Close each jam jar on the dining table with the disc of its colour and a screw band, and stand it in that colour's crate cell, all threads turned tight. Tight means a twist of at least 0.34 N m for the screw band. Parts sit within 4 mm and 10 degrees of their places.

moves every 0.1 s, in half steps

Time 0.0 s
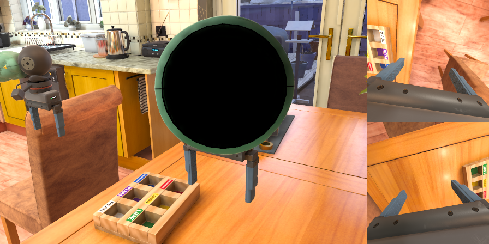C520 R513585384500600500417500556110e492509260 L392590484500600500417500556110e267551482

R497496499 L497498499
R496490498 L497492499
R496478498e504482519 L496480498e511488502
R496462498e504464519 L496462498e511470502
R496448501e502452521 L496448498e511458502
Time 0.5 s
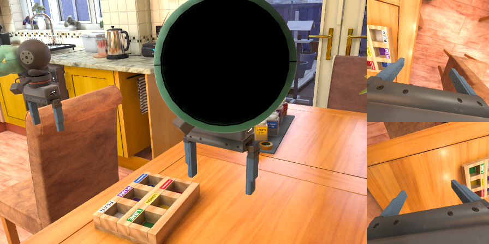C520 R513581384500600500417500556110e491505260 L393586484500600500417500556110e267547482

R496446498e502456521 L496446498e513460501
R497448499e502458521 L497450499e514464503
R497456499e505460521 L498460501e512468504
R497456499e505456521 L498458501e511464502
R497458499e505456521 L497460499e511464502
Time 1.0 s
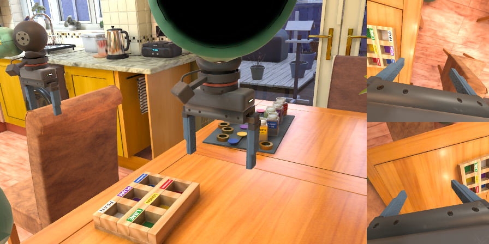C520 R513567384500600500417500556110e491493260 L393572484500600500417500556110e267536482

R496470498e506464523 L496470498e509472503
Le509490503
hold
hold
hold
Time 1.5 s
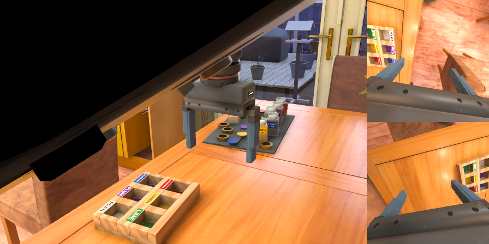C520 R513565384500600500417500556110e492489260 L392570484500600500417500556110e267532482

hold
L496496498500462500500
L496496498502426499500
L497496499502412499500e506490498
L496498501499410498500
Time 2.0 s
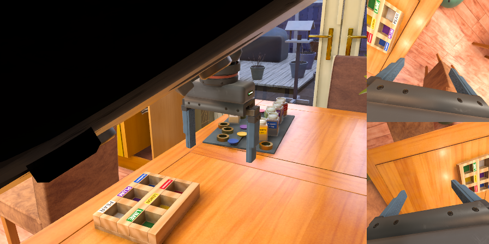C520 R513565384500600500417500556110e492489259 L392570484500600501401500516110e266530482

L497498499499410498500e511486498
L497498499500416500500
L496496498500448500500
L496498498500482500500
hold
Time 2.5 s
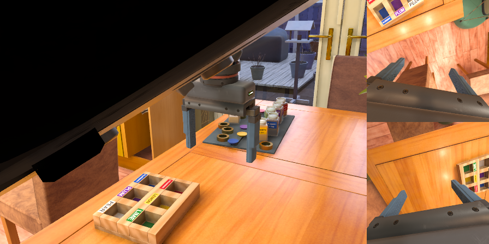C520 R513565384500600500417500556110e492489260 L392570484500600500409500459110e266527481

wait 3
L494496499
L494494499
L494494499
hold
hold
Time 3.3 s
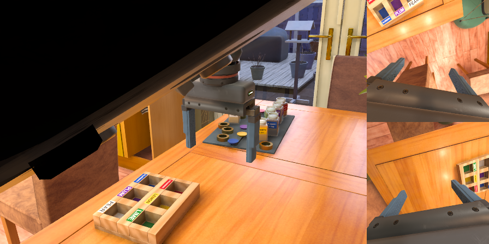C520 R513565384500600500417500556110e492489260 L392570484500600500408500460110e266527481

hold
B501502498
B503506494
R496496501 B505511488
B508517482
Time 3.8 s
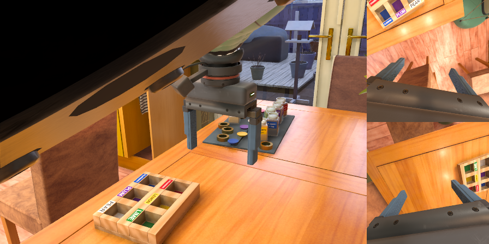C520 R513565382500600500419500558110e489489259 L395570485500600500407500462110e267527485

B511522477
B513527473
B516532467
B518536461
B520540458
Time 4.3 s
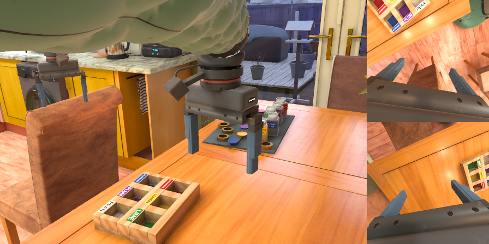C520 R513565375500600500426500568110e475489255 L408570492500600500404500474110e280527504

B522544454
B525548449
B527552445
B529555442
B530557439
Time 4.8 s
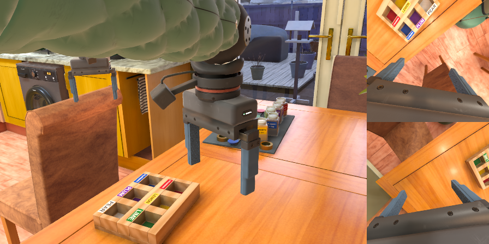C520 R510565363500600500440500580110e450489253 L428570497500600500400500491110e308527535

B532560437
B533562434
B533563433
B535565430
B535564432
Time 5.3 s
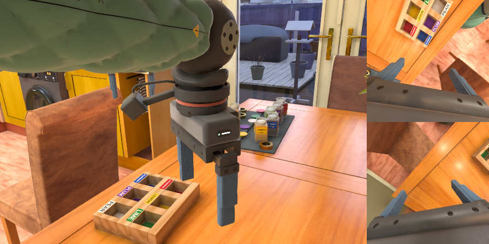C520 R503565347500600500464500593110e418489256 L461570498500600500402500519110e350527565

B535565430
B534565431
B535566430
B535564432
B535564432
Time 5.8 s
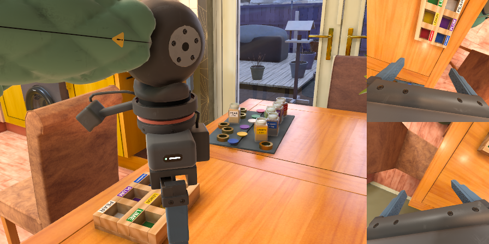C520 R493565334500600500489500599110e387489268 L491570491500600500410500544110e401527584

B533561434
B531559436
B530557440
B529556441
B527552445
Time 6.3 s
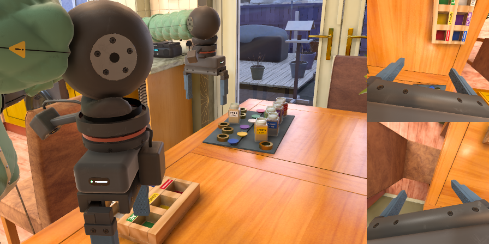C520 R481565326500600500512500599110e362489286 L515570479500600500423500563110e451527590

B525547450
B523544453
B521540457
B518536462
B516532466
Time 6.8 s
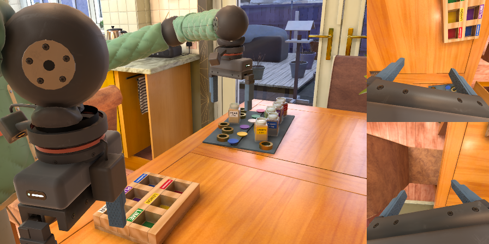C520 R471565321500600500528500596110e347489302 L530570467500600500434500575110e486527587

B513526472
B511522477
B508518482
B505512488
B503506493
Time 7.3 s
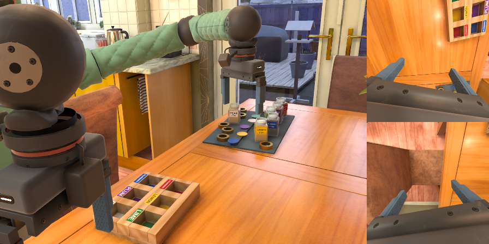C520 R467565320500600500535500594110e341489311 L536570461500600500439500579110e503527583

hold
hold
hold
hold
hold
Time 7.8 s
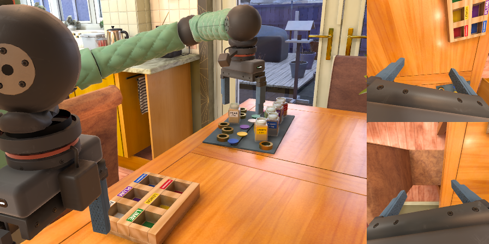C520 R467565319500600500535500594110e341489311 L536570460500600500440500580110e504527583

hold
hold
hold
hold
L501498519500496500500
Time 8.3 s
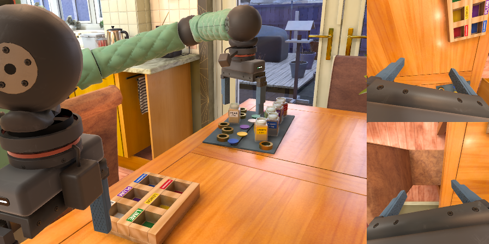C520 R467565319500600500535500594110e341489311 L536570460500600500440500580110e504527583

L505500543500490500500
R499496506 L511508577500482500500
L517516607500474500500
L520528625498470501500e465526587
L522538631500468500500
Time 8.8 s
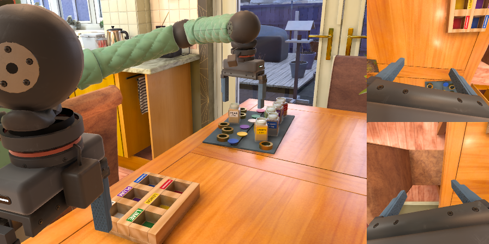C520 R467565320500600500535500594110e341489311 L541575486500600500424500565110e497531601

L520546632500468500500
L520554629500466500460
L521558626500468500460e452540579
L520556625500468500460e453536569
L521554626502468499460e450534566
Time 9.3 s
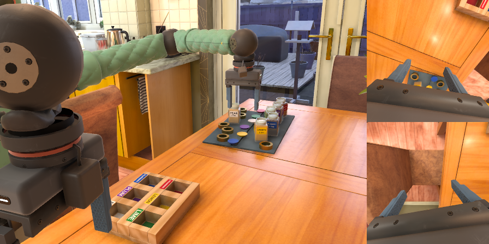C520 R467565320500600500535500594110e341489311 L546589516500600499409500542081e482542626

L519556630502468499476e448534562
L519554623500468500500e449534557
L520556625500468500500e450532551
L520556625500468500500
L521554626500468500500
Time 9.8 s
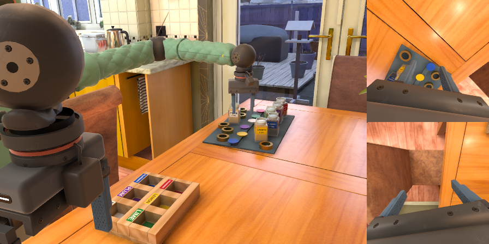C520 R467565320500600500535500594110e341489311 L553606555500600499400500509057e465551644

L520552625502468499500
L520550625502470499500
L518544618502470499500
L516534608500472500500
L511522580500480500500
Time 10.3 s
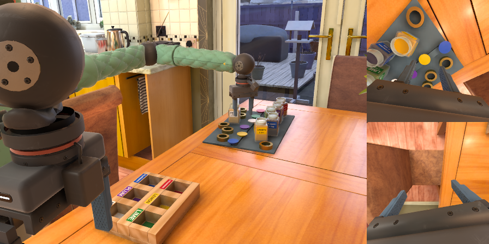C520 R467565320500600500535500594110e341489311 L559619587500600499402499481057e452558654

L507510549502488499500
L503502522502494499500
hold
hold
hold
hold
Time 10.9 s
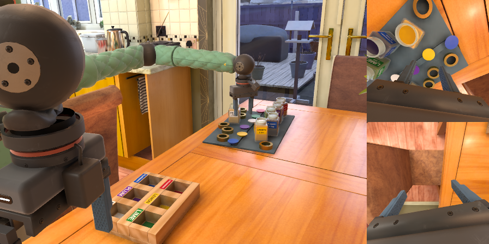C520 R467565320500600500535500594110e341489311 L560620591500600500403500477057e450558655

hold
L496496498
L497494495
L497494495
Le513492491
hold
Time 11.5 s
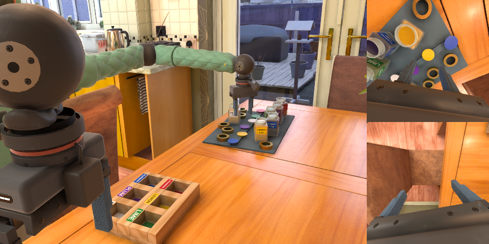C520 R467565320500600500535500594110e341489311 L560620591500600500403500478057e450558655

hold
L496518498
L496542498
L497574499
L497592499
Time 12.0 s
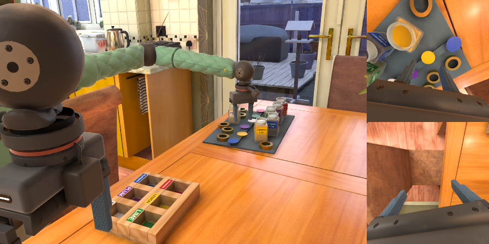C520 R467565320500600500535500594110e342488311 L559630590500600500403500478057e451559655

L496582498
L497554499
L496526501
L496510501499500498483
hold
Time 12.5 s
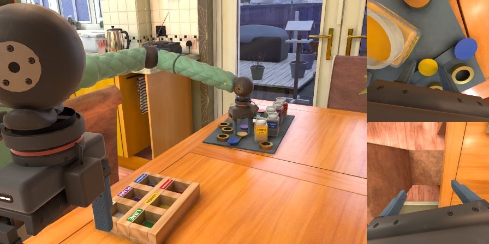C520 R467565320500600500535500594110e341489311 L559644590500600500403500478057e452561654

L497498499
hold
hold
hold
L499494498
L497482499
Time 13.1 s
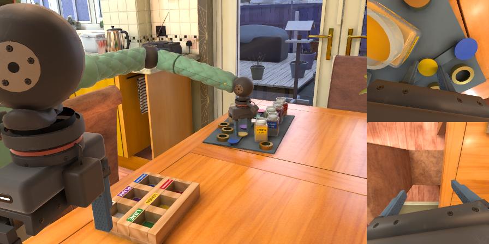C520 R467565320500600500535500594110e342488311 L559644590500600499403500478045e452561654

L497464499
L499434498502498499500
Re517498503 L502410496502492499500e508482494
L512400489500474500500e520478486
L526400482500454500500
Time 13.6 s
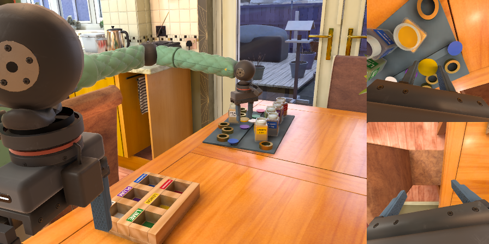C520 R467565320500600500535500594110e341489311 L561626590501600500405501468045e452558654

L541426475501430502500
L555450470501412502500
L555474467500408500500e567484452
Re514502500 L550490471499414498500e557484456
L536494478499432498500
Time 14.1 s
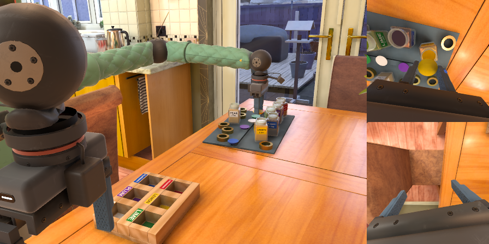C520 R467565320500600500535500594110e342488311 L576616582500600500458499409045e464553645

L520494486502458499500
L507492493502480499500
L501496497
hold
hold
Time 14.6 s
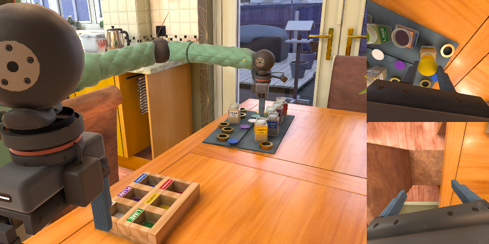C520 R467565320500600500535500594110e341489311 L578615580500600500471500404045e467553643

L499508498
L499520498
L499528498
L497526499
L497518499
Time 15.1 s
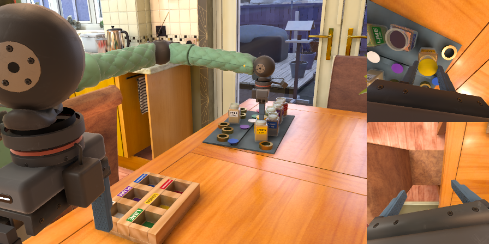C520 R467565320500600500535500594110e341489311 L578622580500600500471500404045e468555643

L497508499499500498512
hold
hold
hold
L494494499500496500500
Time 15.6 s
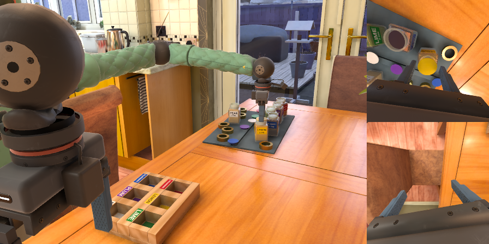C520 R467565320500600500535500594110e341489311 L578623580500600500471500404057e467555643

L486480500500482500500
L471466503500464500500
L448470506500438500500
L431482509500414500508
L421502508500402500500e460506530
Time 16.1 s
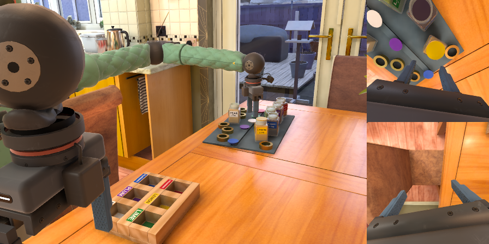C520 R467565320500600500535500594110e341489311 L566618582501600500525500403063e460556649

L421522508500398500500e459508528
L422544510498398501500e459514525
L422562510498396501500e458520527
L421566508498396501500e458518524
L421562508500398500500
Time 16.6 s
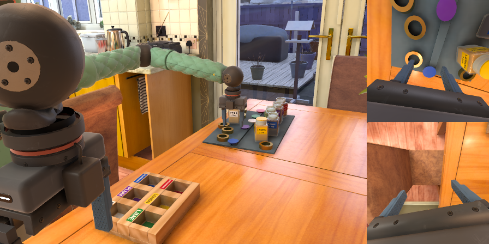C520 R467565320500600500535500594110e341489311 L545633585501600500594499465065e445560658

L432550507500414500500
L455528504498442501500
L475512503499468503500
hold
L499498498500498500500
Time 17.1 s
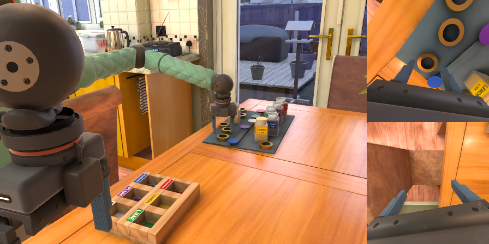C520 R467565320500600500535500594110e342489311 L537639586500600500600500502065e438562662

hold
hold
L496504498
L496516498
L497524499
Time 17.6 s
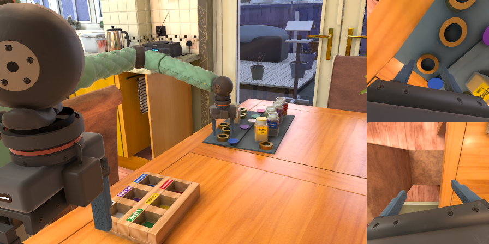C520 R467565320500600500535500594110e342489311 L537642586500600500600500503065e438562662

L498526501
L497520499
L497512499500500500476
L497504499
hold
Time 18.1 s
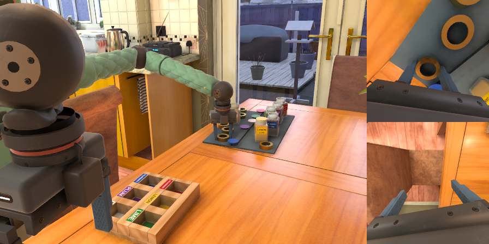C520 R467565320500600500535500594110e342489311 L537647586500600500600500503054e439562661

L499496498
hold
L502484499
L503468498502498499500
L519442496502488499500
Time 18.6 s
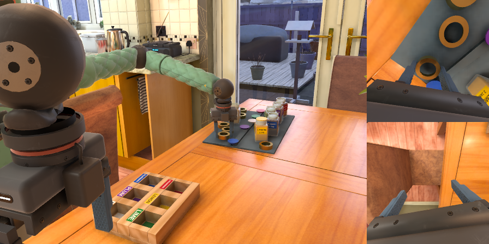C520 R467565320500600500535500594110e342489311 L538643586500600500600500504054e439562661

L542418493500476500500
L563408489500466500500
L579408487500458500500e566476462
L587416486500454500500e575470454
L592424486500450500500
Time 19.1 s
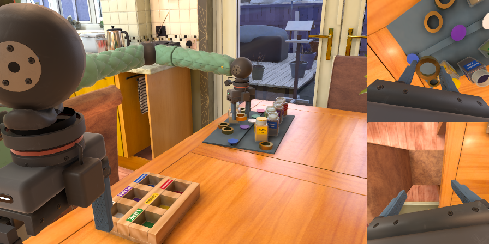C520 R467565320500600500535500594110e342489311 L559620583500600500592501540054e451557655

L592440486502450499500
L587462486502452499500
L570482489501462497500
L544492494501474497500
L519496496499488498500
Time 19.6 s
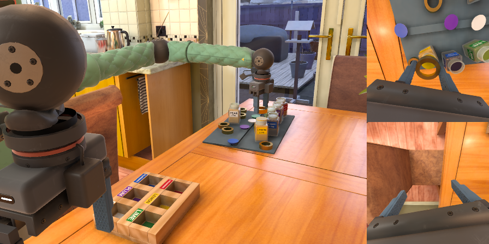C520 R467565320500600500535500594110e341489311 L577614581500600500573500569054e466553644

L503496498500496500500
hold
hold
L500496500
L502496499
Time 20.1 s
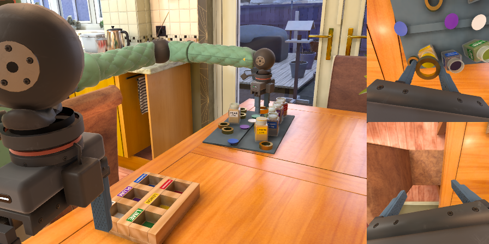C520 R467565320500600500535500594110e341489311 L578614580500600500572500569054e467553643

hold
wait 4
L497496499
hold
L496496501
hold
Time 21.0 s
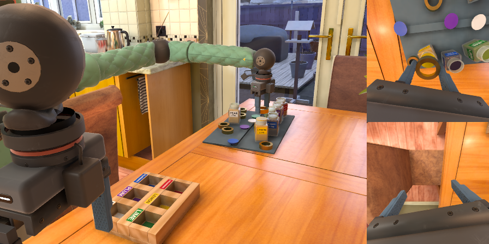C520 R467565320500600500535500594110e341489311 L578614581500600500572500569054e467553643

L497494499
L497496499
L496508498
L496520498
L497528499
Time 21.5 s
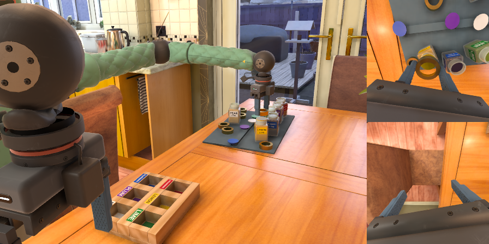C520 R467565320500600500535500594110e341489311 L578617580500600500572500569054e467554643

L496532501e509500492
L496528501
L497520499
L496512498
L497510499500500500500
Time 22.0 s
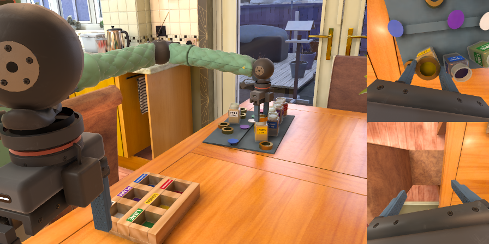C520 R467565320500600500535500594110e341489311 L577624581500600500572500569052e467555643

L499502498
hold
hold
hold
L497502499499544498500
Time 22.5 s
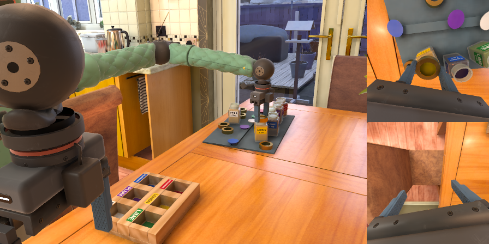C520 R467565320500600500535500594110e341489311 L578624581500600500574500567053e467555643

L497504499499588498500
L498504501499608498500
L498504501500608500500e510498490
L498504501500610500500
L498504501500606500500
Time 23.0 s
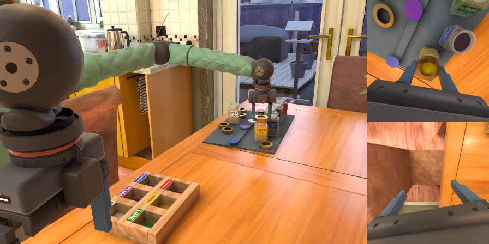C520 R467565320500600500535500594110e341489311 L578624580501600500599500485053e467555643

L498504501500610500500
L498504501500606500500
L497504499500610500500e512496489
L497504499500612500500
L499504498501614502500
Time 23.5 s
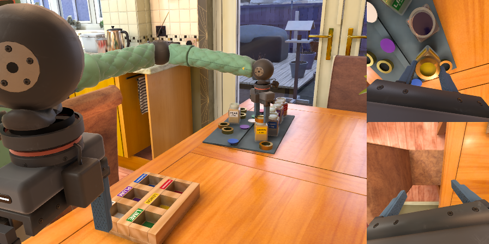C520 R467565320500600500535500594110e341489311 L578624581501600500530499405053e467555643

L499504498501612502500
L497504499500614500500
L496504501500614500500e509498492
L496504498502612499500
L496504498502612499500
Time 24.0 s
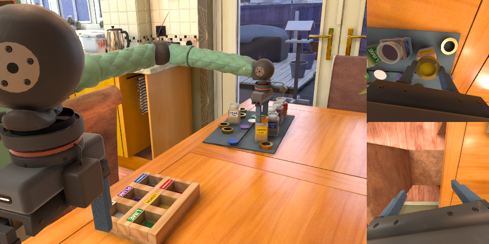C520 R467565320500600500535500594110e341489311 L578624580500600499432500427053e467556643

L497504499502614499500
L496504501502612499500e510498490
L496504501502612499500
L496504501502612499500
L496506501502614499500
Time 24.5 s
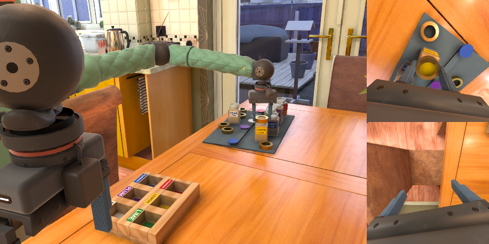C520 R467565320500600500535500594110e341490311 L578625580500600499402501522053e467556643

L496506501502612499500e510498490
Re517494500 L496506501502612499500
L496506501502610499500
L496506501501610502500
L496506501501608502500
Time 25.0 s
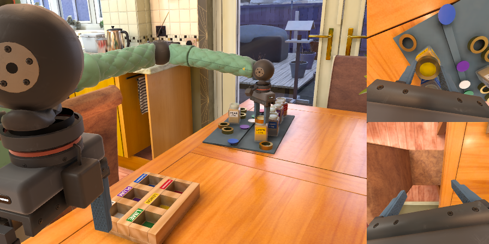C520 R467565320500600500535500594110e341489311 L578625580500600500458500591053e468555643

L497506502500610500500
L497504502499606498500
L497504502499592498500
L497504502499550498500
hold
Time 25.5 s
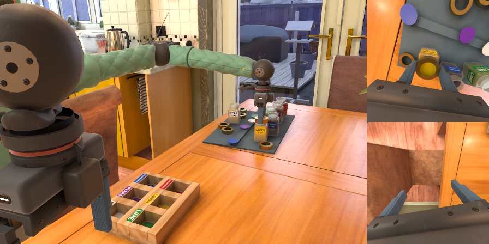C520 R467565320500600500535500594110e341489311 L578625580500600500538500593053e467557643

hold
L493480497500498500500
L487454487500492500500
L470426463500476500500
L448420438500460500500e505476494
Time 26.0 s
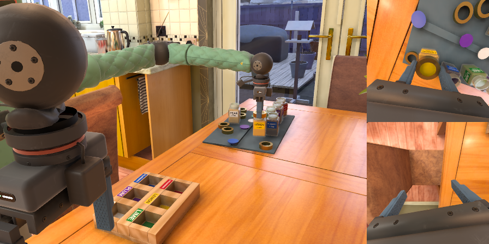C520 R467565320500600500535500594110e341489311 L573615575500600500526500596053e466555644

L429438413500444500500
L419470400500434500500
L417490392500428500500
L415498391500426500500
L417498392498428501500e527490476
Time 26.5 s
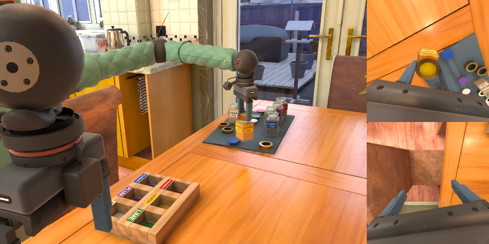C520 R467565320500600500535500594110e341489311 L552610548501600501464500593053e467553643

L414496392497428499500e533490470
L414494392499428498500e536492468
L412496393498428501500e544490458
L415494393498428501500e548484453
L418496394500428500500e554484444
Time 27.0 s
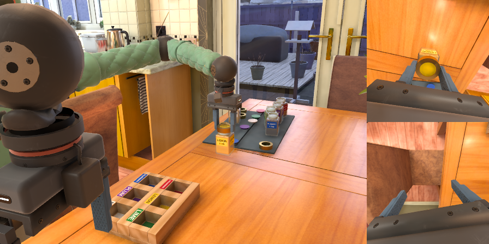C520 R467565320500600500535500594110e341489311 L529610520501600500414501550053e475550636

L417496392500428500500e560490435
L413496390498428501500e560488432
L415496393498430501500e562484424
L412496393498428501500e564480413
L417496397500428500500e563482408
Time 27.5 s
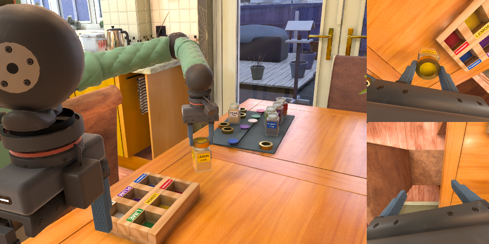C520 R467565320500600500535500594110e341489311 L507610491500600500401500485053e489545618

L416496395499426498500e564486395
L416496395497428499500e560480389
L417498397498430501500
L421498402500432500500
L429496413500438500500
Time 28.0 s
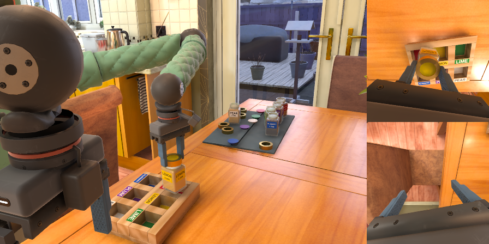C520 R467565319500600500535500594110e341489311 L485610463501600501430501428053e504540589

L447500437498454501500e529494415
L467502462498470501500e518498444
L485500486497484499500e508502473
L494498499e503502486
L498496504500500500500
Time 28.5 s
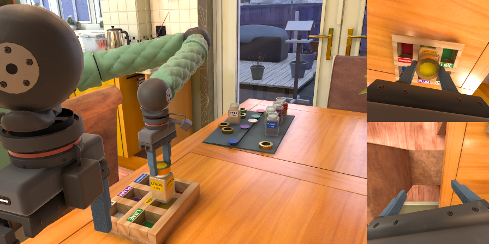C520 R467565320500600500535500594110e341489311 L479611455500600500446500416053e508538577

hold
hold
L500502500
L501508502500498500500
L499512503
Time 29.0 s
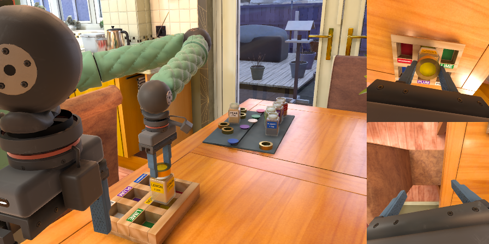C520 R467565319500600500535500594110e341489311 L479613455500600500446500416053e508538576

L499514503
L499514503
L498512504
hold
L498500501
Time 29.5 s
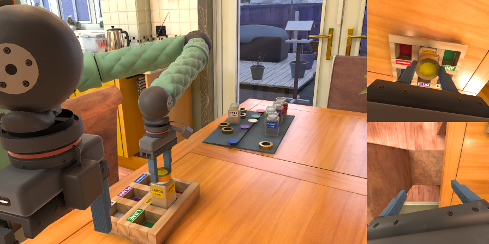C520 R467565319500600500535500594110e341489311 L479616455500600500446500416053e509541576

hold
L499496503
hold
hold
L498498504
L500498507
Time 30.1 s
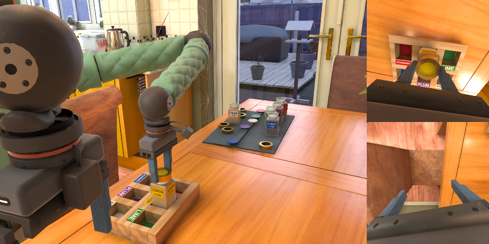C520 R467565320500600500535500594110e341489311 L479616455500600500446500416053e509541576

hold
L499496503
hold
hold
L499510503
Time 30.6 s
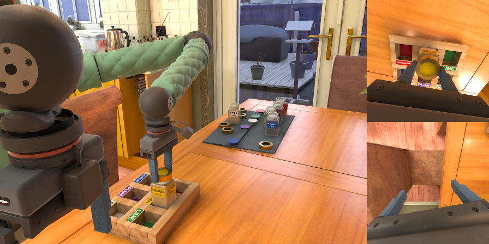C520 R467565319500600500535500594110e341489311 L479617455500600500446500416053e509541576

L499524503
L498528504
L498524504500506500500
L498522501500540500500e505516489
L499516503500576500500e503508491
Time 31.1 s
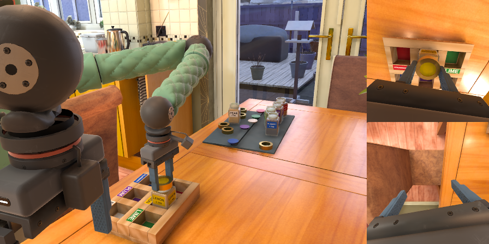C520 R467565320500600500535500594110e341489311 L479624455500600500436500423053e509545576

L499510503500594500500e503508493
L499510503502598499500e504514492
L498510501502596499500e505512489
L498510501500596500500e503506491
L497510502499596498500e502504492
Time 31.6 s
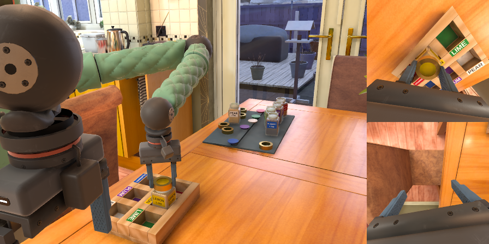C520 R467565320500600500535500594110e341489311 L479624455500600500400500492053e509545575

L497510502499596498500
L497510502500590500500
L497510502500580500500
L497510502499568498500e503510493
L497510502500554500500e503502493
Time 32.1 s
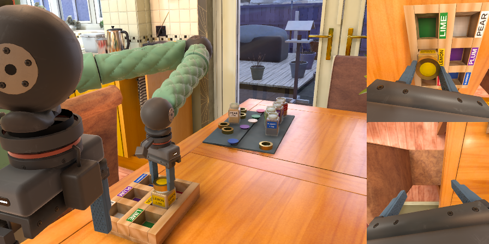C520 R467565320500600500535500594110e341489311 L479624455500600500429500571053e509545575

L497510502500540500500
L497510502499526498500
L497510502500514500500
hold
hold
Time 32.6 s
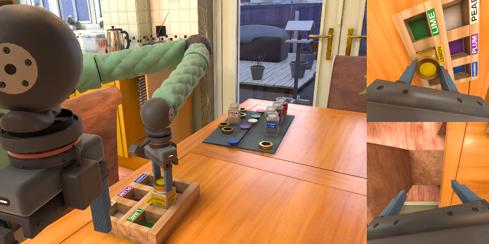C520 R467565319500600500535500594110e341489311 L479624455500600500446500584053e509545575

L497510502500532500500
L497510502500562500500
L497510502500556500500
L497510502500534500500e504508495
L497508502500516500500e503502493
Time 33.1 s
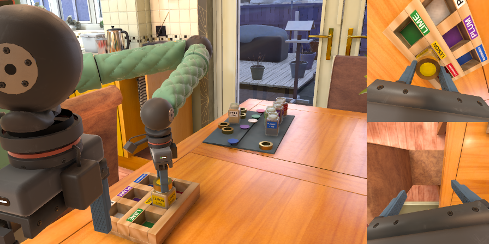C520 R467565319500600500535500594110e341489311 L479624455500600500480500598053e509545575

hold
hold
hold
L498508504500532500500
L498508504500562500500
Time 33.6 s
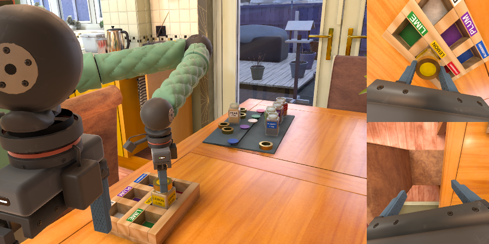C520 R467565319500600500535500594110e341489311 L479624455500600500491500600053e509545575

L498508504500556500500
L498508504500534500500
L497508502500516500500
Le504506495
hold
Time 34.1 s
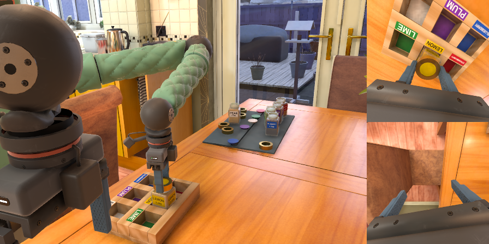C520 R467565320500600500535500594110e341489311 L479624455500600500520500598053e509545575

hold
L498508504500534500500
L498508504500562500500e502506496
L498508504500556500500e502504492
L498508504500534500500
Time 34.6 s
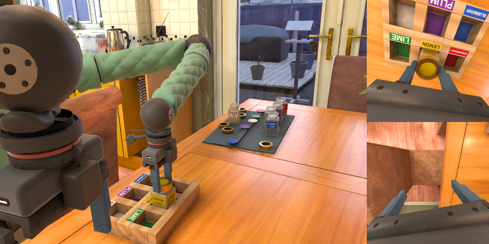C520 R467565319500600500535500594110e341489311 L479624455500600500549500587053e509544575

L498508504500516500500
hold
hold
hold
L499504503500502500500
L501500504500498500512
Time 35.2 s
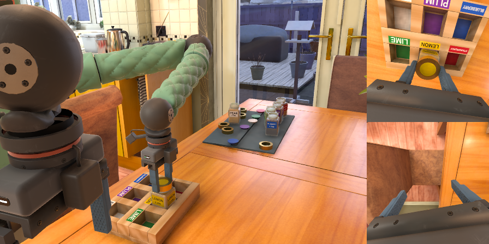C520 R467565319500600500535500594110e341489311 L479624455500600500552500585053e509545575

hold
L499498503
hold
L498494504
L499480506
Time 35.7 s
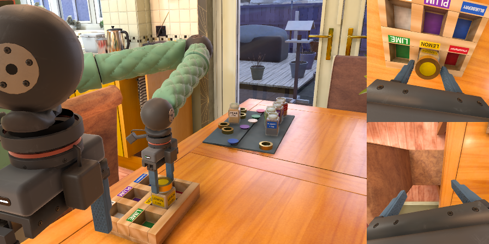C520 R467565319500600500535500594110e341489311 L479624455500600500552500586065e509544575

L502464511499496498500
L512462528499488498500
L526470552500478500500
L544482582500466500500e468500585
L556494603500458500500e457506607
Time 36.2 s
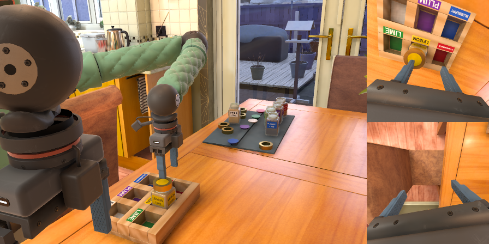C520 R467565319500600500535500594110e341489311 L484617463500600500541500591065e504542589

L562498615500452500500e447512614
L561498614500450500500e444516609
L562498612500450500500e439516602
L562498612500452500492
L564498614500452500500
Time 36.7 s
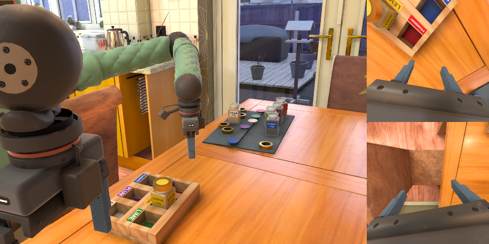C520 R467565320500600500535500594110e341489311 L502617496500600500493500600057e487546621

L565498616502450499500e436518580
L562504615502450499500e438518572
L561510614500450500500e441520560
L564522614500450500500e444524556
L565530613502450499500e451526546
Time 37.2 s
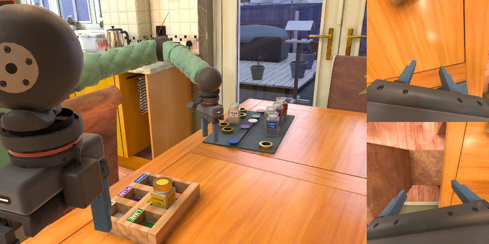C520 R467565320500600500535500594110e341489311 L520620527500600499448500585057e468551642

L561540611502452499500e457526537
L560548609500454500500e461518532
L560552609500452500500
L560546605502454499500
L554542601502456499500
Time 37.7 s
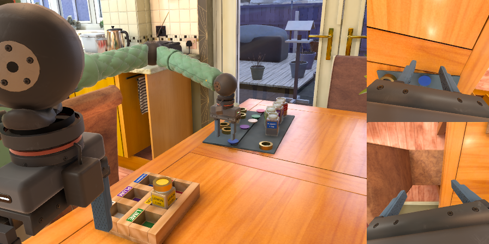C520 R467565320500600500535500594110e341489311 L537633556499600499416500554057e456557652

L552534593501458497500
L536522567501470497500
L522510539502482499500
L509500516
hold
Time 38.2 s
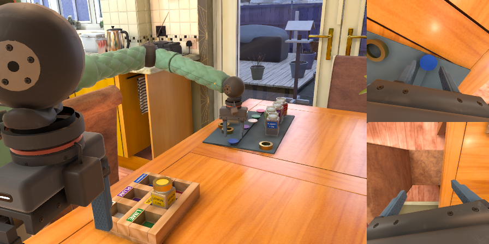C520 R467565320500600500535500594110e341489311 L547639573500600500405500532057e452559654

hold
L497496499
hold
hold
L498496497
L497496495
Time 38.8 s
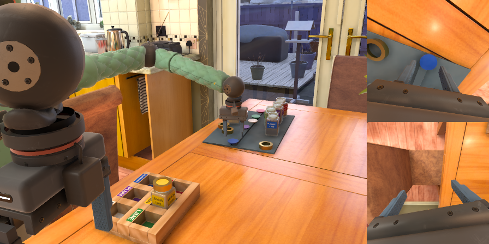C520 R467565320500600500535500594110e341489311 L547639573500600500405500532057e452559654

L497496495
hold
hold
hold
L497504499
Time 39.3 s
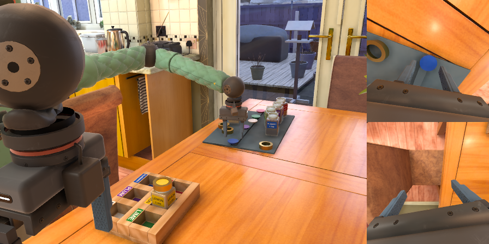C520 R467565320500600500535500594110e341489311 L547639572500600500405500533057e452559654

L497514499
L496518498
L496518498
L497514499
L499506498500500500483
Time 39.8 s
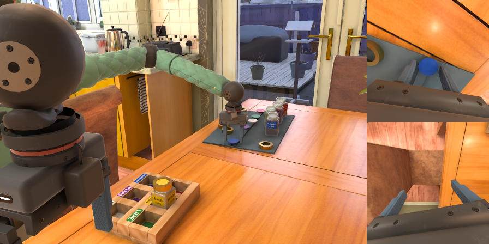C520 R467565320500600500535500594110e341489311 L546644572500600500405500532057e453560654

hold
hold
L497496499
L497492499500498500500
L504476502500492500500
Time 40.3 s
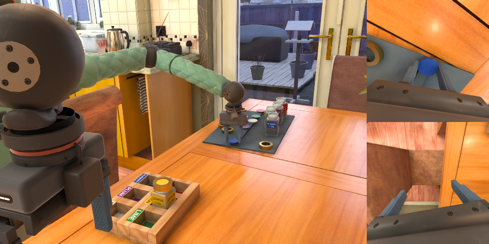C520 R467565320500600500535500594110e341489311 L547644572500600500405500532045e453560653

Re516498501 L515452507499482498500e512486492
L538422520499456498500
L564398534500428500500
L581396541501408502500
L592406546500398500500
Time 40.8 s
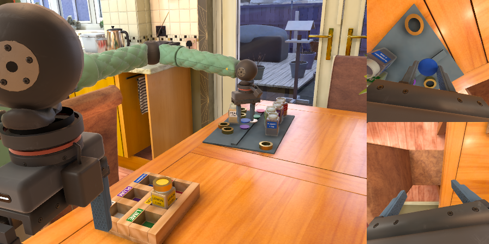C520 R467565320500600500535500594110e341489311 L560624579500600499402500481045e456556651

L596438548502394499500e554474458
L600464550502388499500
L601482552502384499500
L597494550502390499500
L576498540502412499500
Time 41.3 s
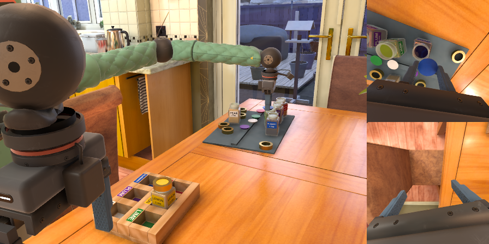C520 R467565320500600500535500594110e341490311 L589615593499600499473499404045e470552641

L550498527502442499500
L522498514502470499500
hold
hold
L497496499
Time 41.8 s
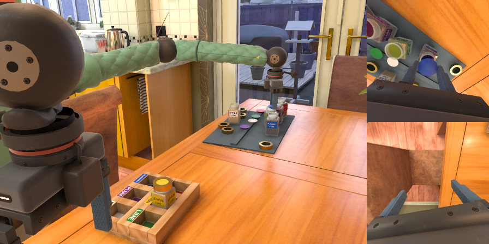C520 R467565320500600500535500594110e341490311 L594615596500600500492500400045e473552637

L499498498
L499510498
L497520499
L497524499
L497524499
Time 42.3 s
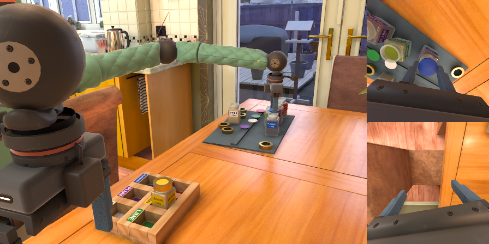C520 R467565320500600500535500594110e341490311 L595620596500600500492500400045e474553636

L497516499
L497508499502500499512
hold
hold
hold
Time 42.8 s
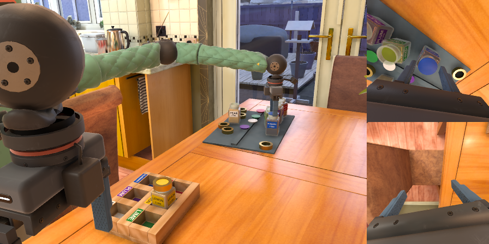C520 R467565320500600500535500594110e341490311 L594623596500600500492501400057e474554636

L496494498499498498500
L493480490499492498500
L488466479500482500500
L476468451500460500500
L465484427500440500508
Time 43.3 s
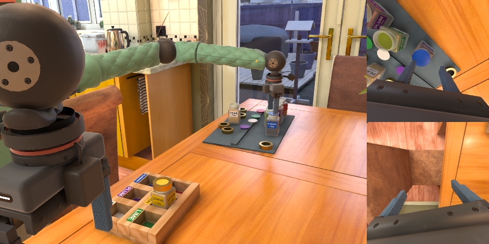C520 R467565320500600500535500594110e341490311 L591618589501600500514500401057e473553637

L458512410500426500500e516494484
L458540403500420500500
L460564409498422501500
L461582415498426501500
L469572437500444500500
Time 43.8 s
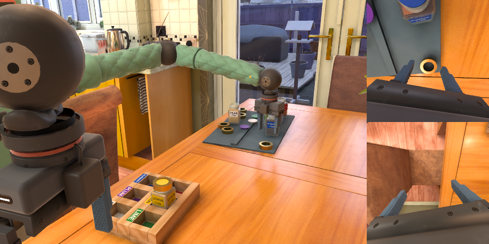C520 R467565320500600500535500594110e341490311 L581634565500600500574500433065e476554635

L478552457500462500500
L487526477497480499500
hold
L496496498500498500500
L497494499
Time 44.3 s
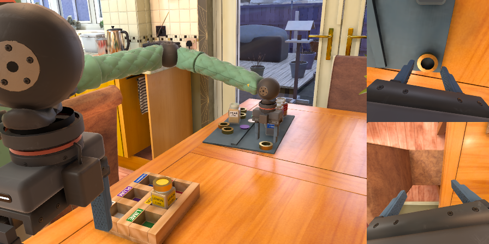C520 R467565320500600500535500594110e341490311 L579639561500600500582500443065e477556633

hold
hold
hold
L497508499
L497520499
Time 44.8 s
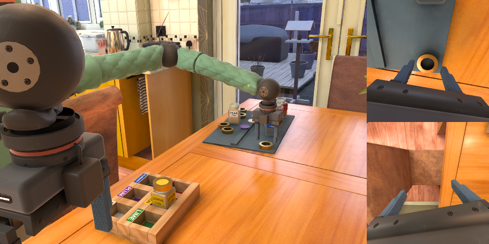C520 R467565320500600500535500594110e341490311 L579641561500600500582500443065e478557633

L497528499
L497528499e518502480
Re518498502 L497520499e516502484
L499506498500500500476
hold
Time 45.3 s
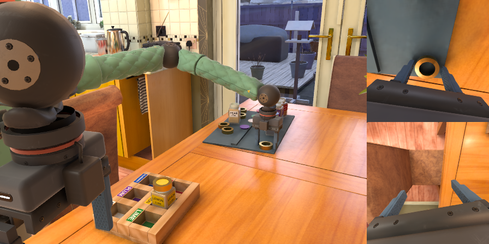C520 R467564320500600500535500594110e341489312 L579646561500600500582500443065e479557632

hold
hold
L498494501
L499480503500496500500
L501460509500486500500
L509432528500464500500
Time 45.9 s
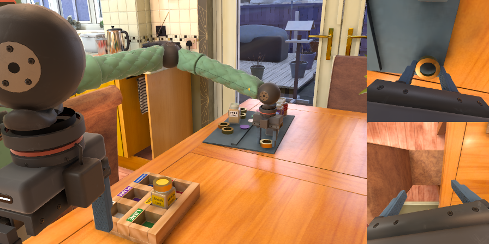C520 R467565320500600500535500594110e341490312 L579643562500600500585500447053e478557633

L517408549500438500500
L524396564500420500500
L527400568500412500500e499472498
L532412575502404499500
L531430578502400499500
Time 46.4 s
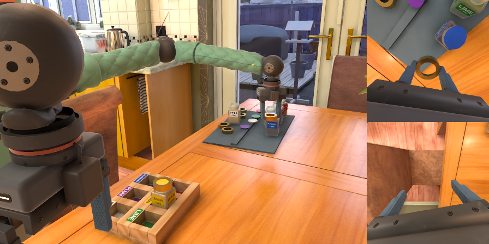C520 R467565320500600500535500594110e341490312 L587618579500600500598500518053e474551637

L530460576500400500500
L529482575500404500500
L521494556500430500500e514496485
L512496535502454499500
L505494514502478499500
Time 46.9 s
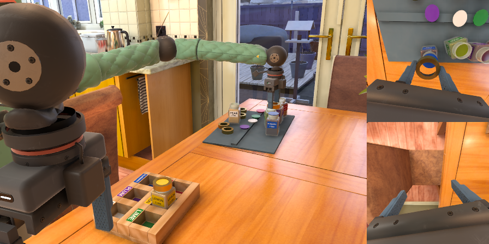C520 R467565320500600500535500594110e341490312 L594614595500600500561500580053e473550637

hold
hold
hold
L497508499500500500500
L498522501
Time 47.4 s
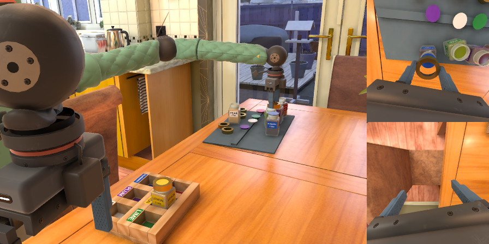C520 R467565320500600500535500594110e341490312 L594615596500600500558500581053e473550637

L497532499
L497532499
L497528499
L497520499
L496512498
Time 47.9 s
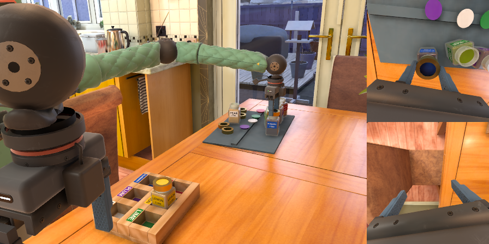C520 R467565320500600500535500594110e341490312 L594623596500600500558500581053e474553636

L496504498500508500500
L496504498500546500500
L497506499500586500500e513500487
L497506499500606500500
L497506499502612499500
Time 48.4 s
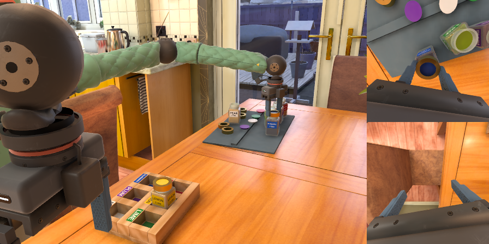C520 R467565320500600500535500594110e341490312 L594624596500600500591500541053e474553636

L498506501502612499500
L498506501500612500500
L498506501500612500500e509502489
L497506499502610499500
L497506499502612499500
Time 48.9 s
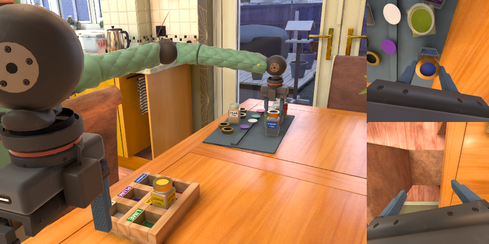C520 R467565320500600500535500594110e341490312 L594624596500600500582500443053e475554636

L497506499500612500500
L497506499500610500500e515502487
L497506499500614500500
L497506499500612500500
L497506499500614500500
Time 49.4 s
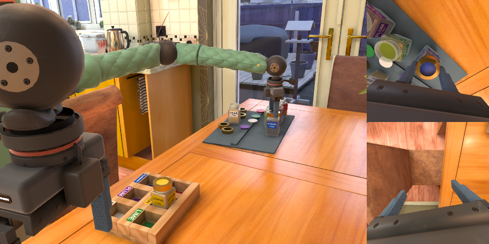C520 R467565320500600500535500594110e341490312 L595624596500600500493500400053e474555636

L497506499500612500500e509500489
L497506499502610499500
L497506499502612499500
L496506498500614500500
L496506498500612500500
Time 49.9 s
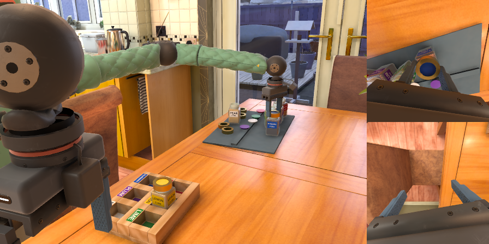C520 R467565320500600500535500594110e341490312 L595624596500600500411500455053e474555636

L496506498500612500500e514504488
L496506498500612500500
L496506498500612500500
L494506499500608500500e509502489
L494506499500570500500
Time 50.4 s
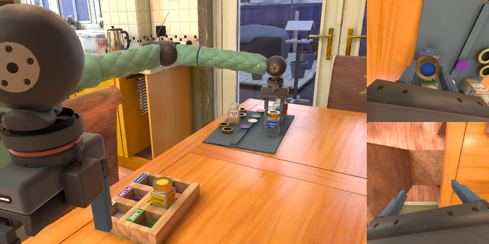C520 R467565320500600500535500594110e341489311 L595625596500600500410500544053e474555636

hold
hold
hold
L492480496500498500500
L483456490500492500500
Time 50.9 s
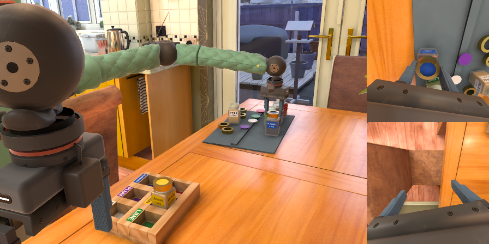C520 R467565320500600500535500594110e341490312 L594624596500600500421500561053e474555637

L465428470500478500500
L442420450500464500500
L419442432500448500500
L406472419500436500500
L400490414498432501500e481496515
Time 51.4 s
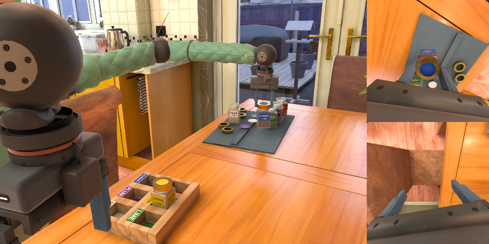C520 R467565320500600500535500594110e341490312 L578610582501600500404501527053e466553644

L399496412498430501500
L399498412498430501500
L400498414498430501500
L399496412498430501500
L397496410498430501500
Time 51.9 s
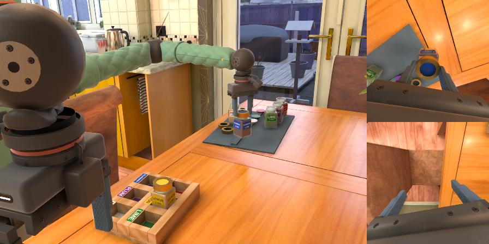C520 R467565320500600500535500594110e341490312 L551610559501600500407501462053e460554648

L397496410500430500500e512494492
L397498410501430502500e518488488
L397496410498430501500e526486477
L397498410498430501500e531490474
L399496412498430501500e534488472
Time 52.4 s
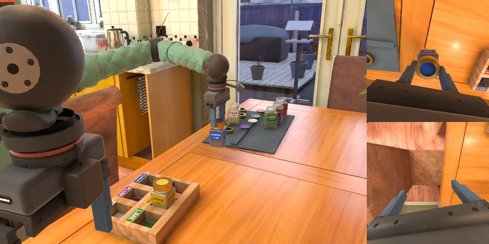C520 R467565320500600500535500594110e341490312 L524610536501600500449501414053e463552646

L397496410498428501500
L400498414498430501500
L399496412498430501500
L397498413500430500500e562478438
L399498412501432502500e570474428
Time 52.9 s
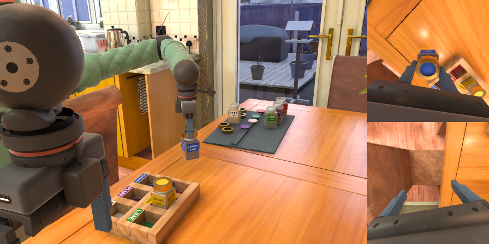C520 R467565320500600500535500594110e341490312 L498610512501600500512500401053e474548636

L397498410498430501500e572470417
L400498414498432501500e571470413
L404498420498436501500e569474407
L414498428498442501500e564474405
L437500446498456501500
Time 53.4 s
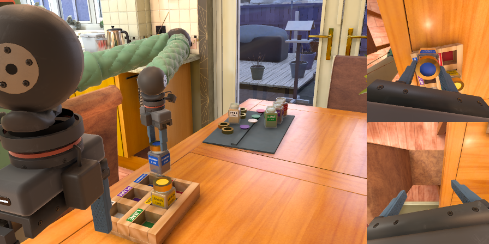C520 R467565320500600500535500594110e341490312 L472610491501600500567499426053e491540614

L457504466498472501500
L481502486500488500500
L493500497500496500500
hold
hold
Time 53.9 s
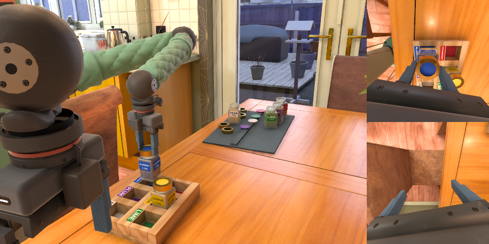C520 R467565320500600500535500594110e341490312 L467611486501600500576500435053e495539607

hold
L498496501
L499496503
hold
hold
L498498504
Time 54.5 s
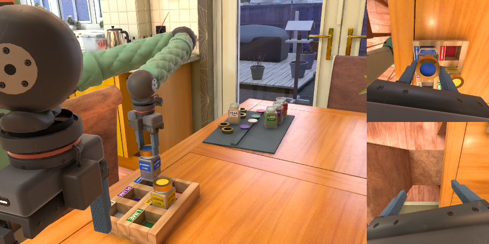C520 R467565319500600500535500594110e341490312 L467611486501600500576500435053e495539607

hold
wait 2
L499502503500498500500
L499506503
L499510503
L498512504
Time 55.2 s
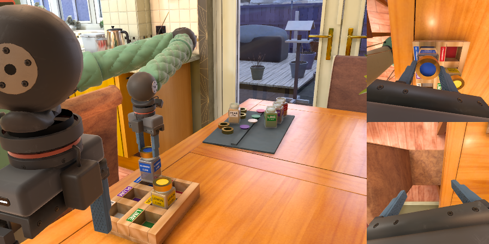C520 R467565319500600500535500594110e341490312 L467613486501600500577500436053e495540607

L498514504
L499512503
hold
hold
hold
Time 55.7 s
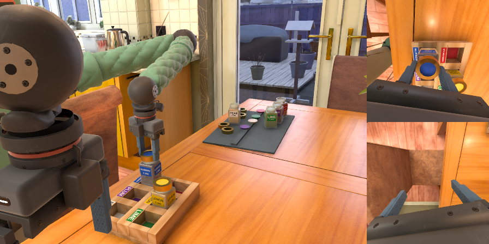C520 R467565320500600500535500594110e341490312 L467616486500600500577500436053e495542607

L497512502
L497526502
L499530503
L499526503500506500500e506512491
L498520504500544500500e504508492
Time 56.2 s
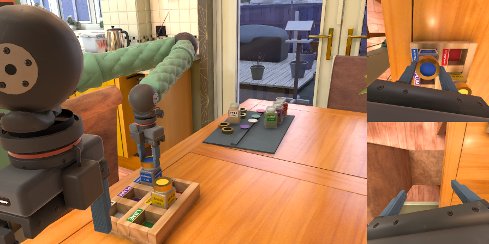C520 R467565320500600500535500594110e341490312 L467623486500600500575500434053e497545606

L498510501500586500500e505508497
L498506501500606500500e504506495
L499506503498610501500
L499506503498610501500e500506500
L499506503500610500500
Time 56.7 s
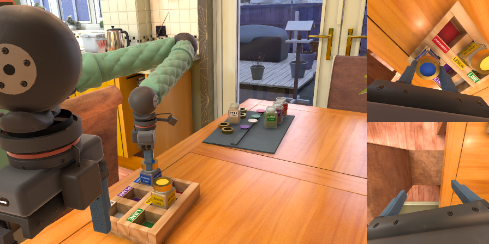C520 R467565319500600500535500594110e341490312 L467624486500600500504500400053e497545606

L498506501500610500500e504502495
L498506501501610502500
L498506501501610502500e504504492
L498506501500608500500
L498506501500610500500e503502498
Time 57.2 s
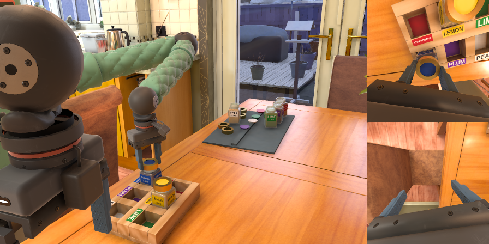C520 R467565320500600500535500594110e341490312 L467624486500600500417500445053e497545605

L498506501500608500500
L498506501500610500500e503502498
L498508501500608500500
L498508501500608500500e503504491
L498510501500608500500e504502495
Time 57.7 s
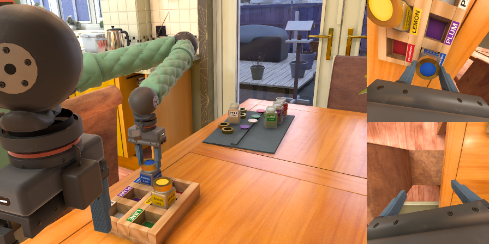C520 R467565320500600500535500594110e341490312 L467624486500600500413500550053e497544605

L498512501500612500500e504504492
L498512501500610500500e504506492
L498512501500598500500e504508492
L497512502500582500500e504508492
L497512502500568500500e505506489
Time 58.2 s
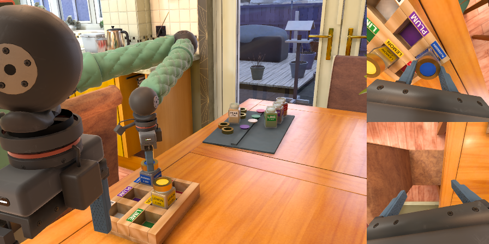C520 R467565320500600500535500594110e341490312 L467624486500600500488500599053e496543605

L497512502502554499500
L497512502500540500500
L498512501500530500500
L498510501500520500500
hold
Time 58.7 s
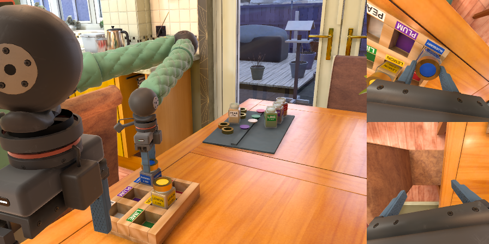C520 R467565319500600500535500594110e341490312 L467625486500600500518500598055e497543605

hold
L498502501500502500500
L498500501500498500511
L498498501
hold
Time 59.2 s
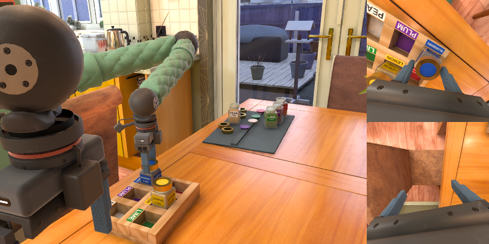C520 R467565319500600500535500594110e341490312 L467625486500600500518500598065e497543605

hold
L498494504
L499478506498498501500
L502460511498494501500
L519454531500480500500e473480538
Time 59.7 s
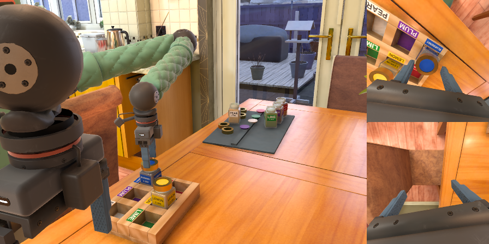C520 R467565319500600500535500594110e341490312 L467621487500600500516500599065e495542607

L537460554500462500500
L555476581500444500500
L572490601500430500500
L580498613500424500500e413536606
L580500613502422499500e415532592
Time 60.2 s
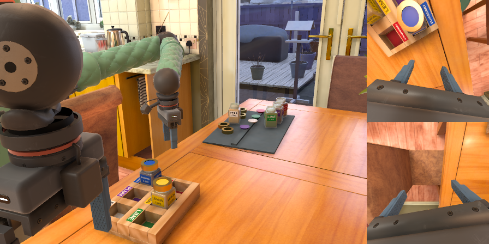C520 R467565320500600500535500594110e341490312 L483615508499600500464500593065e476545634

L580498613502420499500e416530582
L578498607502422499500e424530569
L580498610502422499500e429532559
L579498608502424499500e440526543
L581498612502420499500e446522537
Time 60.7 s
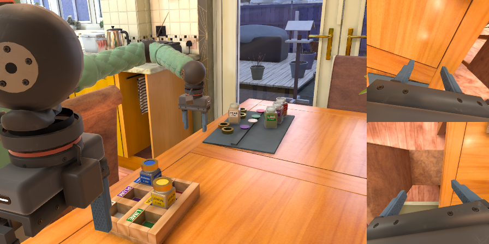C520 R467565320500600500535500594110e341490311 L508615541499600500407499537065e453554653

L578498607501422497492
L578498607501424497500
L580496610502422499500
L580496610502422499500
L579496608502422499500
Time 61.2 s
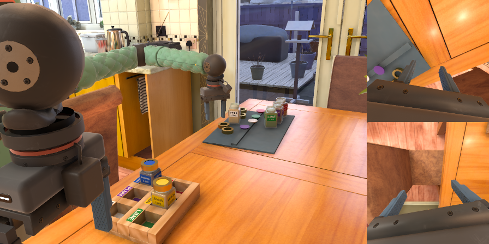C520 R467565320500600500535500594110e341490312 L527615568500600500404499472057e441560661

L579496608502422499500
L579496606502422499500
L579496606502422499500
L579496606502422499500
L580498603502424499500
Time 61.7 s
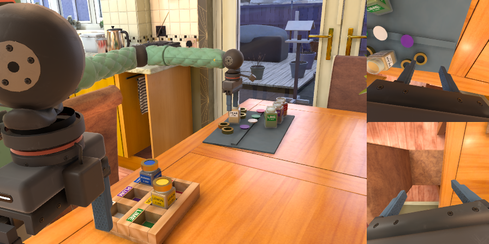C520 R467565320500600500535500594110e341490312 L551616601499600499454499411057e439561661

Re516500501 L582500606501422497500e535484481
L580516603503424498500
L584530612503418498500
L577550602502424499500
L572564594502430499500
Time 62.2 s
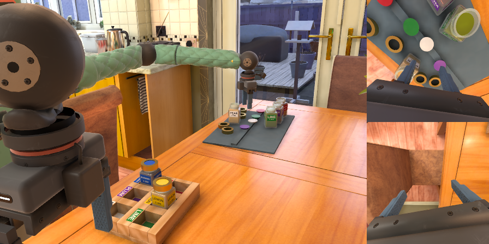C520 R467565320500600500535500594110e341490311 L573625630499600499524499403057e448558657

L571568590503434498500
L564564582502440496500e572498453
L548546559501454497500e564498456
L532526539502470499500
L515510514503486498500
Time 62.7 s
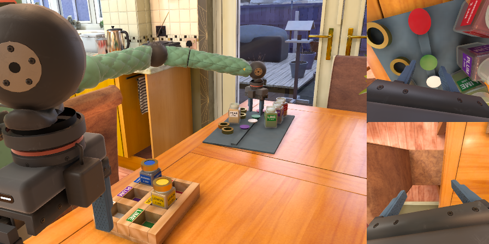C520 R467565320500600500535500594110e341490311 L586639647499600499563500422057e461558648

hold
hold
hold
hold
hold
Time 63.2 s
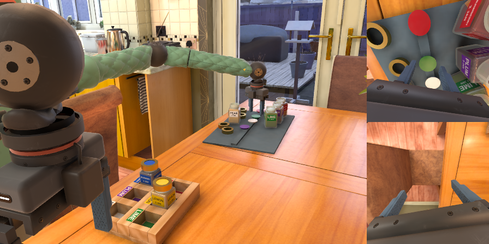C520 R467565320500600500535500594110e341490311 L586639647500600500563500423057e461558648

L498496497
L497494495
hold
hold
hold
L497504499
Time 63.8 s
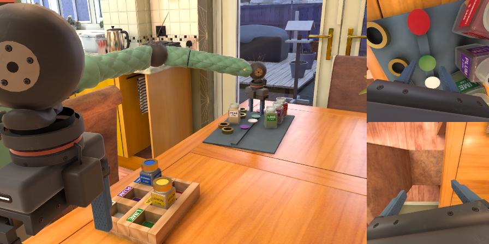C520 R467565320500600500535500594110e341490311 L586639647500600500563500422057e461558648

L497514499
L497518499
L497518499
L497512499
L496504498500500500483
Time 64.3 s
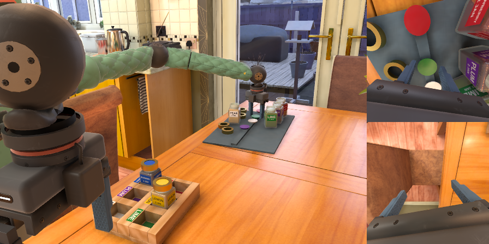C520 R467565320500600500535500594110e341490311 L586644647500600500563500422057e462559647

hold
hold
hold
L497492499
L497476499
L498454497
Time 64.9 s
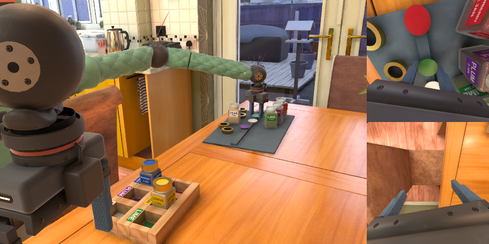C520 R467565320500600500535500594110e341490311 L586643647500600500563500422045e462559647

L503422486
L509398470
L522392444e532470473
L532406420e549464459
L539434405
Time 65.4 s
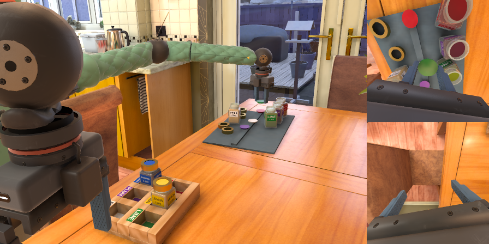C520 R467565320500600500535500594110e341490311 L591620636500600500563500422045e465553645

L538464404
L526486429
L516492455
L505494482
hold
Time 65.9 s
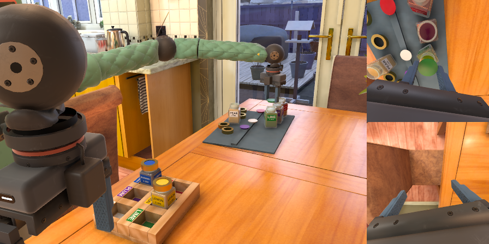C520 R467565320500600500535500594110e341490311 L598615619500600500563500423045e472550638

hold
hold
L498508497
L497522499
L498526501
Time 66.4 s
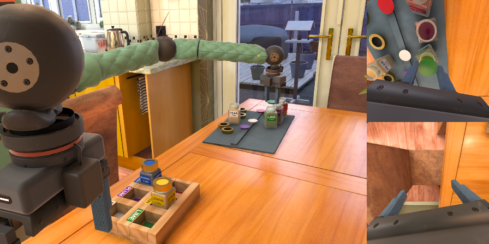C520 R467565320500600500535500594110e341490311 L598618619500600500563500422045e472551638

L497524499
L496516498
L496506498500500500512
L497498499
hold
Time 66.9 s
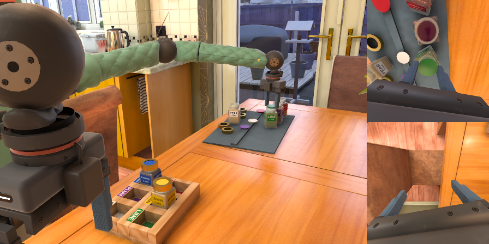C520 R467565320500600500535500594110e341490311 L598623619500600500563500422048e473552637

hold
L493494497
L482484495500496500500
L466472492500492500500
L435476486500486500500
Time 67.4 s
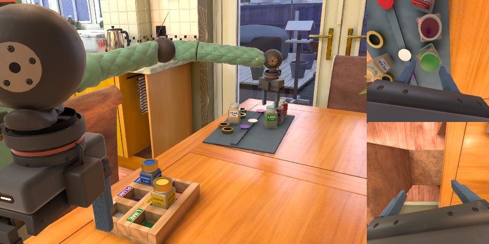C520 R467565320500600500535500594110e341490311 L595620619500600500565500424057e470552640

L408486478500480500508
L390494474500476500500
L382500469500474500500
L380518470498474501500
L383540471498474501500
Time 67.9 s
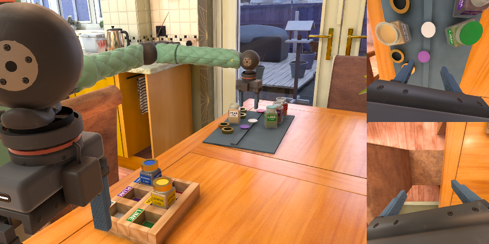C520 R467565320500600500535500594110e341490311 L567621612501600500580500440065e448558657

L395564475498476501500
L409578477498480501500
L432570481498486501500
L453548488498490501500
L477522494
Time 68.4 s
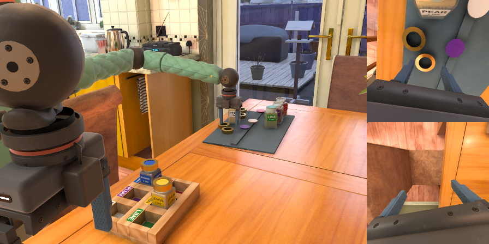C520 R467565320500600500535500594110e341490311 L547637607500600500589500454065e434564664

hold
hold
L497496499
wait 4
L497496499
hold
hold
L497508499
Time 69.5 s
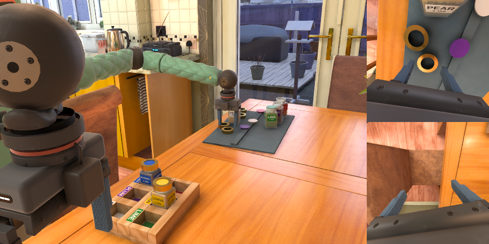C520 R467565320500600500535500594110e341490311 L545639607500600499589500455065e433564664

L497520499
L497526499
L497524499502500499500
L496518498
L498508497500500500476
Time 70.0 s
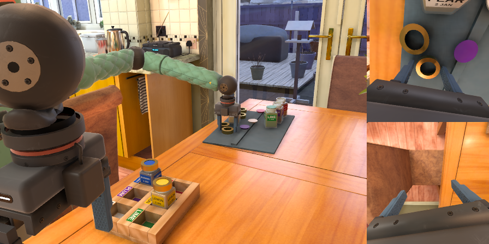C520 R467565320500600500535500594110e341490311 L545646607500600500589500455065e434564664

L499500498
hold
hold
L497494499
L500480500500496500500
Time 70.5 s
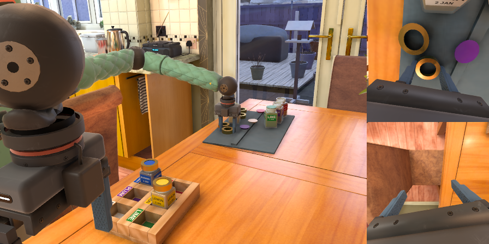C520 R467565320500600500535500594110e341490311 L545647607500600500589500455053e435564664

L508462502500490500500
L528434505502474499500
L548412511502456499500
L568404514500440500500
Re514498503 L578410519500430500500e567468466
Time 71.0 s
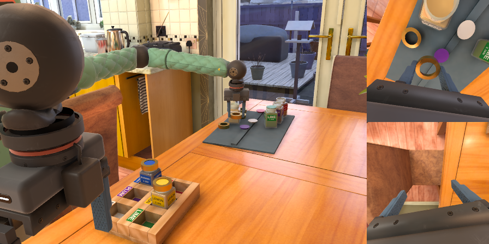C520 R467565320500600500535500594110e341490311 L557627610500600500600500491053e440562661

L590416521500420500500e575460458
L603418526502408499500e586454448
L607442526502404499500e592456440
L606474524502406499500
L601488523502412499500
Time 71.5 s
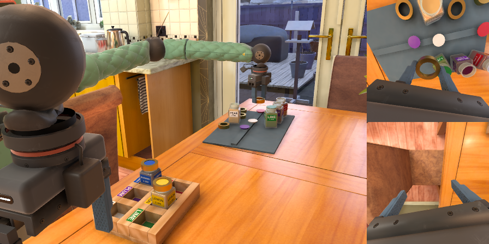C520 R467565320500600500535500594110e341490312 L585614616499600500573501568053e459552649

L590496521502420499500
L559498515502444499500
L534498508501464497500
L515496504501482497500
L501496502
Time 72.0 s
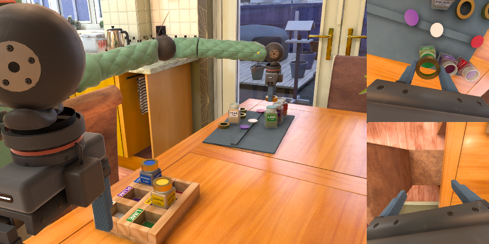C520 R467565320500600500535500594110e341490312 L598614619500600500542500591053e472549638

hold
hold
hold
hold
L497508499
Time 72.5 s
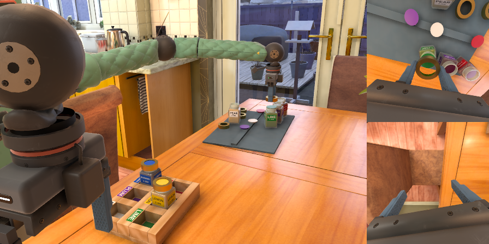C520 R467565320500600500535500594110e341490312 L598614619500600500542500591053e472549638

L497522499
L497530499
L496532498
L496530498
L497522499
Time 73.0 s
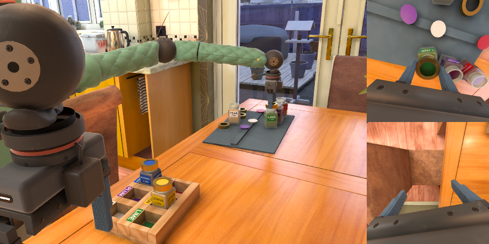C520 R467565320500600500535500594110e341490312 L598622619501600500542500591053e472552638

L497516499
L498506497500508500500
L496504498500546500500e514496485
L497506499500586500500
L497506499500602500500
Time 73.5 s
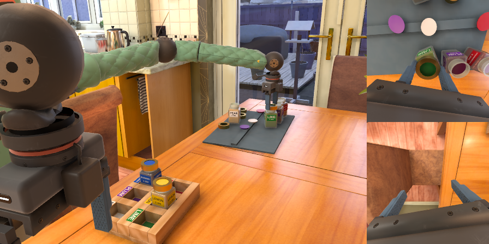C520 R467565320500600500535500594110e341489312 L598624619500600500575500566053e473552637

L497506499500606500500
L497506499500610500500
L497506499500610500500e515504487
L497506499500610500500
L497506499500608500500
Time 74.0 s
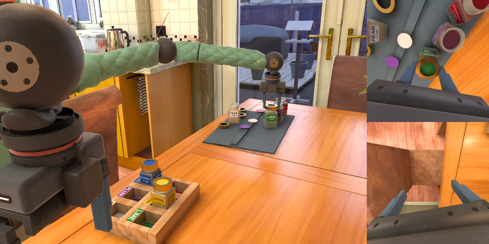C520 R467565320500600500535500594110e341489312 L598624619500600500596500472053e473553637

L497506499500610500500
L497506499500612500500e509504489
L497506499500610500500
L497506499500608500500
L499506498500610500500
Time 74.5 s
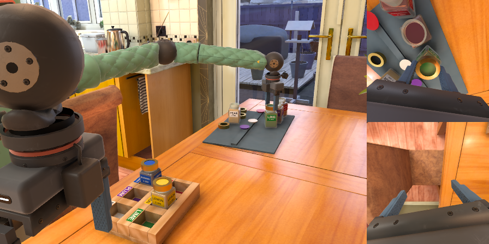C520 R467565320500600500535500594110e341490312 L598624619500600500536500407053e473554637

L497506499500608500500e515502487
L497506499500608500500
L497506499500610500500
L497506499500608500500
L496506498500608500500e514502488
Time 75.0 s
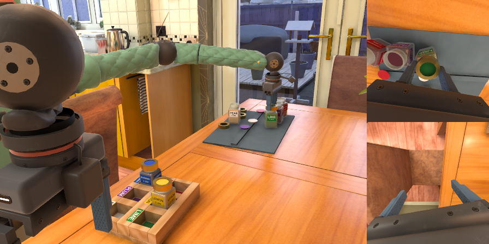C520 R467565320500600500535500594110e341490312 L598624619500600500441500419053e473555638

L496506498500612500500
L496506498500608500500
L496506498500612500500
L496506498500610500500
L496506498500604500500e515502487
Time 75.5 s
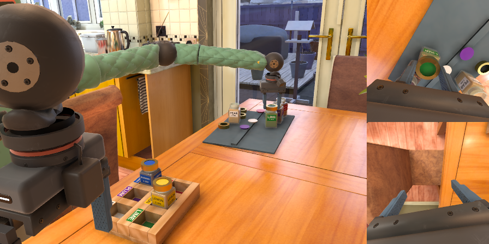C520 R467565320500600500535500594110e341489312 L598625619500600500400500508053e473556638

L496506498500570500500
L494506499500528500500
hold
hold
L490482490
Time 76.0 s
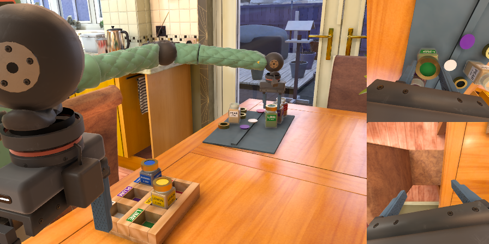C520 R467565320500600500535500594110e341489312 L598625619500600500407500538053e473555638

L481454479500496500500
L468418457500492500500
L453396438500488500500
L444388422500486500500
L438396416500484500500e492478506
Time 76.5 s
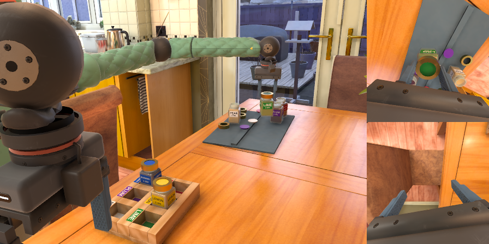C520 R467565320500600500535500594110e341490311 L589606607500600500405500530053e467551643

L436406410500482500500e492474503
L434418404498482501500
L428442399498480501500
L423468395498478501500
L422486393500478500500
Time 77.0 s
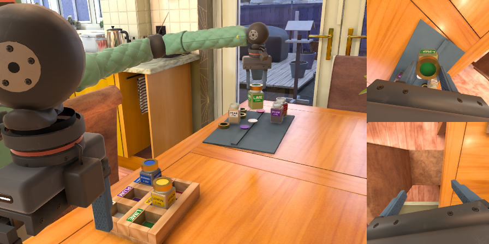C520 R467565320500600500535500594110e341490312 L571589581500600500401500512053e462548646

L423492391500480500500e512490489
L422494386498480501500e515488487
L422494386498478501500e524486479
L423496391500478500500e526488477
L422496389500478500500e533484470
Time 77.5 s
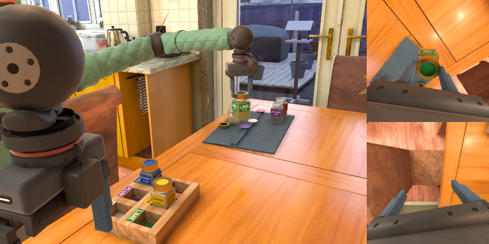C520 R467565320500600500535500594110e341490312 L549588549501600501400501490053e464546644

L422496389498478501500e535482469
L421496392498480501500e542480459
L421496392498480501500e546480454
L422494389498478501500e550476449
L420496387500478500500e554472441
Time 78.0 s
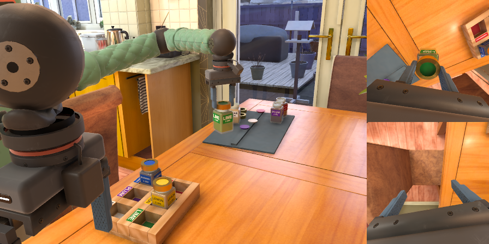C520 R467565320500600500535500594110e341489312 L528588520500600500404500471053e473541636

L423496391500478500500e555470436
L422496389498478501500e556468430
L421496392498478501500e558468422
L421496392500480500500e561468412
L422496393500480500500e559468406
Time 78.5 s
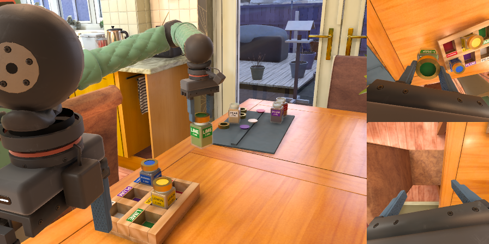C520 R467565320500600500535500594110e341489312 L508588491500600500412501453053e486532618

L424496392498478501500e556464398
L424496392498478501500
L424496392500478500500
L423496395500480500500e547468378
L421496392500480500500e542464374
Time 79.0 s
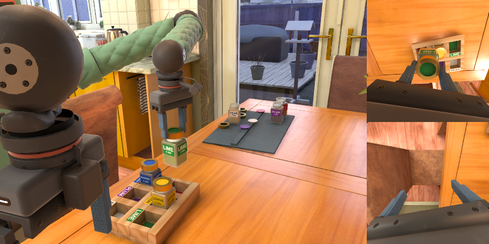C520 R467565319500600500535500594110e341489312 L487588462500600501423501436053e499522589

L424500397498480501500e534470373
L426518398498478501500e532482366
L432540408499480498500e530498370
L449572429499486498500e529524390
L467592455498490501500e526544421
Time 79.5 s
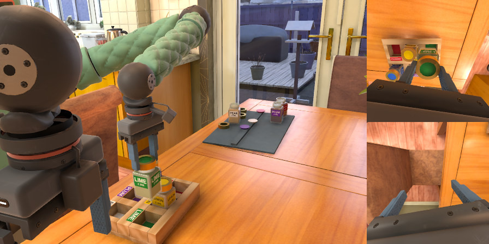C520 R467565319500600500535500594110e341489312 L470601437500600501435501424053e507518557

L482582481e521546452
L495554496e514534474
L498526504
hold
hold
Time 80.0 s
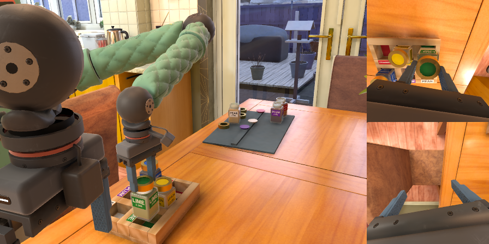C520 R467565320500600500535500594110e341489312 L468611436500600500436500423053e509524551

hold
hold
hold
L501498504
L502498506
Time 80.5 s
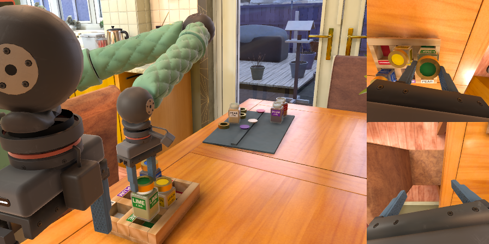C520 R467565319500600500535500594110e341489312 L469612436500600500436500423053e509524551

hold
hold
hold
L499502503
L499506503
L498510504
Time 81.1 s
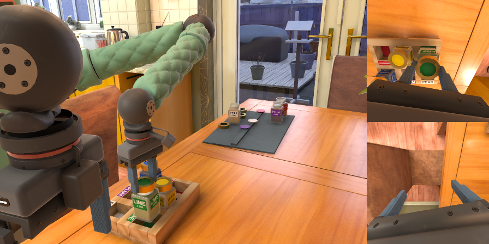C520 R467565319500600500535500594110e341489312 L469613436500600500436500423053e509525551

L498510504
L498512501
L498510501
L499506503
hold
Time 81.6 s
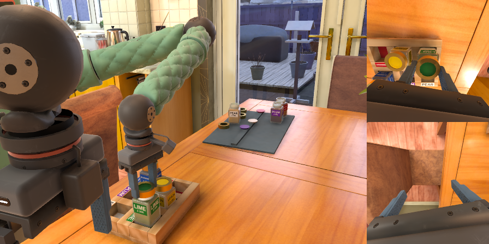C520 R467565319500600500535500594110e341489312 L469616436500600500436500423053e510527550

hold
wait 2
L497496502
L496494501
hold
hold
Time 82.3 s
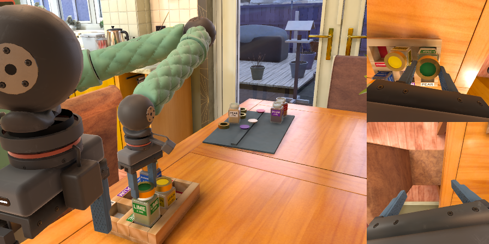C520 R467565319500600500535500594110e341489312 L469616436500600500436500423053e510527550

hold
L499512503
L499526503
L499530503
L499526503500506500500
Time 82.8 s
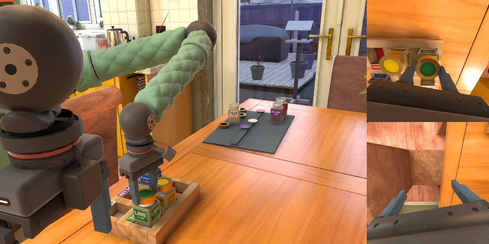C520 R467565319500600500535500594110e341489312 L469621436500600500436500423053e511530549

L498518504500544500500e504520488
L497510502499586498500e503516491
L497504502500606500500e505518497
L498504504500610500500
L498504504500610500500e504522495
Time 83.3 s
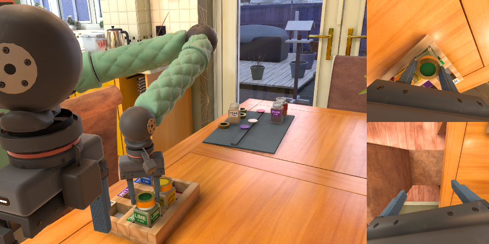C520 R467565320500600500535500594110e341489312 L469624436500600500400500496053e512533549

L498504504500612500500
L497504502500610500500e504518495
L497504502500610500500
L497504502500612500500e504516495
L497504502500608500500
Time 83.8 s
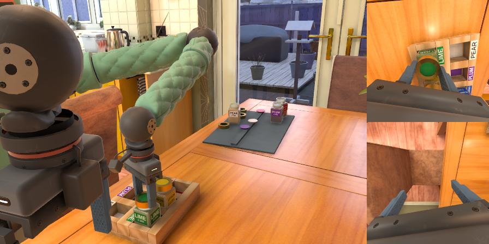C520 R467565320500600500535500594110e341489312 L469624436500600500444500583053e512535550

L497504502500608500500e504516495
L498504504500612500500
L498506504500612500500e503520493
L498506504500610500500
L497508502500612500500e504518495
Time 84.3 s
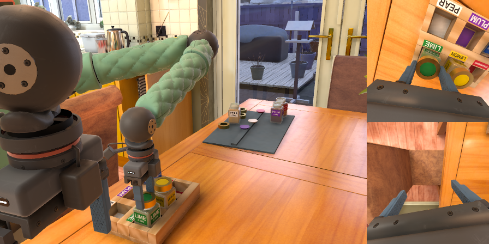C520 R467565319500600500535500594110e341489312 L469624436500600500542500591053e513538550

L497510502500610500500e504514495
L498510504500610500500e503516493
L498512504500606500500e503518493
L498512504500596500500e503518493
L498512504500586500500e504520495
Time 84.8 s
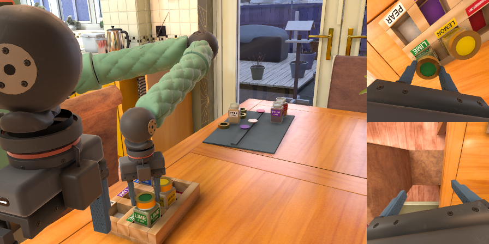C520 R467565319500600500535500594110e341489312 L469624436500600500599500517053e513539550

L498512504500566500500e504518495
L498512504500552500500e503514493
L498510504500538500500
L498510504500526500500
L498510504500518500500
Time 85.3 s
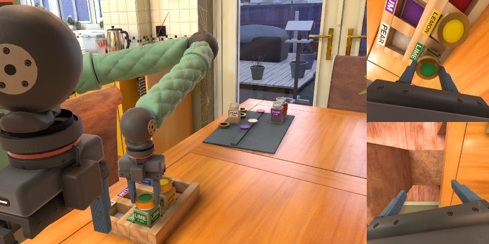C520 R467565319500600500535500594110e341489312 L469624436500600500598500481053e513540550

hold
hold
L498504504500502500500
L498500504500498500512
L498498504
hold
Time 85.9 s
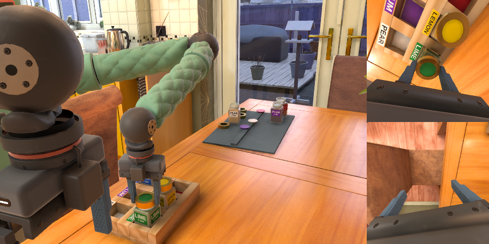C520 R467565319500600500535500594110e341489312 L469624436500600500598500481064e513540551

hold
L497494502
L498478504500498500500
L502464511500496500500
L514464531500484500500
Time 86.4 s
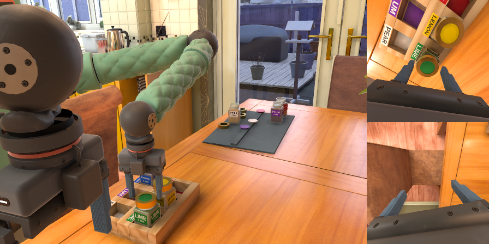C520 R467565319500600500535500594110e341489312 L470620437500600500599500483065e512538552

L528472556500470500500e490488563
L546482585500456500500e482494595
L556492607500446500500e475506619
L560498616500440500500e467514629
L562498615500438500500e460514626
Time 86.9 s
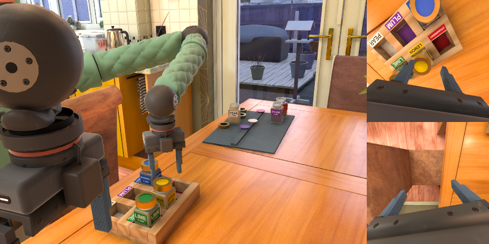C520 R467565320500600500535500594110e341489312 L484617462500600500595500530065e506536581

L562498615500438500500e453516619
L563498617502436499500e448520623
L562498615502438499500e444524613
L564498618500438500500e436518609
L561500618500438500500
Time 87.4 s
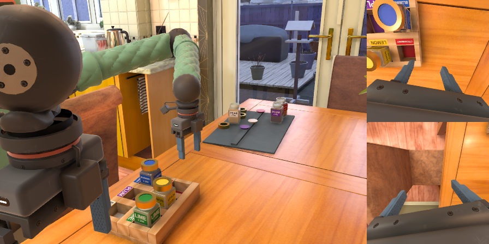C520 R467565319500600500535500594110e341490312 L501617494500600499562501578065e490541615

L562498620502436499500
L562498615502438499500
L565498616500438500492e436522573
L562498615500438500500e438516565
L563496617502438499500
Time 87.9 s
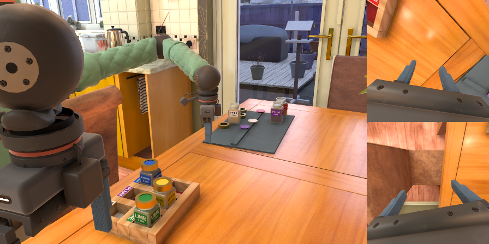C520 R467565320500600500535500594110e341490312 L519617525500600499508501600057e470548639

L563496617502438499500
L562498615500438500500
L563498617500436500500
L562496615502438499500e465510524
L561496614502438499500e472506519
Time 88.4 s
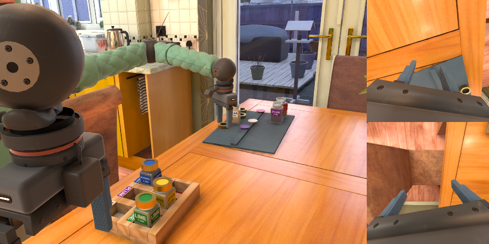C520 R467565320500600500535500594110e341490312 L537617557500600499450500587057e455554652

L562496612502438499500
L561502611502438499500
L561510614502438499500
L562516612502438499500
L562526612502438499500
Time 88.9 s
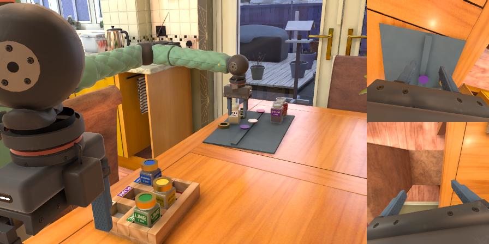C520 R467565320500600500535500594110e341489312 L554620588499600500410500544057e448558657

L561538611502440499500
L560546609501440497500e518498488
L560550609501440497500e528496484
L559548607502442499500e534496479
L556542603502444499500e539498476
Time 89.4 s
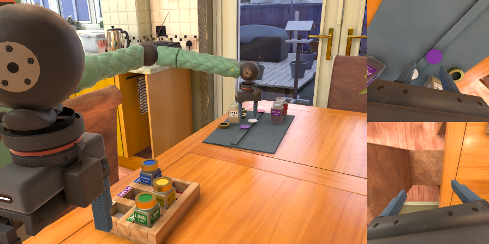C520 R467565320500600500535500594110e341490312 L571634619499600500401499489057e450558655

L552532590502448499500
L540522569502460499500
L524510539501478497500
L510500518501490497500
hold
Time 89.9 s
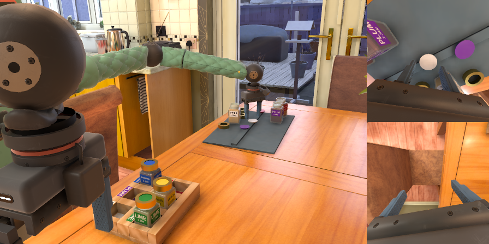C520 R467565320500600500535500594110e341490311 L579639632500600499407499464057e455559652

L498496497502500499500
hold
L499498498
L499506498
L498514497
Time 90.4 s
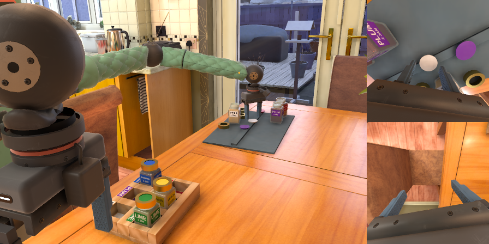C520 R467565320500600500535500594110e341490312 L579640632500600500407500464057e456559652

L498516497
L497516499
L497510499
L497506499500500500483
hold
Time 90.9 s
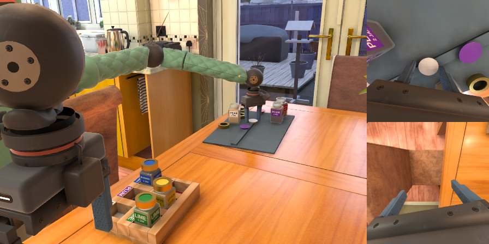C520 R467565320500600500535500594110e341490312 L579644632500600500407500464057e457559651

hold
hold
L498492497
L496476498
L496452501500498500500
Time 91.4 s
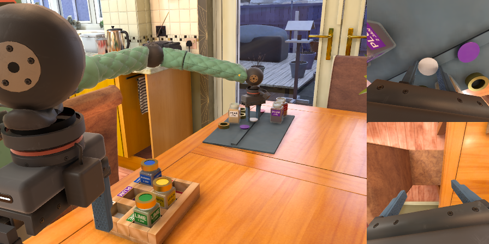C520 R467565320500600500535500594110e341490312 L579642632500600500407500463045e456559651

L489420502500490500500
L479394502500476500500
L456386511500444500500
L436394517500414500500
L424430523500400500500
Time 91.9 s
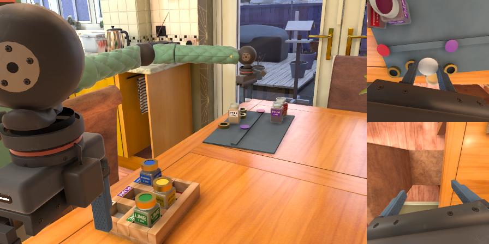C520 R467565320500600500535500594110e341490311 L569616635501600500435500424045e445559658

L423464521500398500500
L439492517499418503500
L459506511498444501500
L479506502500470500500
L490500500
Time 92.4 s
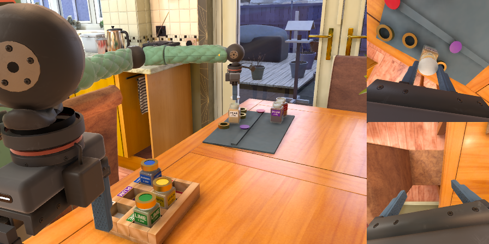C520 R467565320500600500535500594110e342490312 L558615639500600500484500401045e433562664

hold
hold
hold
hold
L498496497
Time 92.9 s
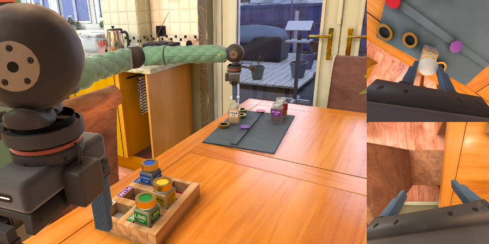C520 R467565320500600500535500594110e341490312 L557615639500600500485500401045e433563664

hold
L498494497
hold
hold
hold
L494508499
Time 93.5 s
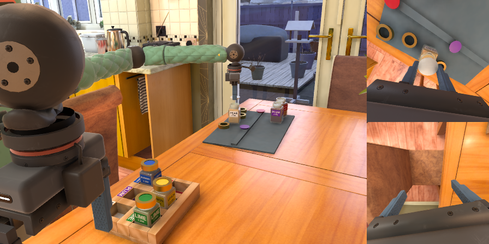C520 R467565320500600500535500594110e341490312 L557615638500600500485500401045e433562664

L494520499
L494526499
L496524498
L497516499
L497508499500500500512
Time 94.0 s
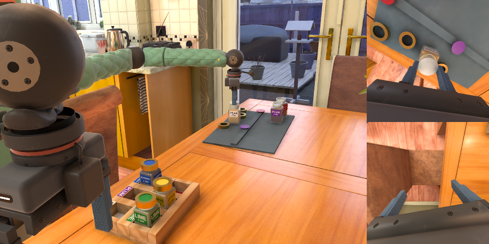C520 R467565320500600500535500594110e341490312 L557622638500600500485500401045e432563664

hold
hold
hold
L496494498500498500500
L494480495500490500500
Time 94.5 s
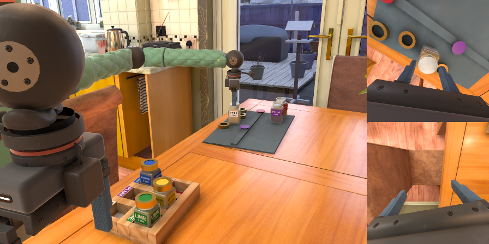C520 R467565320500600500535500594110e341490312 L557622638500600500486500401057e432563664

L488468489500476500500
L476470475500448500500
L464482464500422500508
Re516500501 L457508459500408500500e486514505
L457534459500406500500
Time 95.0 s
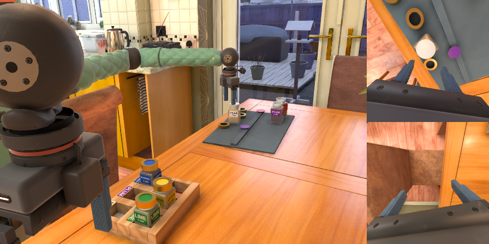C520 R467565320500600500535500594110e341490311 L549620631500600500542500409065e428564666

L458566456500400500500
L460592459500410500500
L473580475500440500500
L484552487500470500500
L493524493500490500500
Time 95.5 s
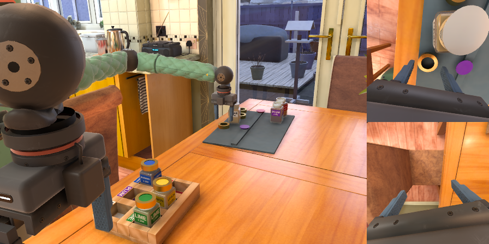C520 R467565320500600500535500594110e342490312 L543638624500600501585500448065e424567667

hold
hold
hold
L497508499
L497520499
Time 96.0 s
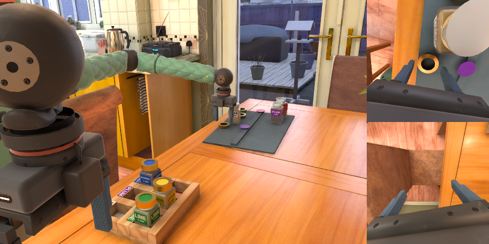C520 R467565320500600500535500594110e341490311 L542641623500600501586501448065e425567667

L497526499499498498500
L497524499
L497518499500500500500
L497508499500502500476
L497500499500500500500
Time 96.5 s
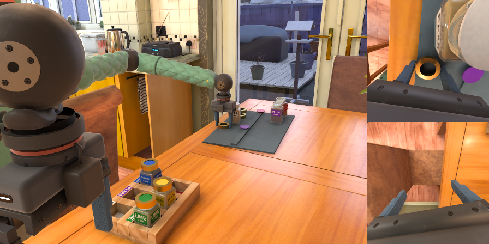C520 R467565320500600500535500594110e341490311 L542647623500600500586500449054e426566667

hold
hold
L497494499
L497480499
L497460499
L500430500500494500500
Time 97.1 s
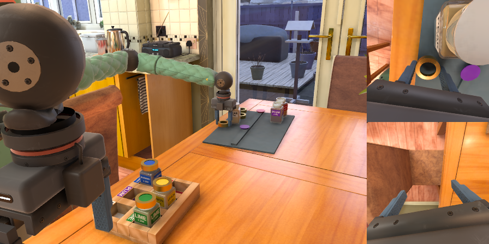C520 R467565320500600500535500594110e341490311 L542643624500600500586500449054e425566667

L502406503500484500500e505502497
L512392511500460500500e511500495
L519396521500434500500e522494493
L525412526500414500500
L529440528501404502500
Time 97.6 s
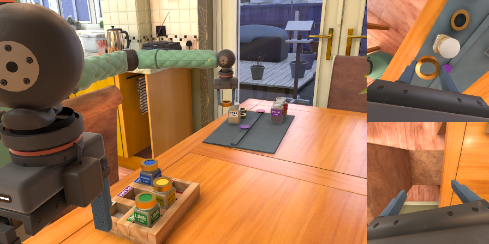C520 R467565320500600500535500594110e342490311 L546618628500600500600500493054e426566667

L531464532500398500500
L531484532500396500500
L529494531500400500500
L526494528502406499500
L519496521502428499500
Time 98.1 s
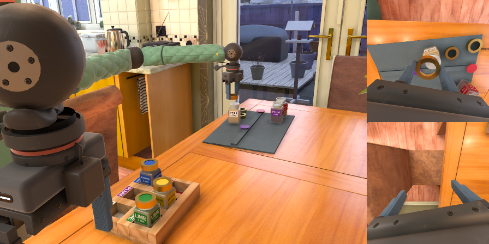C520 R467565320500600500535500594110e341490311 L555614636500600500565500576054e431563665

L512496511500454500500
L503496505500478500500
hold
hold
hold
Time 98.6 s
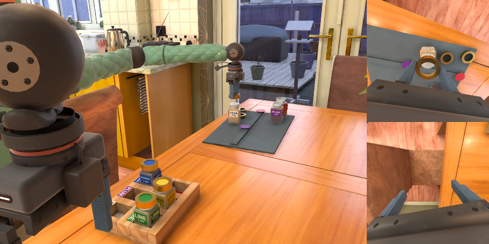C520 R467565320500600500535500594110e341490311 L557614638500600500547500588054e433563664

L499508498
L499522498
L497530499
L497534499
L497530499
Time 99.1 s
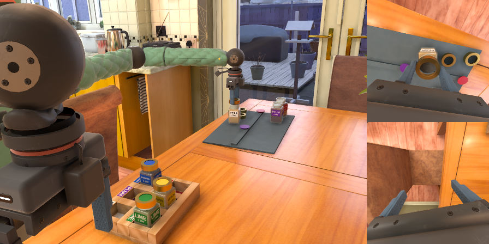C520 R467565320500600500535500594110e341490311 L557622638500600500548500588054e433563664

L497522499
L496512498
L496506498502506499500
L497504499500544500500
L497506499500586500500
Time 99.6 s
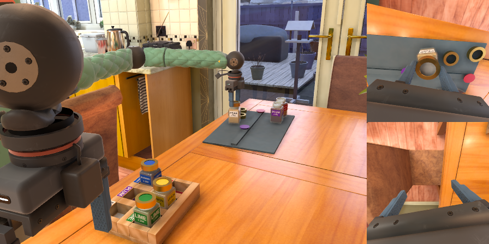C520 R467565320500600500535500594110e341490311 L557624638500600500566500575054e433563664

L497506499500606500500
L496506501500612500500
L496506501500614500500
L497506502500614500500
L498506501500612500500
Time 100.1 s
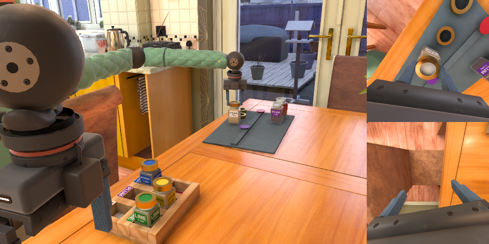C520 R467565320500600500535500594110e342490312 L557624638500600500600500492054e433563664

L498506501500610500500
L498506501500612500500
L497506502500610500500
L497506502500610500500
L498506501500612500500
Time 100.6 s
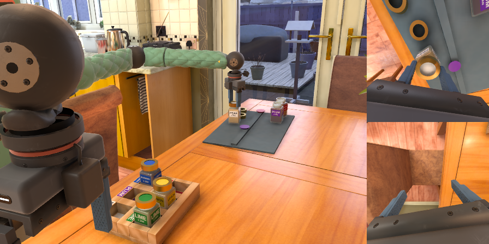C520 R467565320500600500535500594110e342490312 L557624638500600500536500407054e433563664

L498506501500612500500
L497506499500612500500
L497506499500612500500
L498506501500612500500
L498506501500612500500
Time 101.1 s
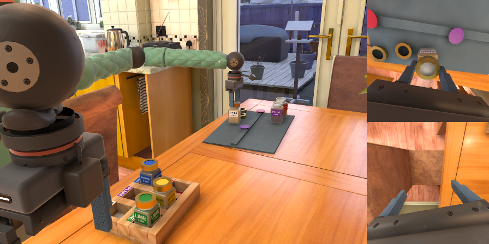C520 R467565320500600500535500594110e342490312 L557624638500600500438500421054e433562664

L497506499500610500500
L497506499500612500500
L497506499500612500500
L497506499500610500500
L497506499500610500500
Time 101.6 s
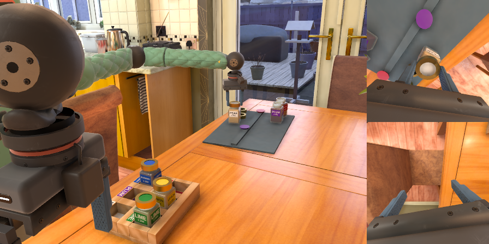C520 R467565320500600500535500594110e342490312 L557625638500600500401500512054e433562664

L497506499500608500500
L497506499500572500500
hold
L497504499500506500500
hold
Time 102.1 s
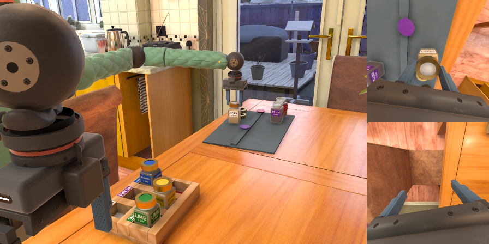C520 R467565320500600500535500594110e342490312 L557625638500600500414500552054e434562664

hold
L492482491500498500500
L485454479500496500500
L474418455502490499500
L459398433502486499500
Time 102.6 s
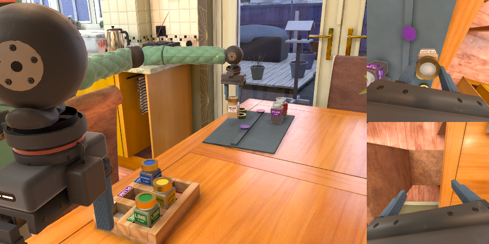C520 R467565320500600500535500594110e341490311 L555617634500600500412500548054e432562665

L450392416500484500500
L446404411498482501500
L443424403498480501500
L439444394500478500500
L436468389500476500500
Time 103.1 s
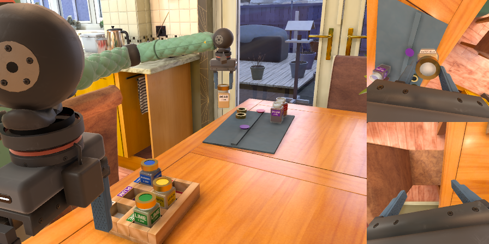C520 R467565320500600500535500594110e341490311 L539594606501600501405500530054e429560666

L432486387498476501500
L430494383498476501500
L431496382498476501500
L431496382498476501500
L434498385500476500500
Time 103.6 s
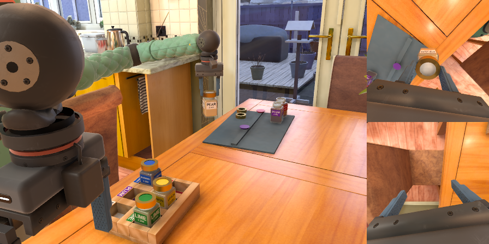C520 R467565320500600500535500594110e341490312 L521593576500600500400500508054e432560664

L433498381500474500500
L433496384498476501500
Re513500501 L434496385498476501500e563492469
L434496385499476498500
L426494374499472498500
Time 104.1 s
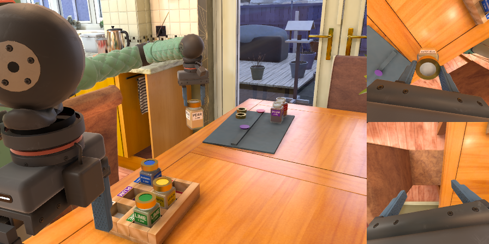C520 R467565320500600500535500594110e341490312 L506594549500600500401500488054e446559658

L428496377500476500500
L433498384499476503500
L434496385498476501500
L434496385498476501500e601482417
L434498385500476500500
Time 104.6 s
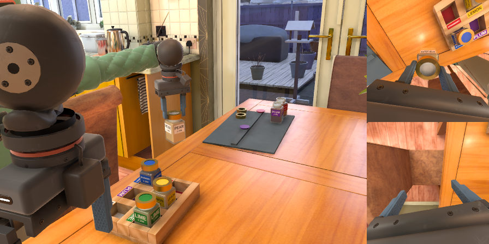C520 R467565320500600500535500594110e341490312 L486594514500600500407500463054e470556641

L434496385500476500500
L434496385498478501500
L435496387498478501500e596480374
L435498387500476500500e592476365
L432496387499476498500e584474353
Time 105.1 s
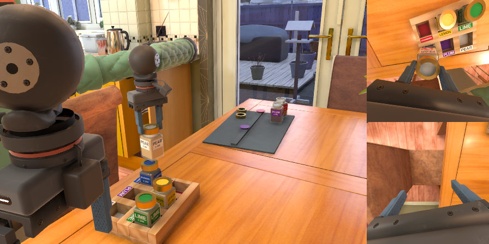C520 R467565320500600500535500594110e341490312 L468594483500600501417501444054e496550608

L433500388497476499500e571480349
L433508388498476501500e564490345
L435522391498476501500e552496343
L442550401498478501500
L448572414498482501500
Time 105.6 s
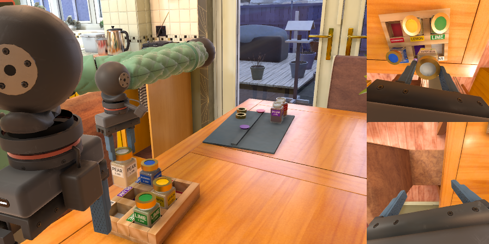C520 R467565319500600500535500594110e341490312 L451602454500600501431500428054e511546568

L463570438500486500500
L477550463499490498500
L489524483
L495504496
hold
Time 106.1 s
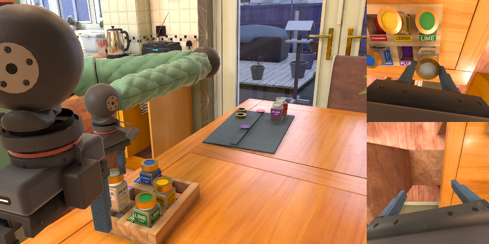C520 R467565320500600500535500594110e341489312 L447611447501600500435501424054e514553552

hold
hold
hold
L501498504
L502500506
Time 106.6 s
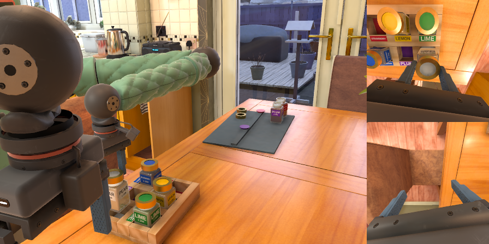C520 R467565319500600500535500594110e341490312 L447611447501600500435501424054e514553552

hold
hold
hold
L498500504
L498506504
L498510504
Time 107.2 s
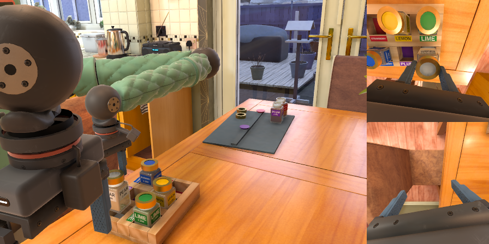C520 R467565319500600500535500594110e341490312 L447613447501600500435501424054e514554553

L499512503
L498512501
L498510501
hold
L498500504
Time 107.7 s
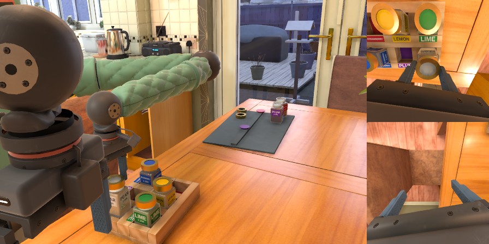C520 R467565319500600500535500594110e341490312 L447616447500600500435500424054e514556553

hold
hold
L499510503
L498524501
L498530501
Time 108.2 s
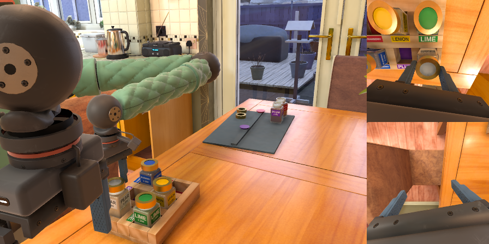C520 R467565319500600500535500594110e341490312 L447619447501600500435500424054e514558553

L499524503500508500500e501520502
L499516503500546500500e500512500
L498512501500586500500e502506499
L498506501500604500500
L498504501500606500500e501500502
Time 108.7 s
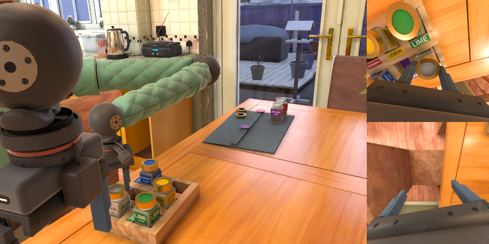C520 R467565320500600500535500594110e341489312 L447624447500600500406500467054e514560552

L498504501500606500500
L498504501500608500500e501502502
L498504501500610500500
L497504502500610500500e501500497
L497504502500608500500
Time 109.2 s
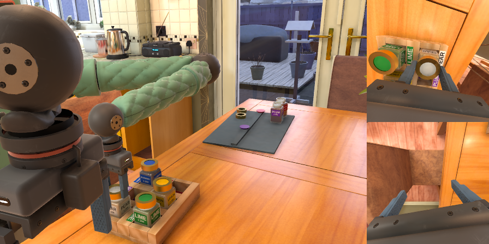C520 R467565320500600500535500594110e341490312 L447624447500600500416500554054e514558552

L497504502500608500500e501502502
L498504504500608500500
L497504502500610500500e502500499
Re519492499 L497506502500608500500
L498506504500610500500
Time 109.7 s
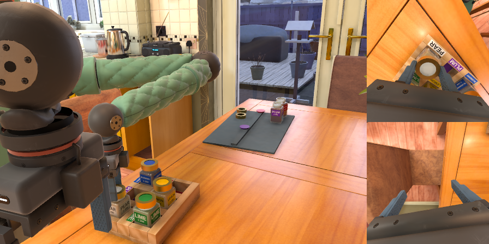C520 R467565319500600500535500594110e341489312 L447624447500600500500500600054e514557552

L498508504500610500500e499502498
L498508504500608500500
L498510504500610500500
L498510504500604500500
L498510504500594500500e499502496
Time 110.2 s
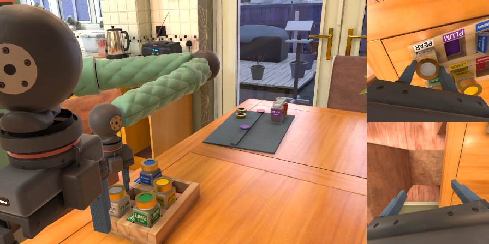C520 R467565319500600500535500594110e341489312 L447624447500600499590500544054e514556552

L498512504502582499500
L499510506502566499500
L501510504500554500500
L501510504500538500500
L499510503502528499500
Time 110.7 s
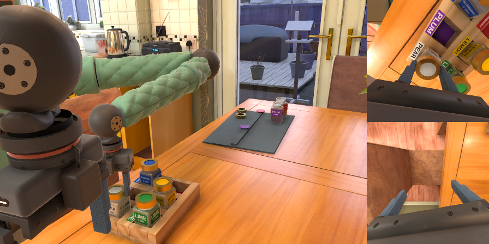C520 R467565319500600500535500594110e341489312 L447625447500600499599500489055e514555552

L499508503502518499500
hold
hold
L499506503500528500500
L499506503500552500500
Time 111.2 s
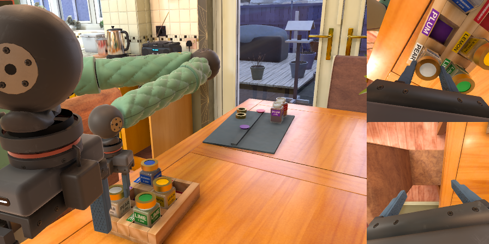C520 R467565319500600500535500594110e341489312 L447625447500600500597500475055e514555552

L501504504500548500500
L499502503500530500500
L499500503500516500500
hold
hold
L499498503499502498500
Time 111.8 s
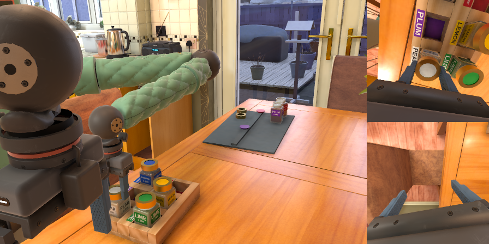C520 R467565319500600500535500594110e341489312 L447625447500600500588500453053e514555552

L499498503499498498512
hold
hold
hold
hold
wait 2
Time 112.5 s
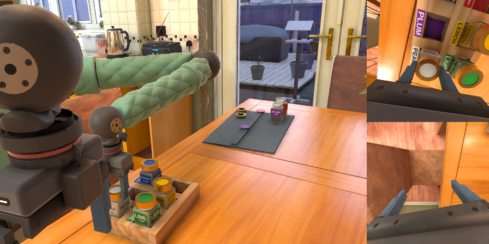C520 R467565319500600500535500594110e341489312 L447625447500600500589500454053e514555552

hold
L499494503500500500500
L499480503
L503464508500496500500
L515460526500484500500e495474542
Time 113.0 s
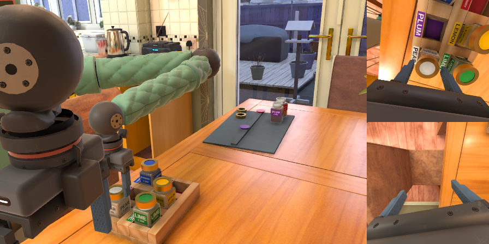C520 R467565319500600500535500594110e341489311 L448622448500600500589500455065e514553553

L529464550500470500500
L549476575500454500500
L566490596500440500500
L571500604500436500500e458508648
L572500606500434500500e447504645
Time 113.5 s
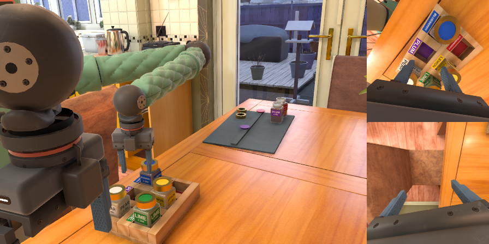C520 R467565320500600500535500594110e341489312 L460617465500600500600500493065e507550585

L571498604500432500500e438508637
L571498604502434499500e433516633
L575496606502432499500e426516626
L573498607500432500500e421516615
L573498607500434500500e421512600
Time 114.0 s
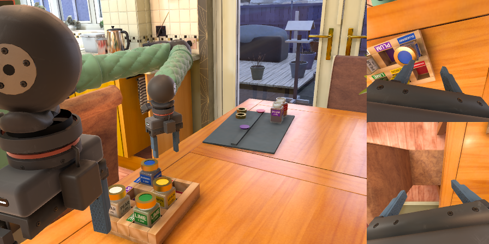C520 R467565319500600500535500594110e341489311 L482617496499600500581501559065e487553622

L573498607502434499492e422514592
L575500609502432499500e423514579
L573498607502432499500e427510570
L572496606501432497500
L572498606501432497500
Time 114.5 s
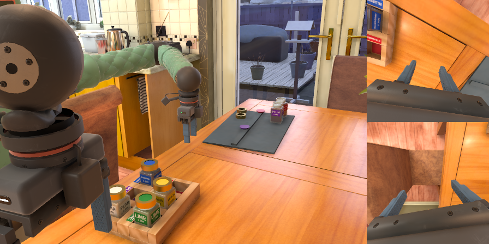C520 R467565320500600500535500594110e341489311 L503617525500600500530500595057e464556645

L571498604500434500500
L572498601500434500500
L575498606502432499500
L572498606502432499500
L572502606500432500500
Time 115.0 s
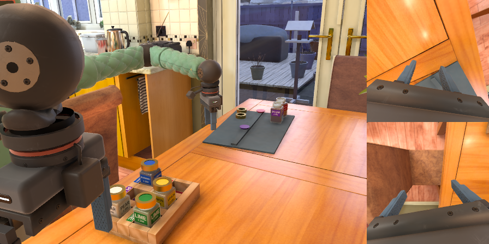C520 R467565320500600500535500594110e341489311 L521617550500600500474500597057e449560656

L574510605500432500500
L574520605502432499500
L573530603502432499500
L572540601502434499500e503500498
L571546600502436499500e512500497
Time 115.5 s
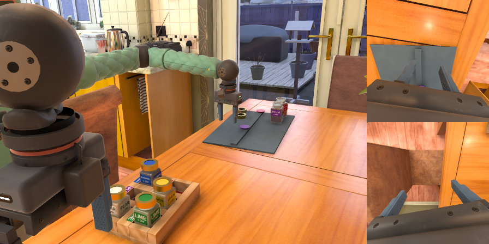C520 R467565320500600500535500594110e342489311 L543624581499600499418499557057e444561659

L569550598501436497500e519502492
L569550598501436497500e524506489
L567540590502440499500e531504486
L561532582502444499500e535504483
L545520562502460499500e529502482
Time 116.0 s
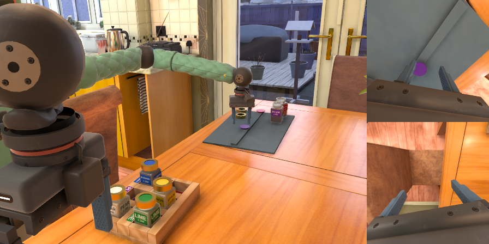C520 R467565320500600500535500594110e341489311 L560636605499600499400499508057e447562657

L528510537502476499500
L512500514502488499500
hold
hold
hold
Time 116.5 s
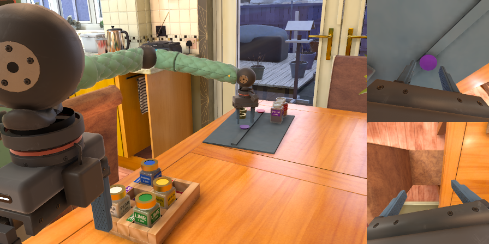C520 R467565320500600500535500594110e341489311 L566639613499600500400499491057e449562656

hold
hold
L498496497
L497494495
L495494496
hold
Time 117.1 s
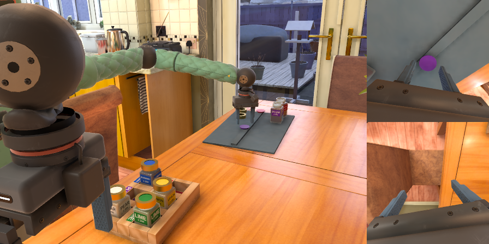C520 R467565320500600500535500594110e341489311 L566639612499600500400499491057e449562656

hold
hold
L498506497
L498514497
L497518499501500497500
L497516499
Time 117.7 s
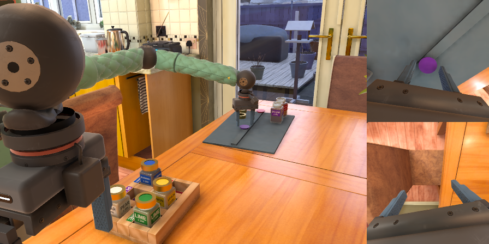C520 R467565320500600500535500594110e341489311 L566641612500600500400500491057e449562656

L497512499
L499504498500500500483
L497500499
hold
hold
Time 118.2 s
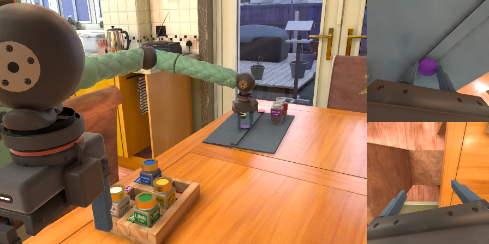C520 R467565320500600500535500594110e341489311 L566644612500600500400500491045e449562656

L499492498
L504476502500494500500
L512452507500482500500
L534422518500454500500
L559398530500426500500
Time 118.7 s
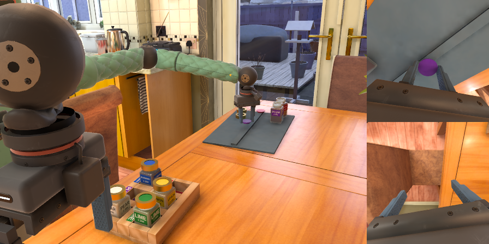C520 R467565320500600500535500594110e341489311 L568638613500600500402500480045e450561655

Re517498503 L578394539500408500500e562478460
L585406546502398499500e573474450
L592430549502390499500e580480440
L592464549502388499500e588488430
L592486549502386499500e593492420
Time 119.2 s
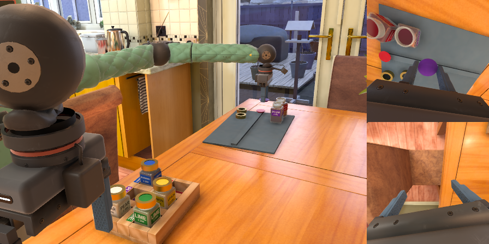C520 R467565320500600500535500594110e341489311 L591616625500600499456499410045e467556643

L588494547502390499500
L565496535502416499500
L543496524502442499500
L520496511502472499500
L504496502
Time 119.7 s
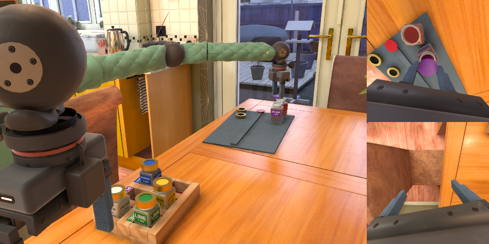C520 R467565320500600500535500594110e341489311 L609615635500600499533499405045e482556628

L496496501
L494496499502500499500
hold
hold
L500508500
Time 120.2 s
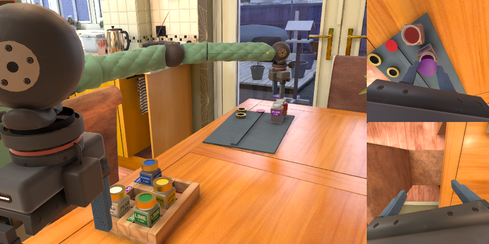C520 R467565320500600500535500594110e341489311 L609615635500600500533500406045e482556629

L500520500
L497526499
L496524498
L496516498
L496508498500500500512
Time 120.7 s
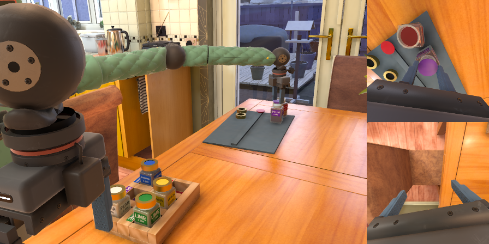C520 R467565320500600500535500594110e341489311 L610622635500600500533500406045e482558628

hold
hold
hold
L497492499
L491482501500494500500
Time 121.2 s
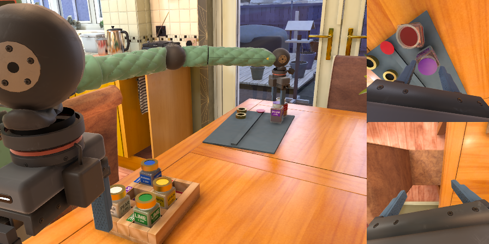C520 R467565320500600500535500594110e341489311 L610622635500600500534500406057e482558628

L480474506500486500500
L458478519500470500500
L434486531500450500508
L411494544500432500500
L400502549500422500500
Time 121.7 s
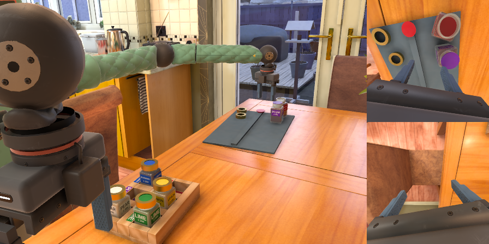C520 R467565320500600500535500594110e341489311 L594619643500600500570500429065e469558641

L399522550498420501500
L402544545498420501500
L412566541500428500500
L426574534500440500500
L445564526498456501500
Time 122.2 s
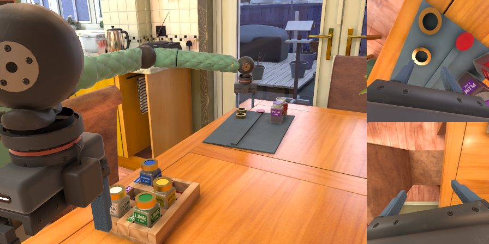C520 R467565320500600500535500594110e341489311 L571635654500600500599500486065e447562657

L464540515498472501500
L480518506500486500500
hold
hold
hold
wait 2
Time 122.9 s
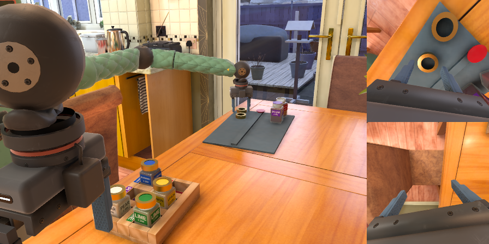C520 R467565320500600500535500594110e341489311 L568639656500600500600500495065e443563660

L497508499
L497520499
L497524499
L497524499
L497518499
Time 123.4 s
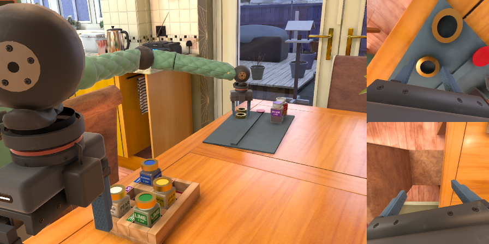C520 R467565320500600500535500594110e341489311 L568645656500600500600500495065e444563659

L497508499500500500476
hold
hold
hold
L499494498
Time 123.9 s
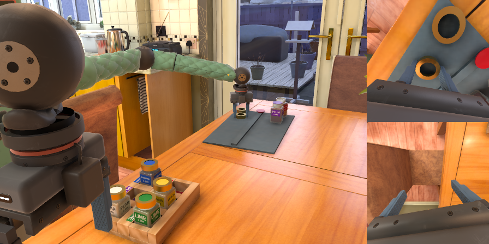C520 R467565320500600500535500594110e341489311 L568647656500600500600500495053e444563659

L502478496500496500500
L510458493500488500500
L529428482500470500500e534486482
Re519492504 L548404472500450500500e553480468
L568400461502434499500e575482454
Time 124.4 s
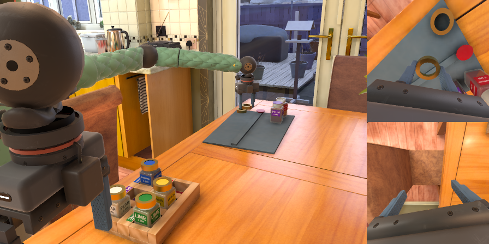C520 R467565320500600500535500594110e341488311 L577630652500600500597500523053e449561656

L580404457502420499500e589480442
L590416451500410500500
L596430449500406500500
L591460450502408499500
L588480452502412499500
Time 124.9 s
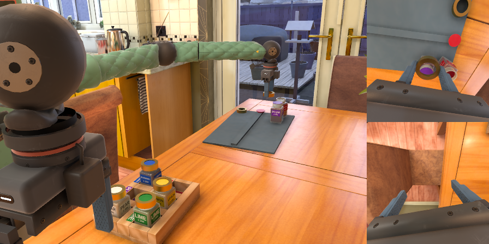C520 R467565320500600500535500594110e341489312 L602614639500600500548500588053e472555638

L563492464502434499500
L536496478502460499500
L512496492499480498500
L501494497499494498500
hold
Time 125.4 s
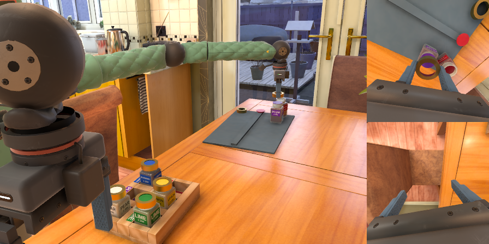C520 R467565320500600500535500594110e341489312 L610614635500600500523500597053e482555628

hold
L498510497
L496522498
L496532501
L496534501
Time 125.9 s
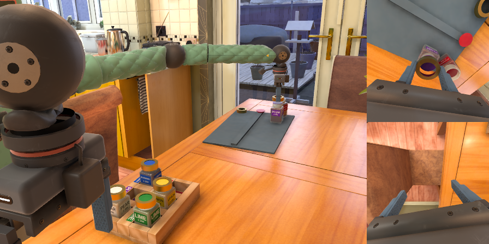C520 R467565320500600500535500594110e341489312 L610620635500600500523500597053e482557628

L496528498
L496520498
L496512498
L496504498500508500500
L496504498500546500500e519502478
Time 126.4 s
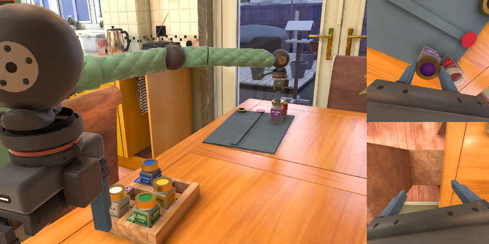C520 R467565320500600500535500594110e341489312 L609624635500600500529500596053e482559628

L497506499500586500500
L497506499500608500500
L497506499500612500500
L497506499500612500500
L497506499500612500500
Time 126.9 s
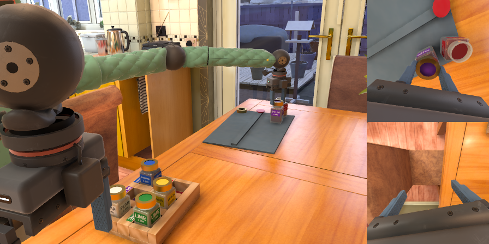C520 R467565320500600500535500594110e341488312 L609624635500600500592500538053e483559627

L497506499500612500500
L497506499500614500500
L497506499500610500500e513504484
Re516504499 L497506499500610500500
L497506499500612500500
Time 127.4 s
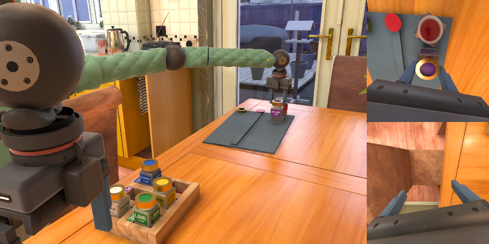C520 R467565320500600500535500594110e341489311 L610624635500600500580500440053e483560627

L497506499500612500500
L497506499500612500500
L497506499500612500500e514504485
L497506499500610500500
L499506498500610500500
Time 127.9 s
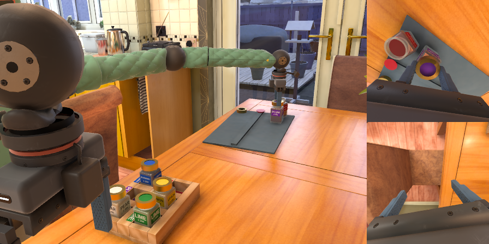C520 R467565320500600500535500594110e341489311 L610624635500600500490500401053e483560627

L499506498500614500500
L497506499500614500500
L497506499500612500500
L497506499500610500500
L496506498500610500500e514502485
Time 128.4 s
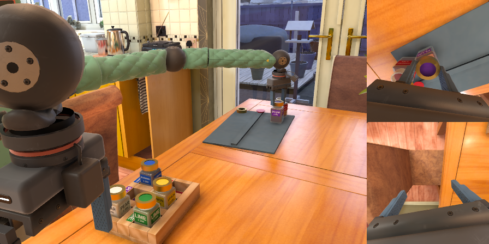C520 R467565320500600500535500594110e341489311 L610625635500600500405500468053e483561627

L496506498500612500500
L496506498500612500500
L496506498500612500500
L496506498500608500500
L496506498500576500500
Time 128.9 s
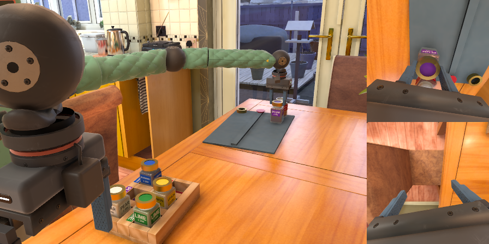C520 R467565320500600500535500594110e341489311 L610625635500600500417500556053e483561627

L496506498500530500500
L496506498500508500500
hold
L496504498
L490486492
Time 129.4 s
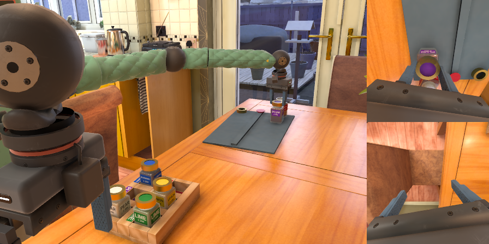C520 R467565320500600500535500594110e341489311 L610625635500600500426500567053e483561627

L481460484500496500500
L465424466500490500500
L447396447500486500500
L433386430500482500500e465466534
L430390422499480498500
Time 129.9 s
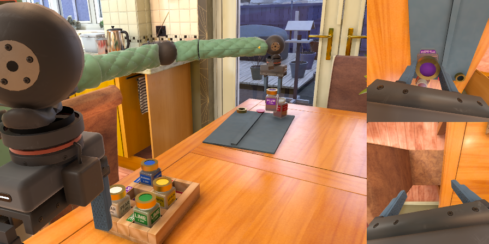C520 R467565320500600500535500594110e340489311 L598603622500600501418500558053e472555638

L427406419498478501500
L425418415498478501500
L420440407498476501500
L412466403498474501500
L407484399498472501500e480502516
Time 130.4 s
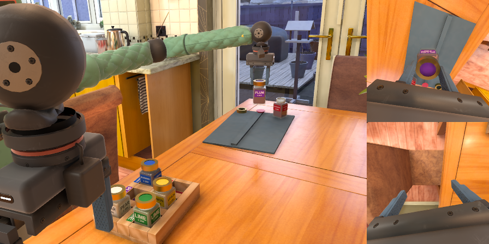C520 R467565320500600500535500594110e341489311 L579589601500600500409500541053e462553647

L406490397500472500500e480496514
L407492396500472500500
L407494396498472501500
L408496398498474501500
L408498398498474501500
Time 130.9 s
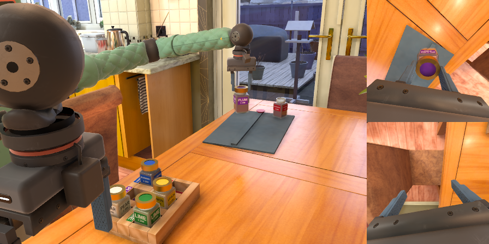C520 R467565320500600500535500594110e341490311 L555588574501600500401501516053e456554652

L408496398498472501500
L409494400499472503500
L408494398501472502500e525486483
L409496400500474500500
L408494398498474501500
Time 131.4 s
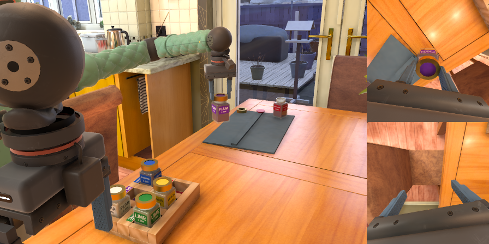C520 R467565320500600500535500594110e341489311 L528589545501600501401501489053e458552650

L407496396498472501500
L408496398500472500500e549484462
L411496401500474500500e553476454
L409496400498474501500
L409494400498472501500
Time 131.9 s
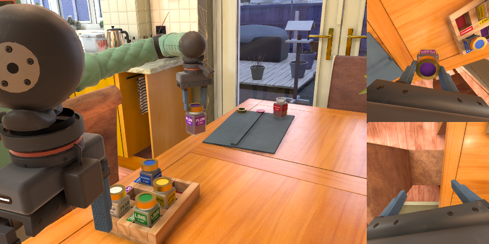C520 R467565320500600500535500594110e341489311 L504589518500600500407501464053e469548641

L411494398498472501500
L411496398498474501500e573468419
L408498398500474500500e576464409
L407496399500472500500e577464396
L408496401500472500500e576464388
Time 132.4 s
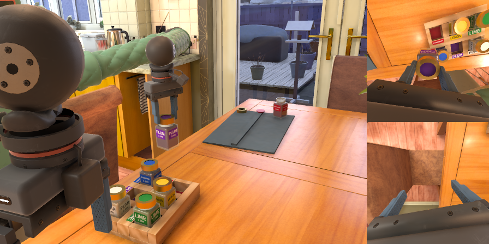C520 R467565320500600500535500594110e341489311 L480589492501600501419501441053e487540620

L411496401498474501500e571464381
L411512401498474501500e569470368
L417534407498476501500e564484367
L433564427498480501500e553512386
L452590451500486500500e544538409
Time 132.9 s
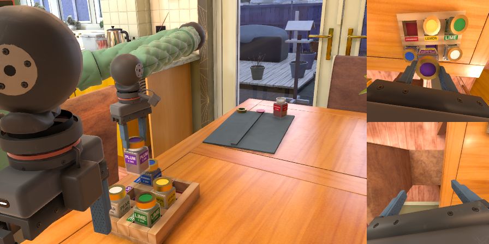C520 R467565319500600500535500594110e341489311 L459599468500600500433501425053e503533587

L474584476500492500500e529548444
L490562492e517540476
L497530502e507524493
L497508502e505512497
Le503506498
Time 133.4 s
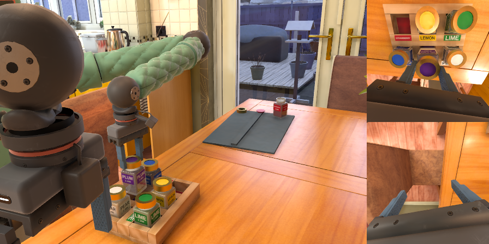C520 R467565320500600500535500594110e341489311 L457611466500600500435500424053e507541580

hold
hold
hold
L501498504
L501498509
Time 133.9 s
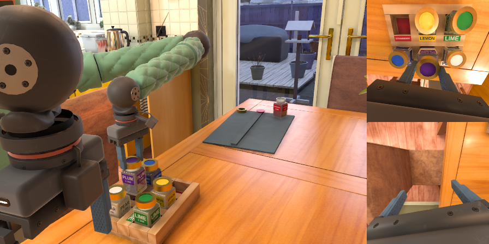C520 R467565319500600500535500594110e341489311 L457611466500600500435501424053e507541580

hold
hold
hold
L498502501
L498508501
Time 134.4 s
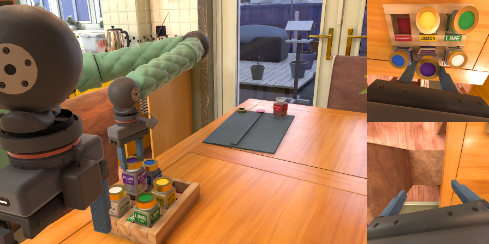C520 R467565319500600500535500594110e341489311 L457612467500600500435501424053e507541580

L498510501
L499510503
L499512503
L498512504
hold
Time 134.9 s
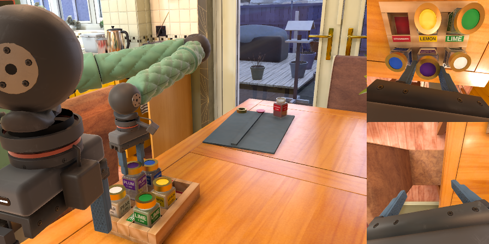C520 R467565320500600500535500594110e341489311 L457616467500600500435501424053e508544580

hold
L498496501
hold
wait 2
L499512503
L499526503e504520499
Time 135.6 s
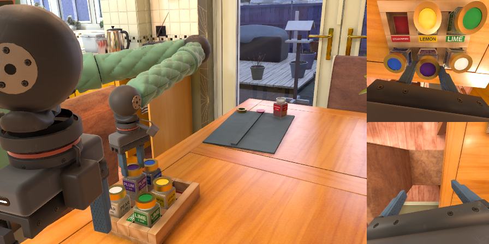C520 R467565319500600500535500594110e341489311 L457619466500600500435501424053e508545580

L499528503e504518499
L499524503498506501500e501516497
L497518502500544500500e503514493
L497510502500586500500e503510498
L498504501500604500500e502504496
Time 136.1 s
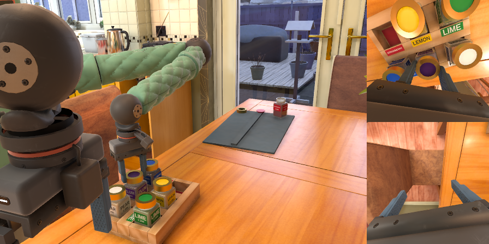C520 R467565320500600500535500594110e341489311 L457624467500600500414500449053e509548579

L498504501500606500500
L498504501500610500500e501504494
L498504501500608500500
L498504501498608501500e500502500
L498504504498608501500
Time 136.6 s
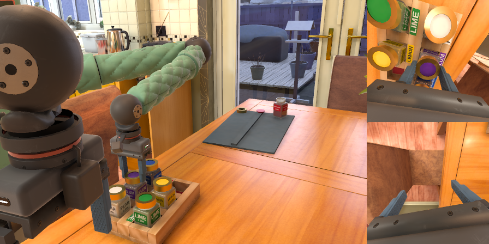C520 R467565319500600500535500594110e341489311 L457624466500600500416500554053e509547579

L498504504500610500500e501502497
L498504504500608500500
L498506504500606500500e502504499
L498506504500608500500
L498508504500608500500e500502493
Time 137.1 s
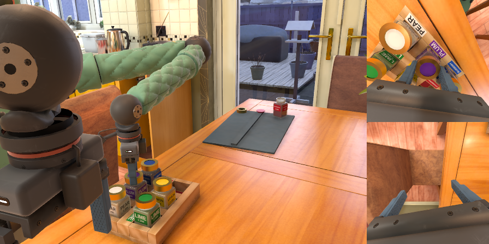C520 R467565319500600500535500594110e341489311 L457624466500600500490500599053e509546579

L498508504500608500500e500502493
L498510504500608500500e501506494
L498510504500602500500e502508496
L498510504500588500500e502508496
L498510504500572500500e501508494
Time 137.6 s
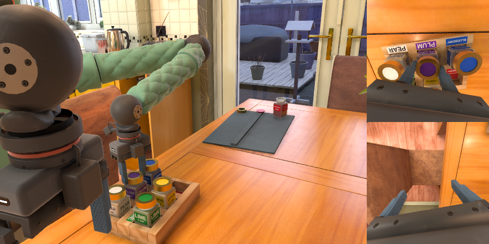C520 R467565320500600500535500594110e341489311 L457624466500600500579500561053e508545579

L498510504500558500500e501508494
L498510504500544500500e501508494
L498510504500530500500e502508496
L498510504500520500500
hold
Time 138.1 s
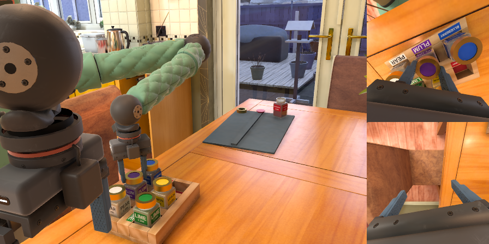C520 R467565320500600500535500594110e341489311 L457624467500600500593500536053e508544579

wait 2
L498504504500502500500
L499500503500498500513
hold
L498498504
L498498504
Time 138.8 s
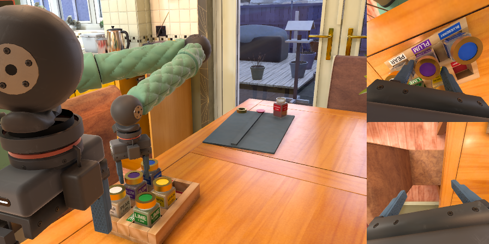C520 R467565319500600500535500594110e341489311 L457624467500600500593500537066e508545579

L498494504
L501478504500498500500
L504464509500494500500
L519464528500480500500
L539474551500464500500e470492574
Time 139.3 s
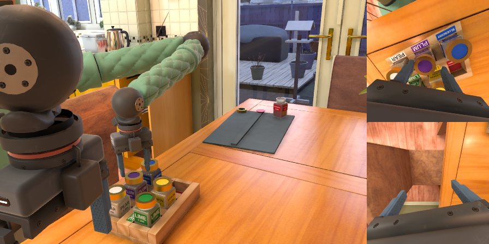C520 R467565319500600500535500594110e341489311 L459619469500600500590500544066e506542584

L562486576501446502500e455502608
L577494595501432502500e441514623
L584498605501424502500e431524630
L584498605503424501500e429522616
L587498603504424502500e429520605
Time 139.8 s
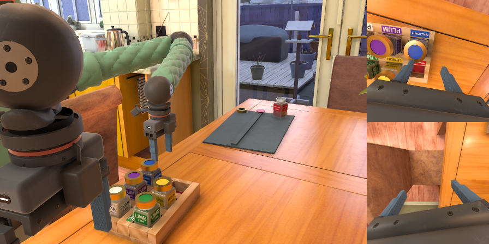C520 R467565320500600500535500594110e341489311 L479617493498600501548500588066e490545617

L587498603502422503500e426524597
L584498602502424503500e427526589
L586498604499424503500e428524576
L584498602499424503500e435522564
L587498603499422503500e441518552
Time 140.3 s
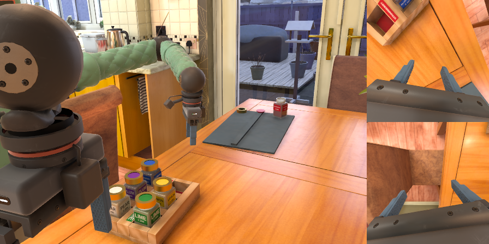C520 R467565320500600500535500594110e341489311 L501617518494600498485501599066e468551642

L585498599499426503500
L585498599499424503491
L588498600499424503500
L588498600498422501500
L585498597497424502500
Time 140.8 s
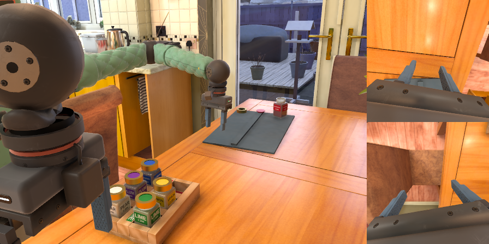C520 R467565320500600500535500594110e341489311 L525617545493599493423500564057e454556653

L588496600496424501500
L588496600497424499500e487502506
L588496600497424499500e494494502
L587494595496426498500
L589494599496424498500
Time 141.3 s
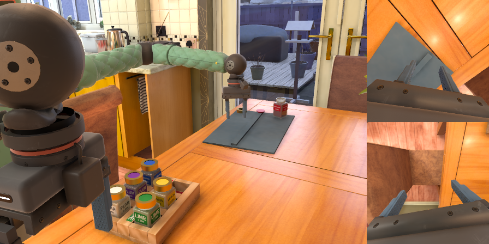C520 R467565320500600500535500594110e341489311 L549617573500599486400499497057e448557657

L589496599498424497500
L589496599498424497500
L589496599498424497500
L591494600499424496500
L588496600499424496500e544488472
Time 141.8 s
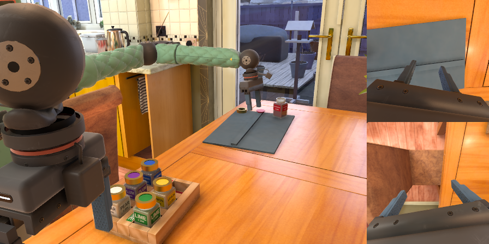C520 R467565320500600500535500594110e341489311 L574617601511598486427499432057e451557655

L589494599499424496500e552486467
L589492602501422494500e556488462
L588496600502424496500e568486451
L590494603502424496500
L589492599502426496500
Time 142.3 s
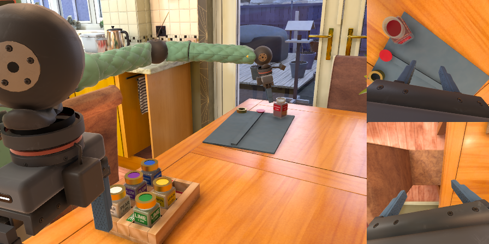C520 R467565320500600500535500594110e341489311 L601617632520598498498499400057e464554646

L582494594502428496500
L574496583503434498500
L553498560503452498500
L533500533503472498500
L513500515503486498500
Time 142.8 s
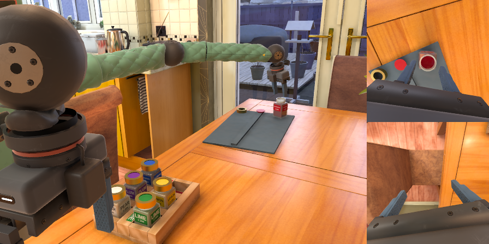C520 R467565320500600500535500594110e341489311 L617618652519598509546499411057e482554629

hold
L497494495
hold
hold
hold
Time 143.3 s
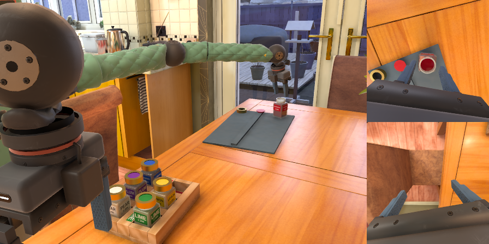C520 R467565320500600500535500594110e341489311 L619618653519598510549500413057e483555627

L497496495
L495494493
hold
L495494496
hold
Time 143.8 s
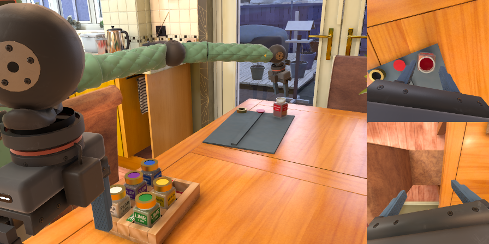C520 R467565320500600500535500594110e341489311 L619618652519598510549500413057e482554628

L496494498
hold
L496504498
L494516499
L496524501
L497524499
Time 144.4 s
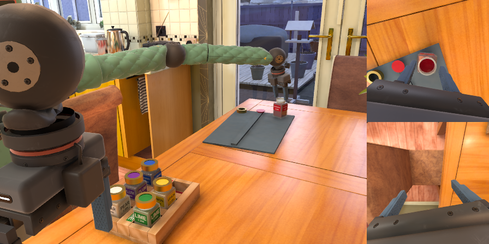C520 R467565320500600500535500594110e341489311 L619623652519598510549500413057e483556628

L496518498
L496510498
L494502499
hold
hold
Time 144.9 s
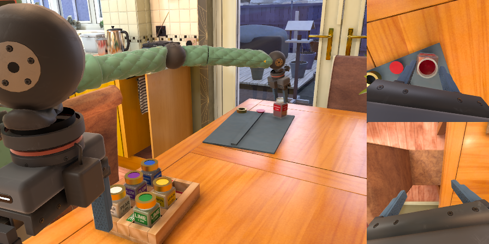C520 R467565320500600500535500594110e341489311 L619626652519598510549500413057e483557628

L496494498500500500476
hold
hold
hold
L496494498
L493484497
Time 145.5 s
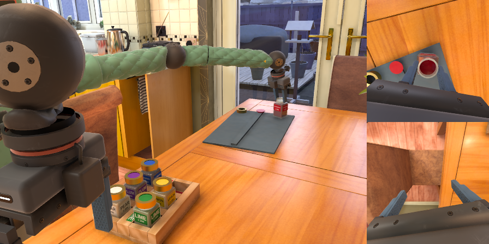C520 R467565320500600500535500594110e341489311 L619626652519598510549500413046e483557627

L485472496e505486494
L464470493e479482522
L439478489
L436496491
L453512491
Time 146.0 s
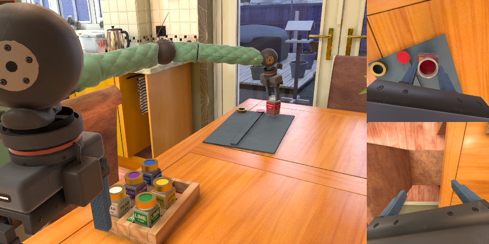C520 R466564320500600500535500594110e341489311 L608623650520597511549500413046e471554639

L477516494
L492510496
L498504497
L496496498
hold
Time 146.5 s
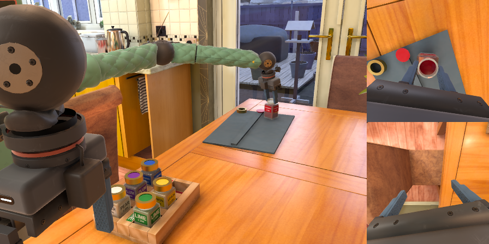C520 R467565320500600500535500594110e341489311 L606626650519598510549500413046e469555641

hold
hold
hold
hold
hold
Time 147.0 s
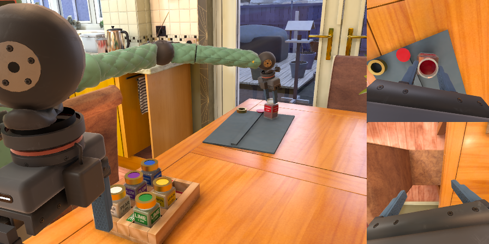C520 R467565320500600500535500594110e341489311 L606626650519598510549500413046e469555641

hold
hold
hold
L498494497500500500520
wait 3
L497494499
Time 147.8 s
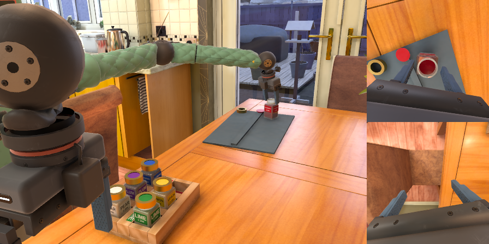C520 R467565320500600500535500594110e341489311 L606626649519598510549500413066e469555641

L496482501501496502500
L492466506499490503500
L485454520496472505500
L476452539493452507491
L470468552491434508500
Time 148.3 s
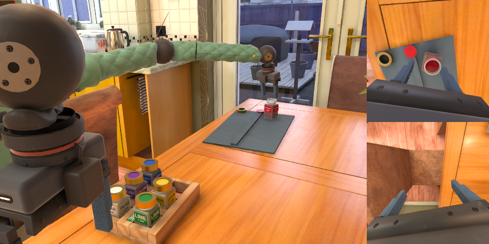C520 R467565320500600500535500594110e341489311 L604618654513599511566500425066e470553641

L467494559490426510500
L468526556488430508500
L474552544489442505500
L480574528489462505500
L488582511491480504500
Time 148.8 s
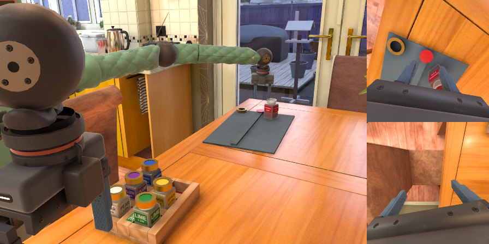C520 R467565320500600500535500594110e341489311 L597628667501600504596500472057e473558638

Re518498502 L493564500494494502500e535528466
L495538496496500501500
L496512498
hold
L496494498500500500500
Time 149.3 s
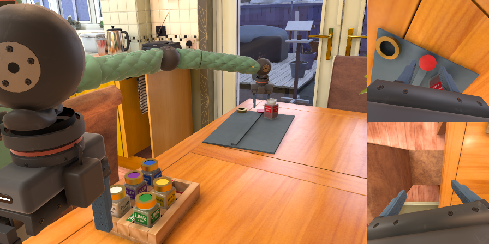C520 R467565320500600500535500594110e341489311 L597639668500600500597500474057e476561635

hold
L496496498
L497504499
L496512501
L496516498
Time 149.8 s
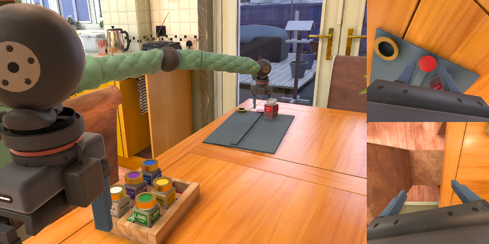C520 R467565320500600500535500594110e341489311 L597641668500600500597500475057e476562635

L496516498
L496510498
L496504498
hold
hold
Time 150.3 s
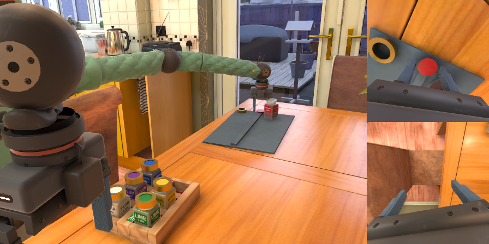C520 R467565320500600500535500594110e341489311 L597644668500600500597500474057e477564634

L496494498500500500483
hold
hold
hold
L494492499
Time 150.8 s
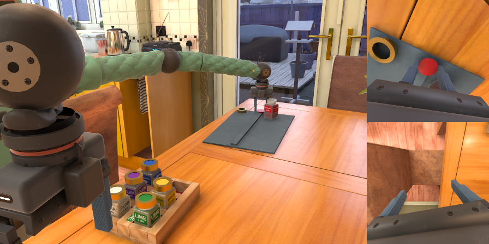C520 R467565320500600500535500594110e341489311 L597644668500600500597500474045e477564634

L494478499
L496456498
L498424497
L498398494
L506392477
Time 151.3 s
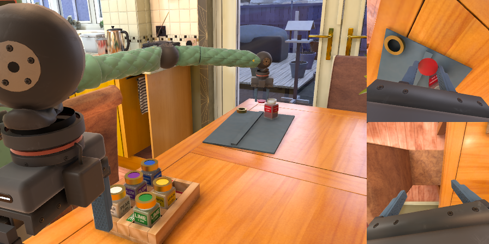C520 R467565320500600500535500594110e341489311 L597627667500600500597500475045e475558636

L517400457
L529434436
L534464426
L530484434
L515492461
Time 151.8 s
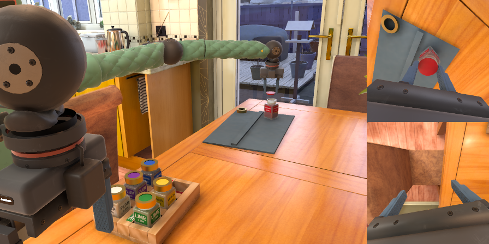C520 R467565320500600500535500594110e341489311 L605616651499600500597501474045e479553631

L505494482
hold
hold
hold
L497508495
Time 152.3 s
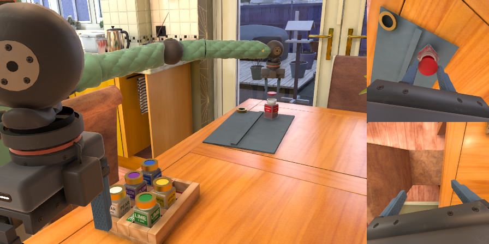C520 R467565320500600500535500594110e341489311 L606615650500600500597500474045e480553630

L497520495
L497526495
L496524498
L496516498
L494506499500500500511e517506479
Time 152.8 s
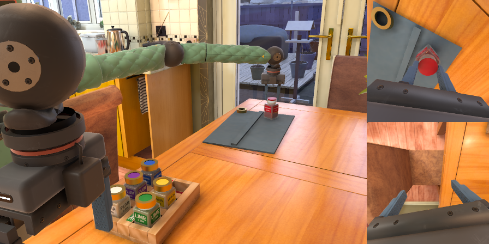C520 R467565320500600500535500594110e341489311 L606623649500600500597500474045e481555630

Le519500478
L496496498
hold
L496492501
L487476506499496498500
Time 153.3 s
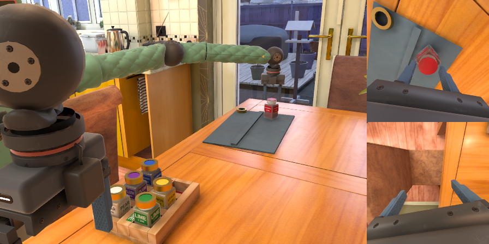C520 R467565320500600500535500594110e341489311 L606623649499600500597501474056e481555630

L475462517499490498500
L451466538500480500500
L427482557500472500509
L410512574500464500500
L403540578500460500500
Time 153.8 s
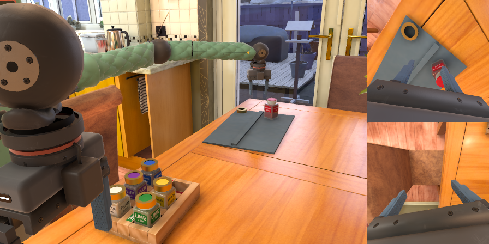C520 R467565320500600500535500594110e341489311 L589620664500600500600500499065e466554644

L410568574500462500500
L420586564500468500500
L443572544500478500500
L458552531500484500500
L479522512500492500500
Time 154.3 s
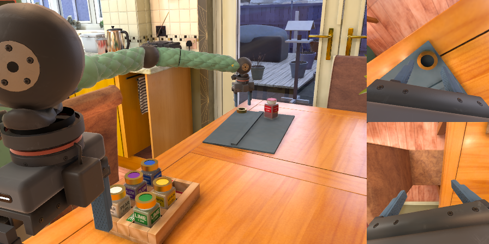C520 R467565320500600500535500594110e341489311 L573639678500600500597500522065e450561655

hold
hold
L497496499
hold
hold
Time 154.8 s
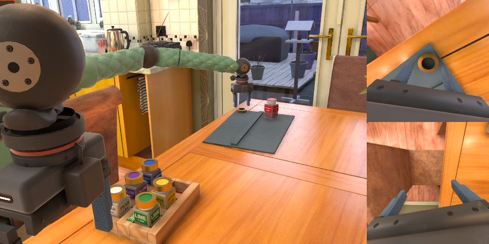C520 R467565320500600500535500594110e341489311 L573639678500600500597500523065e450561656

hold
L497496499
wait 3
L497506499
L497518499
L499526498
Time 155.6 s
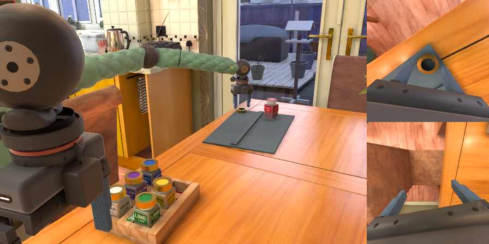C520 R467565320500600500535500594110e341489311 L573642678500600500597500523065e450561655

L499524498
L496518498
L497506499500500500476
L497500499e519496489
Le518494490
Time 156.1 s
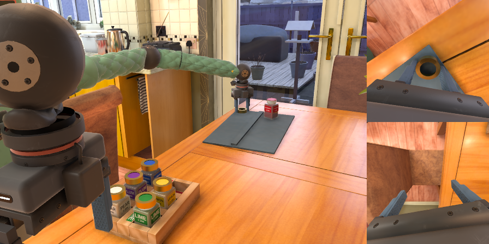C520 R467565320500600500535500594110e341489311 L573647678500600500597500523054e452562654

hold
L496494498
L499480496500496500500
L506460491500490500500
L521430478500474500500
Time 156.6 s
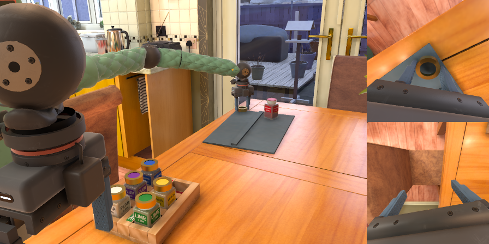C520 R467565320500600500535500594110e341489311 L574643677500600500597500526054e452561654

L539406461500456500500
L554402448500442500500
L566406440500430500500
L570420435500424500500e582468436
L576428431500416500500
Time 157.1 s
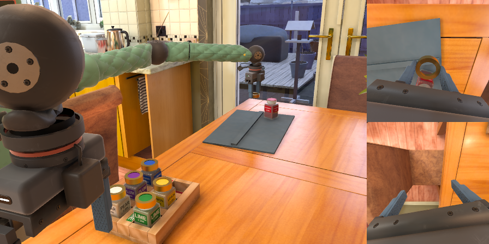C520 R467565320500600500535500594110e341489311 L587622666500600499573500568054e464554645

L575450432503418501500
L568474436502424499500
L546490454500444500500
L528494471499464498500
L509496489502484499500
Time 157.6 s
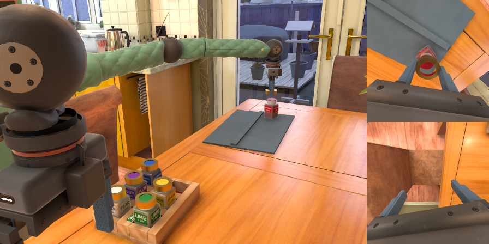C520 R467565320500600500535500594110e341489311 L606614650500600500515500599054e480551630

L499494496
hold
L496494498499500498500
hold
L496498498
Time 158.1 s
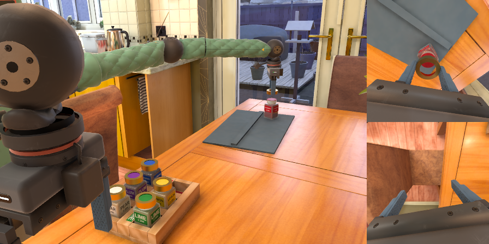C520 R467565320500600500535500594110e341489311 L606614649500600500513500599054e480551630

L496508498
L494520499
L496528501
L497532499
L496528498
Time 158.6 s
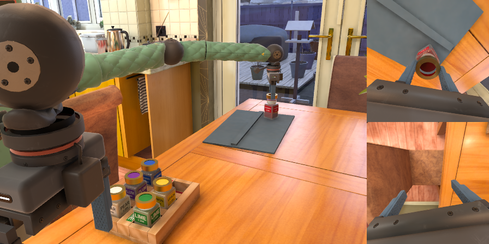C520 R467565320500600500535500594110e341489311 L606621650500600500513500599054e481554630

L496522498
L496510498
L496504498500508500500
L496504498500546500500
L496506498500586500500
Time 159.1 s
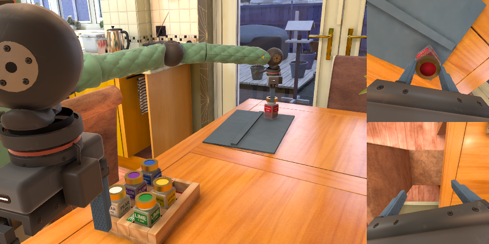C520 R467565320500600500535500594110e341489311 L606624649500600500527500596054e481555629

L496506498500606500500
L494506499500612500500e515504483
L494506499500612500500
L494506499501610502500
L496506501500612500500
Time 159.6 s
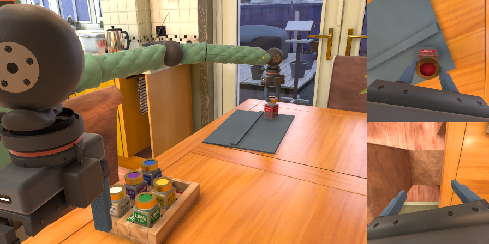C520 R467565320500600500535500594110e341489311 L606624649500600500596500529054e481555629

L497506499500612500500
L496506501502610499500
L497506499502610499500
L497506499500612500500
L497506499500614500500
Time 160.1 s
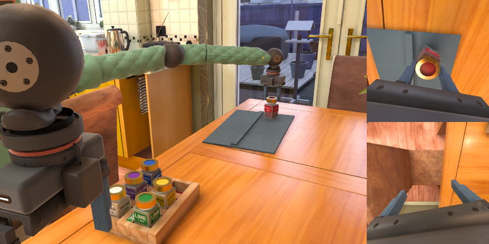C520 R467565320500600500535500594110e341489311 L606624649500600500581500441053e481557629

L497506499500612500500e512508482
L496506501500610500500
L496506501500612500500
L497506499500612500500
L497506499500612500500
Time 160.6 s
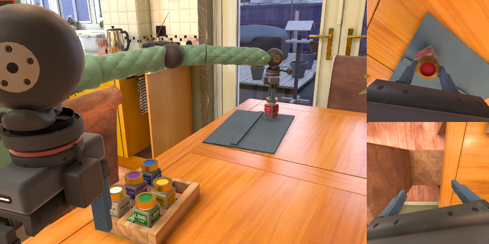C520 R467565320500600500535500594110e341489311 L606624649500600500480500402053e481558629

Re516500501 L497506499500612500500e513504484
L497506499500612500500
L497506499500610500500
L496506498500610500500
L496506498500614500500
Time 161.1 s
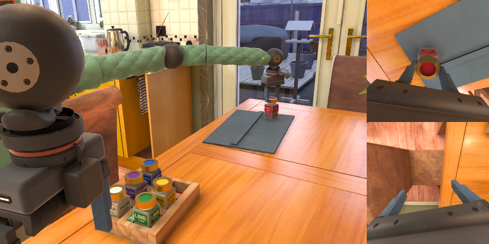C520 R467565320500600500535500594110e341489311 L606625650500600500406500467053e481558629

L496506498500612500500
L496506498500610500500
L496506498500614500500
L496506498500614500500e516506481
L496506498500612500500
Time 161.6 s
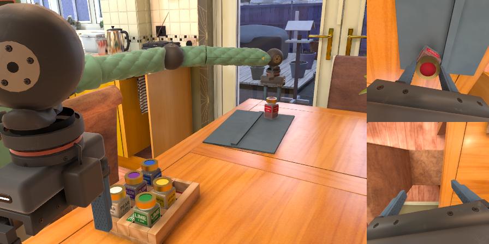C520 R467565320500600500535500594110e341489311 L606625650500600500423500564053e481559629

L496506498500604500500
L496506498500566500500
L496506498500524500500
hold
L496506498500502500500
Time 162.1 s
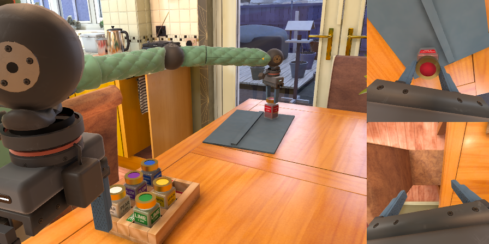C520 R467565320500600500535500594110e341489311 L606625649500600500462500593053e481559629

hold
L496502498
L493482493500500500500
L487456485500496500500
L471428464500488500500
L454418437499480498500
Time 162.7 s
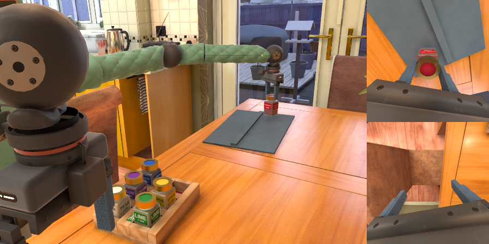C520 R468565320500600500535500594110e341489311 L605620648500600500461500592053e477556634

L438436414499472498500e458480541
L429466396498466501500e457488537
L426488388498464501500
L428496392498464501500
L427500390498464501500
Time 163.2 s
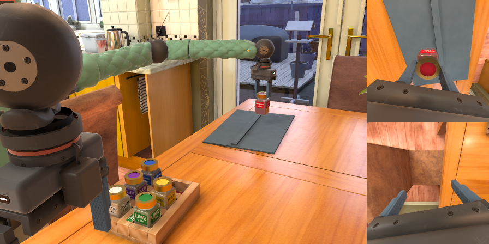C520 R467565320500600500535500594110e341489311 L586610620501600500434500575053e462554647

L425496387498464501500
L423494388498464501500
L424494389498464501500
L425496387498464501500e503498498
L425496387500462500500e508494494
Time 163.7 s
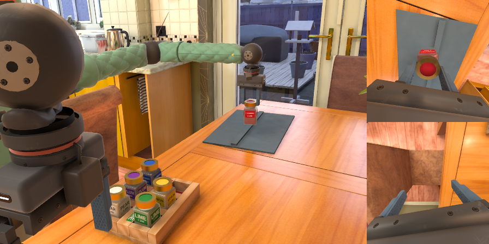C520 R467565320500600500535500594110e341489311 L568610593501600500414500552053e455556652

L426496388500462500500e510496493
L425498391498464501500e517498489
L424496389498464501500e523496484
L426494388498464501500e530492480
L426496388498464501500e537486472
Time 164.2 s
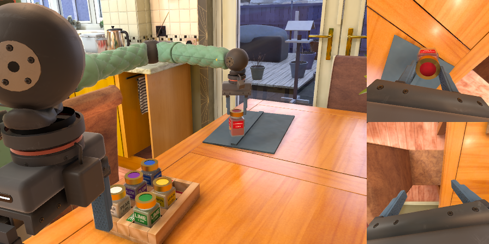C520 R467565320500600500535500594110e341489311 L547610561501600500401501516053e457555651

L426496388498464501500
L426496388500464500500
L427496390500464500500
L425496387498462501500
L425496387498462501500e562480445
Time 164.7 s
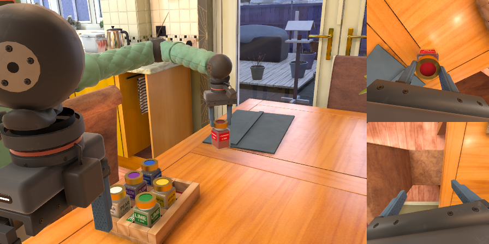C520 R467565320500600500535500594110e341489311 L529610535501600500401501486053e467552643

L425496387500464500500e568476436
L425494391500464500500e569482431
L425496391498464501500e571482423
L427496390498464501500e574478410
L427496390500464500500e575482408
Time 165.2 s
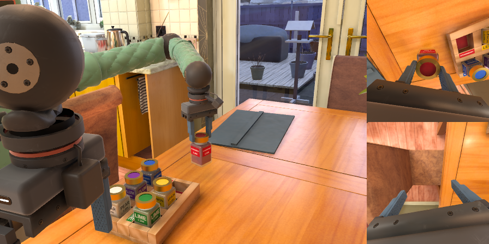C520 R467565320500600500535500594110e341489311 L509610505500600500412500453053e483546626

L427496393500464500500e573478397
L431498399498466501500e565482397
L439496411498470501500e557486406
L453500435500478500500e543492422
L470502460500486500500e529498446
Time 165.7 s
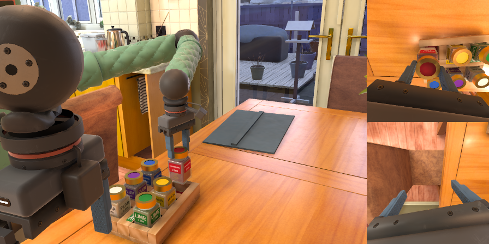C520 R467565319500600500535500594110e341489311 L490610477500600500431501428053e498541602

L487502485e514504471
Le506506491
hold
hold
hold
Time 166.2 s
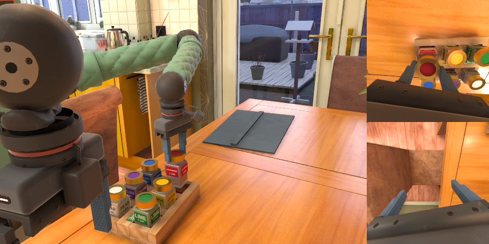C520 R467565320500600500535500594110e341489311 L489611474500600500433500426053e500541599

hold
hold
L499498506
hold
hold
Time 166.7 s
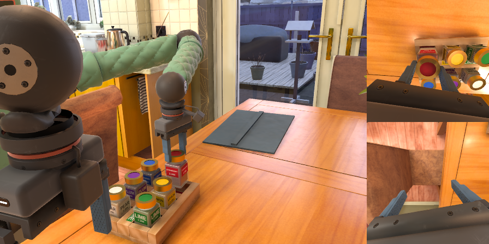C520 R467565319500600500535500594110e341489311 L489611475500600500433500426053e500541599

hold
hold
L499502503500498500500
L499508503
L499510503
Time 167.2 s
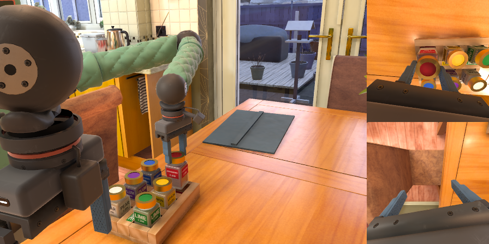C520 R467565319500600500535500594110e341489311 L489613475500600500433500425053e500542599

L498510504
L498512504
L498512504
L498506501
hold
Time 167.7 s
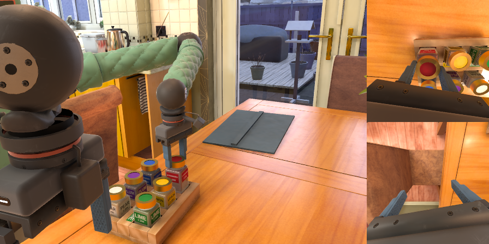C520 R467565320500600500535500594110e341489311 L489616475500600500433500425053e500544599

hold
hold
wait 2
L499496506
hold
hold
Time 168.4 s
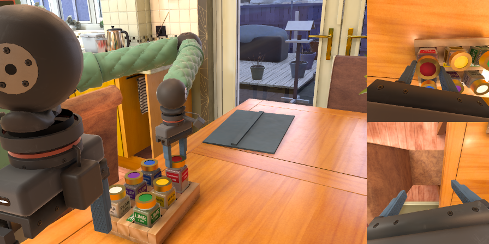C520 R467565320500600500535500594110e341489311 L489616475500600500434500425053e500544599

hold
L498510501
L498524501e507512488
L498530501e507516493
L499526503498508501500e504514492
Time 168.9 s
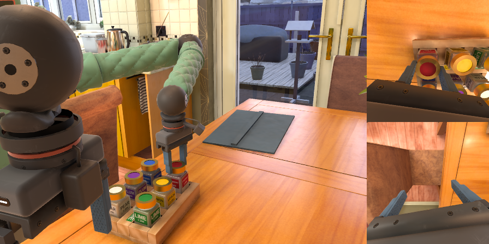C520 R467565319500600500535500594110e341489311 L489622475500600500433500426053e501546599

L499518503500544500500e505512494
L498510504499584498500e504512495
L498504504499602498500e503508493
L499504503500610500500
L498504501500606500500e504506495
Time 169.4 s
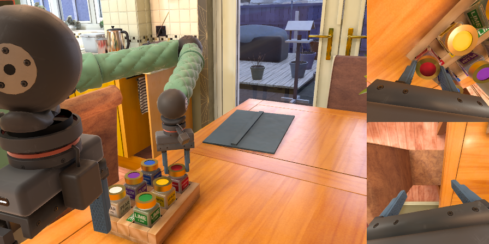C520 R467565319500600500535500594110e341489311 L489624475500600500400500499053e501548599

L498504501500608500500
L498504501500608500500e504504492
L497504502500608500500
L497506502500608500500e504504495
L497506502500610500500
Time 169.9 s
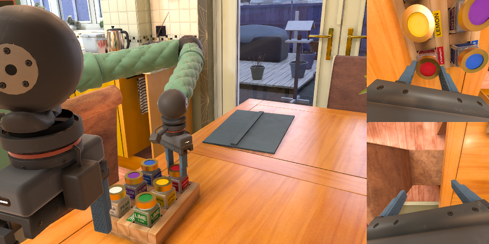C520 R467565319500600500535500594110e341489311 L489624475500600500445500584053e501547599

L497508502500608500500e504506492
L497510502500608500500e505506489
L497510502500602500500e505508489
L497510502500590500500e504510492
L497510502500578500500e504508492
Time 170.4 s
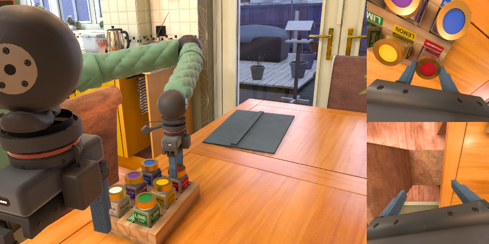C520 R467565319500600500535500594110e341489311 L489624475500600500533500594053e501547598

L497510502500562500500e504508492
L498510504500546500500e504510495
L498510504500532500500e503510498
L498508504500522500500e504510495
Le504506495
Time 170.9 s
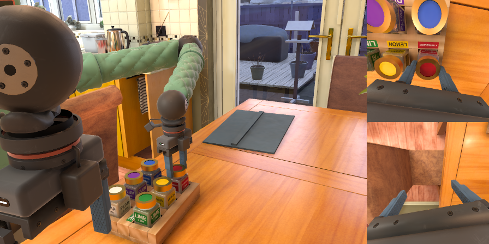C520 R467565319500600500535500594110e341489311 L489625475501600500563500578053e501547598

hold
hold
hold
L497506502501520502500
L497506502501540502500
L497506502500550500500
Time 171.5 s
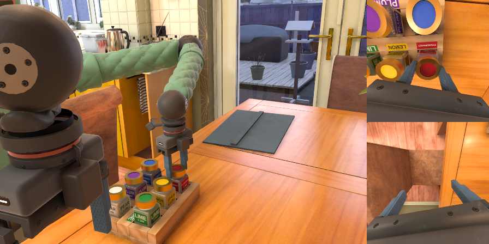C520 R467565320500600500535500594110e341489311 L489625475500600500569500572053e501547598

L498506504500552500500e503504491
L498506504500542500500
L498504504500532500500
L498502504500520500500
hold
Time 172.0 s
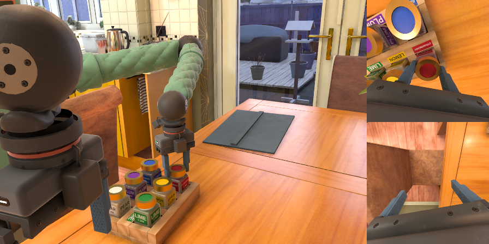C520 R467565319500600500535500594110e341489311 L489625475500600500589500545055e501547599

hold
L498498504500500500500
L498498504500498500511
hold
hold
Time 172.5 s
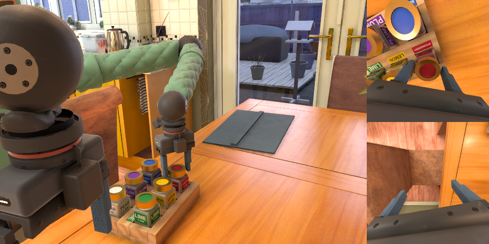C520 R467565320500600500535500594110e341489311 L489625475500600500589500545065e501547599

hold
L498494501
L498482501
L499466503
L499440503
L498418504e494460502
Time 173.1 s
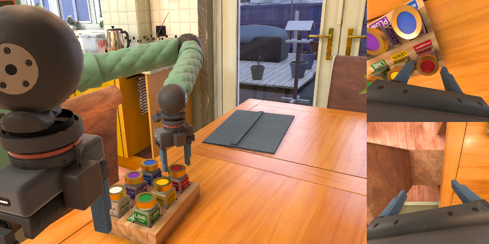C520 R467565319500600500535500594110e341489311 L489620475500600500589500545065e500544599

L497406502e493456497
L497408502e493460497
L498430501
L499454503
L499480503
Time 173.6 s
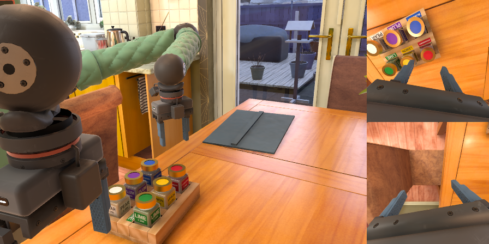C520 R467565319500600500535500594110e341489311 L489598475500600500589500545065e498535601

hold
L499498503
hold
hold
hold
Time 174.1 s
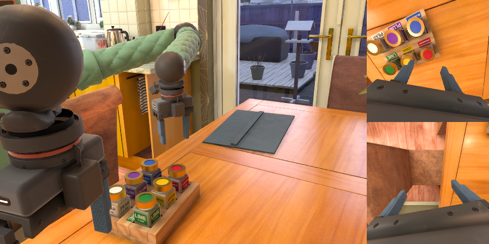C520 R467565319500600500535500594110e341489311 L489598475500600500589500545065e498534601

hold
hold
hold
hold
hold
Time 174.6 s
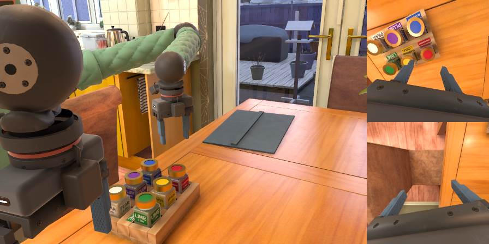C520 R467565319500600500535500594110e341489311 L489598475500600500589500545065e498534601

done
